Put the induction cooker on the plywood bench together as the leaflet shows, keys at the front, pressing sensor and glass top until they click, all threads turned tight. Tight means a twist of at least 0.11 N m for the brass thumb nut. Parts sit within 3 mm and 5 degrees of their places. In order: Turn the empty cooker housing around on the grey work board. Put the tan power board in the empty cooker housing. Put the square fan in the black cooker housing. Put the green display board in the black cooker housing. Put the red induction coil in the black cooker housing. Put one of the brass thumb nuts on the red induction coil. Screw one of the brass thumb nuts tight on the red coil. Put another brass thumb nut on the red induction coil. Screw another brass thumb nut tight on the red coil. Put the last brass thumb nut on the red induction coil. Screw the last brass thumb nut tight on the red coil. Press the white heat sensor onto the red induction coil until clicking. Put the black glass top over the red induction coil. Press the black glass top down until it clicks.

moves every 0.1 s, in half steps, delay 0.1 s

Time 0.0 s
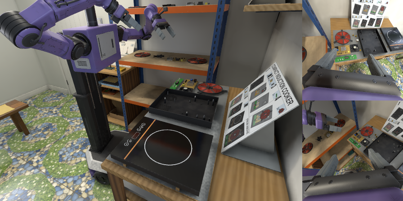C530 R478520474563565542549508413094e392512391 L527541526553567448430500429094e484547625

hold
B500500497
B500500491
B500500481
R499500498 B500500470
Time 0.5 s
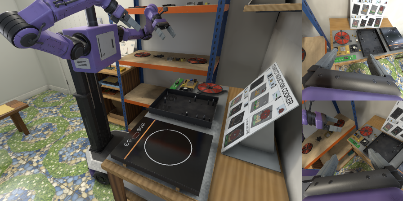C530 R477520473564565541547508412094e390512391 L527541524552567447429500430094e485547624

L499500496 B500500461
B500500453
B500500445
R499500498 B500500438
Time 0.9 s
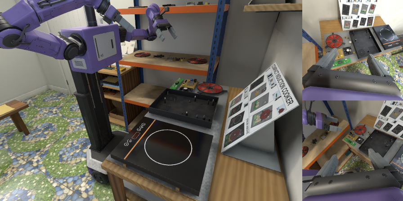C530 R471520463568565532536508407094e376512392 L526541507545567441421500439094e496547613

B500500432
L499498498 B500500427
B500500422
B500500420
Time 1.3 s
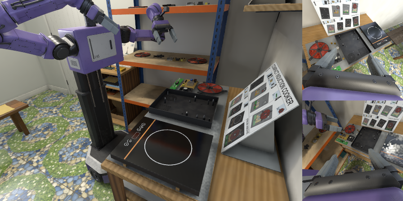C530 R457520449574565518516508402094e351512399 L520541481532567433410500457094e512547592

B500500418
B500500418
B500500418
B500500420
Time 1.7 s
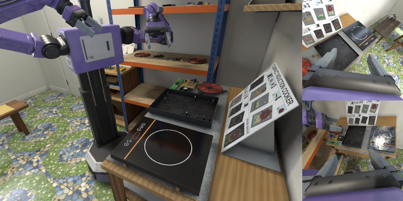C530 R437520437576565499492508401094e322512413 L506541452515567428402500480094e525547562

B500500423
B500500427
B500500432
B500500438
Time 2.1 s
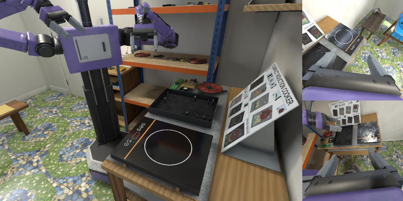C530 R417520429574565482470508405094e299512433 L487541429498567426400500503094e531547531

L501500502 B500500446
B500500454
B500500462
B500500471
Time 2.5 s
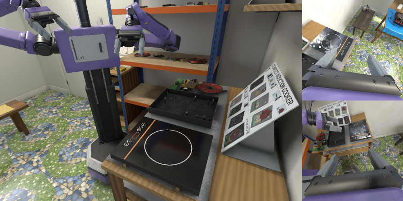C530 R402520427570565471456508411094e286512451 L472541416487567427402500518094e531547509

L501500502 B500500481
B500500491
R503500500 L504500502 B505500498
B516500501
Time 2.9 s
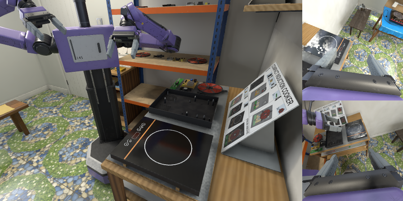C530 R398520427569565468451508413094e282512458 L467541412483567428403500523094e530547500

B530500501
B542500500
B552500500
B559500501
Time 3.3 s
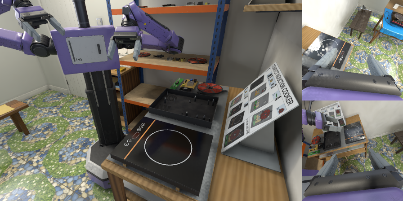C530 R401520414569565467451508413094e285512447 L471541399483567428403500523094e533547490

B562500501
B560500500
B555500500
B548500500
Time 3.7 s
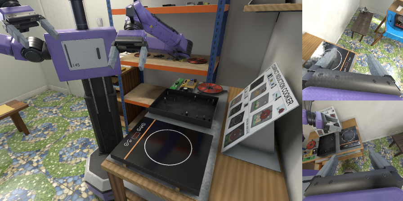C530 R408520388569565468451508413094e291512422 L478541373483567428403500523094e539547465

B537500500
B523500500
B509500501
B501500507
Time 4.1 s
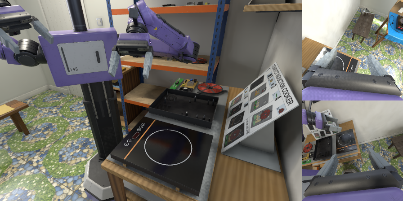C530 R412521374569566468452509413094e295512406 L481542359483568428403500523094e543547449

B499500517
B499500530
R506502495 L505502496 B500500541
B500500551
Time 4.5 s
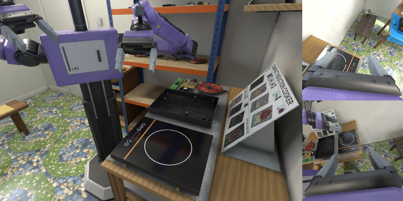C530 R417520376571565472457508410094e299512401 L487541366488567427401500517094e544547455

L504500502 B500500560
B500500567
B500500573
B500500577
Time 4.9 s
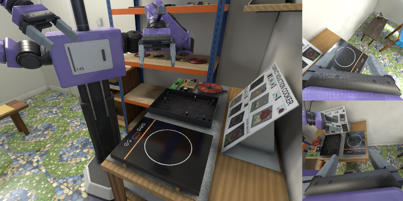C530 R435520379574565485474508404094e313511382 L506541382501567426400500498094e545547479

R502500499 L502502499 B500500579
B500500579
B500500578
B500500575
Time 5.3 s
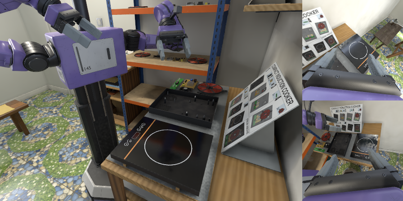C530 R456520387576565503497508400094e336511362 L524541406518567428403500475094e539547510

B500500570
B500500563
B500500554
L499500498 B500500545
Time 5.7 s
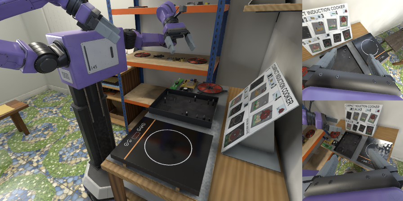C530 R472520398573565518517508402094e360511349 L534541431532567433410500456094e528547536

B500500535
L497500497 B500500523
R497500497 B500500511
hold
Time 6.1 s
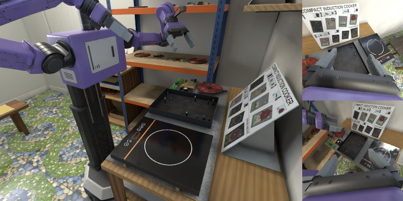C530 R478520405571565525526508404094e373511344 L537541443538567437415500448094e520547549

hold
hold
L500498500
hold
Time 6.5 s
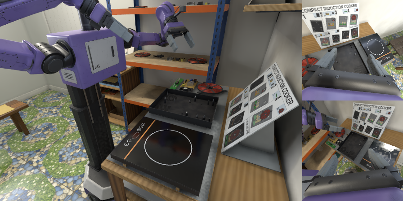C530 R478520404571565525527508404094e374512344 L537541442539567437415500448094e520547549

hold
hold
L500500500
L504504507503498500500
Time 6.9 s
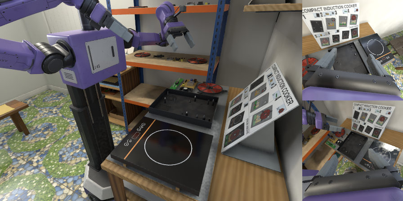C530 R478520404571565525526508404094e374512344 L537541442538567437415500448094e520547549

L515514524509492498500e491484520
L530528550516486497500e477468545
L546540579520478499500e462456562
L556550609523470502500e445456578
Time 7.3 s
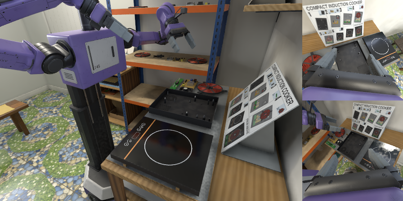C530 R478520404571565525526508404094e374512344 L541544447543571443418504443094e518545552

Re499500498 L559556635522462505500e429460587
L555560656520456509500
L543562664513454516500
Re498500501 L528562658507454518500e399500575
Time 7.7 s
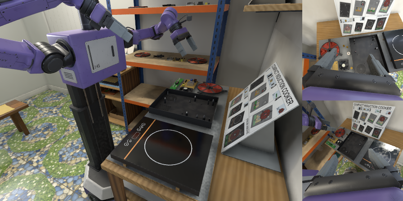C530 R478520404571565525527508404094e374511344 L551554472551578464433510426094e506537567

L513558639500460518500e407512563
Re498500501 L502550610495466517500e422526543
L497540575494476515500e440524528
L496526542496486511500e467516514
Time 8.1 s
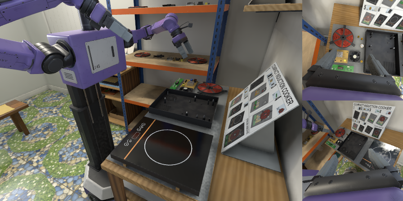C530 R478520404571565525527508404094e374511344 L554564495549584475452503413094e489539579

hold
hold
hold
hold
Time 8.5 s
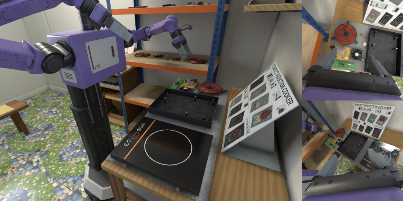C530 R478520404571565525526508404094e374511344 L553567499547585476455500411094e485541581

L496532470507498512478
L495564440513498525460
L493588415519500536461
L494592410519500539470
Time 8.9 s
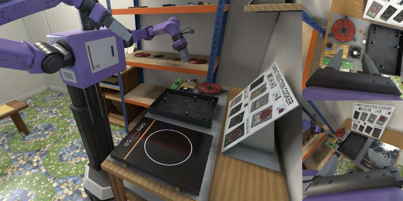C530 R477520405572565525526508404094e374511344 L552573493539590481456500410050e491539578

L489590411519500539500
L487588415519500539496
L487586415519500536500
L488588419518500535500
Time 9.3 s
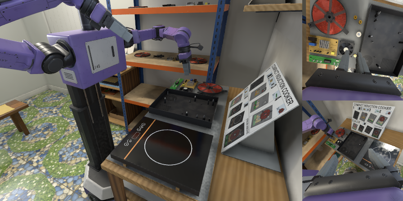C530 R478520404571565525526508404094e374511344 L551590477515599493456500410024e511537562

L492590439513500525500e550524416
L495586465507500515500e526530450
L497560487e509526482
hold
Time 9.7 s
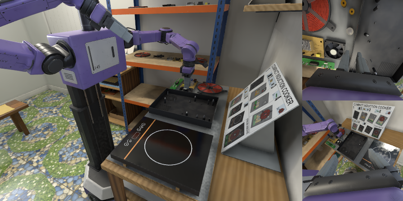C530 R478520404571565525526508404094e374512344 L550606467500600501456501410024e522541546

hold
hold
hold
L502500499
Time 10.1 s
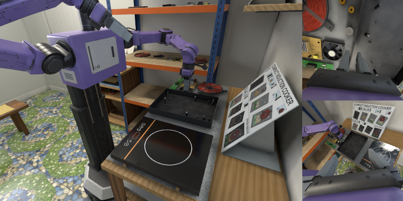C530 R478520404571565525526508404094e374512344 L549608467501600500456501410024e522542545

hold
hold
hold
hold
L500516500
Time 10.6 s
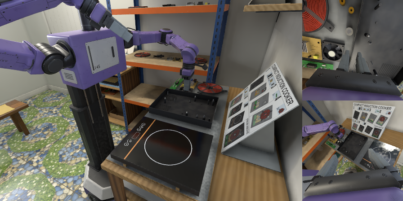C530 R478520404571565525526508404094e374512344 L550608467501600500456501410024e522542545

L500534503
L500556503
L500564503
L500548500
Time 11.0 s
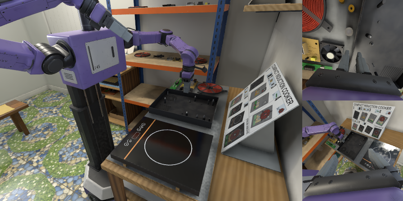C530 R478520404571565525526508404094e374512344 L550613467501600501456501410024e522544545

hold
hold
hold
L498500501500500500476
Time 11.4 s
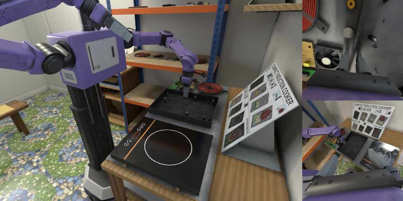C530 R478520404571565525526508404094e374512344 L550619467501600500456501410024e522546544

hold
L500500500
hold
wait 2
L500452500
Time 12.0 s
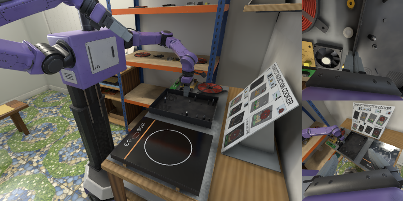C530 R478520404571565525526508404094e374512344 L549619467501600501456501410006e522546544

L502408499
L501386489498510501500
L500400474496524501500
L498434460496542501500
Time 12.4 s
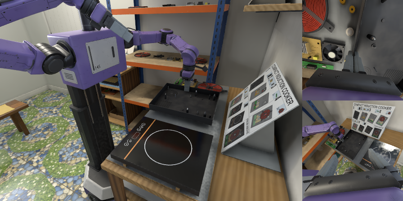C530 R478520404571565525526508404094e374512344 L550607467501600502454502411006e522541544

L500460449496556501500
L500484440497564500500
L502492436496568501500e518502449
L499496436494566502500e515502449
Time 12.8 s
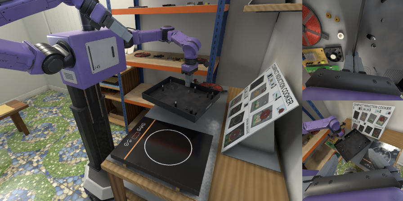C530 R478520404571565525526508404094e374512344 L550599459501600502428502431006e525537538

L499496436494566502500e514502447
L499496439494568502500
L499494439496568501500
L498496437497568503500
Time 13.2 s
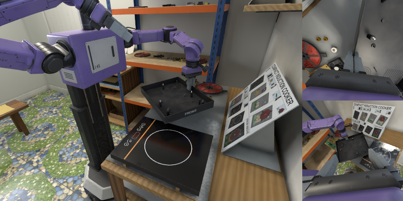C530 R478520404571565525526508404094e374511344 L550599447501600501405502468006e528537528

L494496438497566503500
L492496439495566504500
L490496441497566503500
L489496442498566504500
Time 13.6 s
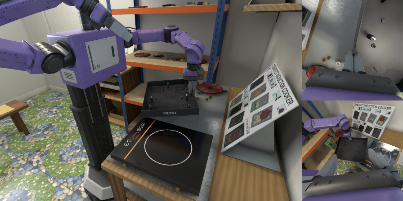C530 R478520404571565525526508404094e374511344 L549599436502600499401502511006e529535518

L487496443498568504500
L484496446498568504500
L481498448500568503500
L480498450500566503500
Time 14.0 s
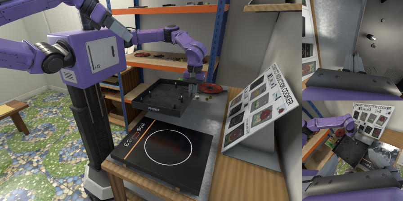C530 R478520404571565525526508404094e374511344 L548599426501600498415501552006e529534508

L478496451503566503500
L476496452503566503500
L474496452503568503500
L472496453503568503500
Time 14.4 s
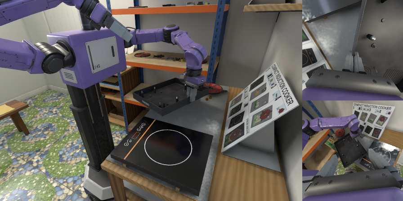C530 R478520404571565525526508404094e374511344 L544599417500600498445501584006e527533499

L472496453503568503500
L472496453501568502500
L469496453501568502500
L471496454503568500500
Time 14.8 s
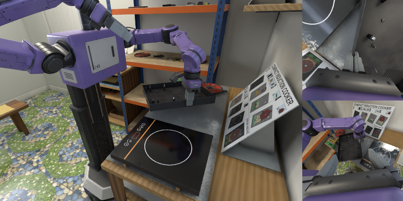C530 R478520404571565525526508404094e374511344 L539599408499600498486501599006e525532491

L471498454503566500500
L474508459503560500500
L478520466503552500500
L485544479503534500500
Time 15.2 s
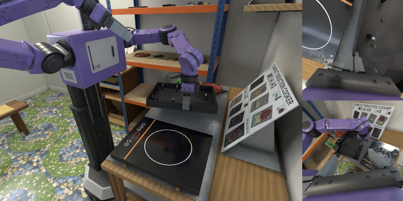C530 R478520404571565525526508404094e374511344 L534599400498600498529502596006e521532483

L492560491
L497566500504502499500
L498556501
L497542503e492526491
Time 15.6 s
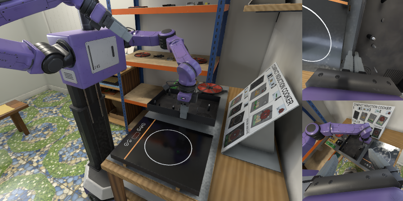C530 R478520404571565525526508404094e374511344 L533609396497600498543503590006e520538479

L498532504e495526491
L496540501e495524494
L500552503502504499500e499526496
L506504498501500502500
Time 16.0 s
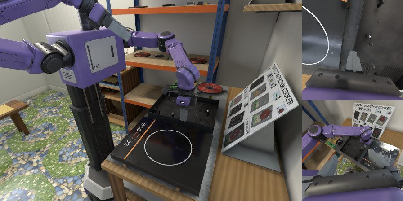C530 R477520405572565525527508404094e374511344 L532612397499600498543502590000e519540478

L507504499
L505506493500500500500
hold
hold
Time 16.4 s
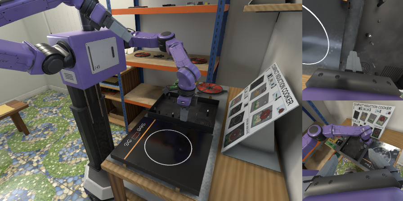C530 R478520404571565525526508404094e374512344 L533612396499600499543502590000e519540478

L500488497
L501468502498496501510
L509446524497478500507
L516440557496458495505
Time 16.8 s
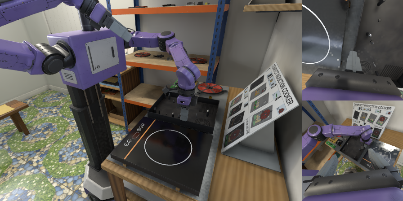C530 R478520404571565525526508404094e374512344 L533610396499600498543502590009e519539478

L525456591495432494500
L532482616494414492508
L537500627489402493500
L536504630489398493509
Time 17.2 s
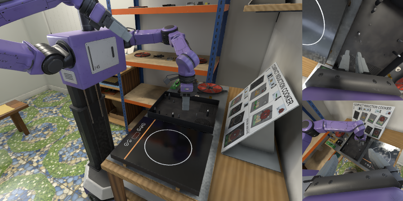C530 R477520404572565525527508404094e374512344 L537602409504600496509504600022e526533494

L536504630486398496500
L535504632486398496508e499514638
L536504633483398495500e487522642
L536506633482398497508
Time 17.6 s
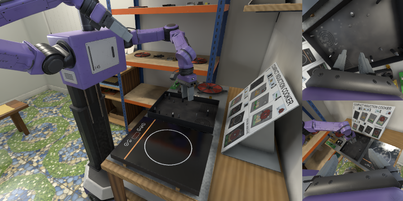C530 R478520404571565525527508404094e374512344 L544602432512599492449513585039e529534519

L536506633479398499500
L535506632477400501509
L535504632476400499500
L536502630474400500508
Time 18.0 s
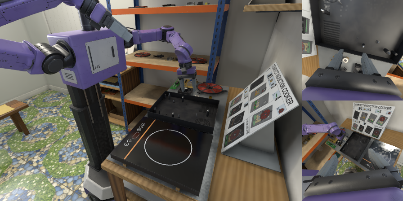C530 R478520404571565525527508404094e374512344 L550603456519597488409522536056e523538543

L536504630472402500500
L536504630470402501500
L535504632468404502500
L535504632467404504500
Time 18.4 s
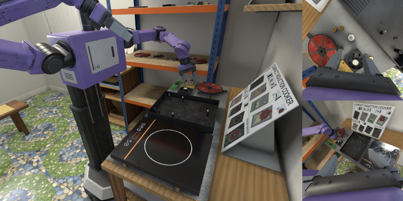C530 R478520404571565525527508404094e374512344 L557604479527595485406523473064e510540564

L535504632463406505500
L534508624463410505500
L527530597470430504500e439500536
L518552563481454502500e470496517
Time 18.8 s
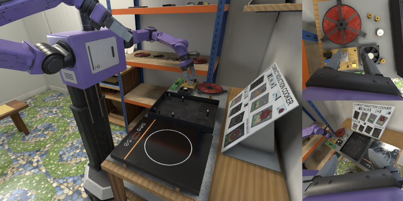C530 R478520404571565525527508404094e374512344 L564604502534592482438508422064e493541577

L508548532491478502500
L503526510
L501506502500498500500
hold
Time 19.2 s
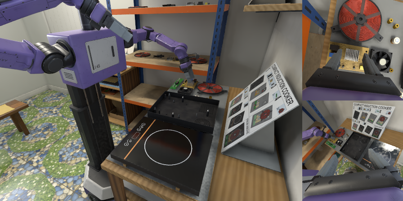C530 R478520404571565525526508404094e374511344 L566612511536591481455499411064e489541579

hold
hold
hold
L499514498
L499526498
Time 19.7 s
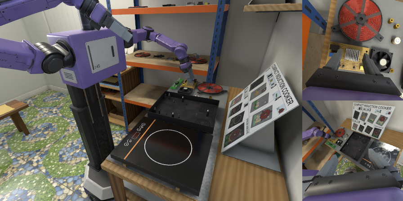C530 R478520404571565525526508404094e374511344 L566612511536591482456500410064e489541579

L498536501
L500536500502500499500
L500524500
hold
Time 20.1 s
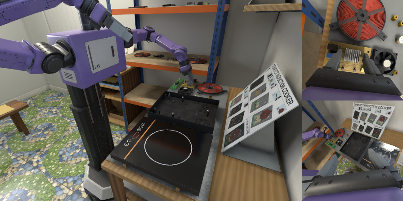C530 R478520404571565525526508404094e374511344 L566617511537591482456500410064e491541578

hold
L498500501
L498500501500500500460
L500500500500500500460
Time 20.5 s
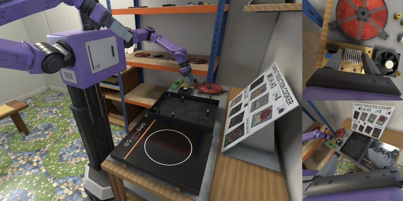C530 R478520404571565525526508404094e374511344 L566619511537591482456501410064e491541578

L500500500500500500460
L500500500500500500490
L500500500500500500490
L500500500500500500490
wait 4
L502458499
L498418494
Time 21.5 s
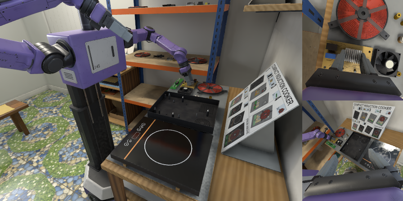C530 R478520404571565525526508404094e374511344 L566619511537591482456501410045e491541578

L489402470
L475420441
L465450410
L460476394
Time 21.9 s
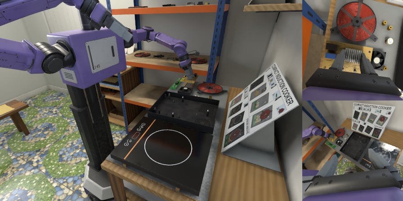C530 R478520404571565525526508404094e374511344 L564605506537591482456500410045e490541579

L458494385
L455500385
L454498383
L452498384e574500429
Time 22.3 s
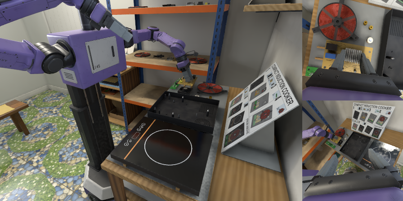C530 R478520404571565525526508404094e374511344 L557602487537591483456501410045e501540572

Re501502502 L452498384e575504421
L452498384
L454498383
L452498384498500501500
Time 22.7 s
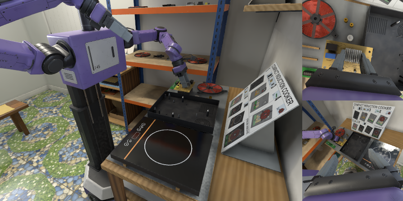C530 R478520404571565525526508404094e374511344 L548602466537591483456501410045e515541558

L453498386
L453498386
Re500498500 L455498385e536506380
L456502389499500498500
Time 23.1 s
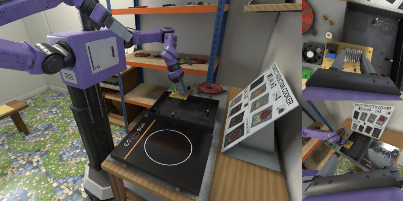C530 R478520404571565525526508404094e374511344 L540602445536591482456500410045e525540538

L462518412
L473536442
L487546472
L495550491
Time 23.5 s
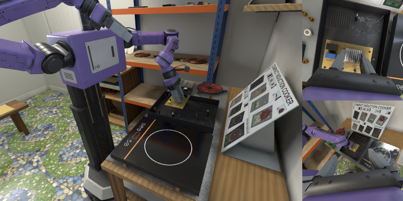C530 R478520404571565525526508404094e374511344 L533605428537591482456500410045e529542519

L500536500
hold
hold
hold
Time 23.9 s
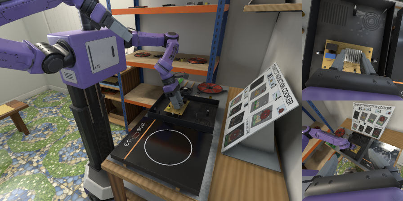C530 R478520404571565525526508404094e374511344 L532612427537591482456500410045e529545517

hold
hold
hold
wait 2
L498502504500496500500
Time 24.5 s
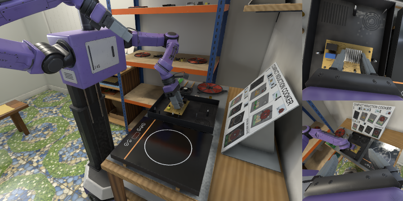C530 R478520404571565525526508404094e374511344 L532612427537591482456500410045e529545517

L495508507
L495514507
L497518505502498499500
L498520501
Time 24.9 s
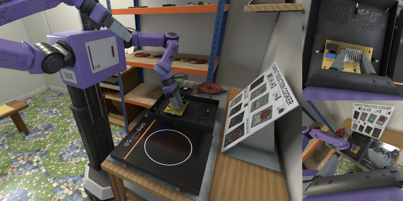C530 R478520404571565525526508404094e374511344 L532614428537591483458500409045e529546518

L500518500
L500514500
hold
hold
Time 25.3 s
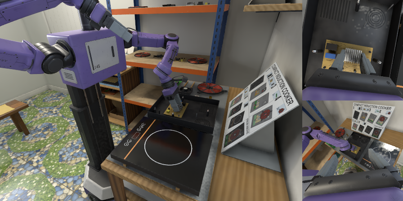C530 R478520404571565525526508404094e374511344 L532617428538591483458501409045e529547517

hold
hold
L500502500500500500515
hold
L500500500
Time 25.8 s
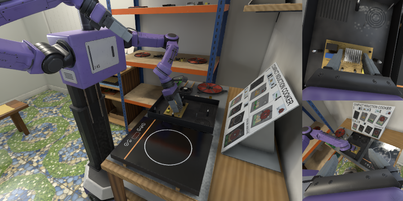C530 R478520404571565525526508404094e374511344 L532617428538591483458501409060e529547517

hold
L500492500
L500480500
L501452504
L504418512
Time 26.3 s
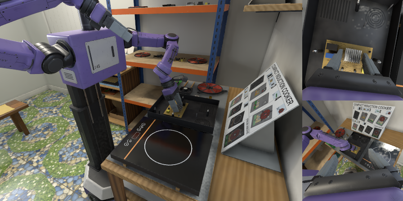C530 R478520404571565525526508404094e374511344 L532616428538591483458501409060e529547517

L513414535500500500496
L525442572
L537476602500502500494
L542496618
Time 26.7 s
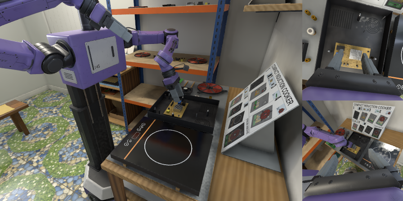C530 R478520404571565525527508404094e374511344 L534603433538591483458500409056e528540525

L545502621501502502497e454506628
L543504620
L542506618501502502496
L542506618
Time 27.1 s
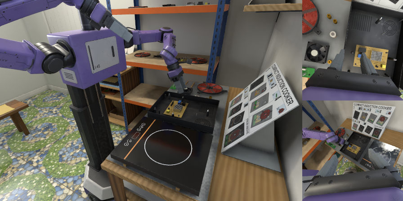C530 R478520404571565525527508404094e374511344 L542602455537591482457500410050e521540547

L542504621
L542504621
L535520603500502500500
L525546572
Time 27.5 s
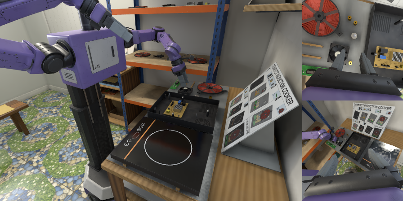C530 R478520404571565525527508404094e374511344 L549603476537591482456500410046e507541566

L514554540
L505538516
hold
hold
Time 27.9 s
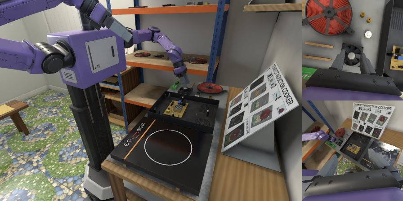C530 R478520404571565525526508404094e374511344 L553611486536591481455500411046e501541571

L500500500
hold
hold
hold
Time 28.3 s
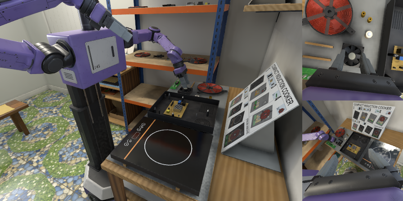C530 R478520404571565525526508404094e374511344 L553611486537591482455500411046e501541571

L500520500
L499538498
L500538500
L500520500
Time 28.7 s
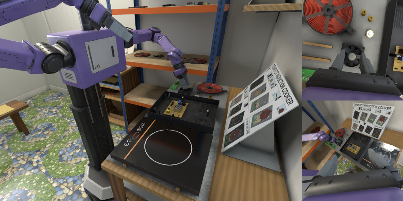C530 R478520404571565525526508404094e374511344 L553614486536591482455500411046e502542571

hold
hold
hold
L500498500500500500460
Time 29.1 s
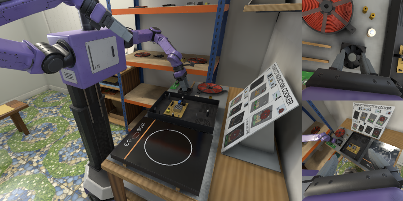C530 R478520404571565525526508404094e374511344 L553617486537591482455500411046e503542570

L500500500500500500460
L500500500500500500460
L500500500500500500490
L500500500500500500490
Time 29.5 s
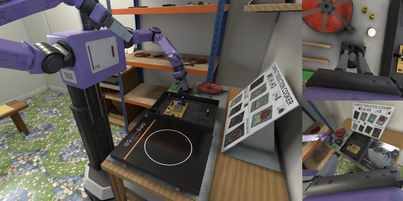C530 R478520404571565525526508404094e374511344 L553617486537591482455500411029e503542570

L500500500500500500490
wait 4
L500456500
L501414494
L503392472
L503408446
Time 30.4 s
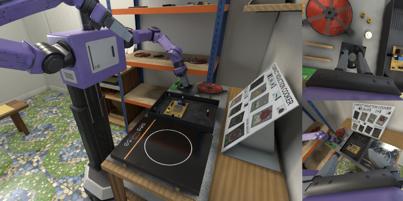C530 R478520404571565525526508404094e374511344 L553608485537591481455500411029e501541571

L505442411501498502500
Re500500500 L509474387e584494413
L509494374500498500500
L509500372
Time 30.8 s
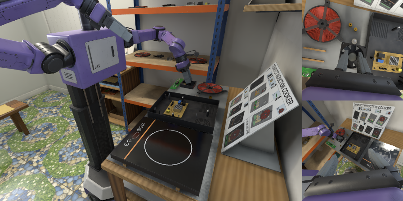C530 R478520404571565525526508404094e374511344 L554598470536592483456500410029e511539562

L506498371499498498500
L506498371
L506498371499498498500
L509498372
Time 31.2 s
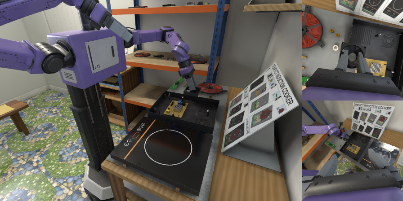C530 R478520404571565525526508404094e374511344 L555598447536592483457500410029e524539541

L507498373499498498500
L507498373e515508376
L507500373499498498500
L507500373
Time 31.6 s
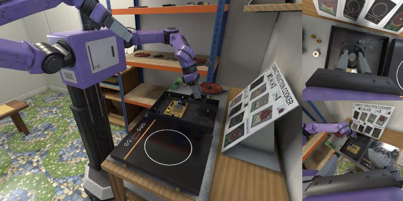C530 R478520404571565525526508404094e374511344 L556598424537592484458501409029e529538518

L508504380499498498500
L507512391
L506530428
L504540463
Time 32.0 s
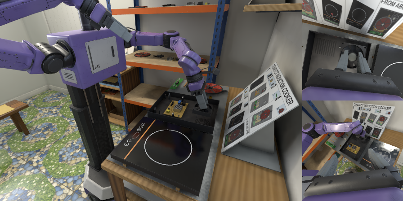C530 R478520404571565525526508404094e374511344 L557600402537592484459501409029e527540496

L504534492
hold
hold
hold
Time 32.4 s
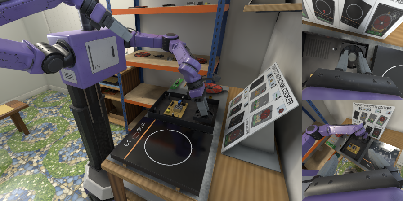C530 R478520404571565525526508404094e374511344 L558605400537591484459500409029e525543491

hold
hold
hold
hold
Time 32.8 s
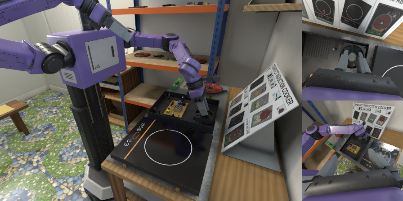C530 R478520404571565525526508404094e374511344 L558605400537591484459500409029e525543491

hold
hold
L498504501
L498508501499500498500
L498514501
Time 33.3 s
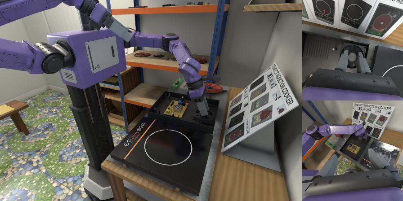C530 R478520404571565525526508404094e374511344 L558605400537591484459500409029e525543491

L498518501
L498522501
L498522501
L500522500
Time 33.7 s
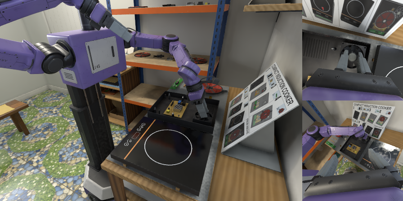C530 R478520404571565525526508404094e374511344 L558608400538591483459500409029e525545491

L500522500
L500522500
L500520500
hold
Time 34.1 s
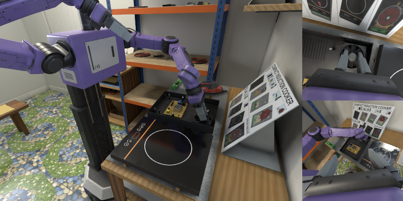C530 R478520404571565525526508404094e374511344 L558613400538591483459500409029e525547491

hold
L498500501
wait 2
L500502500500500500513
hold
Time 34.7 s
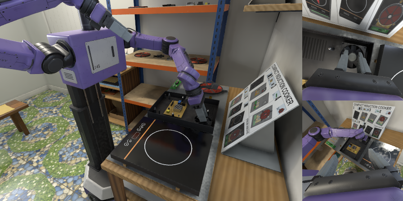C530 R478520404571565525526508404094e374511344 L558614400538591483459500409029e525548491

L500500500
hold
L500496500
L501486502
L500470503
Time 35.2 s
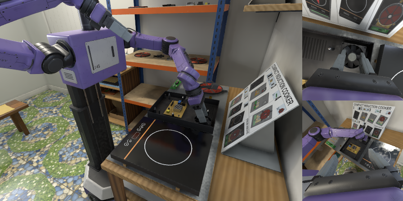C530 R478520404571565525526508404094e374511344 L558613400538591483459500409042e525548491

L498444517
L495428538501500502500
L490442570
L487472601
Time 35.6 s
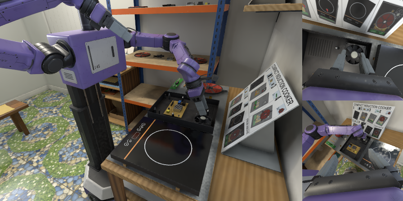C530 R478520404571565525527508404094e374511344 L557604404538591483459500409042e526543495

L485496621503502503500e514498618
L483502628e506500624
L483504628
L481506626503500503500
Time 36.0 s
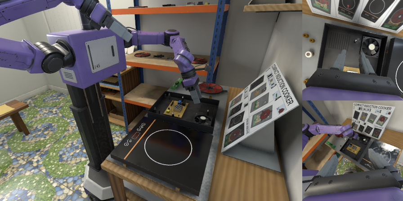C530 R478520404571565525527508404094e373511344 L555602425537591483458500409042e529541514

L481504626
L481504626503502503500
L483504628503502503500
L483504628
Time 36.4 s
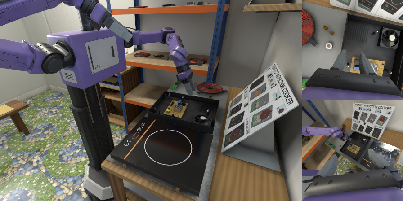C530 R478520404571565525527508404094e374511344 L552602447536592483457500410042e526540536

L481504626503502503500
L481504626
L481504626503502503500
L481506626
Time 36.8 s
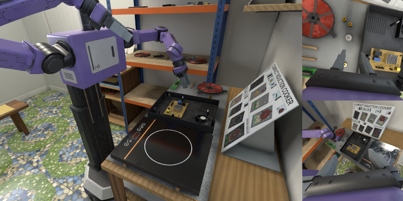C530 R478520404571565525527508404094e374511344 L549603470535592483456500410042e515540558

L481504626503500503500
L483504628503500503500
L483504628
L483504625503502503500e376500563
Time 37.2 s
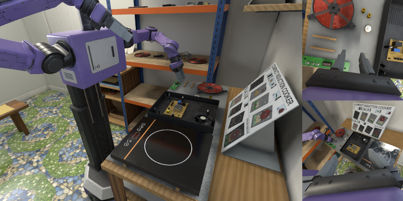C530 R478520404571565525527508404094e374511344 L546603492533593484456500410042e496541575

L482510623e377492549
L484518616
L489542584
L494562546501500502500
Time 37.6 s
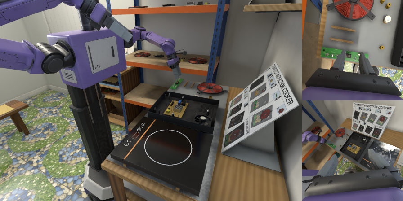C530 R478520404571565525527508404094e374511344 L543606514532593484455501411042e474540585

L498554517
hold
L500508500
hold
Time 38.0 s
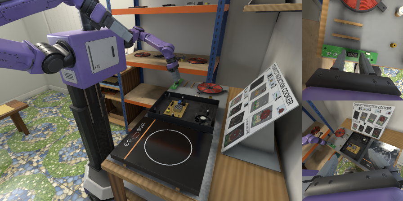C530 R478520404571565525526508404094e374511344 L543614517532594485455501411042e470541586

hold
hold
hold
L502510499
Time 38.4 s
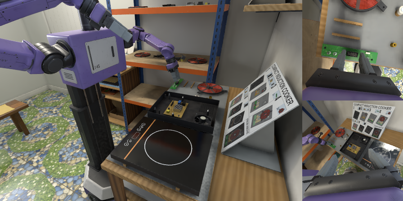C530 R478520404571565525526508404094e374511344 L542614517532594485455501411042e470541586

L500520500498500501500
L501528502
L501528502
L501520502498498501500
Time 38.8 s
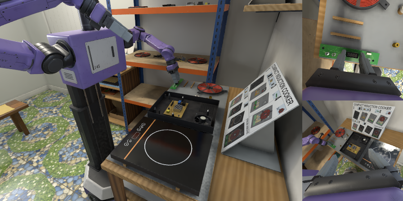C530 R478520404571565525526508404094e374511344 L542617517531594484455500411042e471541585

hold
hold
hold
L500500500499500498460
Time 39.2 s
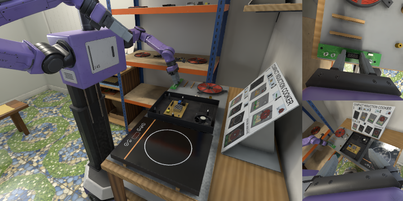C530 R478520404571565525526508404094e374511344 L542619517531594484456499410042e472541585

L500500500500500500460
L500500500500500500490
L500500500500500500490
L500500500500500500490
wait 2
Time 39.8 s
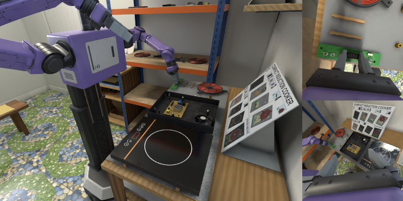C530 R478520404571565525526508404094e374511344 L542619517531594484456499410037e472541585

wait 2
L500458500
L499420496
L495404475
L491420448
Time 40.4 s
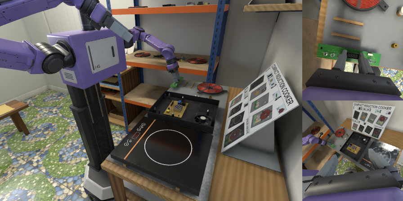C530 R478520404571565525526508404094e374511344 L543613517531594484456499410037e470541586

L493450418
L498478396
L495496383500500500500
L487500376
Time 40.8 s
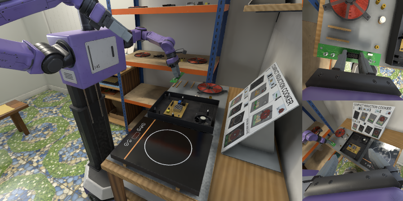C530 R478520404572565525526508404094e374511344 L541602505531594484456499410037e479541583

L472500373
L460498372
L450498376
Re500500500 L442498382500498500500e603500401
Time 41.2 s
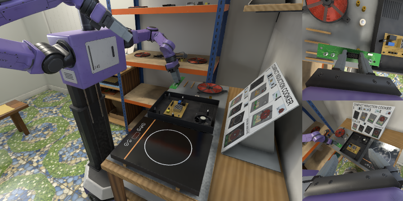C530 R478520404571565525526508404094e374511344 L537602482531594484456500410037e501541572

L432500391
L425500399
L424500407
L426498413
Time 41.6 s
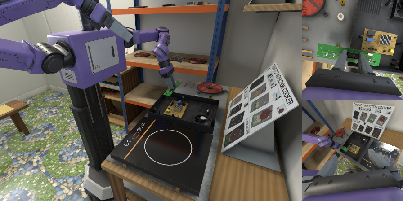C530 R478520404571565525526508404094e374511344 L526602462531594485457500410037e518541553

L437498407
L450502404500500500500
L467516421
L478530448
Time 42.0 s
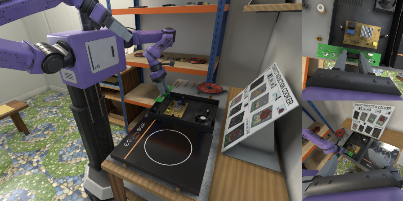C530 R478520404571565525526508404094e374511344 L514602446532594485457500410037e527540531

L489526478
hold
L500504500
hold
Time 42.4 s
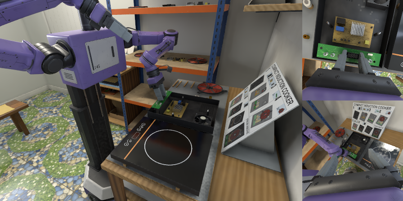C530 R478520404571565525526508404094e374511344 L511606439532594485457500410037e529542522

hold
hold
hold
hold
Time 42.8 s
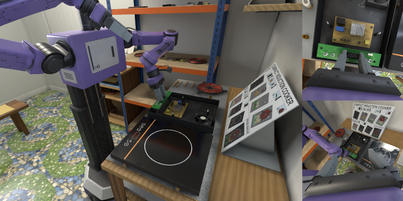C530 R478520404571565525526508404094e374511344 L511607439531594485457500410037e529542522

hold
L500502503499498498500
L497508503
L497514503497498500500
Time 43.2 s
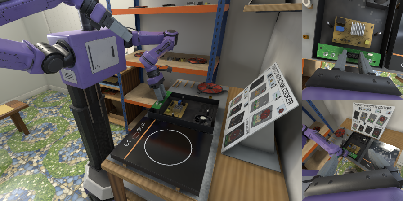C530 R478520404571565525526508404094e374511344 L511607439532594485457500410037e528542522

L498518501
L501518502
L500518500
Le499512498
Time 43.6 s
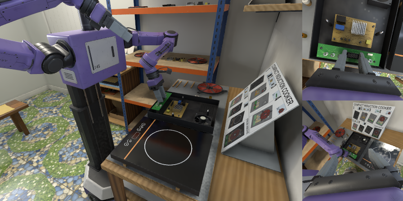C530 R478520404571565525526508404094e374511344 L511610439532593484458499409037e528544523

L498506501
L500502500
hold
hold
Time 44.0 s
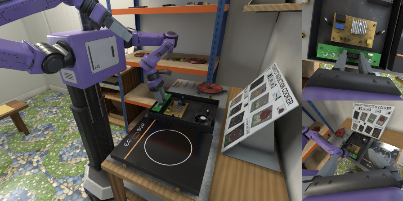C530 R478520404571565525526508404094e374511344 L511611439532593484458499409037e528545523

L500502500500498500510
L500502500500498500506
hold
hold
hold
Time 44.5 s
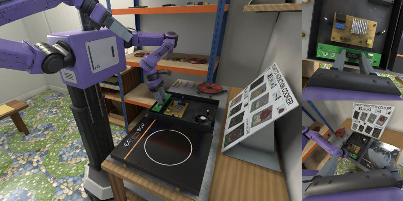C530 R478520404571565525526508404094e374511344 L511611439532593485459499409043e528545523

hold
L500492500
L500480500
L500464500
L501450502
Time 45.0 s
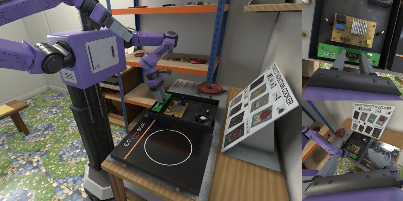C530 R478520404571565525526508404094e374511344 L511609439532593484459499409043e528545523

L513444510501502502500
L536444525503502503500
L564460543504500507503
L586482559505500509500
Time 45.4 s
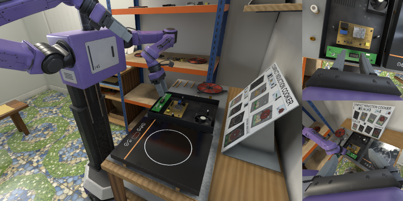C530 R478520404571565525526508404094e374511344 L515600442531594485458499409043e528540526

L601500567504500512500
L607508571507500512500
L607510571507500512500
L604510570507500512500
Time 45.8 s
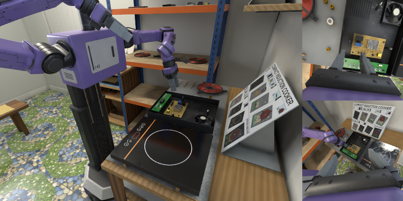C530 R478520404571565525527508404094e374511344 L532599453524596488458499409046e524539542

L604510570506502511503
L607508571506500511500e484504534
L607508571506500511500e488506520
L605508572506500511500
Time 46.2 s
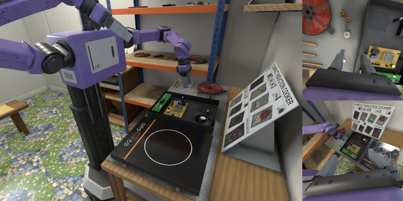C530 R478520404571565525526508404094e374511344 L552601466517598492457500410049e520539550

L605510572506502511500
L607508571506500511500
L605508569507500512500
L605508569507500512500
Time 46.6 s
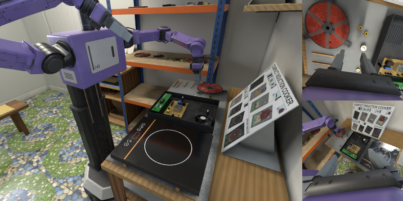C530 R478520404571565525526508404094e374511344 L571603479509599495457500410049e519539551

L604510570506502511500
L602516569506502511500
L584532555505500509500
L553558534
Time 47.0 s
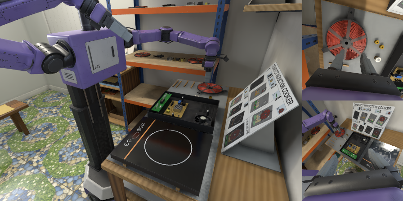C530 R478520404572565525526508404094e374511344 L589605491501600499456499410049e523539544

L523564515
L507542505
hold
hold
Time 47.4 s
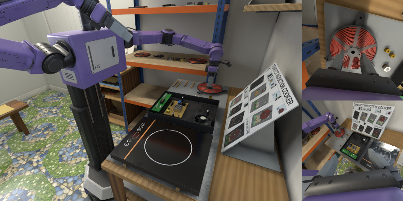C530 R478520404571565525526508404094e374511344 L594614494499600500456500410049e525542538

L499500498
hold
hold
hold
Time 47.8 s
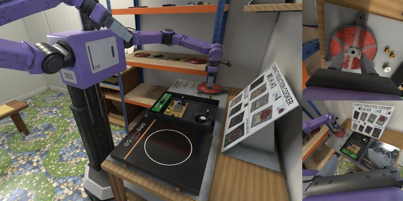C530 R478520404571565525526508404094e374511344 L594614494500600500457500410049e525542538

hold
L499510498
L499522498
L499530498
L500530500
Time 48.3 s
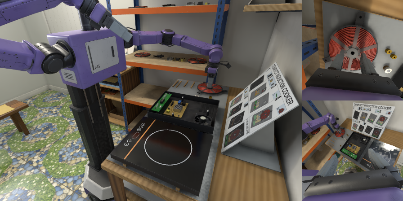C530 R478520404571565525526508404094e374511344 L594616494500600500456500410049e525543538

L498520501
hold
L500504500501502502460
L500504500501502502460
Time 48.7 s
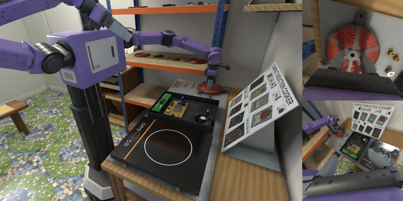C530 R478520404571565525526508404094e374511344 L594619494500600500457500410049e525545537

L500504500501500502460
L500504500500500500490
L500504500500500500490
L500504500500500500490
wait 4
L500458500
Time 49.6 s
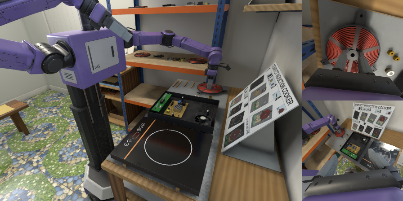C530 R478520404571565525526508404094e374511344 L594619494499600500456500410035e525545537

L496414495e495470517
L482394471e497462518
L456412443e496472511
L435446414
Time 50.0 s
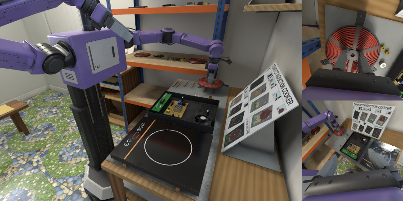C530 R478520404571565525527508404094e374512344 L592607491499600500456500410035e525541539

L425474399500498500500
L423494393
L422498391
L419498391
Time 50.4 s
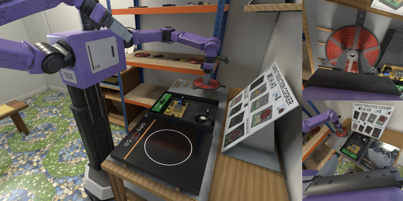C530 R478520404571565525526508404094e374511344 L579602474500600500457500410035e525538538

L417496392
L417496392500498500500
L420496392
L420498392e512508436
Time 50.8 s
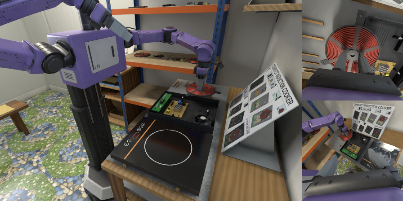C530 R478520404571565525526508404094e374511344 L564602454500600500458500409035e527538530

L420498392e510510430
L420498392499500498500
L424500397
L439514418
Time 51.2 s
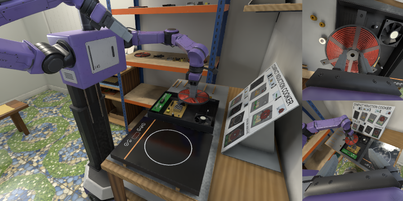C530 R478520404571565525526508404094e374511344 L550602435500600500458500409035e529539517

L459530446
L480526475
L494514492
hold
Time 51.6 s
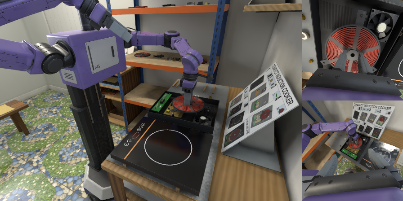C530 R478520404571565525526508404094e374511344 L543607425500600500458500409035e529542508

hold
hold
hold
hold
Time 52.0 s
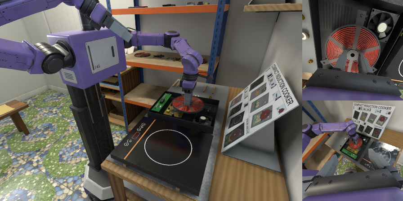C530 R478520404571565525526508404094e374511344 L543607425500600500458500409035e529542508

hold
hold
L501500502
L501504502498498501500
L501510502
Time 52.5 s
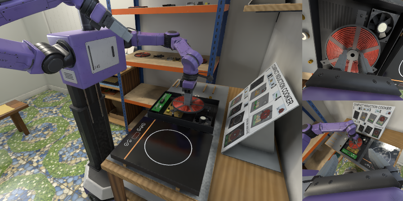C530 R478520404571565525526508404094e374511344 L543607426500600500458500409035e529542508

L500514500
L500516500
L498516501
L498512501
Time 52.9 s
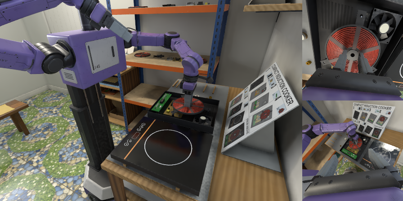C530 R478520404571565525526508404094e374511344 L543609426499600499459499409035e529544508

hold
L500504500500500500475
hold
hold
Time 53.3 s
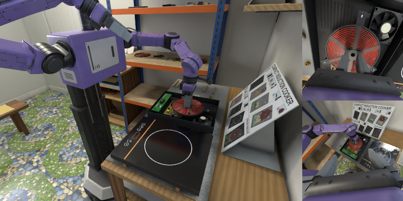C530 R478520404571565525526508404094e374511344 L543611426500600499459499409024e529544508

hold
L500500500
hold
hold
hold
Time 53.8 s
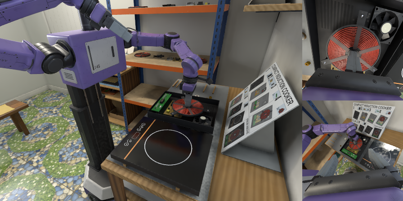C530 R478520404571565525526508404094e374511344 L543611426500600499459499409000e529544508

hold
L500488500
L504472502500498500510
L518456516500482500507
L538452534500464500508
L561466556500442500500
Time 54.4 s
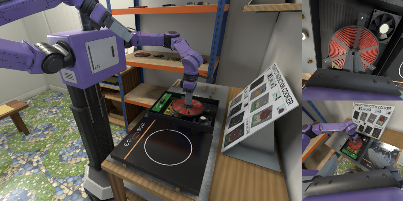C530 R478520404571565525526508404094e374511344 L544607427500600499462499408004e529542509

L578486571500426500507
L587500579501418502500
L588506580501416502507
L588506580503416500500
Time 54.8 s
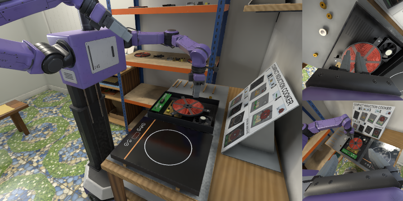C530 R478520404571565525527508404094e374511344 L557603438500600499502499400017e529541517

L587506579502416499504
L588504580502416499500
L587508579500416500500
L582518572500422500500
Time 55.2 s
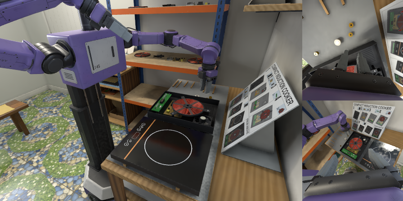C530 R478520404571565525526508404094e374511344 L573604452500600500552500415028e528542523

L569534562502432499500
L546556540502456499500
L521568519
L505554503
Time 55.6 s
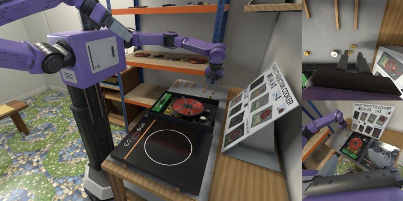C530 R478520404571565525526508404094e374511344 L586609463499600500583501444028e528545523

hold
hold
hold
L498500501
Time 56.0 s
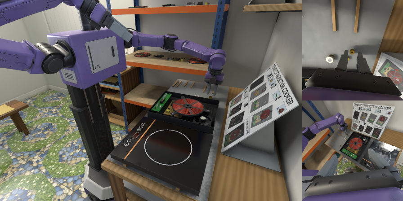C530 R478520404571565525526508404094e374511344 L586616464500600500584500446028e528548522

hold
hold
hold
L500510500
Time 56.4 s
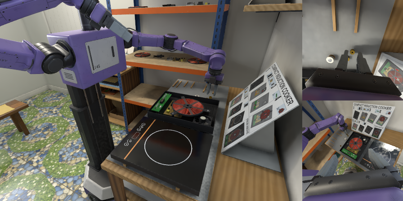C530 R478520404571565525526508404094e374511344 L586616464500600500584500446028e528548523

L500522500
L497532500
L497532500
L500522500
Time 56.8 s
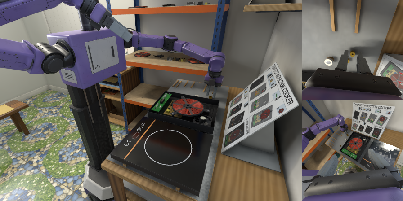C530 R478520404571565525526508404094e374511344 L586620464500600500584500446028e528550522

hold
hold
hold
L500498500500500500472
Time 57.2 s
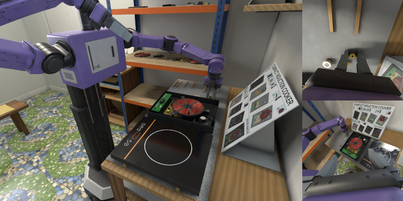C530 R478520404571565525526508404094e374511344 L586622464500600500584500446028e528551522

hold
hold
hold
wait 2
L500454500e499488511
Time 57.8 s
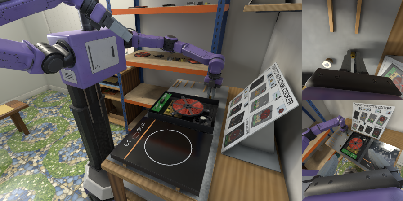C530 R478520404571565525526508404094e374511344 L586622464500600500584500446015e528551522

L497412497500498500500
L493394485500492500500
L485412469500482500500
L477446446500472500500
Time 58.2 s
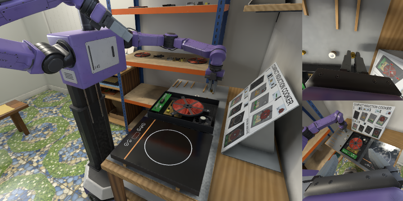C530 R478520404571565525527508404094e374511344 L586608463500600500586500448015e528547524

L473474429500462500500
L470494422501456502500
L469498417500454500500
L467500418500454500500
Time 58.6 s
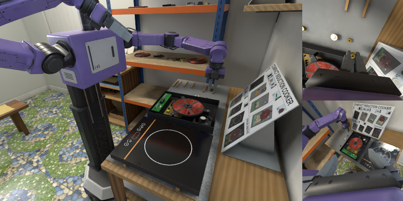C530 R478520404571565525526508404094e374511344 L581603450500600500595500470015e529544517

L467500418500456500500
L467500418500456500500
L467500418499456498500
L467500418499454498500
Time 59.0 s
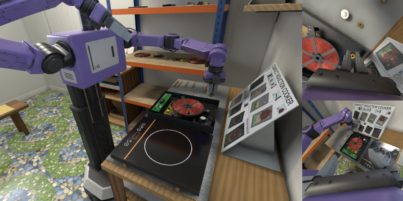C530 R478520404571565525526508404094e374511344 L575603436500600500600500498015e528545506

L467500418500454500500
L467500418500454500500
L470502422500458500500
L478518441499468498500
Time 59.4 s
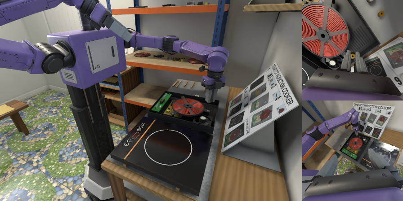C530 R478520404571565525526508404094e374511344 L569603421500600501596500526015e526546494

L487532465499480498500
L494530487
hold
hold
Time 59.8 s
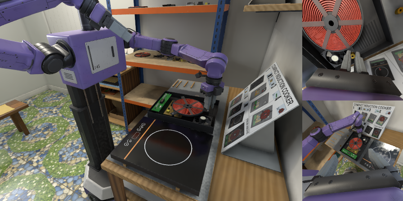C530 R478520404571565525526508404094e374511344 L566608415500600500593500538015e523548486

hold
hold
hold
L500500500
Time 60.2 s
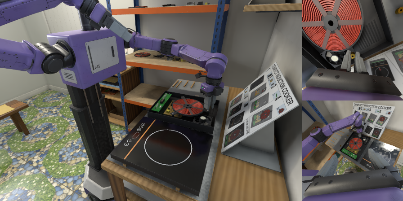C530 R478520404571565525526508404094e374511344 L566608415500600500593500538015e523549486

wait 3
L499502498
L499504498
L500508500
L500510500
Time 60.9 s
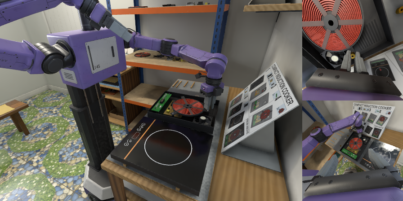C530 R478520404571565525526508404094e374511344 L566608414500600500593500538015e523549486

L498512501
L498510501500508500500
L500506500500546500500
L500504500500588503500
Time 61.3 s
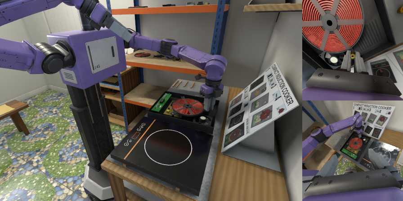C530 R478520404571565525526508404094e374511344 L566610414501600500593499537015e522550486

L500502500500618500500
L500502500500628500500
L500502500500632500500
L500502500500632500500
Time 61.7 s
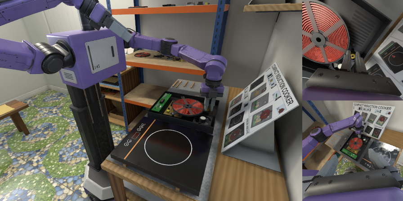C530 R478520404571565525526508404094e374511344 L566610414500600500597500475015e523548486

L500502500500632500500
L500502500500632500500
L500502500500632500500
L500502500500632500500
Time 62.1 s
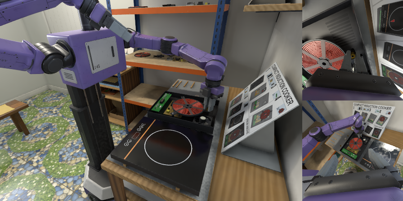C530 R478520404571565525526508404094e374511344 L566610415500600500548500412015e523546486

L500502500500632500500
L500502500500632500500
L500502500500632500500
L500502500500632500500
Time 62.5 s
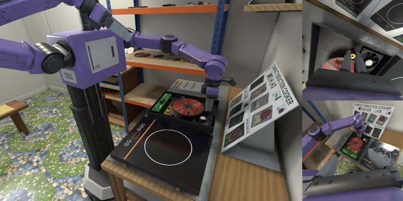C530 R478520404571565525526508404094e374511344 L566610415500600500468500405015e523545486

L502502499500632500500
L502502499500632500500
L502502499500632500500
L500502500500632500500e502504499
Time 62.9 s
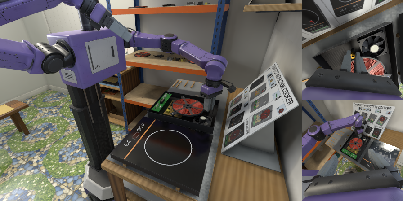C530 R478520404571565525526508404094e374511344 L566610415500600500409500459015e523543485

L499502498500632500500
L499502498500632500500
L499502498500632500500
L499502498500632500500
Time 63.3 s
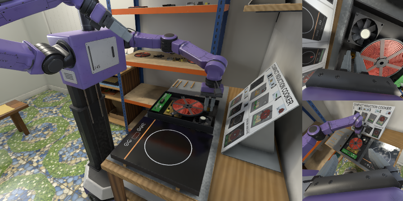C530 R478520404571565525526508404094e374511344 L566610415500600500408500539015e523543485

L499502498500632500500
L499502498500626500500
L499502498500588500500
hold
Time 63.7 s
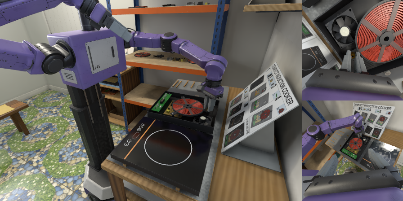C530 R478520404571565525526508404094e374511344 L566611415500600500465500594015e523542485

hold
hold
hold
L499502498500454500510
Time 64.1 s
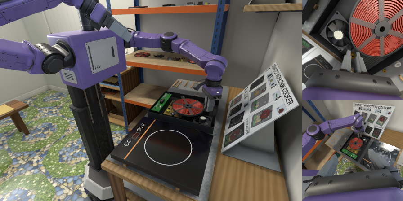C530 R478520404571565525526508404094e374511344 L566611415500600500483500599015e523541485

L499502498500408500508
L499502498500374500500
L501498502500366500500
L501498502500366500500
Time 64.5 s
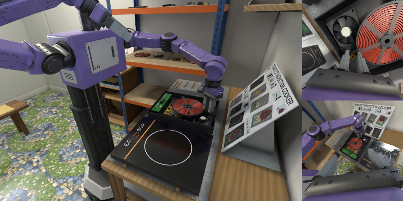C530 R478520404571565525526508404094e374512344 L566611414500600500443500582023e523542485

L501498502499366498500
L500500500499366498500
L500500500499366498500
L500500500500366500500
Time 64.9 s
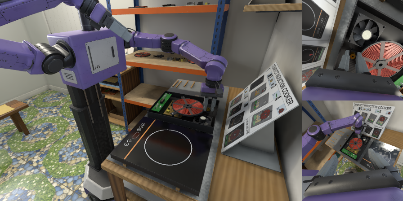C530 R478520404571565525526508404094e374511344 L566611415500600500401500512023e523543485

L500500500500366500500
L500500500500366500500
L500500500500368500500
L500500500500368500500e498514504
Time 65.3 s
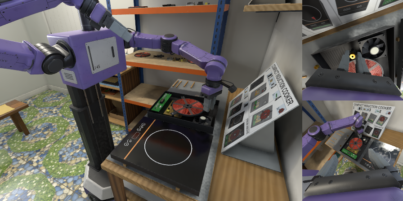C530 R478520404571565525526508404094e374511344 L566611414500600500424500435023e523544485

L498500501500366500500
L498500501500366500500
L500500500500366500500
L500500500500366500500
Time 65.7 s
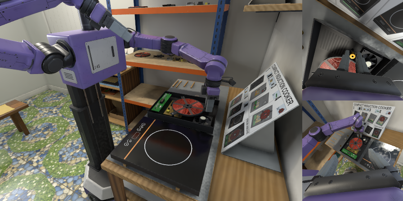C530 R478520404571565525526508404094e374511344 L566611415500600500497500400023e523546486

L500500500500366500500
L500500500502366499500
L500500500500368500500
L500500500500368500500
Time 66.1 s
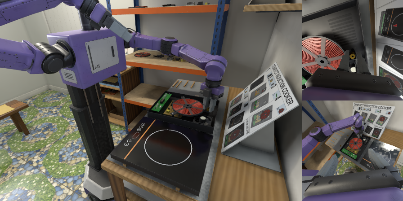C530 R478520404571565525526508404094e374511344 L566611414500600500572500431023e523547486

L498500501500374500500
L500500500500412500500
L500500500500464500477
L500500500500534500500
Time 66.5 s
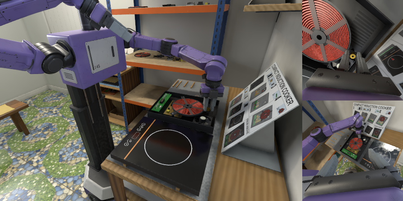C530 R478520404571565525526508404094e374511344 L566611414500600500600500498023e523549486

L500500500500588500500
L500500500500622500500
L500500500500632500500
L500500500500634500500
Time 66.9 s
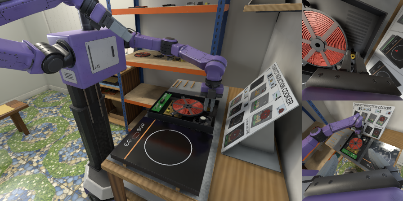C530 R478520404571565525526508404094e374511344 L566611414500600500592500460015e523548486

L500500500500634500500
L500500500500634500500
L500500500500632500500
L500500500500634500500
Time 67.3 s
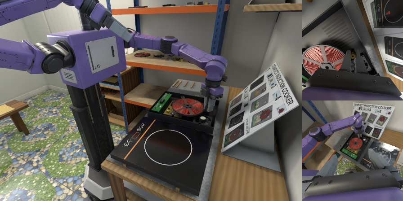C530 R478520404571565525526508404094e374511344 L566611415500600500532500405015e523546486

L500500500500634500500
L500500500500634500500
L502500499500634500500
L502500499500634500500
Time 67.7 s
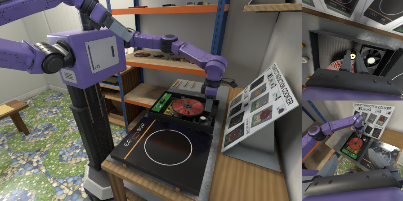C530 R478520404571565525526508404094e374511344 L566611415500600500452500412015e523544485

L502500499500634500500e498500501
L502500499500632500500
L500500500500632500500
L499498498500634500500
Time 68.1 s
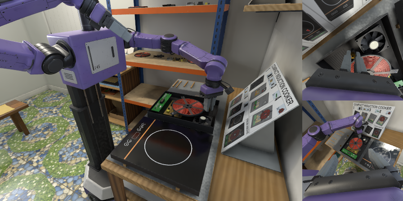C530 R478520404571565525526508404094e374512344 L566611415500600500403500477015e523544485

L499498498500634500500
L499498498500634500500
L499498498498634501500
L499498498498634501500
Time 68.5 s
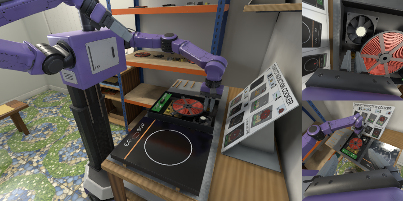C530 R478520404571565525526508404094e374512344 L566611415500600500417500556015e523542485

L499498498500626500500
L499498498500588500500
hold
hold
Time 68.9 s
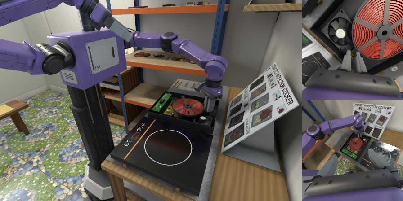C530 R478520404571565525526508404094e374512344 L566611415500600500478500597015e523541485

hold
hold
L499498498500454500510
L499498498500408500508
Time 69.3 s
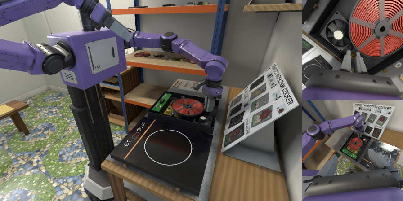C530 R478520404571565525526508404094e374512344 L566611415500600500483500599015e523541485

L500498500500374500500
L500500503500366500500
L500502503500366500500
L501502502500366500500
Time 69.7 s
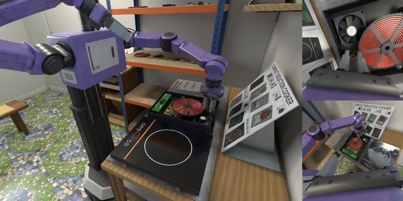C530 R478520404571565525526508404094e374512345 L566610414500600500427500568023e523542485

L500500500500366500500
L499498498500366500500
L500498500500366500500e499510506
L501500502500366500500
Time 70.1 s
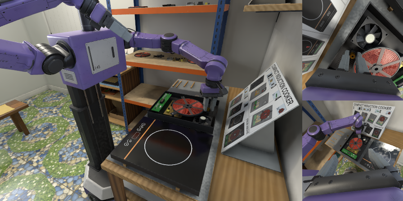C530 R478520404571565525526508404094e374512344 L566611414500600500400500492023e523543485

L501502502500366500500
L500502500502368499500
L500500500502368499500
L499500498500366500500
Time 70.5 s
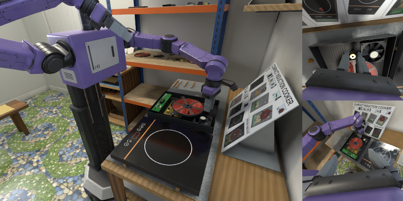C530 R478520404571565525526508404094e374511344 L566611415500600500439500421023e523545485

L500500500499366498500
L498500501500366500500
L498500501500366500500
L500500500500366500500
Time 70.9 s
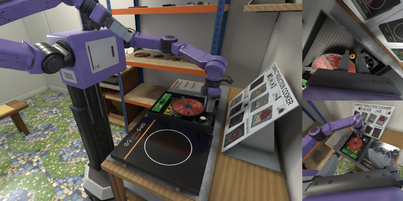C530 R478520404571565525526508404094e374511344 L566611414500600500517500402023e523546486

L500500500500366500500
L500498500500368500500e498516501
L500498500500368500500
L501500502500374500500
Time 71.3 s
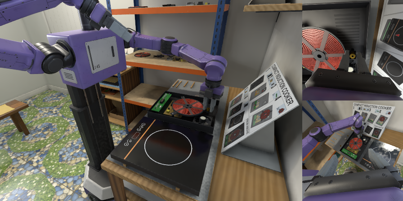C530 R478520404571565525526508404094e374511344 L566611414500600500585500447023e523547486

L500502500500412500500
L500500500500464500477
L500500500500534500500
L498500501500588500500
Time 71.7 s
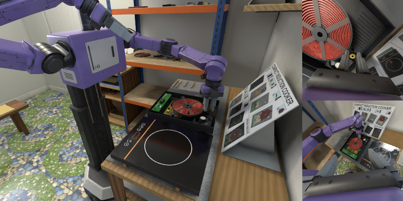C530 R478520404571565525526508404094e374511344 L566611414500600500600500501018e523549486

L500500500500622500500
L500500500500632500500
L500498500500634500500
L500498500500634500500
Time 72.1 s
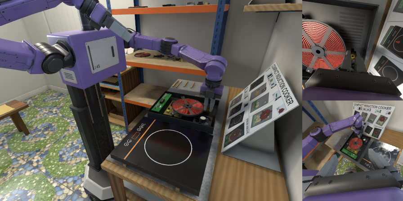C530 R478520404571565525526508404094e374511344 L566611414500600500581500442015e523548486

L500498500502634499500
L500498500502634499500
L500498500500632500500
L500498500500634500500
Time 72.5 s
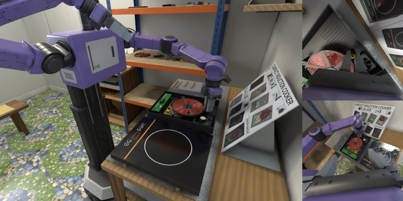C530 R478520404571565525526508404094e374511344 L566611415500600500512500401015e523546486

L500498500500634500500
L500498500500634500500
L500498500500634500500
L500498500500634500500
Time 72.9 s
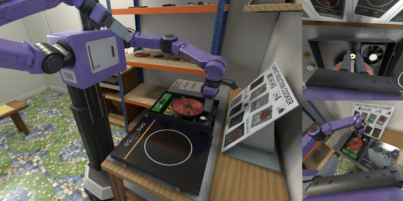C530 R478520404571565525526508404094e374511344 L566611415500600500435500424015e523544486

L500498500500634500500
L500498500500632500500
L500498500500632500500
L499498498500634500500
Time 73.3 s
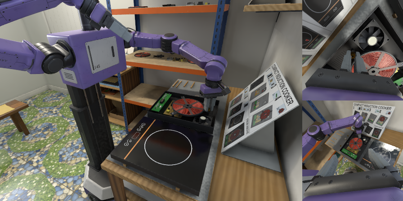C530 R478520404571565525526508404094e374511344 L566611415500600500400500497015e523543485

L499498498500634500500
L499498498500634500500
L499498498500634500500
L499498498500626500500
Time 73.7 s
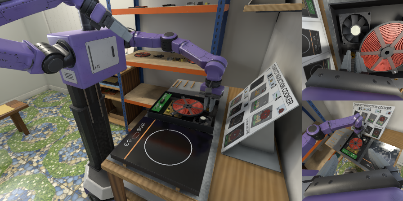C530 R478520404571565525526508404094e374511344 L566611415500600500430500572015e523541485

L499498498500588500500
hold
hold
hold
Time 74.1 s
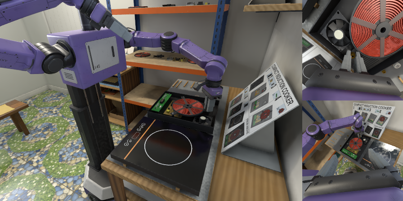C530 R478520404571565525526508404094e374511344 L566611415500600500482500598015e523541485

hold
L498498501500454500510
L498498501500408500508e501508504
L500498500500374500500
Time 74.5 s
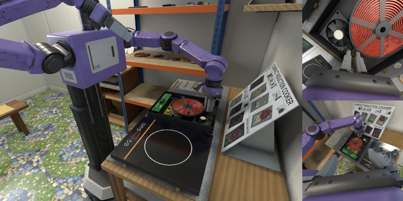C530 R478520404571565525526508404094e374511344 L566611414500600500477500597024e523541485

L500502500500368500500
L500500500500366500500
L500502500500366500500
L500500500500366500500
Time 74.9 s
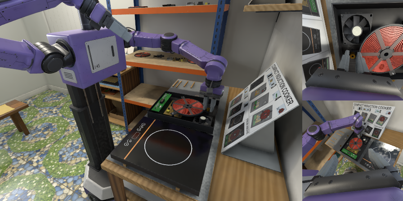C530 R478520404571565525526508404094e373511344 L566611414500600500414500551023e523542485

L500500500500366500500
L500498500500368500500
L500500500500368500500
L500500500500366500500
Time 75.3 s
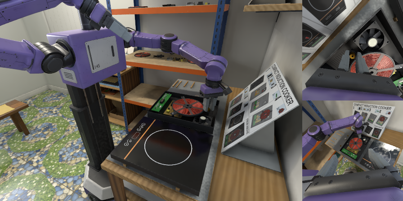C530 R478520404571565525526508404094e373511344 L566611414500600500404500471023e523543485

L501500502502366499500
L498500501502366499500
L500500500499366498500e504514505
L498500501499366498500
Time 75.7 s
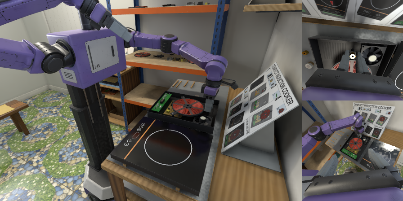C530 R478520404571565525526508404094e373511344 L566611414500600500457500410023e523544485

L500500500500366500500
L501498502500368500500
L500500500500368500500
L500500500500366500500
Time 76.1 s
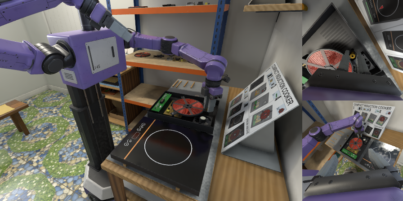C530 R478520404571565525526508404094e374511344 L566611414500600500538500407023e523546486

L500500500500366500500
L500500500500366500500
L500500500500374500500
L498500501500412500500
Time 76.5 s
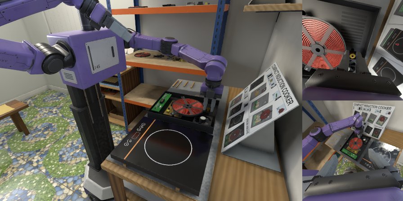C530 R478520404571565525526508404094e374511344 L566611414500600500594500465023e523548486

L498500501500464500477
L498500501500534500500
L500500500500588500500
L500500500500622500500
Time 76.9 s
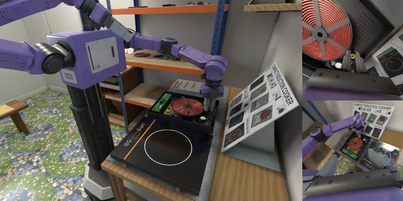C530 R478520404571565525526508404094e374511344 L566611414500600500600500495015e523548486

L500500500500632500500
L500500500500634500500
L500500500500634500500
L500500500500634500500
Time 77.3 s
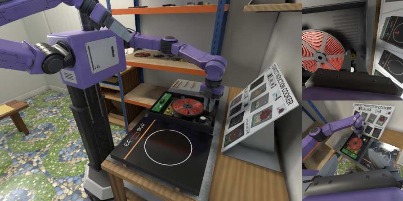C530 R478520404571565525526508404094e374511344 L566611414500600500568500427015e523547486

L500500500500634500500
L500500500500634500500
L500500500500634500500
L500500500500634500500
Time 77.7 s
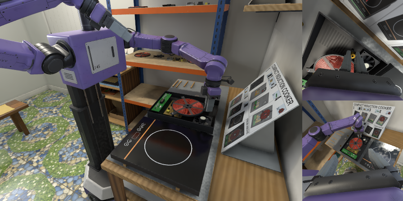C530 R478520404571565525526508404094e374511344 L566611414500600500491500400015e523545486

L500500500500634500500
L500500500500634500500
L500500500500632500500e498500501
L500500500500632500500
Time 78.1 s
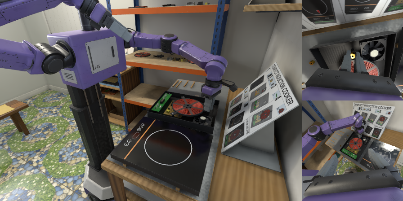C530 R478520404571565525526508404094e374511344 L566611415500600500420500440015e523543485

L500500500500634500500
L500500500500634500500
L500500500500634500500
L500500500500634500500
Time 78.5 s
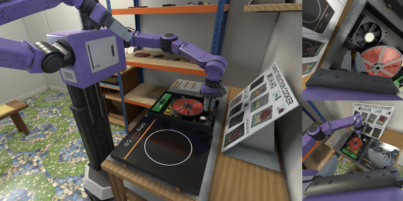C530 R478520404571565525527508404094e373511344 L566611415500600500402500518015e523543485

L500500500500634500500
L500498500500634500500
L500498500500626500500
L500498500500586500500
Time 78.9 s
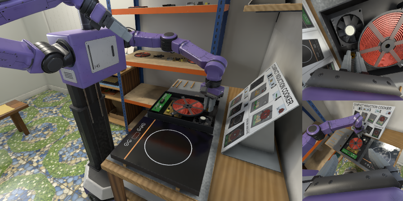C530 R478520404571565525526508404094e373511344 L566611415500600500447500585015e523542485

L500498500500544500500
hold
hold
hold
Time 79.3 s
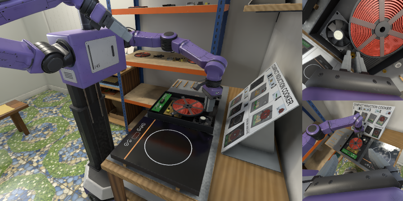C530 R478520404571565525526508404094e373511344 L566611414500600500483500599015e523541485

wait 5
L500496500500454500510
L500496500500406500508
L498498501500374500500
L498502501500368500500
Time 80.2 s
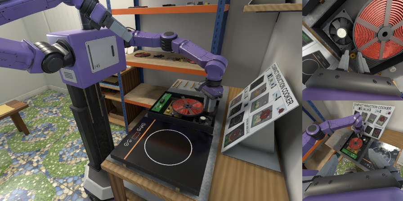C530 R478520404571565525526508404094e373511344 L566610414500600500460500592025e523541485

L500502500500368500500
L500500500500366500500
L500500500500366500500e499510506
L498500501500366500500
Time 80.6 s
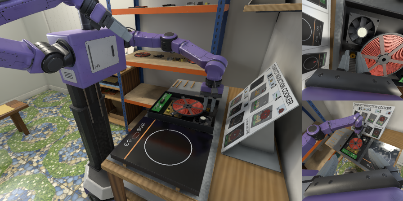C530 R478520404571565525526508404094e373511344 L566610414500600500406500533023e523542485

L500500500500366500500
L500500500500366500500
L500500500500366500500
L500500500500368500500
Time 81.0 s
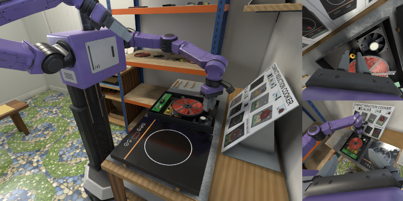C530 R478520404571565525526508404094e374511344 L566610414500600500412500452023e523543485

L500500500500368500500
L500500500500366500500
L500500500502366499500
L498500501500366500500
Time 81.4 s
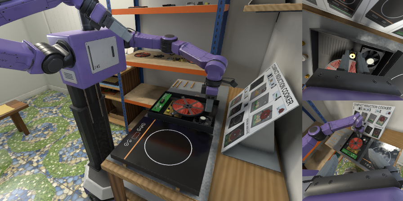C530 R478520404571565525526508404094e374511344 L566610414500600500476500403023e523545486

L500500500500366500500e500514500
L500500500500366500500
L501500502500366500500
L498500501500368500500
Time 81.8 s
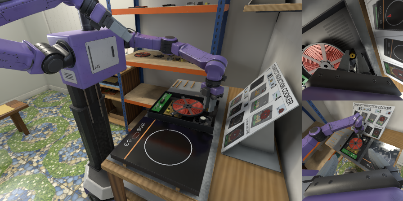C530 R478520404571565525526508404094e374511344 L566610414500600500556500417023e523547486

L500500500500368500500
L500500500500374500500
L500500500500412500500
L498500501500464500477
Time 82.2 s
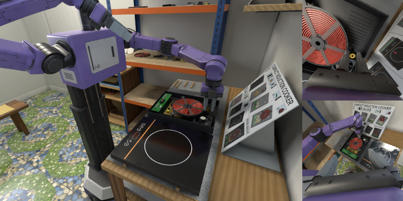C530 R478520404571565525526508404094e374511344 L566610414500600500599500484023e523548486

L500500500500534500500
L500500500500588500500
L500500500500622500500
L500498500500632500500
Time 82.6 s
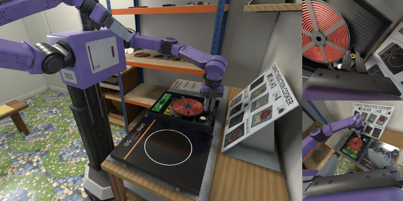C530 R478520404571565525526508404094e374511344 L566611414500600500598500479015e523548486

L500498500500634500500
L500498500500634500500
L500498500502634499500
L500498500502632499500
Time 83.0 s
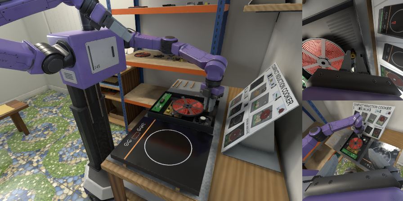C530 R478520404571565525526508404094e374511344 L566611414500600500551500414015e523546486

L500498500500632500500
L500498500500634500500
L500498500500634500500
L500498500500634500500
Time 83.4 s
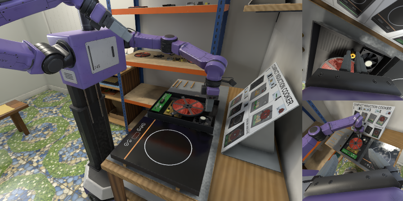C530 R478520404571565525526508404094e374511344 L566611414500600500471500404015e523544485

L500498500500634500500
L500498500500634500500
L500498500500634500500
L500498500500634500500
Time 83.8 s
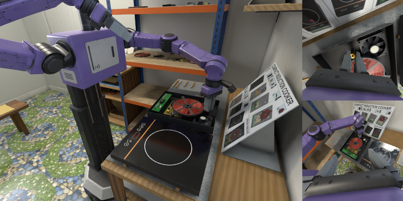C530 R478520404571565525526508404094e374511344 L566611415500600500410500457015e523543485

L500498500500634500500
L500498500500634500500
L500498500500632500500
L500498500500632500500e500502500
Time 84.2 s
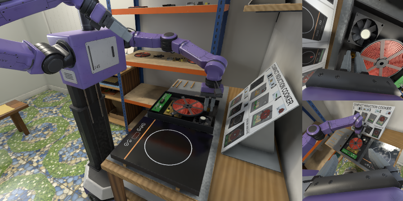C530 R478520404571565525526508404094e374511344 L566611414500600500407500538015e523542485

L500498500500634500500
L500498500500626500500
L500498500500588500500
hold
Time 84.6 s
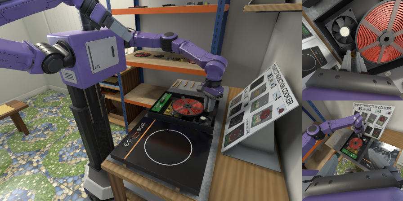C530 R478520404571565525526508404094e374511344 L566611414500600500465500593015e523542485

hold
L500498500500502500500
hold
hold
L500498500500454500510
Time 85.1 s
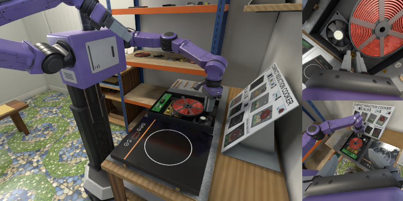C530 R478520404571565525526508404094e374511344 L566611414500600500483500599015e523541485

L500498500500408500508
L500498500500376500500
L498500501500368500500
L498500501500366500500
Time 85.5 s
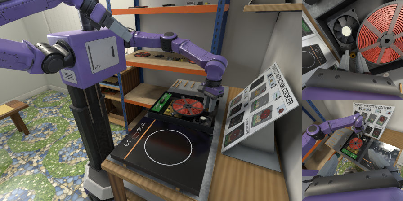C530 R478520404571565525526508404094e374511344 L566610414500600500442500582023e523542485

L500500500500366500500
L500500500500366500500
L500500500500366500500
L500500500500366500500
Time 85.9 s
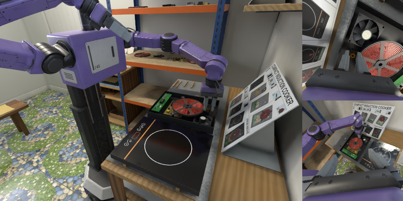C530 R478520404571565525526508404094e374511344 L566610414500600500401500512023e523542485

L500500500500368500500
L498500501500368500500
L498500501500366500500
L500500500500366500500
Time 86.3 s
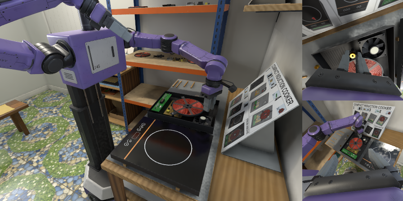C530 R478520404571565525526508404094e374511344 L566610414500600500424500435023e523543485

L500500500500366500500e500514503
L500500500500366500500
L500500500502366499500
L501500502502366499500
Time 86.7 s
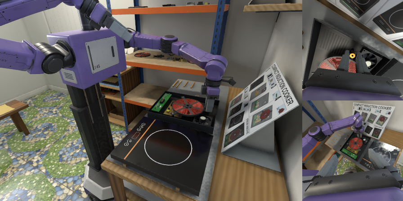C530 R478520404571565525526508404094e374511344 L566610414500600500497500400023e523545486

L500500500500368500500
L498500501500368500500
L500500500500366500500
L500500500500366500500
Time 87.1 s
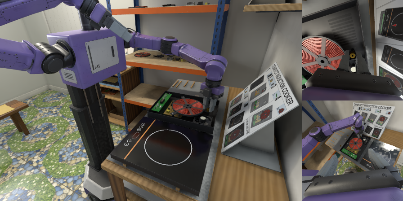C530 R478520404571565525526508404094e374511344 L566610414500600500571500430023e523547486

L500500500500374500500
L498500501500412500500
L500500500500464500477
L500500500500532500500
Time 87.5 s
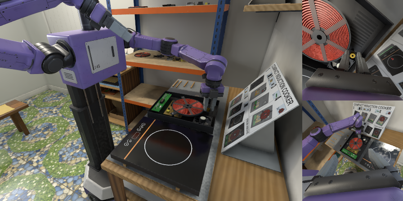C530 R478520404571565525526508404094e374511344 L566610414500600500600500498023e523548486

L500500500500584500500
L500500500500616500500
L500500500500626500500
L500500500500628500500
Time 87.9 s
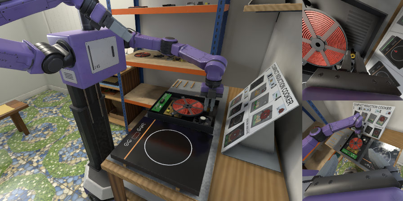C530 R478520404571565525526508404094e374511344 L566611415500600500593500462015e523547486

L500500500500628500500
L500500500500626500500
L500500500500626500500
L500500500500626500500
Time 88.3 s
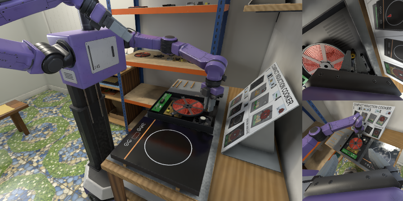C530 R478520404571565525526508404094e374511344 L566611414500600500538500407015e523546486

L500498500500628500500
L500498500500628500500
L500498500500628500500
L500498500500628500500
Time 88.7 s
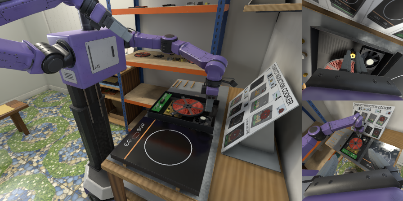C530 R478520404571565525526508404094e374511344 L566611414500600500461500408015e523544485

L500498500500628500500
L500498500500628500500
L498498501500628500500
L498498501500628500500
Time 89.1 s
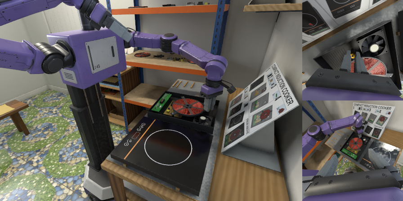C530 R478520404571565525526508404094e374511344 L566611414500600500407500463015e523543485

L500500503500628500500
L500500500500628500500e500504500
L500500500500628500500
L500500500500628500500
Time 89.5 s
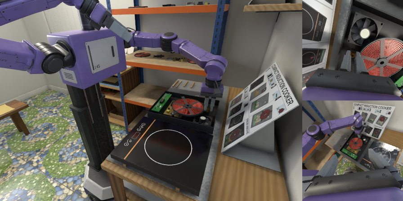C530 R478520404571565525526508404094e374511344 L566611415500600500408500540015e523542485

L500500500500622500500
L500500500500586500500
hold
hold
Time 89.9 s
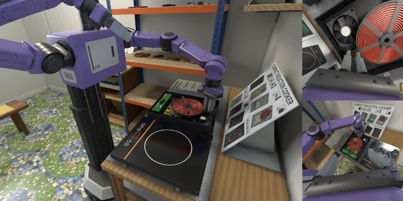C530 R478520404571565525526508404094e374511344 L566611414500600500457500590015e523542485

hold
hold
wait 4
L500502500500530500500
L500502500500554500500
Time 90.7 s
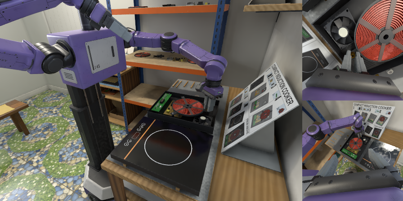C530 R478520404571565525526508404094e374511344 L566611414500600500462500592015e523542485

L500500500501552502500
hold
hold
hold
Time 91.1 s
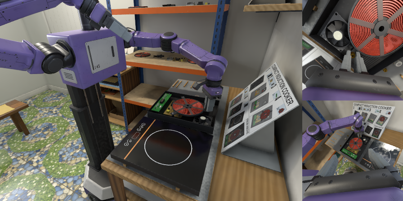C530 R478520404571565525526508404094e374511344 L566611414500600500487500599015e523541484

hold
L500500500499458498510
L500500500499416498508
L500500500500386500500
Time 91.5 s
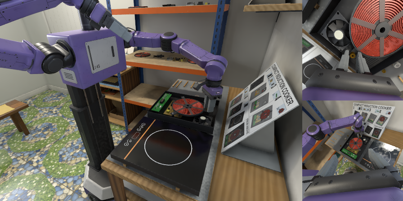C530 R478520404571565525526508404094e374511344 L566611414500600500474500597025e523541485

L501500502500380500500
L500500500500380500500
L500500500500380500500
L500500500500378500500
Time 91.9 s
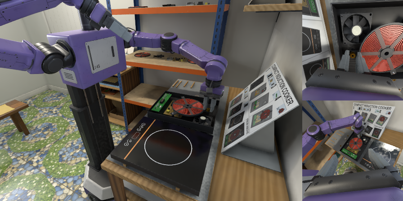C530 R478520404571565525526508404094e374511344 L566611414500600500416500554023e523542485

L500500500500378500500
L498500501500378500500
L498500501500380500500
L500500500500380500500
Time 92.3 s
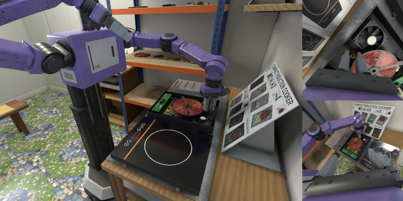C530 R478520404571565525526508404094e374511344 L566611414500600500402500481023e523543485

L500500500500386500500
L500500500500420500500
L500500500500468500477
L500500500500534500500
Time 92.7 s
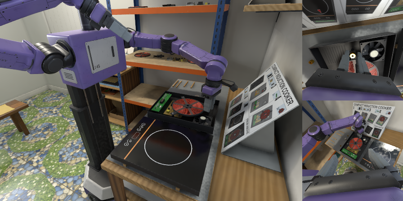C530 R478520404571565525526508404094e374511344 L566611414499600500430500428023e523544485

L500500500500586497500
L500500500499618498500
L500500500500630500500
L500500500500632500500
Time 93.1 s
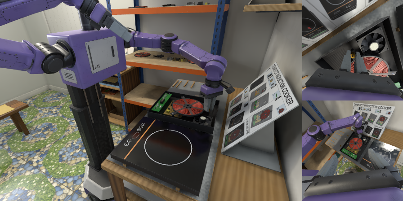C530 R478520404571565525526508404094e374511344 L566611414500600500404500471015e523543485

L500500500500624500500
L500500500500586500500
L500500500500544500500
hold
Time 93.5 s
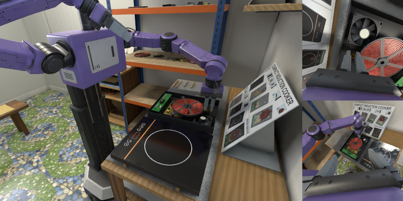C530 R478520404571565525526508404094e374511344 L566611414500600500407500536015e523542485

hold
hold
L501500502500530500500
L501500502500554500500
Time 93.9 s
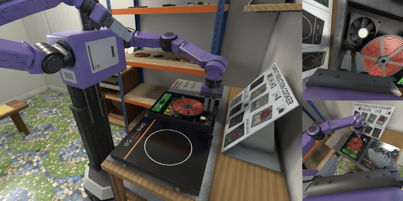C530 R478520404571565525526508404094e374511344 L566611414500600500408500539015e523542485

L501500502500550500500
L500500500
hold
hold
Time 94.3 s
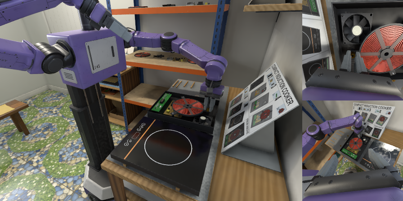C530 R478520404571565525526508404094e374511344 L566611415500600500420500560015e523541485

L500500500500502500510
L500500500500502500508
hold
hold
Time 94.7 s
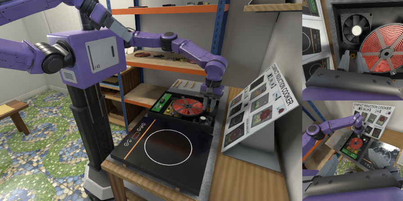C530 R478520404571565525526508404094e374511344 L566611414500600500421500561023e523541485

L500496500
L500486500
L500472503500496500500
L504458515500478500500e509484521
L508454529500456500500
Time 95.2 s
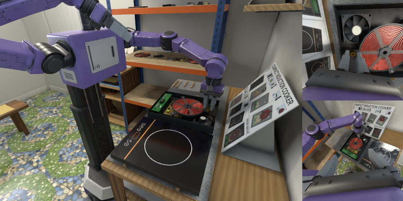C530 R478520404571565525526508404094e374511344 L566608415500600500420500560023e523540485

L514466548500430500500
L515486560500410500503
L519500567500398500500
L520504569500394500500
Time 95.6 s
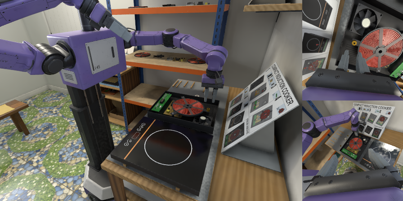C530 R478520404571565525527508404094e374512344 L569603423500600500402501519026e526538494

L520504569501394502500
L520504569501394502500
L520504569500394500500
L519504567500394500503e507512559
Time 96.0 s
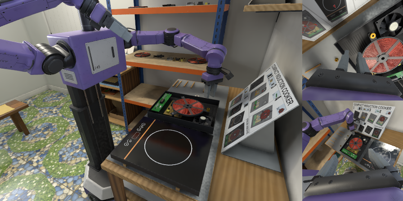C530 R478520404571565525527508404094e374512344 L573603435500600500411500455026e528538505

L519504567500394500500e500514557
L520504569500394500500e500512554
L520504569500396500500e497514554
L520506566500398500500e496512549
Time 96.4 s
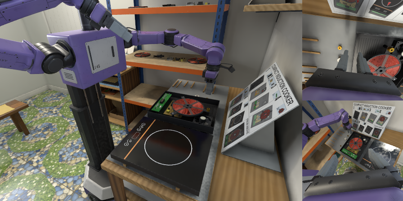C530 R478520404571565525527508404094e374511344 L576604448501600500457500410029e529540515

L517516559500406500500
L515530550500418500500
L509554534501446502500
L504568517
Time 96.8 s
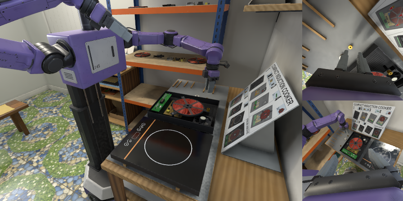C530 R478520404571565525527508404094e374511344 L579607458500600500512500401029e528543524

L501556507
hold
L500506500
hold
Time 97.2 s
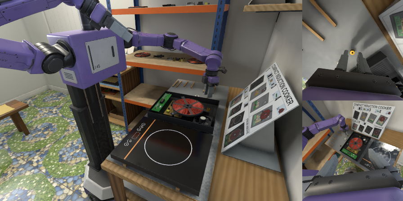C530 R478520404571565525526508404094e374511344 L580616459500600500518500402029e528547524

hold
hold
hold
L500512500
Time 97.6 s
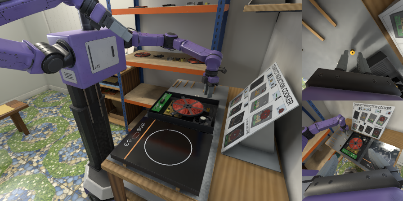C530 R478520404571565525526508404094e374511344 L580616459500600500518500402029e528547524

L498522501
L498532501
L500530500
L500522500
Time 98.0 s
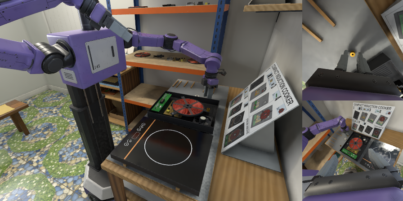C530 R478520404571565525526508404094e374511344 L580620459500600500518500402029e528548523

hold
hold
hold
L500498500499500498471
L500500500
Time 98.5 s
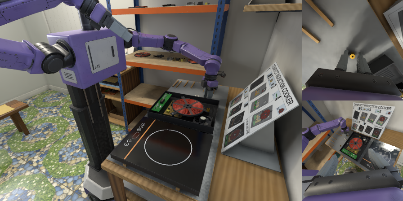C530 R478520404571565525526508404094e374511344 L580622459500600500518500402029e528549523

L500500500500500500500
hold
hold
hold
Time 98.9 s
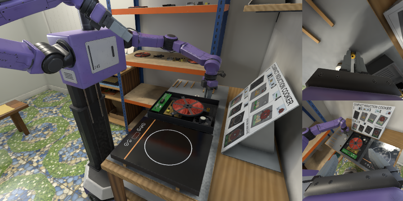C530 R478520404571565525526508404094e374511344 L580622459500600500518500402015e528549523

L500456500
L497416497500498500500
L482394484500490500500
L461408468500478500500
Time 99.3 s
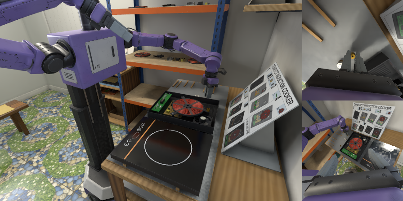C530 R478520404571565525526508404094e374511344 L580616459500600500518500402015e528546524

L436442447500464500500
L420472431501452502500
L410494421500446503500
L406500419500444503500e504518463
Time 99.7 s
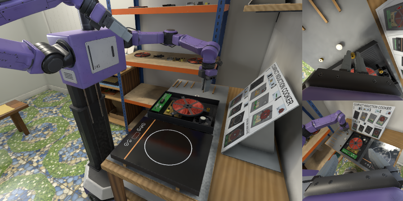C530 R478520404571565525526508404094e374511344 L570603451501600500537500407015e528541524

L405500418500446500500
L406500419500444500500
L406500419500444500500
L406500419498444501500
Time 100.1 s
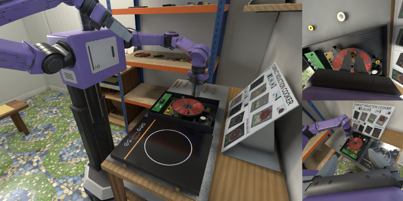C530 R478520404571565525526508404094e374511344 L553603437500600500566500425015e529544517

L405500418498444501500
L406500419500444500500
L406500419500444500500
L410502424500448500500
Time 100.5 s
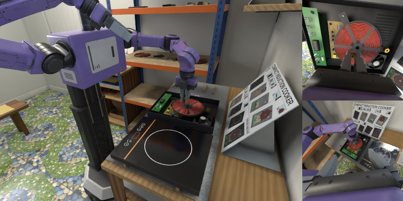C530 R478520404571565525526508404094e374511344 L536603422500600500588500453015e528547506

L432518442500460500500
L458532464498476501500
L483530485
L495516497497496500500
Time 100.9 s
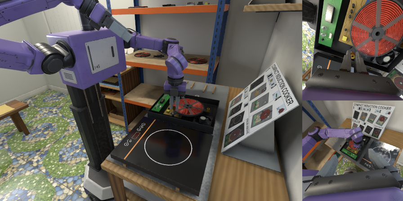C530 R478520404571565525526508404094e374511344 L523606411500600501597500477015e525551495

hold
hold
hold
hold
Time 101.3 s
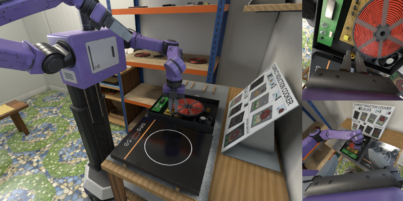C530 R478520404571565525526508404094e374511344 L522608411500600500598500479015e525552495

hold
hold
hold
hold
L500502503
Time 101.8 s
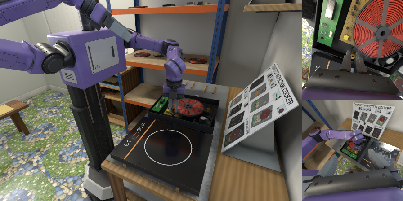C530 R478520404571565525526508404094e374511344 L522608411500600500598500479015e525552495

L501504504
L501508504
L501510502
L501510502
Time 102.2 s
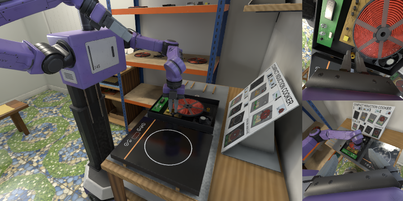C530 R478520404571565525526508404094e374511344 L522609411500600500598500479015e525553495

L500510500500508500500
L500508500500546500500
L500504500500588500500
L500504500500618500500
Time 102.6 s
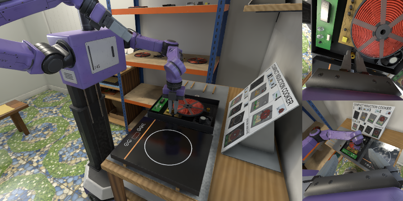C530 R478520404571565525526508404094e374511344 L522610411500600500593500464015e525553495

L500504500502628499500
L500504500502630499500e502482499
L500504500502632499500
L498504501500632500500
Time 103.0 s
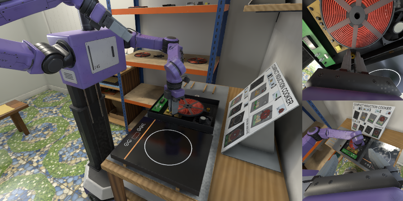C530 R478520404571565525526508404094e374511344 L522610411500600500541500409015e526548495

L500504503500632500500
L500502503500630500500
L500502503500630500500
L500502503500630500500
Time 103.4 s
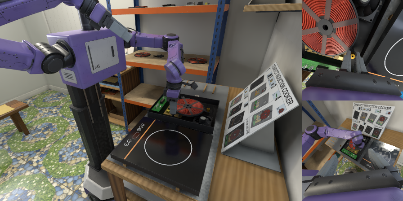C530 R478520404571565525526508404094e373511344 L522610411500600500461500408015e526544494

L500502503500632500500
L500502503500632500500
L500502503502632499500
L500502503502630499500
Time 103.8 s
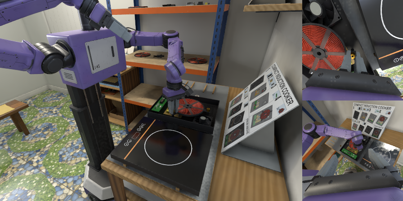C530 R478520404571565525526508404094e373511344 L522610411500600499406500465015e526540494

L500502503502630499500
L501502504500632500500
L501502504502632499500e499492496
L501502504502632499500
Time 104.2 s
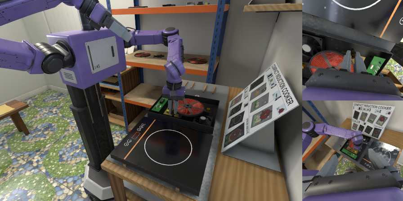C530 R478520404571565525526508404094e374511344 L522610411500600499410500544015e526536493

L503502503502630499500
L503502503500630500500
L503502503502630499500
L503502503502632499500
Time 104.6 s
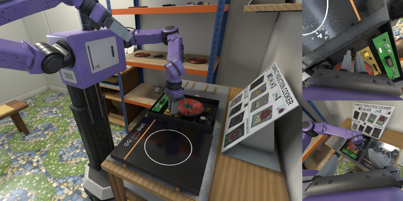C530 R478520404571565525526508404094e374511344 L522610411500600499470501595015e525534492

L503502503502624499500
L503502503500586500500
L503502503500542500500
hold
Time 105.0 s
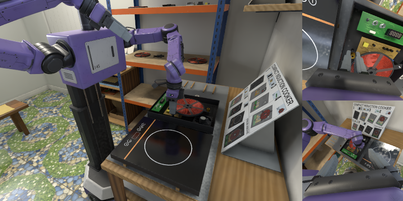C530 R478520404571565525526508404094e374511344 L522610411500600500534500594015e525532492

hold
hold
L501502502502454499510
L501502502502408499508
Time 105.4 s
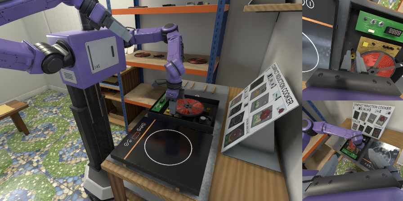C530 R478520404571565525526508404094e374511344 L522610411500600500536500593017e525531492

L500500500500376500500
L500500500500368500500
L500500500500366500500
L500500500500366500500e504522507
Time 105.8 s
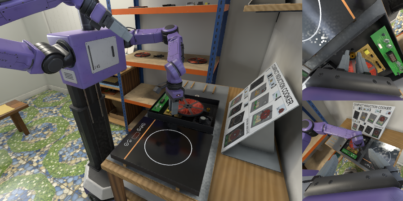C530 R478520404571565525527508404094e374511344 L522611411500600500463500593023e525533492

L500500500500366500500
L500502500500366500500
L500500500499366498500
L500500500499368498500
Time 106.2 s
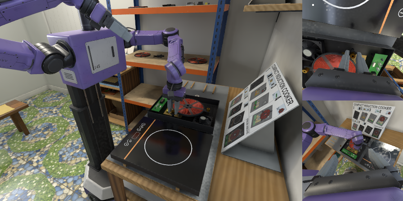C530 R478520404571565525526508404094e374511344 L522611411500600500406499535023e526537493

L498500501500368500500
L500500500500366500500
L500500500500366500500
L500500500500366500500
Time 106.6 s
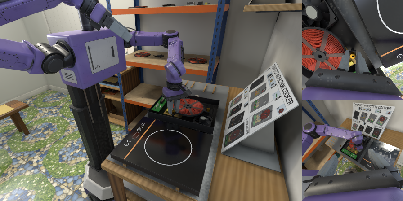C530 R478520404571565525526508404094e374511344 L522611411500600500411500455023e526540493

L500500500500368500500
L498500501500366500500e500528503
L500500500500366500500
L500500500500366500500
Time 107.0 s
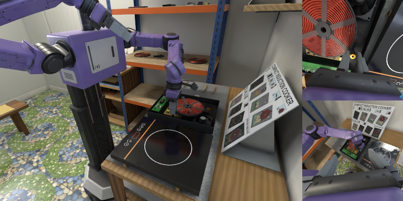C530 R478520404571565525526508404094e374511344 L522611411500600500473500404023e526543494

L501500502500368500500
L500500500500368500500
L500500500500366500500
L500500500500374500500
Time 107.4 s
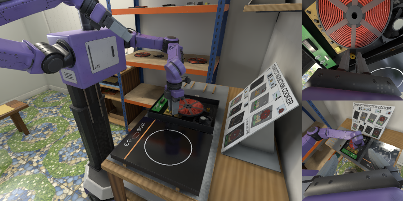C530 R478520404571565525526508404094e373511344 L522611411500600500553500415023e526548495

L500500500500412500500
L498500501501464502477
L500500500500534500500
L500500500500588500500
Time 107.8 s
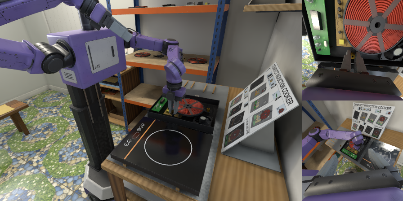C530 R478520404571565525526508404094e374511344 L522611411500600500585500448015e525551495

L500500500502622499500
L500500500502632499500e502478496
L500500500500634500500
L498500501500634500500
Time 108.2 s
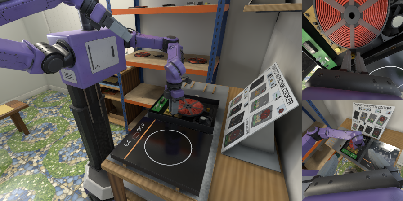C530 R478520404571565525526508404094e374511344 L522611411500600500529500404015e526547494

L498500501500634500500
L500500503500634500500
L500500503500632500500
L500500503500632500500
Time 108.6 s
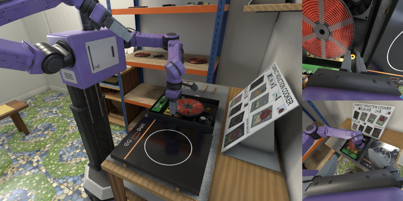C530 R478520404571565525526508404094e374511344 L522611411500600500449500414015e526543494

L500500503500634500500
L500500503500634500500
L500500503500634500500
L500500503502634499500
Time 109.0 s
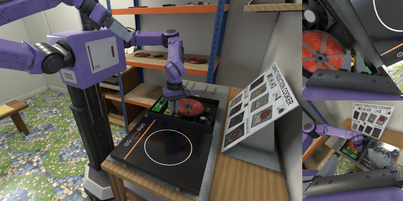C530 R478520404571565525526508404094e374511344 L522611411500600500402500480015e526539493

L501500504502634499500e499486498
L501500504500634500500
L503500503500632500500
L503500503500632500500
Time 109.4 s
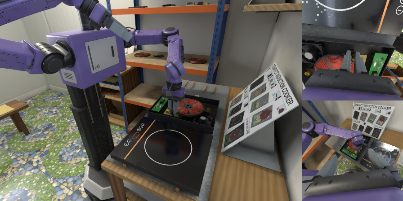C530 R478520404571565525526508404094e373511344 L522611411500600500419500559015e526536493

L503500503500632500500
L503500503500634500500
L503500503500634500500
L503500503499626498500
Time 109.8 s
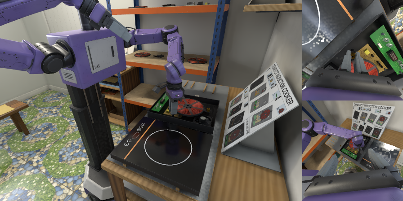C530 R478520404571565525526508404094e373511344 L522611411499600500489500599015e525533492

L504498502499588498500
hold
hold
hold
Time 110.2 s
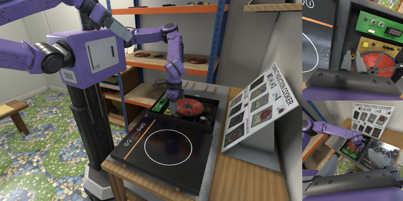C530 R478520404571565525526508404094e374511344 L522611411499600500537500593015e525531491

hold
L503498500502454499510
L503498500502408499508
L501500502500374500500
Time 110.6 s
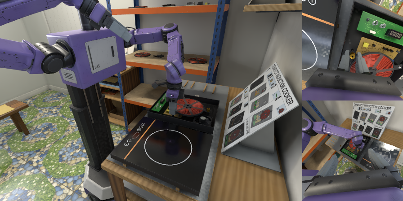C530 R478520404571565525526508404094e374511344 L522611411500600500523500597024e525531491

L501500502500366500500e504520505
L500500500500366500500
L500500500500366500500
L500500500499366498500
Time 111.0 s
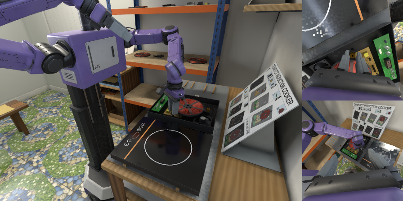C530 R478520404571565525526508404094e374511344 L522611411499600500445500583023e525534492

L498500501500366500500
L500500500500366500500
L500500500500366500500
L500500500500368500500e504524505
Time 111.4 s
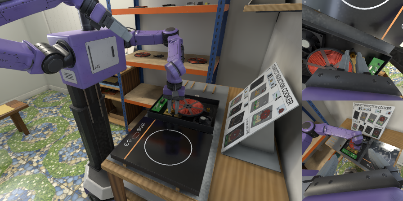C530 R478520404571565525526508404094e374511344 L522611411500600500401500515023e526536493

L500500500500368500500
L500500500500366500500
L500500500502366499500
L498500501502366499500
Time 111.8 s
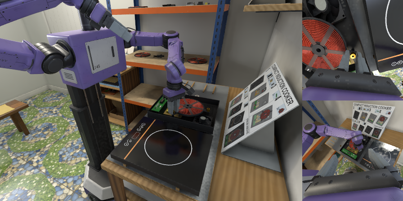C530 R478520404571565525526508404094e374511344 L522611411500600500422499437023e526540494

L500500500500368500500
L500500500500368500500
L500500500500366500500
L500500500500366500500e498530504
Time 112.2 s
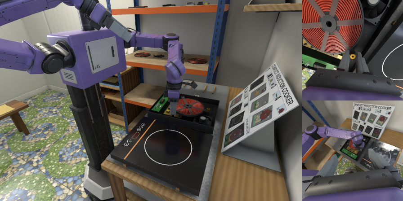C530 R478520404571565525526508404094e374511344 L522611411500600500493500400023e526544494

L500500500500366500500
L500500500500366500500
L500500500500374500500
L500500500500412500500
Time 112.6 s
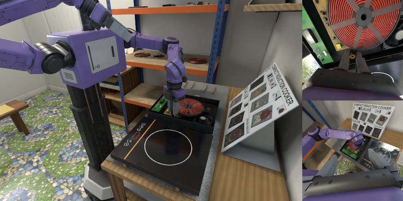C530 R478520404571565525526508404094e374511344 L522611411500600500570500428023e526549495

L498500501500464500477
L500500500500534500500
L498500501502590499500
L500500500502622499500
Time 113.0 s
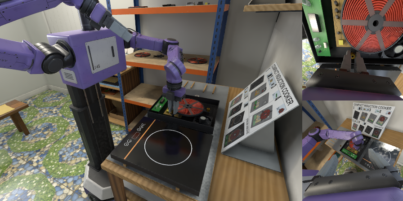C530 R478520404571565525526508404094e374511344 L522611411500600500578500438015e525551495

L500500500500632500500
L500500500500634500500
L498500501500634500500
L500500503500634500500
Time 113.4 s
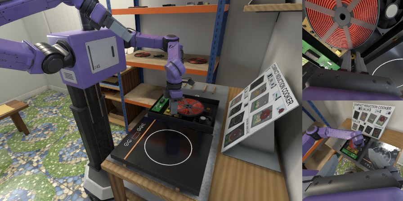C530 R478520404571565525526508404094e374511344 L522611411500600500509500400015e526546494

L500500503500634500500
L500500503500634500500e500482497
L500500503500632500500
L500500503500632500500
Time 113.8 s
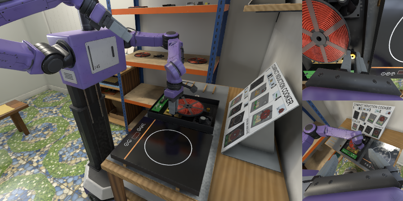C530 R478520404571565525526508404094e374511344 L522611411500600500432500426015e526541494

L500500503500634500500
L500500503500634500500
L500500503500634500500
L501500504500634500500
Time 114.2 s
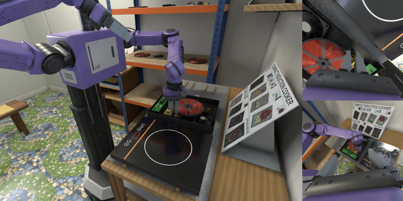C530 R478520404571565525526508404094e374511344 L522611411500600500400500500015e526538493

L501500504500634500500
L503500503500632500500
L503500503502632499500
L503500503500634497500
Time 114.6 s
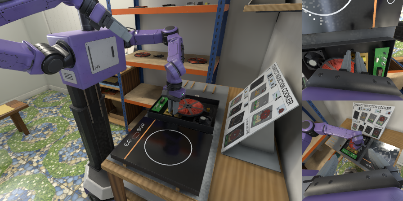C530 R478520404571565525526508404094e374511344 L522611411499600500433500574015e525535492

L503500503499634498500
L503500503500634500500e499490498
L503500503500626500500
L503500503500588500500
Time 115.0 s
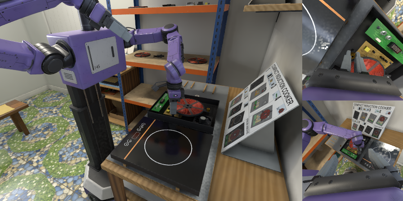C530 R478520404571565525526508404094e374511344 L522611411500600500509500600015e525532492

hold
hold
hold
hold
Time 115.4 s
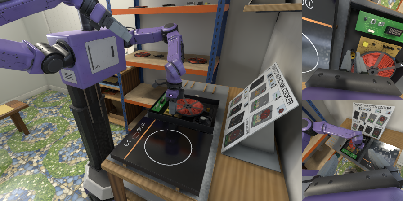C530 R478520404571565525526508404094e374511344 L522611411499600500537500593015e525531491

L503500500502454499510
L503500500502406499508
L501500502500374500500
L500498500499366498500
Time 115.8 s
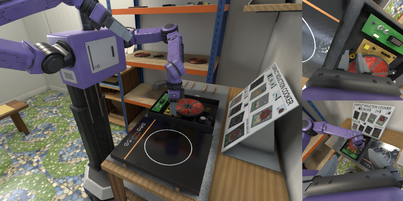C530 R478520404571565525526508404094e374511344 L522611411500600500504500600023e525532491

L498498501500366500500
L500500500500366500500e504520507
L500500500500368500500
L500500500500368500500
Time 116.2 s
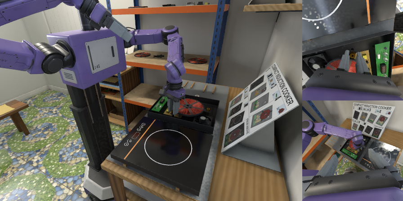C530 R478520404571565525526508404094e374511344 L522611411500600500429500570023e525534492

L500500500500366500500
L500500500500366500500
L500500500499366498500
L500500500500366500500
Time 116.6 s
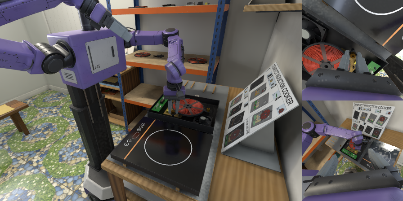C530 R478520404571565525526508404094e374511344 L522611411500600500400500495023e526537493

Re500500500 L500500500500366500500e501524504
L500500500500366500500
L500500500502368499500
L498500501502368499500
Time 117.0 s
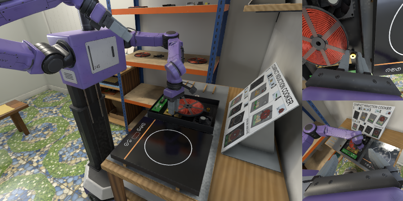C530 R478520404571565525526508404094e374511344 L522611411500600500437500422023e526541494

L500500500500368500500
L498500501500366500500
L500500500500366500500
L500500500500366500500e497532500
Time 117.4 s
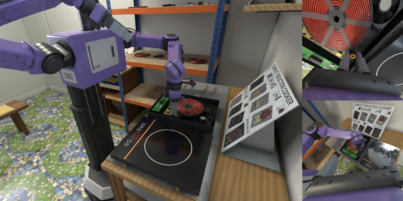C530 R478520404571565525526508404094e374511344 L522611411500600500514500401023e526545494

L500500500500366500500
L500502500500374500500
L500502500500414500500
L500500500500464500477
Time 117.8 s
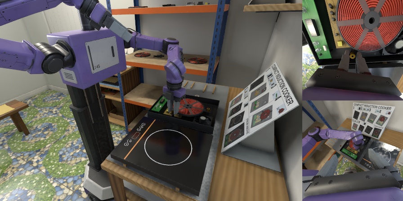C530 R478520404571565525526508404094e374511344 L522611411500600500581500442023e526550495

L500498500500534500500
L498500501500588500500
L501500502500622500500
L501500502500632500500
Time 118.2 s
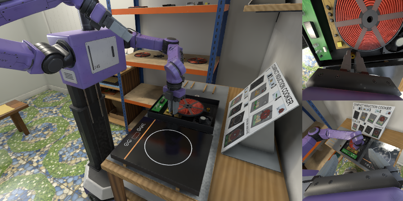C530 R478520404571565525526508404094e374511344 L522611411500600500565500424015e526550495

L501500502500634500500
L500500503500634500500
L500500503499634498500
L500500503499634498500
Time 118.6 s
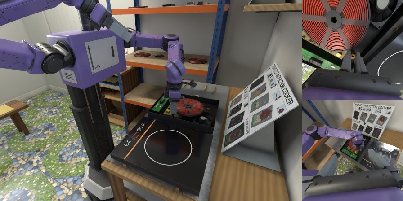C530 R478520404571565525526508404094e374511344 L522611411499600500488500401015e526545494

L500500503499634498500
L500498503502634499500
L500498503502634499500e499482496
L500498503502634499500
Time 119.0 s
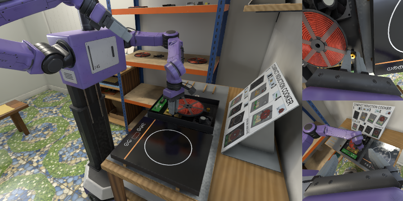C530 R478520404571565525526508404094e374511344 L522611411500600500419500442015e526540494

L500498503500632500500
L500498503500632500500
L501498504500634500500
L501498504502634499500
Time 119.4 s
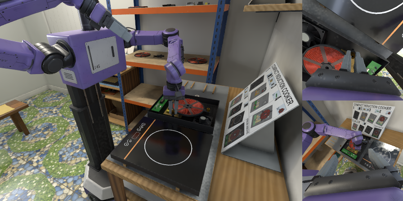C530 R478520404571565525526508404094e374511344 L522611411500600499402500521015e526537493

L503498503502634499500
L503498503502634499500
L503498503500634500500
L503498503500634500500
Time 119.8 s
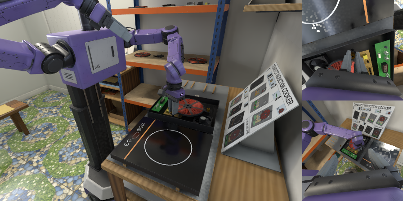C530 R478520404571565525526508404094e374511344 L522611411500600500450500586015e525534492

L503498503500632500500
L503498503502626499500
L503498503500588497500
hold
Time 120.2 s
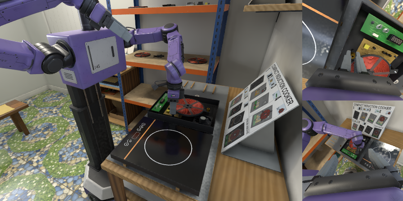C530 R478520404571565525526508404094e374511344 L522611411499600500527500596015e525531491

hold
hold
hold
L501498502500454500510e503510503
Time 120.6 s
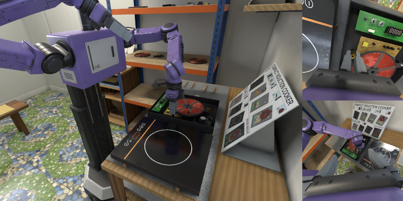C530 R478520404571565525526508404094e374511344 L522611411500600500537500593015e525530491

L501498502500406500508
L501500502500374500500
L500500500500368500500
L500500500500366500500
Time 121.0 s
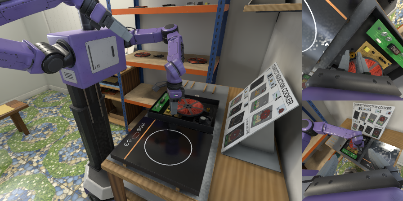C530 R478520404571565525527508404094e374511344 L522611411500600500483500599023e525532492

L500500500500366500500
L500500500500366500500
L500500500500366500500
L500500500500366500500
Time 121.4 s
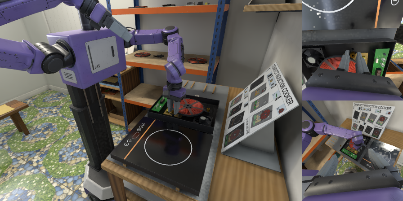C530 R478520404571565525526508404094e374511344 L522611411500600500416500554023e525534492

L500500500500368500500e503522510
L500500500500368500500
L500500500500366500500
L500500500499366498500
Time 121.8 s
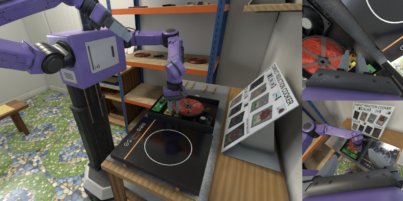C530 R478520404571565525526508404094e374511344 L522611411500600500403500474023e526538493

L498500501500366500500
L500500500500368500500
L500500500500366500500
L500500500502366499500
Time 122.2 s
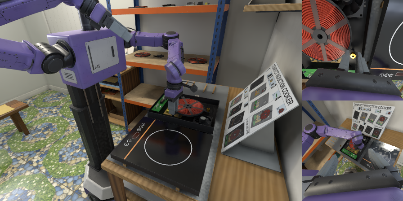C530 R478520404571565525526508404094e374511344 L522611411500600500454500411023e526541494

L498500501500366500500e499528506
L500500500500368500500
L500500500500368500500
L500500500500366500500
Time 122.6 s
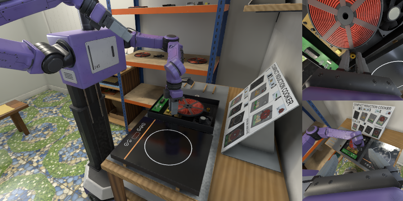C530 R478520404571565525526508404094e373511344 L522611411500600500534500406023e526546495

L500500500500374500500
L498500501500412500500
L500500500500464500477
L500500500500534500500
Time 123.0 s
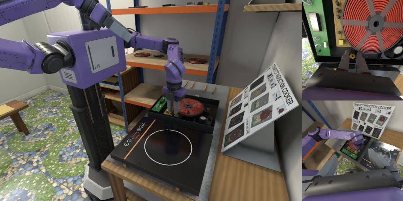C530 R478520404571565525526508404094e373511344 L522611411500600500586500448018e526550495

L500500500500588500500
L500500500500622500500
L500500500500632500500
L498500501502634499500
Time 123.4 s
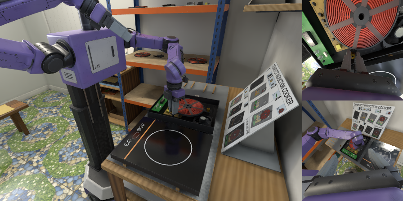C530 R478520404571565525526508404094e374511344 L522611411500600500549500413015e526548495

L498500501502634499500
L500500503500634500500e501482494
L500500503500634500500
L500500503500634500500
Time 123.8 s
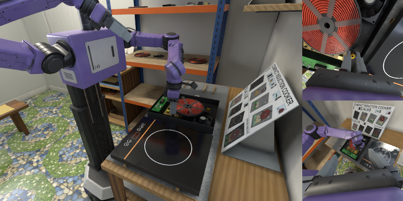C530 R478520404571565525526508404094e373511344 L522611411500600500468500405015e526543494

L500500503500632500500
L500500503500634500500
L500500503500634500500
L500500503502634499500
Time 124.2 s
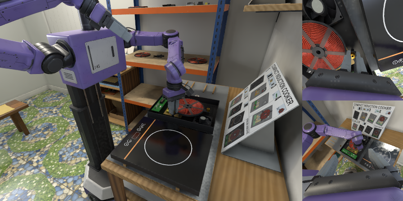C530 R478520404571565525526508404094e373511344 L522611411500600500408500460015e526539493

L501500504502632499500
L501500504502632499500
L501500504500634500500
L501500504500634500500
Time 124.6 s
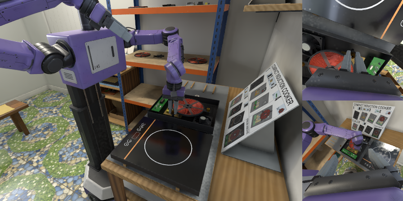C530 R478520404571565525526508404094e373511344 L522611411500600500409500540015e526536492

L503500503500634500500e499492498
L503500503502632499500
L503500503502632499500
L503500503500634500500
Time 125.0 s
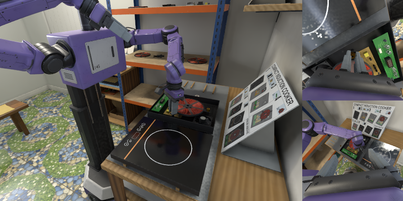C530 R478520404571565525526508404094e374511344 L522611411500600500468500595015e525533492

L503500503500626500500
L503500503500588500500
hold
hold
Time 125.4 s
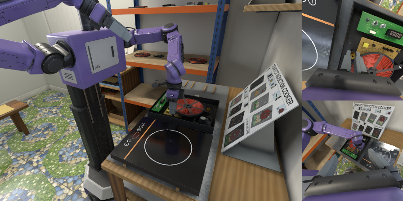C530 R478520404571565525526508404094e374511344 L522611411499600500535500594015e525531491

hold
hold
L504500502502454499510
L504500502502408499508
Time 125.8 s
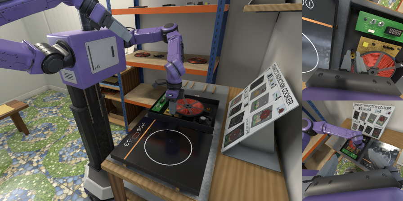C530 R478520404571565525526508404094e374511344 L522611411499600500536500593020e525531491

L500498500499374498500
L500498500499366498500
L499498498500366500500
L500500500500368500500
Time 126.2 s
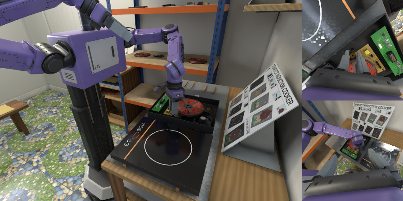C530 R478520404571565525527508404094e374511344 L522611411500600500463500593023e525532492

L500502500500368500500e504522507
L500500500500366500500
L500500500500366500500
L500500500500366500500
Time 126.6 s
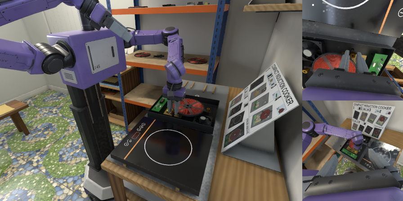C530 R478520404571565525526508404094e374511344 L522611411500600500407500536023e526536492

L498500501500366500500
L498500501500366500500
L500500500500366500500
L500500500500368500500
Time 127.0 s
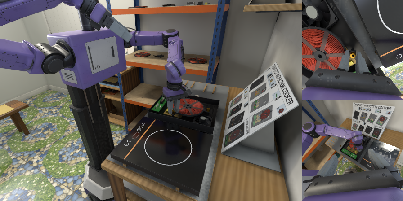C530 R478520404571565525526508404094e374511344 L522611411500600500411500455023e526538493

L500500500502368499500
L500500500502366499500e500526503
L500500500502366499500
L500500500500366500500
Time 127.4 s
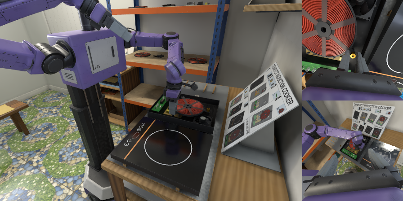C530 R478520404571565525526508404094e374511344 L522611411500600500473500404023e526542494

L500500500499368498500
L500500500500366500500
L500500500500366500500
L500500500500374500500
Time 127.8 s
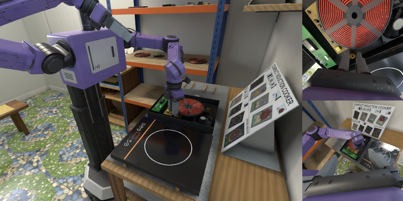C530 R478520404571565525526508404094e374511344 L522611411500600500553500415023e526547495

L500500500500414500500
L500500500500464500477
L501500502500532500500
L501500502500584500500
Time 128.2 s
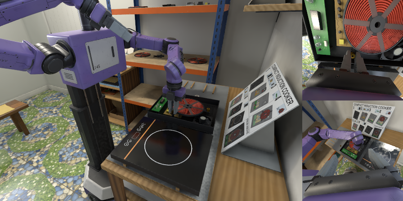C530 R478520404571565525526508404094e374511344 L522611411500600500585500448015e526550495

L501500502500618500500
L501500502500628500500
L501500502500630500500
L500500503500630500500
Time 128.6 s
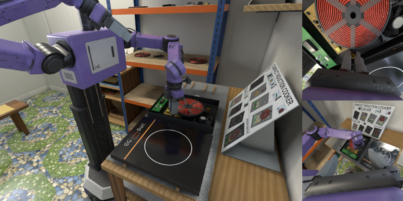C530 R478520404571565525526508404094e374511344 L522611411500600500532500405015e526546494

L500500503500630500500
L500500503499630498500e500486497
L500500503499630498500
L500500503499630498500
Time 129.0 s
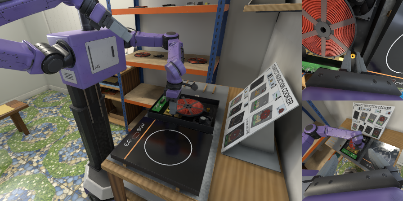C530 R478520404571565525526508404094e374511344 L522611411500600500454500411015e526542494

L500500503500630500500
L500500503502630499500
L500500503502630499500
L500500503502630499500
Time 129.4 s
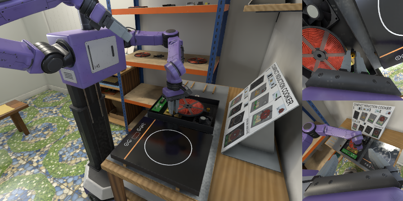C530 R478520404571565525526508404094e373511344 L522611411500600500404500471015e526539493

L501500502500630500500
L501500502500630500500
L500500500500630500500
L500500500500630500500
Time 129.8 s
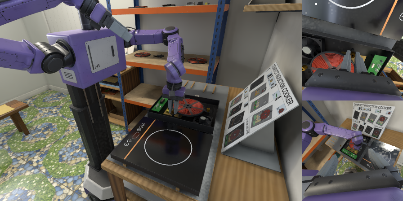C530 R478520404571565525527508404094e373511344 L522611411500600500412500548015e526535493

L500500500500630500500
L498500501500630500500
L498500501500630500500e497490497
L498500501502622499500
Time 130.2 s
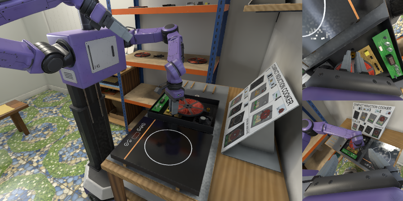C530 R478520404571565525526508404094e373511344 L523611411500600499474501597015e525532492

L498498501500586500500
hold
L500498503501512502500
hold
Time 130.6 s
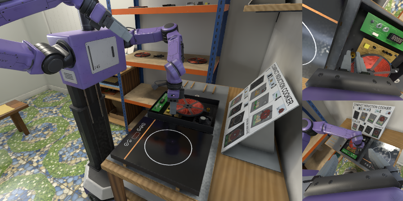C530 R478520404571565525526508404094e374511344 L522611411500600499521501598015e525531491

hold
L500498503502530499500
L500498503500554500500
L500498503500550500500
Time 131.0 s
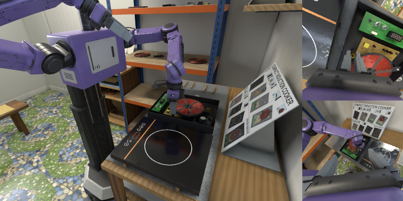C530 R478520404571565525526508404094e374511344 L522611411500600500530500595015e525531491

hold
hold
hold
hold
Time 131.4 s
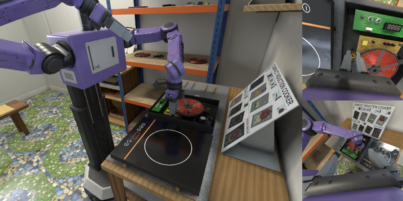C530 R478520404571565525526508404094e374511344 L522611411500600500545500589015e525530491

L501500502500502500510
L501500502500502500508
hold
hold
L500492500
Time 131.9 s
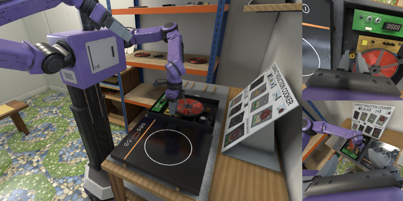C530 R478520404571565525527508404094e374511344 L522611411499600500546500589023e525530491

L500478500
L502464512500486500500
L506452529500464500500
L510460551500436500500
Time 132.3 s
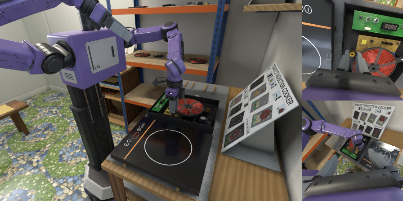C530 R478520404571565525526508404094e374511344 L523608412500600500544500590023e525529492

L516476570500412500500
L519494583500398500503e516506583
L522502588500392500500
L521504589501390502500
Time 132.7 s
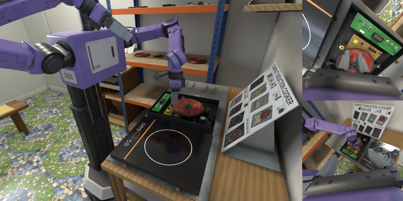C530 R478520404571565525527508404094e374511344 L525602422500600499498501600026e527526504

L520504587501388502500
L520502587501388502500
L520502587503388500500
L520504587503388500500
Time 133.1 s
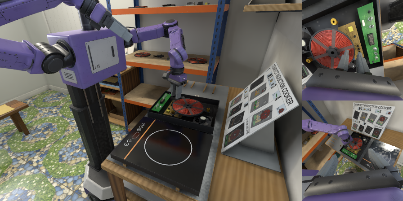C530 R478520404571565525527508404094e373511344 L529603438500600499435501576026e528528520

L520504587502388499500
L520504587500388500503
L521502589500388500500
L521504589501388502500
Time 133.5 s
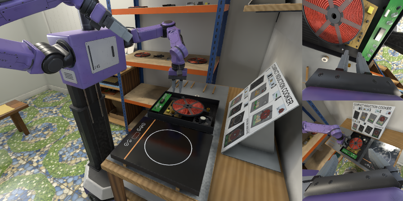C530 R478520404571565525527508404094e373511344 L533604454500600500401500516029e525530536

L520504587501390502500e465524580
L519510583500394500500
L515520575502402499500
L511540558503424500500
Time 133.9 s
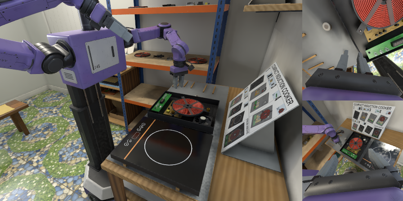C530 R478520404571565525527508404094e373511344 L536605470500600499414499449029e519534551

L508564535503456500500
L504566515
L503544503
hold
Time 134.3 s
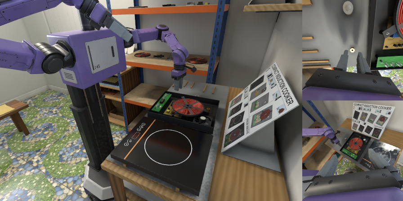C530 R478520404571565525526508404094e374511344 L538614478500600500436500423029e516538555

hold
hold
hold
hold
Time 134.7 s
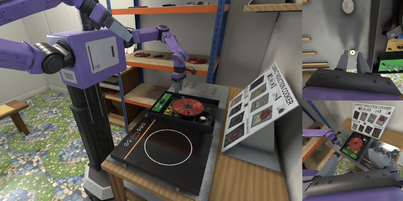C530 R478520404571565525526508404094e374511344 L538616478500600500436500423029e517538555

hold
L500510500
L500522500
L500532500
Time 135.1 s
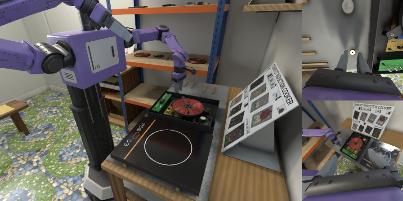C530 R478520404571565525526508404094e374511344 L538616477500600500436500423029e517538555

L503532500
L503522500
hold
hold
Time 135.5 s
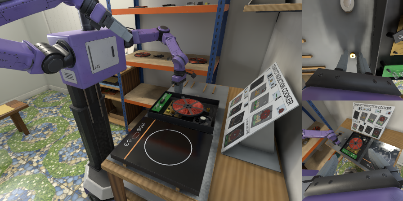C530 R478520404571565525526508404094e374511344 L539622477500600501436500423029e517540554

hold
L500498500500500500471
hold
hold
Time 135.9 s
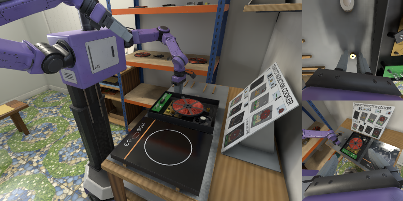C530 R478520404571565525526508404094e374511344 L538622478500600500436500423020e517540554

hold
hold
hold
L500456500
L500416497500498500500
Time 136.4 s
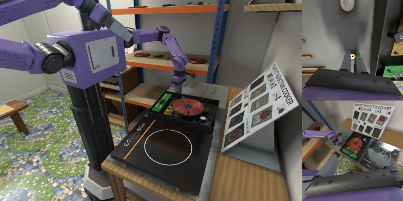C530 R478520404571565525526508404094e374511344 L539622478500600501436500423015e517540554

L501398489500484500500
L501414479500464500500
L502444470500436500500
L505470465500412500500
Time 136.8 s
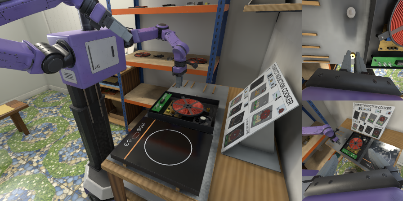C530 R478520404571565525526508404094e374511344 L539605475500600500447500415015e516536555

L505490462500398500500e520506468
L506496459500394500500
L504500458500394500500
L505500455500392500500
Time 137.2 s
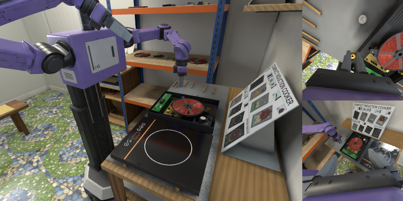C530 R478520404571565525526508404094e374511344 L540603468500600500506500400015e520535550

L503500453499392498500
L505500455499392498500
L505500455499392498500
L503500456498392501500
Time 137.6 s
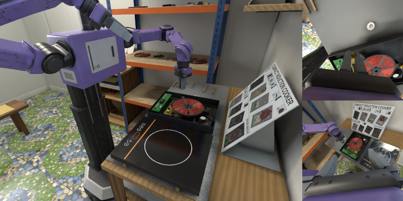C530 R478520404571565525526508404094e374511344 L540603460500600500567500426015e523537542

L504500458498392501500
Re500500500 L504504461500398500500e512522464
L503518469500424500500
L502532480500456500500
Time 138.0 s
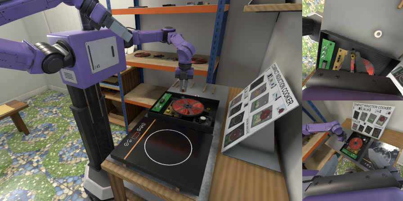C530 R478520404571565525526508404094e374511344 L541604453500600500598500482015e526539535

L501528492499482498500
L500516497
hold
L500500500500500500500
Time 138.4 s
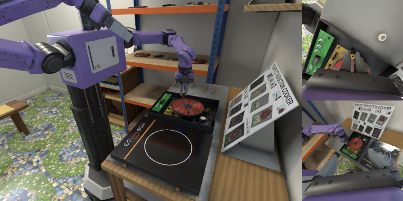C530 R478520404571565525526508404094e374511344 L541608451500600500600500495015e527542533

hold
hold
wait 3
L497502500
L497504500
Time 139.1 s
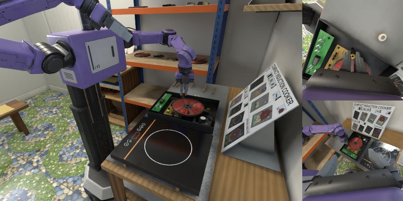C530 R478520404571565525526508404094e374511344 L541608451500600500600500495015e527542533

L497508500
L500510500
L500510500
L500510500500506500500
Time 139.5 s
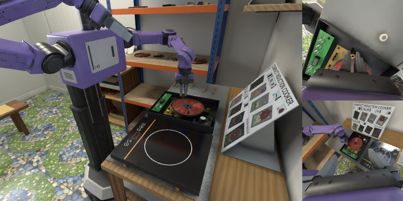C530 R478520404571565525526508404094e374511344 L541609451500600500600500495015e527543533

L498508501500544500500
L498504501500588500500
L500502500500620500500
L500502500500630500500
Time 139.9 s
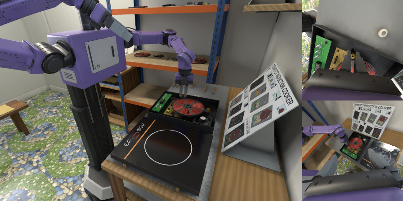C530 R478520404571565525526508404094e374511344 L541610451500600500596500471015e527542532

L500502500500632500500
L500502500500632500500
L500502500500630500500
L500502500500630500500
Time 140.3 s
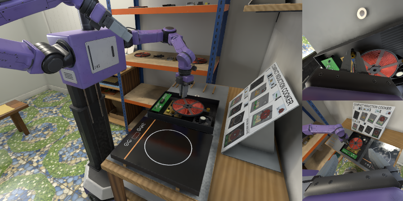C530 R478520404571565525526508404094e374511344 L541610451500600500545500411015e527539532

L500502500500630500500
L500502500500632500500e500490497
L500502500500632500500
L500502500500632500500
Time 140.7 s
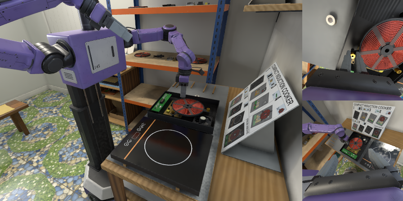C530 R478520404571565525526508404094e373511344 L541610451500600500466500406015e527535531

L500502500500632500500
L500502500500632500500
L500502500500632500500
L500502500500630500500
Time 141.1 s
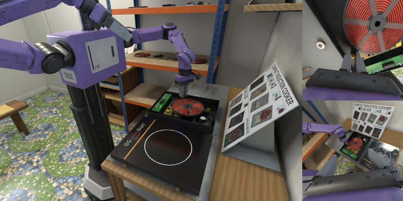C530 R478520404571565525526508404094e374511344 L541610451500600500408500461015e527533530

L500502500500630500500
L500502500500632500500e499490498
L500502500500632500500
L500502500500632500500
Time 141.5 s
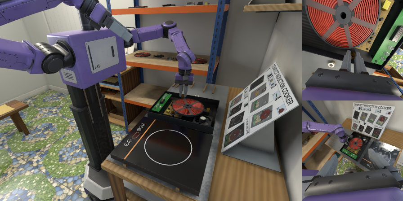C530 R478520404571565525526508404094e374511344 L541610451500600500408500540015e527530530

L500502500500632500500
L500502500500632500500
L500502500500632500500
L500502500500624500500
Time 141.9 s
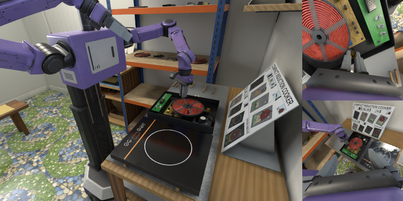C530 R478520404571565525526508404094e374511344 L541610451500600500467500594015e527528529

L500500500500586500500
hold
hold
hold
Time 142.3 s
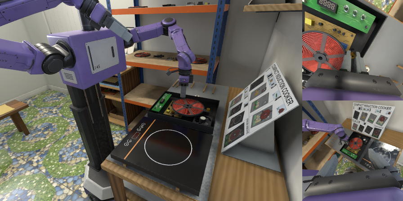C530 R478520404571565525526508404094e374511344 L541610451500600500524500597015e526526528

hold
L500502500500454500510e503514503
L500502500500408500508
L500502500500376500500
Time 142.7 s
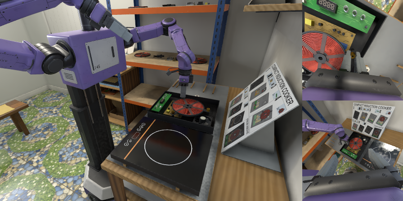C530 R478520404571565525526508404094e374511344 L541610451500600500518500598025e526526528

L500500500500368500500
L500498500500366500500
L500498500500366500500
L500500500500366500500
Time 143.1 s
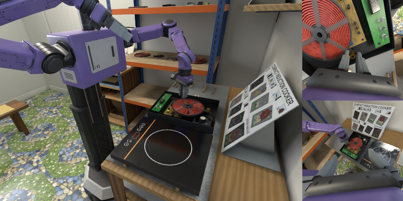C530 R478520404571565525526508404094e374511344 L541611451500600500443500582023e527529529

L500500500500366500500
L498500501500366500500e501520507
L500500500500368500500
L500500500500368500500
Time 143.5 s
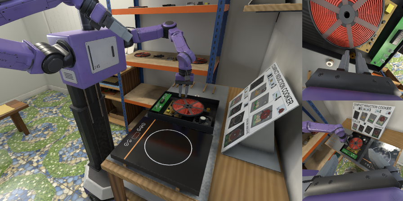C530 R478520404571565525526508404094e374511344 L541610451500600500401500512023e527531530

L500500500500366500500
L500500500502366499500
L498502501502366499500
L500500500500368500500
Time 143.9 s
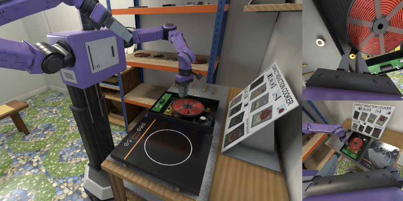C530 R478520404571565525526508404094e374511344 L541611451500600500424500435023e527534531

L498500501500366500500
L500500500500366500500
L500500500500366500500e499520506
L500500500500366500500
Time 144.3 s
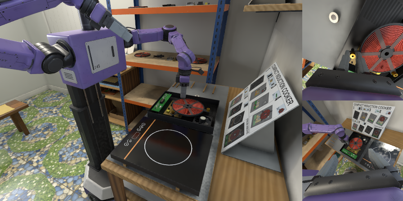C530 R478520404571565525526508404094e374511344 L541611451500600500497500400023e527536531

L500500500500368500500
L500500500500368500500
L500500500500374500500
L500500500500412500500
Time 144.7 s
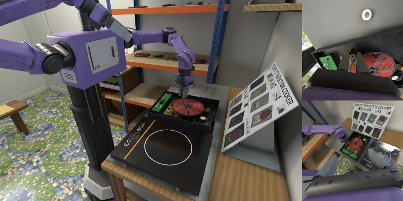C530 R478520404571565525526508404094e374511344 L541611451500600500571500430023e527540532

L500500500500464500477
L500500500500534500500
L500500500500588500500e500492497
L500500500500622500500
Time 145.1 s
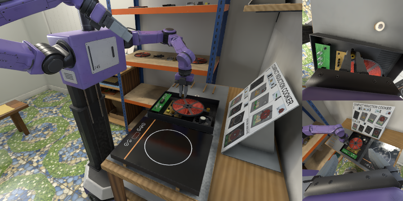C530 R478520404571565525526508404094e374511344 L541611451500600500589500455015e527541532

L500500500500632500500
L500500500500634500500
L500500500502634499500
L500500500502634499500
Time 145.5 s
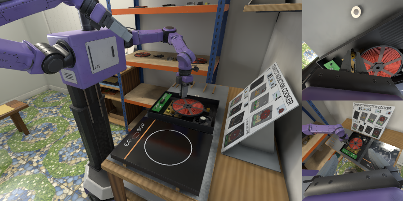C530 R478520404571565525526508404094e374511344 L541611451500600500532500405015e527538532

L498500501500634500500e500488497
L498500501500632500500
L498500501500632500500
L498500501500634500500
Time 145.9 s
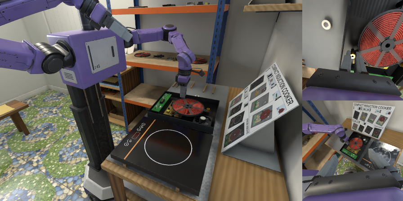C530 R478520404571565525526508404094e374511344 L541611451500600500451500413015e527535531

L500500500500634500500
L500500500500634500500
L500500500500634500500
L500500500500634500500e499488498
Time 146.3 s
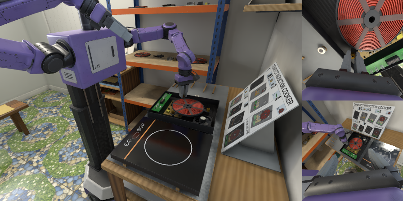C530 R478520404571565525526508404094e373511344 L541611451500600500403500477015e527532530

L500500500500632500500
L500500500500632500500
L500500500500634500500
L500500500500634500500
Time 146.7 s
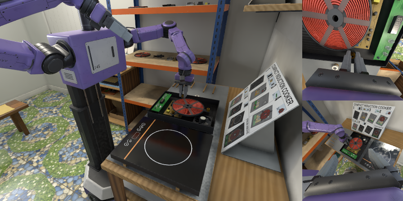C530 R478520404571565525526508404094e374511344 L541611451500600500417500556015e527530529

L500500500500634500500
L500500500500634500500e501494494
L500500500500626500500
L500500500500588500500
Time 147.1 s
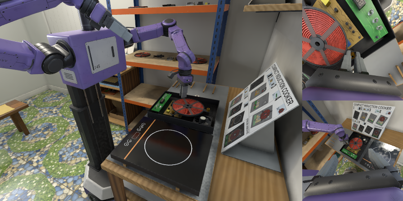C530 R478520404571565525526508404094e374511344 L541611451500600500486500599015e527527528

hold
hold
hold
hold
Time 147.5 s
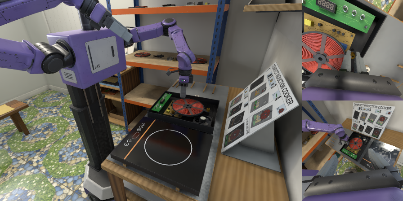C530 R478520404571565525526508404094e373511344 L541611451500600500524500597015e527527528

L500500500500454500510
L500500500500408500508
L500500500500376500500
L500500500500368500500
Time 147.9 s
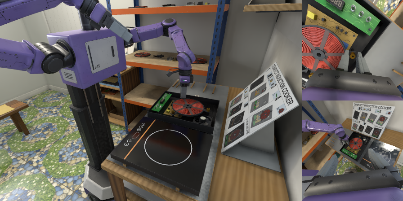C530 R478520404571565525526508404094e373511344 L541611451500600500500500600023e527527528

L500500500500366500500
L500498500500366500500
L498500501500366500500e501518507
L500500500500366500500
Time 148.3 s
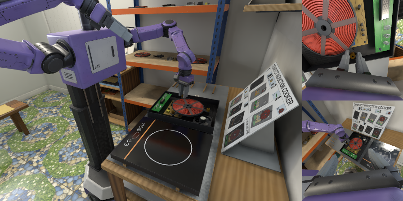C530 R478520404571565525526508404094e373511344 L541611451500600500427500568023e527529529

L500500500500366500500
L500500500500368500500
L500500500500368500500
L498500501500366500500
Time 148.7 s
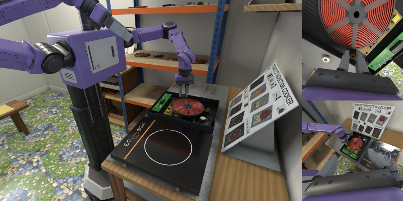C530 R478520404571565525526508404094e374511344 L541611451500600500400500492023e527532530

L500500500502366499500
L500500500500366500500e501520502
L500500500500366500500
L500500500500366500500
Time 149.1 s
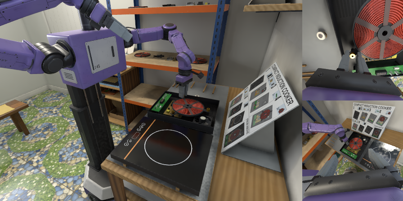C530 R478520404571565525526508404094e373511344 L541611451500600500439500421023e527534531

L500500500500368500500
L500500500500368500500
L500500500500366500500
L500500500500366500500
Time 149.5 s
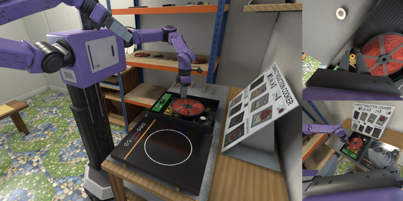C530 R478520404571565525527508404094e373511344 L541611451500600500517500401023e527537532

L500500500500366500500e498524504
L498500501500374500500
L498500501500412500500
L500500500500464500477
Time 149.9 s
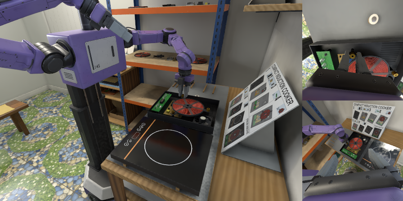C530 R478520404571565525526508404094e373511344 L541611451500600500584500446023e527541532

L500500500500534500500
L500500500500590500500
L499500498500622500500
L499500498502632499500
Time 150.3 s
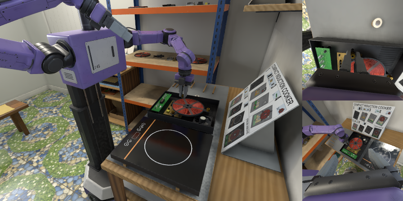C530 R478520404571565525526508404094e374511344 L541611451500600500581500441015e527541532

L499500498502634499500
L500500500500634500500
L500500500500634500500
L500500500500634500500
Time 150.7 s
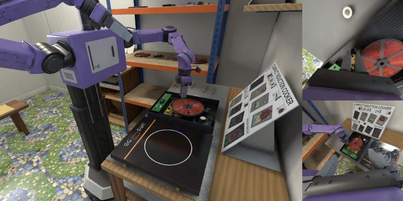C530 R478520404571565525526508404094e374511344 L541611451500600500512500401015e527537531

L500500500500634500500e501490494
L500500500500632500500
L500500500500632500500
L500500500500634500500
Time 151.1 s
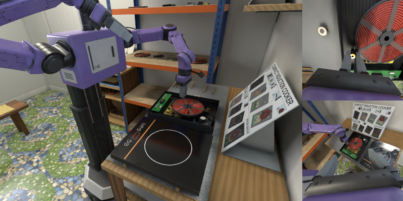C530 R478520404571565525526508404094e374511344 L541611451500600500434500424015e527535531

L500500500500634500500
L500500500500634500500
L500500500500634500500
L500500500500634500500
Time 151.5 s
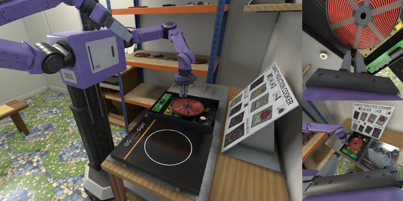C530 R478520404571565525526508404094e374511344 L541611451500600500400500497015e527531530

L500500500500634500500e500494497
L500498500500632500500
L500498500500632500500
L500498500500634500500
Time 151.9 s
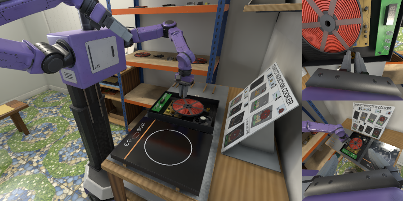C530 R478520404571565525527508404094e373511344 L541611451500600500431500572015e527530529

L500498500500634500500
L500498500500626500500
L500498500500588500500
hold
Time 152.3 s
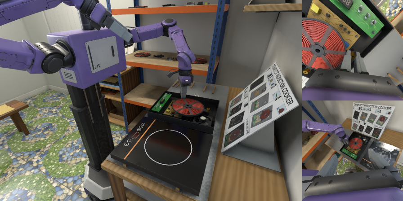C530 R478520404571565525526508404094e373511344 L541611451500600500505500600015e527527528

hold
hold
hold
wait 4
L499496498500454500510
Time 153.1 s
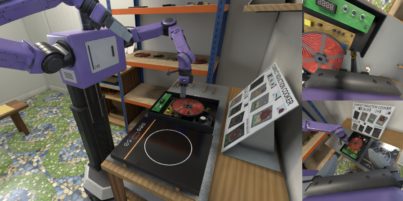C530 R478520404571565525526508404094e373511344 L541611451500600500524500597015e527526528

L499496498500408500508
L498500501500376500500
L498502501500368500500e501518507
L498502501500366500500
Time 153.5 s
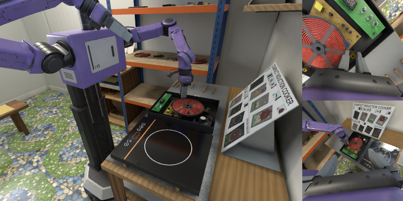C530 R478520404571565525526508404094e373511344 L541610451500600500480500598023e527527528

L500500500500366500500
L500500500500366500500
L500500500500368500500
L500500500500368500500
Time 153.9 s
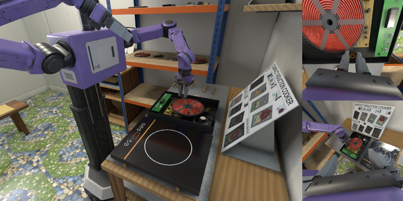C530 R478520404571565525526508404094e374511344 L541610451500600500414500551023e527530529

L500500500500366500500
L500500500500366500500e501518504
L500500500500366500500
L500500500500366500500
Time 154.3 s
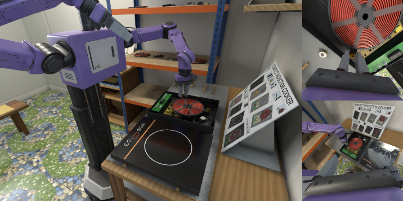C530 R478520404571565525526508404094e374511344 L541610451500600500404500471023e527532530

L500500500500366500500
L500500500500366500500
L500498500502368499500
L498500501500368500500e499520506
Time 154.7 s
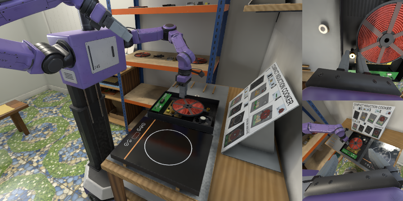C530 R478520404571565525526508404094e374511344 L541610451500600500457500410023e527535531

L500500500500368500500
L500500500500366500500
L500500500500366500500
L500500500500366500500
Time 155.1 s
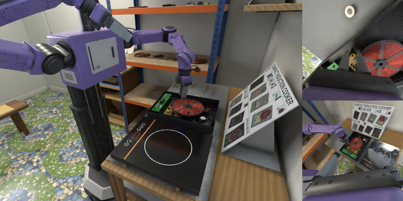C530 R478520404571565525526508404094e374512344 L541610451500600500537500407023e527538532

L498500501500374500500
L500500500500412500500
L500500500500464500477
L500500500500534500500
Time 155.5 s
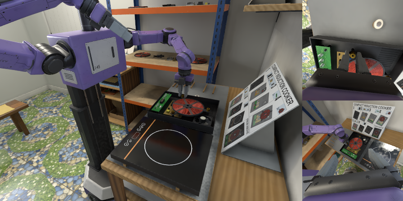C530 R478520404571565525526508404094e374512344 L541610451500600500590500457023e527540532

L500500500500588500500
L500500500500622500500e502490496
L500500500500632500500
L500500500500634500500
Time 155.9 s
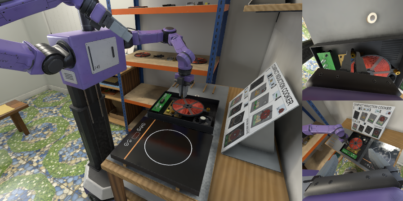C530 R478520404571565525526508404094e374512344 L541610451500600500568500426015e527539532

L500500500500634500500
L500500500500634500500
L500500500502634499500
L500500500502634499500
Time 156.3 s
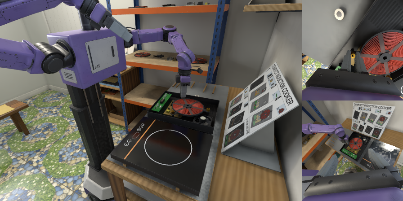C530 R478520404571565525526508404094e374511344 L541610451500600500491500400015e527536531

L500500500500634500500
L499500498500632500500e500492497
L500500497500632500500
L499500498500634500500
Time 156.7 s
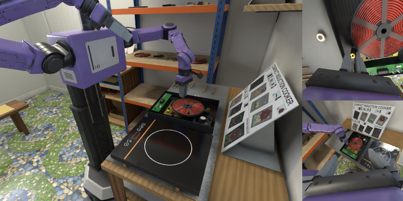C530 R478520404571565525526508404094e374511344 L541611451500600500420500440015e527533531

L499500498500634500500
L499498498500634500500
L499498498500634500500
L499498498500634500500
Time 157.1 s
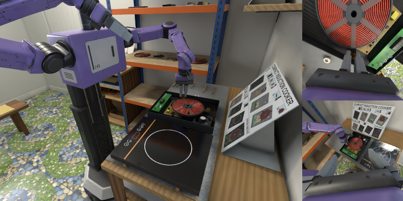C530 R478520404571565525526508404094e374511344 L541611451500600500402500518015e527531530

L499498498500634500500
L499498498500634500500
L499498498500634500500e499492496
L499498498500634500500
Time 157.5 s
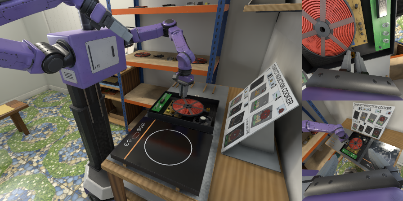C530 R478520404571565525526508404094e373511344 L541611451500600500447500585015e527528529

L499498498500626500500
L499498498500586500500
L499498498500542500500
hold
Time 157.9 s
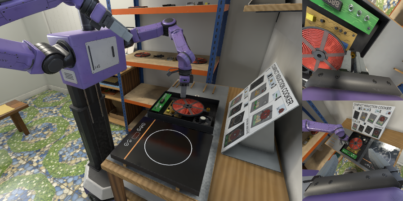C530 R478520404571565525526508404094e374511344 L541611451500600500519500598015e526526528

L497498500500502500500
hold
L497498500500492500510
L497498500500454500508
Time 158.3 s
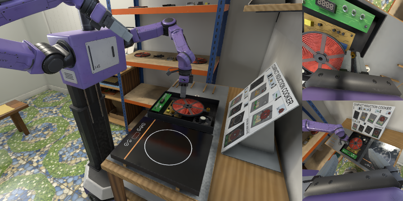C530 R478520404571565525526508404094e374511344 L541611451500600500525500597015e526526528

L500500500500410500500
L500500500500378500500
L503500500500368500500
L500500500500366500500e502518506
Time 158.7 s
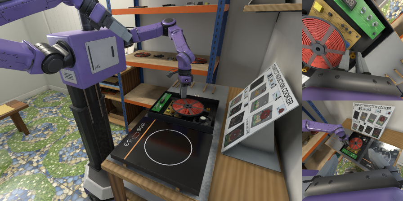C530 R478520404571565525526508404094e373511344 L541610451500600500481500598023e527527528

L500500500500366500500
L498500501500366500500
L500500500500366500500
L500500500500368500500
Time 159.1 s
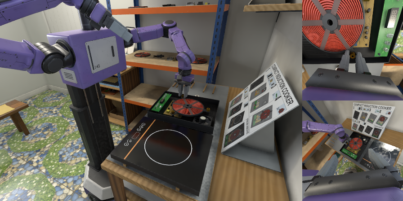C530 R478520404571565525526508404094e373511344 L541610451500600500414500551023e527530529

L500500500499368498500
L500500500499366498500
L500500500500366500500
L500500500500366500500e501520502
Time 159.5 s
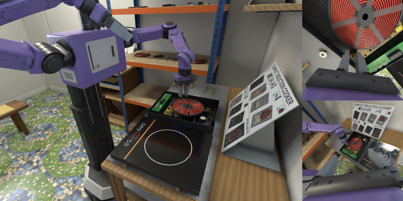C530 R478520404571565525526508404094e373511344 L541610451500600500404500472023e527532530

L500500500500366500500
L500500500500366500500
L500500500500368500500
L500500500500368500500
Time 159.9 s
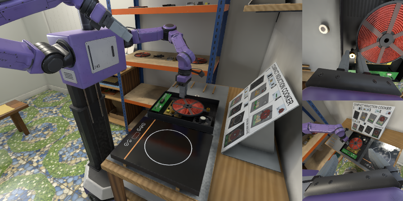C530 R478520404571565525526508404094e373511344 L541610451500600500457500410023e527535531

L498500501500366500500
L498500501500366500500
L500500500500366500500
Re498500501 L500500500500368500500e500522503
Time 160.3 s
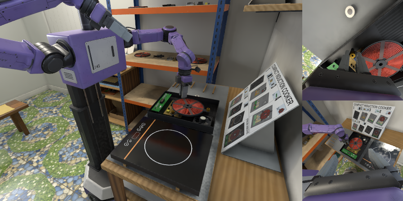C530 R478520404571565525526508404094e373511344 L541610451500600500537500407023e527538532

L500500500500374500500
L500500500500412500500
L500500500500464500477
L500500500500534500500
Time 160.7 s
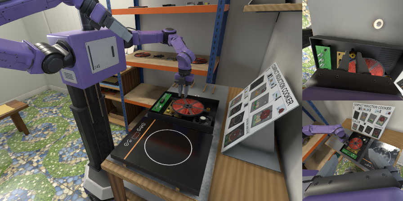C530 R478520404572565525526508404094e373511345 L541610451500600500590500457023e527541532

L500500500500588500500
L500500500500622500500
L500500500500632500500
L500500500500634500500
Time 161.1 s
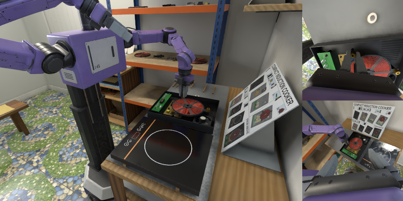C530 R478520404571565525526508404094e373511345 L541610451500600500568500426015e527539532

L500500500500634500500
L500500500500634500500e500488497
L500500500500634500500
L499500498500634500500
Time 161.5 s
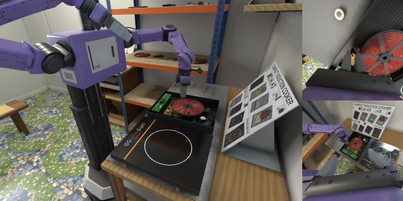C530 R478520404571565525526508404094e373511345 L541610451500600500491500400015e527536531

L499500498500634500500
L499500498499632498500
L499500498499632498500
L499500498500634500500
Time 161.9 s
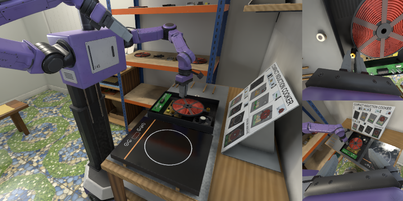C530 R478520404571565525526508404094e373511345 L541611451500600500420500440015e527533531

L499500498500634500500
L499498498500634500500e501494494
L499498498500634500500
L499498498500634500500
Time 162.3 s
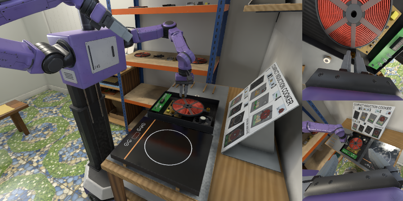C530 R478520404571565525526508404094e373511345 L541611451500600500402500518015e527530530

L499498498500634500500
L499498498500634500500
L499498498500634500500
L499498498500634500500
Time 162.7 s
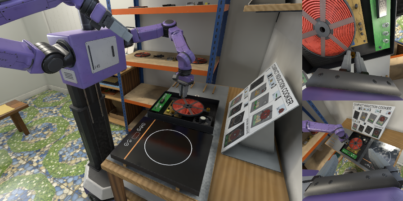C530 R478520404571565525526508404094e373511344 L541611451500600500447500585015e527528529

L499498498500626500500
L499498498500586500500
L499498498500542500500
hold
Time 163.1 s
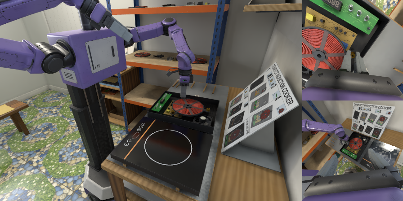C530 R478520404571565525526508404094e373511344 L541611451500600500519500598015e526526528

L499498498500502500500
hold
L499498498500492500510
L499498498500454500508
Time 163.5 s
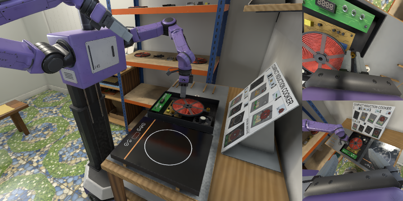C530 R478520404571565525526508404094e373511344 L541611451500600500525500597015e526526528

L499498498500408500500
L498500501500378500500e501516507
L501500502500368500500
L501500502500366500500
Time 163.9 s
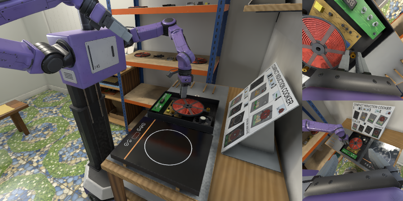C530 R478520404571565525526508404094e373511345 L541610451500600500480500598023e527527528

L500500500500366500500
L499500498500366500500
L500500500500368500500
L500500500499368498500e500518510
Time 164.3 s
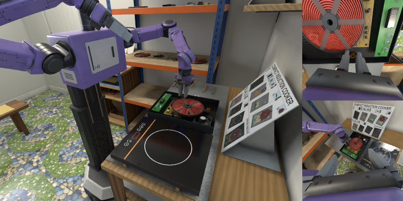C530 R478520404571565525526508404094e373511345 L541610451500600500414500552023e527529529

L500500500499366498500
L498500501500366500500
L498500501500366500500
L500500500500366500500
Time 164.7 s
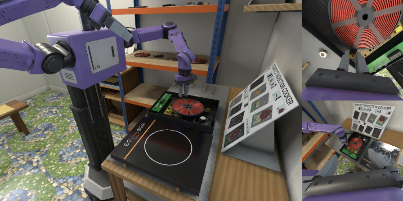C530 R478520404571565525526508404094e373511345 L541610451500600500404500471023e527532530

L500500500500366500500
L500500500500366500500
L500502500500368500500e501520502
L500500500500368500500
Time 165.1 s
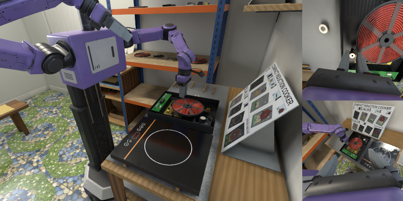C530 R478520404571565525526508404094e373511345 L541610451500600500457500410023e527534531

L500500500500366500500
L500500500500366500500
L500500500500366500500
L500500500500366500500
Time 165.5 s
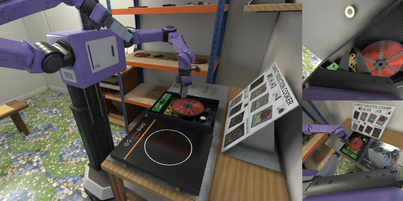C530 R478520404571565525527508404094e373511344 L541610451500600500537500407023e527538532

L500500500500374500500
L498500501500414500500
L500500500500464500477
L500500500500532500500e500504500
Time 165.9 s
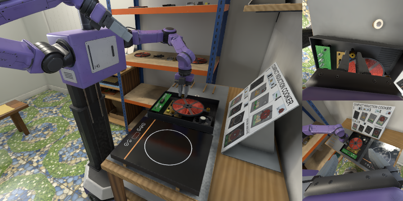C530 R478520404571565525526508404094e373511344 L541610451500600500590500457023e527540532

L500500500500584500500
L500500500500616500500
L500500500500626500500
L500500500500628500500
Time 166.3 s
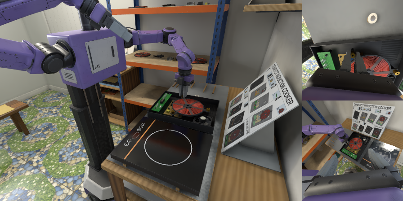C530 R478520404571565525526508404094e373511345 L541610451500600500569500428015e527540532

L500500500502628499500
L500500500502628499500
L502500499500628500500
L502500499500628500500
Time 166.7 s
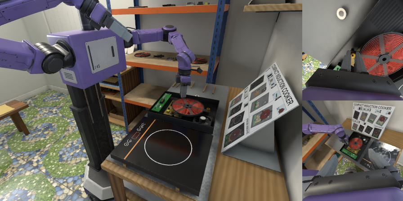C530 R478520404571565525526508404094e373511345 L541610451500600500496500400015e527536531

L500500497500628500500
L500500497500628500500e501490494
L500500497500628500500
L500500497500628500500
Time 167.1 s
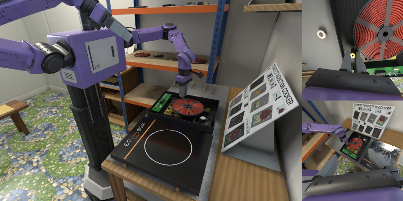C530 R478520404571565525527508404094e373511345 L541610451500600500426500432015e527533530

L499500498498628501500
L499500498498628501500
L498500501500628500500
L498500501500630500500
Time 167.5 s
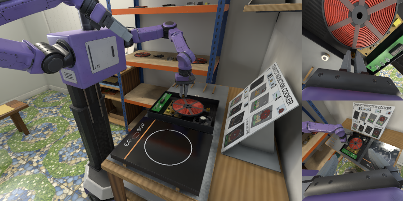C530 R478520404571565525526508404094e373511345 L541610451500600500400500505015e527531530

L500500500500630500500
L500500500500628500500e499490498
L500500500500628500500
L500498500500628500500
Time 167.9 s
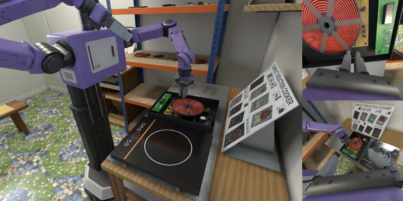C530 R478520404571565525526508404094e373511345 L541611451500600500434500575015e527528529

L502498499500622500500
L502498499500586500500
L502500499500544500500
hold
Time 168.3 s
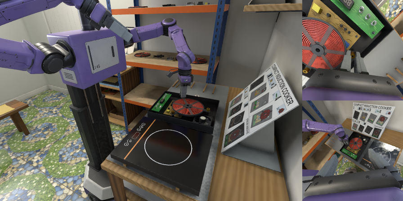C530 R478520404571565525526508404094e373511345 L541611451500600500499500600015e526526528

hold
hold
L499500498500500500510
L499500498500500500508
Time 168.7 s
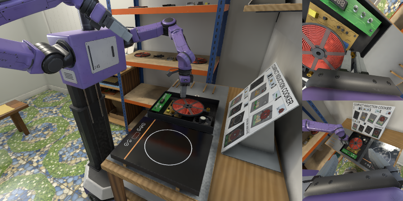C530 R478520404571565525527508404094e373511345 L541611451500600500505500600015e526526528

hold
L500500500
L501498502
L501486502
L501472502500496500503
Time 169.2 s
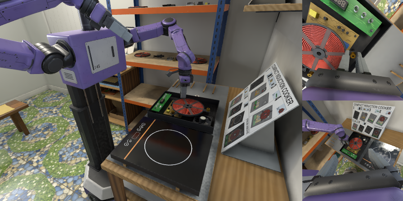C530 R478520404571565525526508404094e373511345 L541610451500600500505500600023e526526528

L508458504500476500500
L519454510500452500505
L530466517500422500500e495500519
L536486522500404500503e498512520
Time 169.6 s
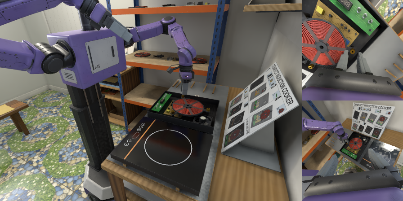C530 R478520404571565525526508404094e373511345 L542604451500600500492500600029e526524530

L540500524500392500500
L543504524500390500503
L541504526500388500500
L541504526500388500504
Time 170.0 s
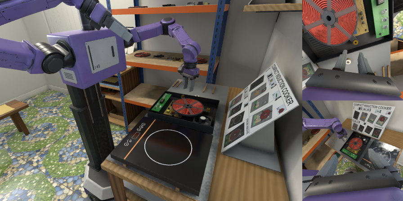C530 R478520404571565525526508404094e373511345 L549603455500600500435500576035e525526533

L541504526500388500500
L541506526500390500500
L543504524502390499500
L540506524502390499500
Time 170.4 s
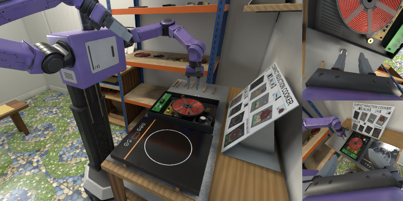C530 R478520404571565525526508404094e373511345 L557603460499600500401499516039e525528535

L536510522502392499500
L532522520500402500500
L524546514499434498500
L515566509499468498500
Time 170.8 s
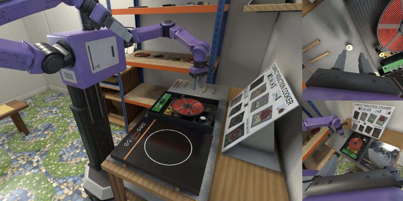C530 R478520404571565525526508404094e373511345 L564605464500600500412500452039e525530536

L507556505
hold
L500506500500500500500
hold
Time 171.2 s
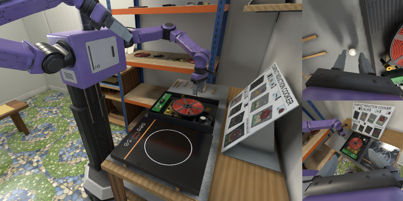C530 R478520404571565525526508404094e373511345 L566615465500600500420500440039e526534535

hold
hold
hold
hold
L500510500
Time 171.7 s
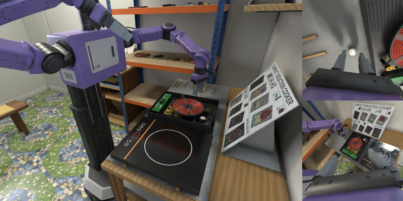C530 R478520404571565525526508404094e373511345 L566615465500600500420500440039e526534535

L500520500
L500530500
L502530499
L500520500
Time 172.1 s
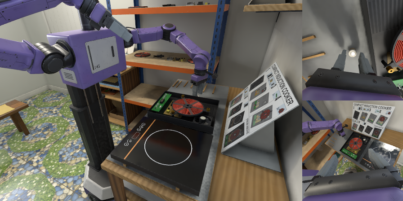C530 R478520404571565525526508404094e373511345 L566617465500600500420500440039e526535534

L500508500
hold
hold
L501500502500500500461
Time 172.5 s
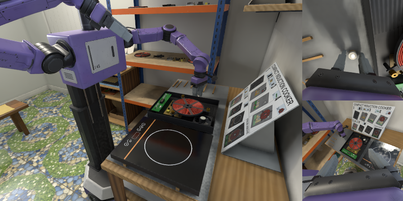C530 R478520404571565525526508404094e373511345 L566620465500600500420500440039e526536533

hold
hold
hold
hold
hold
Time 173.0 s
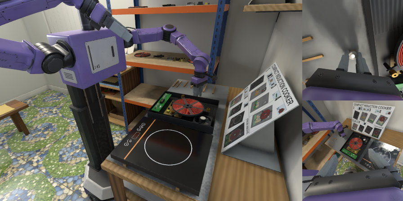C530 R478520404571565525526508404094e373511345 L566620465500600500420500440024e526536533

hold
hold
L500502500
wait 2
L500456500
L499414496e493472516
L486394473500494500500
L467410447500488500500
L452444415502480499500
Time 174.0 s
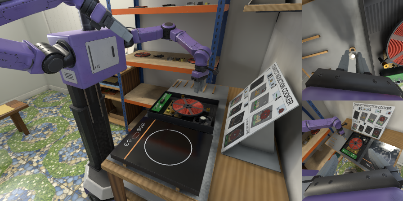C530 R478520404571565525527508404094e373511345 L565609464500600499421500439024e526532535

L444476396501476502500
L438494386501474502500
L435500383500472500500
L434500384499472498500
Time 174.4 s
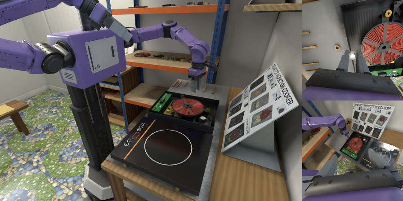C530 R478520404571565525526508404094e373511345 L556602447500600501430500428024e528529524

L436504390497474500500
L452518415497480500500
L470534447498488501500
L487530477
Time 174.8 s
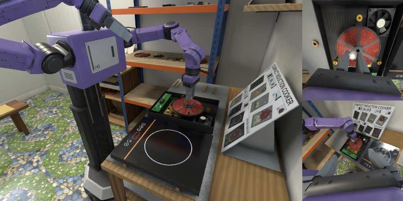C530 R478520404571565525526508404094e373511345 L545603428500600500442500418024e528530508

hold
L500504500499500498500
hold
hold
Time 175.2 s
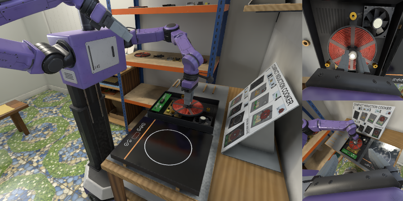C530 R478520404571565525526508404094e373511345 L543607425500600500444500417024e528532505

hold
hold
hold
hold
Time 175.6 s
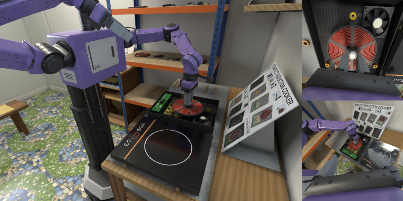C530 R478520404571565525526508404094e373511345 L543607425500600500444500417024e528532505

L500502503
L501506504
L501512504
L501518502
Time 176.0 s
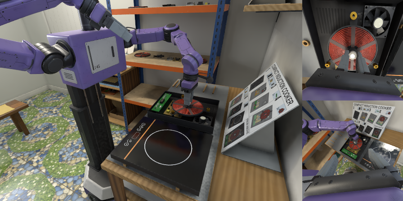C530 R478520404571565525526508404094e373511345 L543607425500600500444500417024e528532506

L500522500
L500524500
L501522502
L501526502
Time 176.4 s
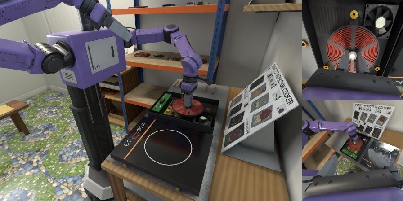C530 R477520404572565525527508404094e373511345 L543610425500600500444500417024e528534505

L501528502
hold
hold
hold
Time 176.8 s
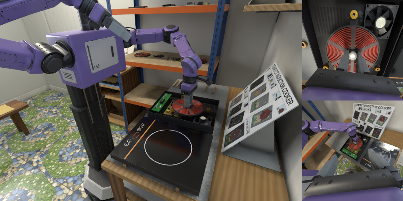C530 R477520405572565525527508404094e373511345 L543610425501600499444500417024e528534505

hold
hold
hold
L501508502
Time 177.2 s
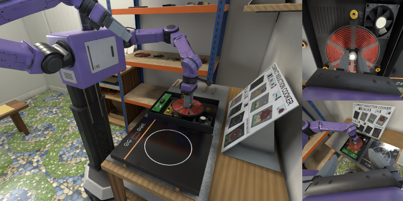C530 R477520404572565525527508404094e373511345 L543611425501600499444500417024e528535505

L500498503
L500496503
hold
hold
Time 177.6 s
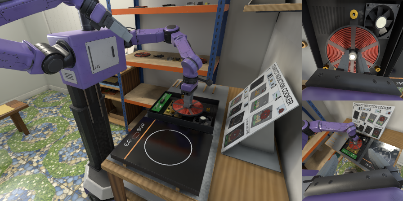C530 R478520404571565525526508404094e373511345 L543611425500600500444500417024e528534506

hold
R524504463517520512500e516506492
R549508424535542523500e531504490 L500500500500498500516
R566518394545556533500
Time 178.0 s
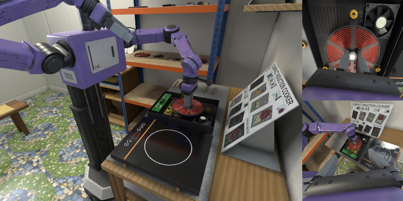C530 R480520401571566524520514403094e374511344 L543611425500600499444500417027e528534506

R568526390545560533500 L500498500
R562538390545562533500 L500486500
R555548393543562534500 L497472497500500500488
R548560394541562534500 L484460471496498493500
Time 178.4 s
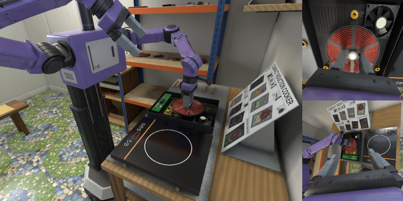C530 R492526381564574520479542412094e381511343 L543609426500600500445500416040e528534506

R542568396539562535500 L468456441492494484482
R536578398539562535500 L451466411488490476500
R527586400536560535500 L443478395484488471489
R519592407535560536500 L439488387483488470500
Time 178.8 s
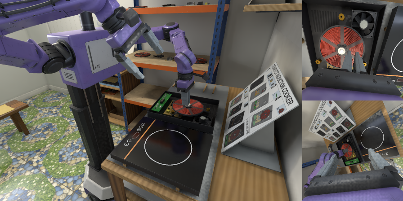C530 R499538363553583518440552439094e387510342 L537603415511599495449501414000e527530501

R513596412533560535500 L440492389482488468500
R507602420532560536500 L451510411484490474500
R499606423530558537500 L466530440489492483500
R492610429528558537500 L483532470494496492500
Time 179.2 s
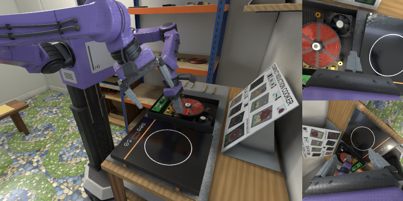C530 R501556347541589519413544477094e394512341 L527603396528595487455501411000e522529486

R485612435526558538500 L496520488
R479614442523556538500
R471614446523554538500
R464614452522554539500
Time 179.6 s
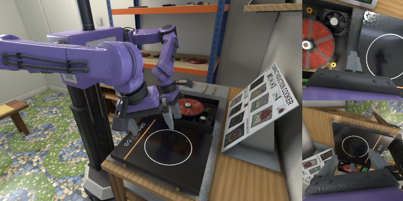C530 R498576336526594523404523516094e401516340 L526606394530594485456500410000e521532482

R460612458520552538500
R472600472513534525500
R484586487506516513500
R496574498
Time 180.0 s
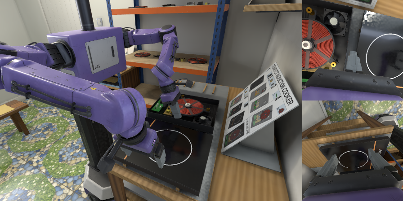C530 R492595329514595528410500543094e407522339 L526606394530594485456500410000e521532482

R498566501
R500546503
hold
hold
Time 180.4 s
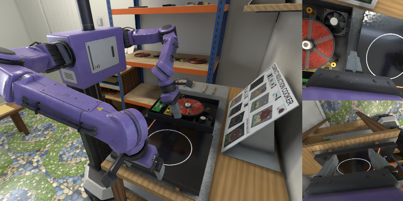C530 R492606329513595528410499544094e409527339 L526606394530594485456500410000e521532482

hold
hold
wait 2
R500522500500502500500 L500516500
R498542501 L500530500499502498500
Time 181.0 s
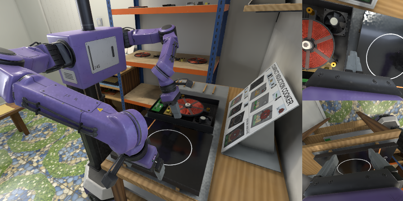C530 R492606329513595528410500544094e409527339 L526606394530594485456500410000e521532482

R498558504 L500544500
R500560503 L500544500
R498560501 L500546500
R498556501499502498500 L500542500
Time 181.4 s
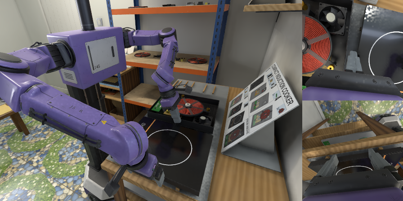C530 R492616329513595528410499545094e411530338 L526613394531594485455500411000e521535481

R497538503 L500528500
L500512500500502500500
hold
R501500502
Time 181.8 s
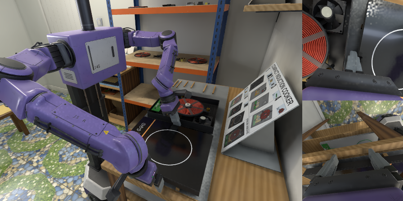C530 R492622329514595527411500545094e412534338 L526618394531594485455500411000e521539481

R502500506 L496500495
R506500511 L494500489
R507500515 L493500485
R508500516 L493500485
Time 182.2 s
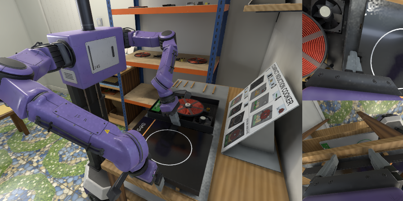C530 R492622331514595527411500545094e412534338 L525618393531594484454500411000e520539480

L494500489
hold
hold
R507470512 L494470489
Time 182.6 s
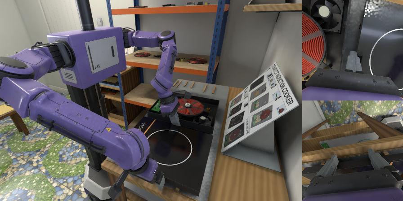C530 R492622331514596526411501545094e412534339 L525618392531594486455501411000e519539478

R507442512 L494442489
R507414512 L495416491
R506412523 L494414502
R522430552 L507432531e517470540
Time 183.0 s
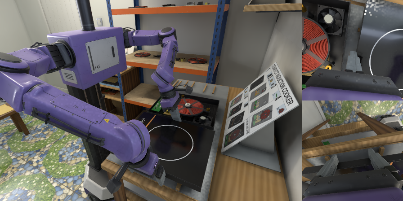C530 R493614331513596526411500545094e411530338 L526609392531594486455502411000e520535479

R539456582 L522458562496500501500
R553478604504498499500 L535480585
R558486615 L541490595497500503500
R556490617 L541494598
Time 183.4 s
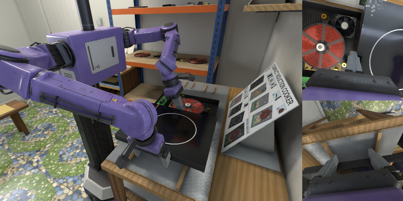C530 R498608342513596526411500545094e412526340 L531603404531594486456501410000e524530490

R554490616 L538494598
R554492616505498496500 L537492596
R554492616 L537494596498500501500
R555492618 L540494596
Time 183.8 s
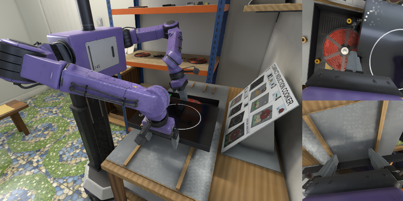C530 R507607361512596526410500544094e421524343 L540603422531594486456501410000e528529509

R556490617 L540496596
R555490618505498496500 L538496598498500501500
R555490615 L538494598
R555492615 L539496595
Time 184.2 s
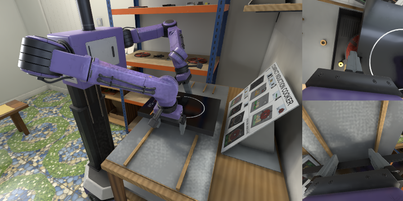C530 R517607379512596526410499543094e432524349 L549603441532594486457501410000e527529527

R551496610 L538498591498500501500
R538508585 L525510565
R523518554 L509520534
R511514527 L497518505
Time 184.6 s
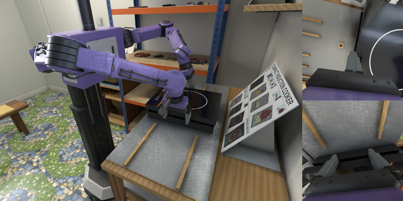C530 R524609395512596526410499543094e442525357 L556604457532594486458501409000e523530543

hold
R505494509 L491498489
hold
hold
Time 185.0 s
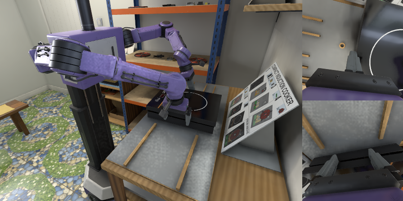C530 R525611395512596527410499543094e444527358 L556607457532594487458502409000e522531544

hold
hold
hold
hold
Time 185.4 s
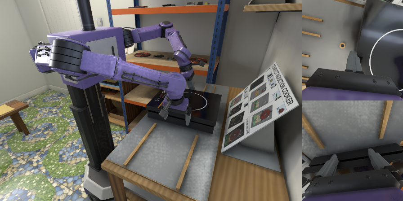C530 R525611396512596527410499543094e444527358 L556607458532594487458502409000e522531544

hold
R504496512502500496500 L491498492496502501500
R504500512 L490504490
R503502510501500494500 L490508490494502499500
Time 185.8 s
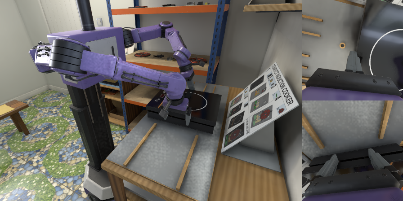C530 R525612396512596526410499543094e444527358 L556607458532594487458501409000e522531544

R503502510 L491508489
R502502512 L490508490
R503504513 L490506490
R503504513 L491506492
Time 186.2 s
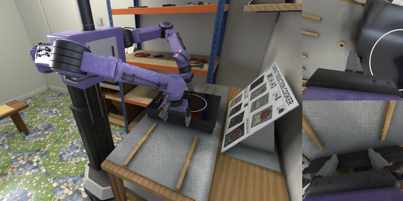C530 R524613396513596525410501543094e444527358 L556610458533593486458501409000e522532544

R504504512 L492506491
R504504512 L492506491
R504502512 L491504489
R504502512 L492506491
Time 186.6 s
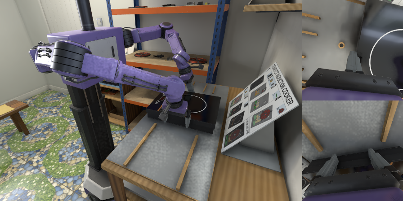C530 R524615396513596525410501543094e444528358 L556611458533593485458501409000e522533544

hold
hold
R502502506 L495506497
R500502497 L500504503
R498502491 L503502510
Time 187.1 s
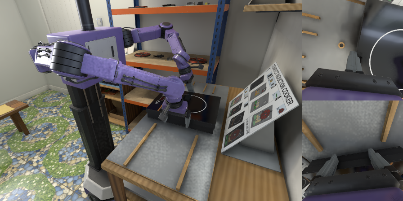C530 R524615396513596526410501543094e444529358 L556611458533593485458500409000e522533544

R496496485 L507498515
R496474488 L507480512
R496448493 L502464506
R499432498 L500454500
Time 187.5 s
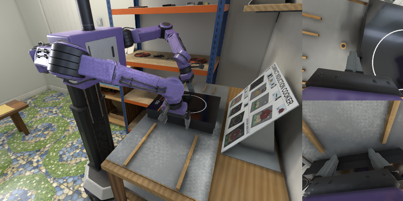C530 R524614394514595527410501543094e443529356 L557610460532593484457499410000e521533546

R500432503 L499454498
R509454521 L493470485
R518480537 L486486470
R525498552e533494535 L483500460
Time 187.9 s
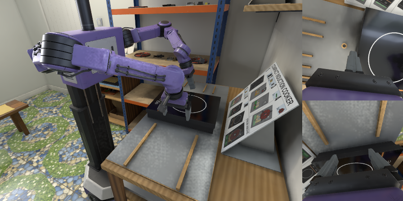C530 R524603394514595527410502543094e441523356 L556603459532593484457499410000e521531547

R526504551e532498533 L483504460e515502467
R518508537 L487508472
R507512518 L491512486
R501516504 L496516495
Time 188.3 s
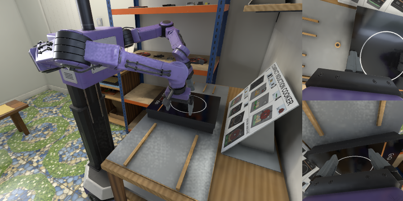C530 R528603403514595527410501543094e446523361 L554603453532593484457500410000e523530541

R500518500 L500518500
R500518500 L500518500
R500516500 L501516502
R500520500 L500520500
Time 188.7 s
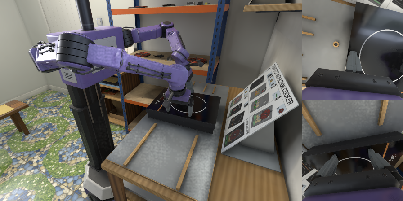C530 R529606404514595527410501543094e447524362 L553606452532593484457499410000e524531540

R500524500 L500524500
L500524500
hold
hold
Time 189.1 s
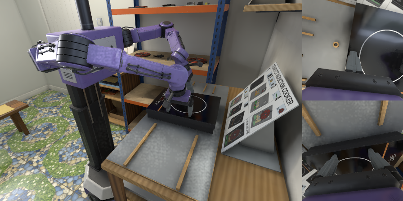C530 R528606404514595527410501543093e448525362 L553606452533593484457499410000e524532540

R502498499 L500500500
R500478497 L503478503
R492472481 L507472515
R481474461 L514474530
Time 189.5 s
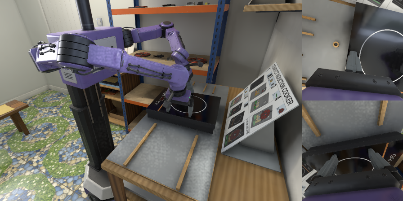C530 R529606403513595527410500543094e447524362 L553606452532593485457500410000e524531541

R471486449 L513488541
R473498447499500498500 L516498541
R485524463 L513516528
R495550481 L509534514
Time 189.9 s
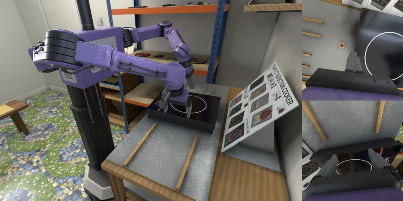C530 R524602396515595527410502543094e441522357 L556602458532593484457499410000e521531546

R499568496 L503546503500500500500
R500570500 L500548500
R498548501 L499532498
R498524501
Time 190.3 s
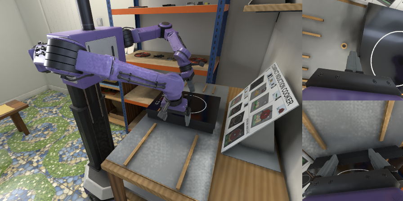C530 R524612394514595527410502543094e442527356 L557609460532593484457499410000e521533547

R502506506 L496502493
R506500513 L493500488
R510498518 L492500484
R510500518 L492500484
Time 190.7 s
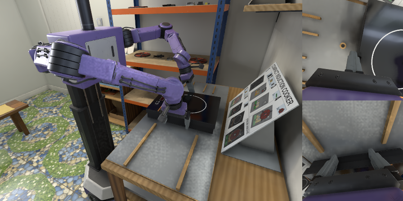C530 R524615395514595526410502543094e443529357 L556611459532593484457499410000e522533545

L496500488
R504500512
R504494512 L496494488
R504490512 L496490488
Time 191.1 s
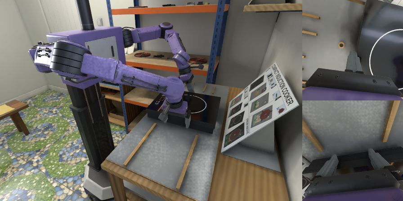C530 R525615395514596525410502543094e444529358 L556611458533593485458500409000e522533544

hold
hold
R506494513 L494494489
R504500512 L495500491
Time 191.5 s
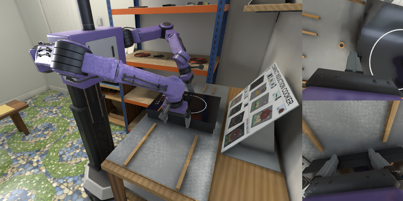C530 R525615395514596525410502543094e444528358 L556611458532594486458501409000e522533544

R501500504 L499500498
R496500495 L504500507
R493500488 L507500518
R486494480 L509494526497500500526
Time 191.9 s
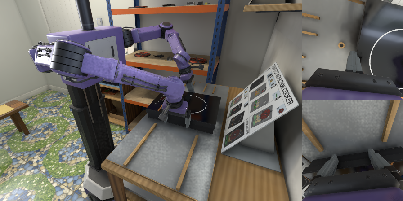C530 R525615395514596526410502543094e444528358 L556611458532593485457500410000e522533544

R473458483 L497458534
R460416486 L483418540500500500540
R448388490 L473386543500500500526
R441378494 L464374542500500500511
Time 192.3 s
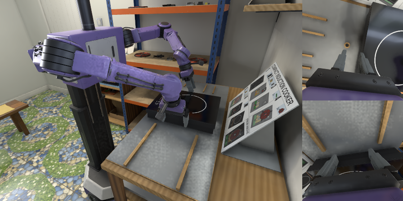C530 R521609392515595526410502543094e439524354 L557605464532593484458499409049e519532551

R441378494 L464376545
R448386493 L470386542
R466422497 L481422531
R483460501
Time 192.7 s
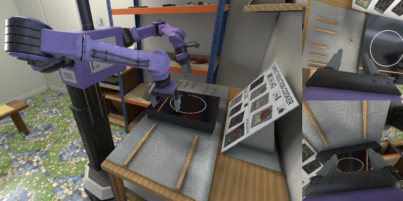C530 R511588391515595526410503543094e427513349 L550583471533593483458499409060e511530562

L498490504
hold
hold
R499500498
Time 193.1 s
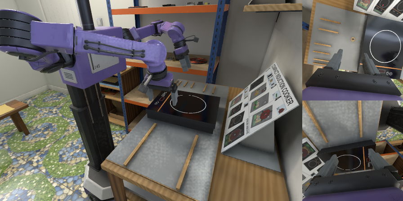C530 R509583391515595526410502543094e424511349 L549579473532593484458499409060e509530563

hold
hold
hold
hold
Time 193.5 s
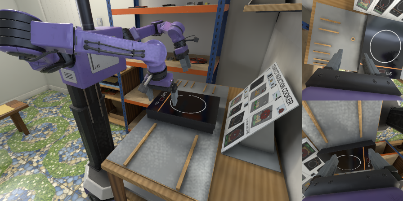C530 R509583391514595526410502543094e424511349 L549579474532593484458499409060e509530563

hold
hold
hold
hold
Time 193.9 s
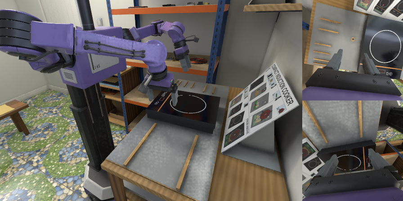C530 R509583391514595526410502543094e424511349 L549579473532593484458499409060e509530563

hold
hold
hold
hold
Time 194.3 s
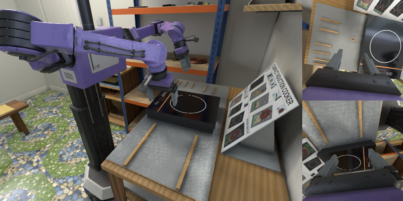C530 R509583391514595526410502543094e424511349 L549579473532593484458499409060e509530563

done
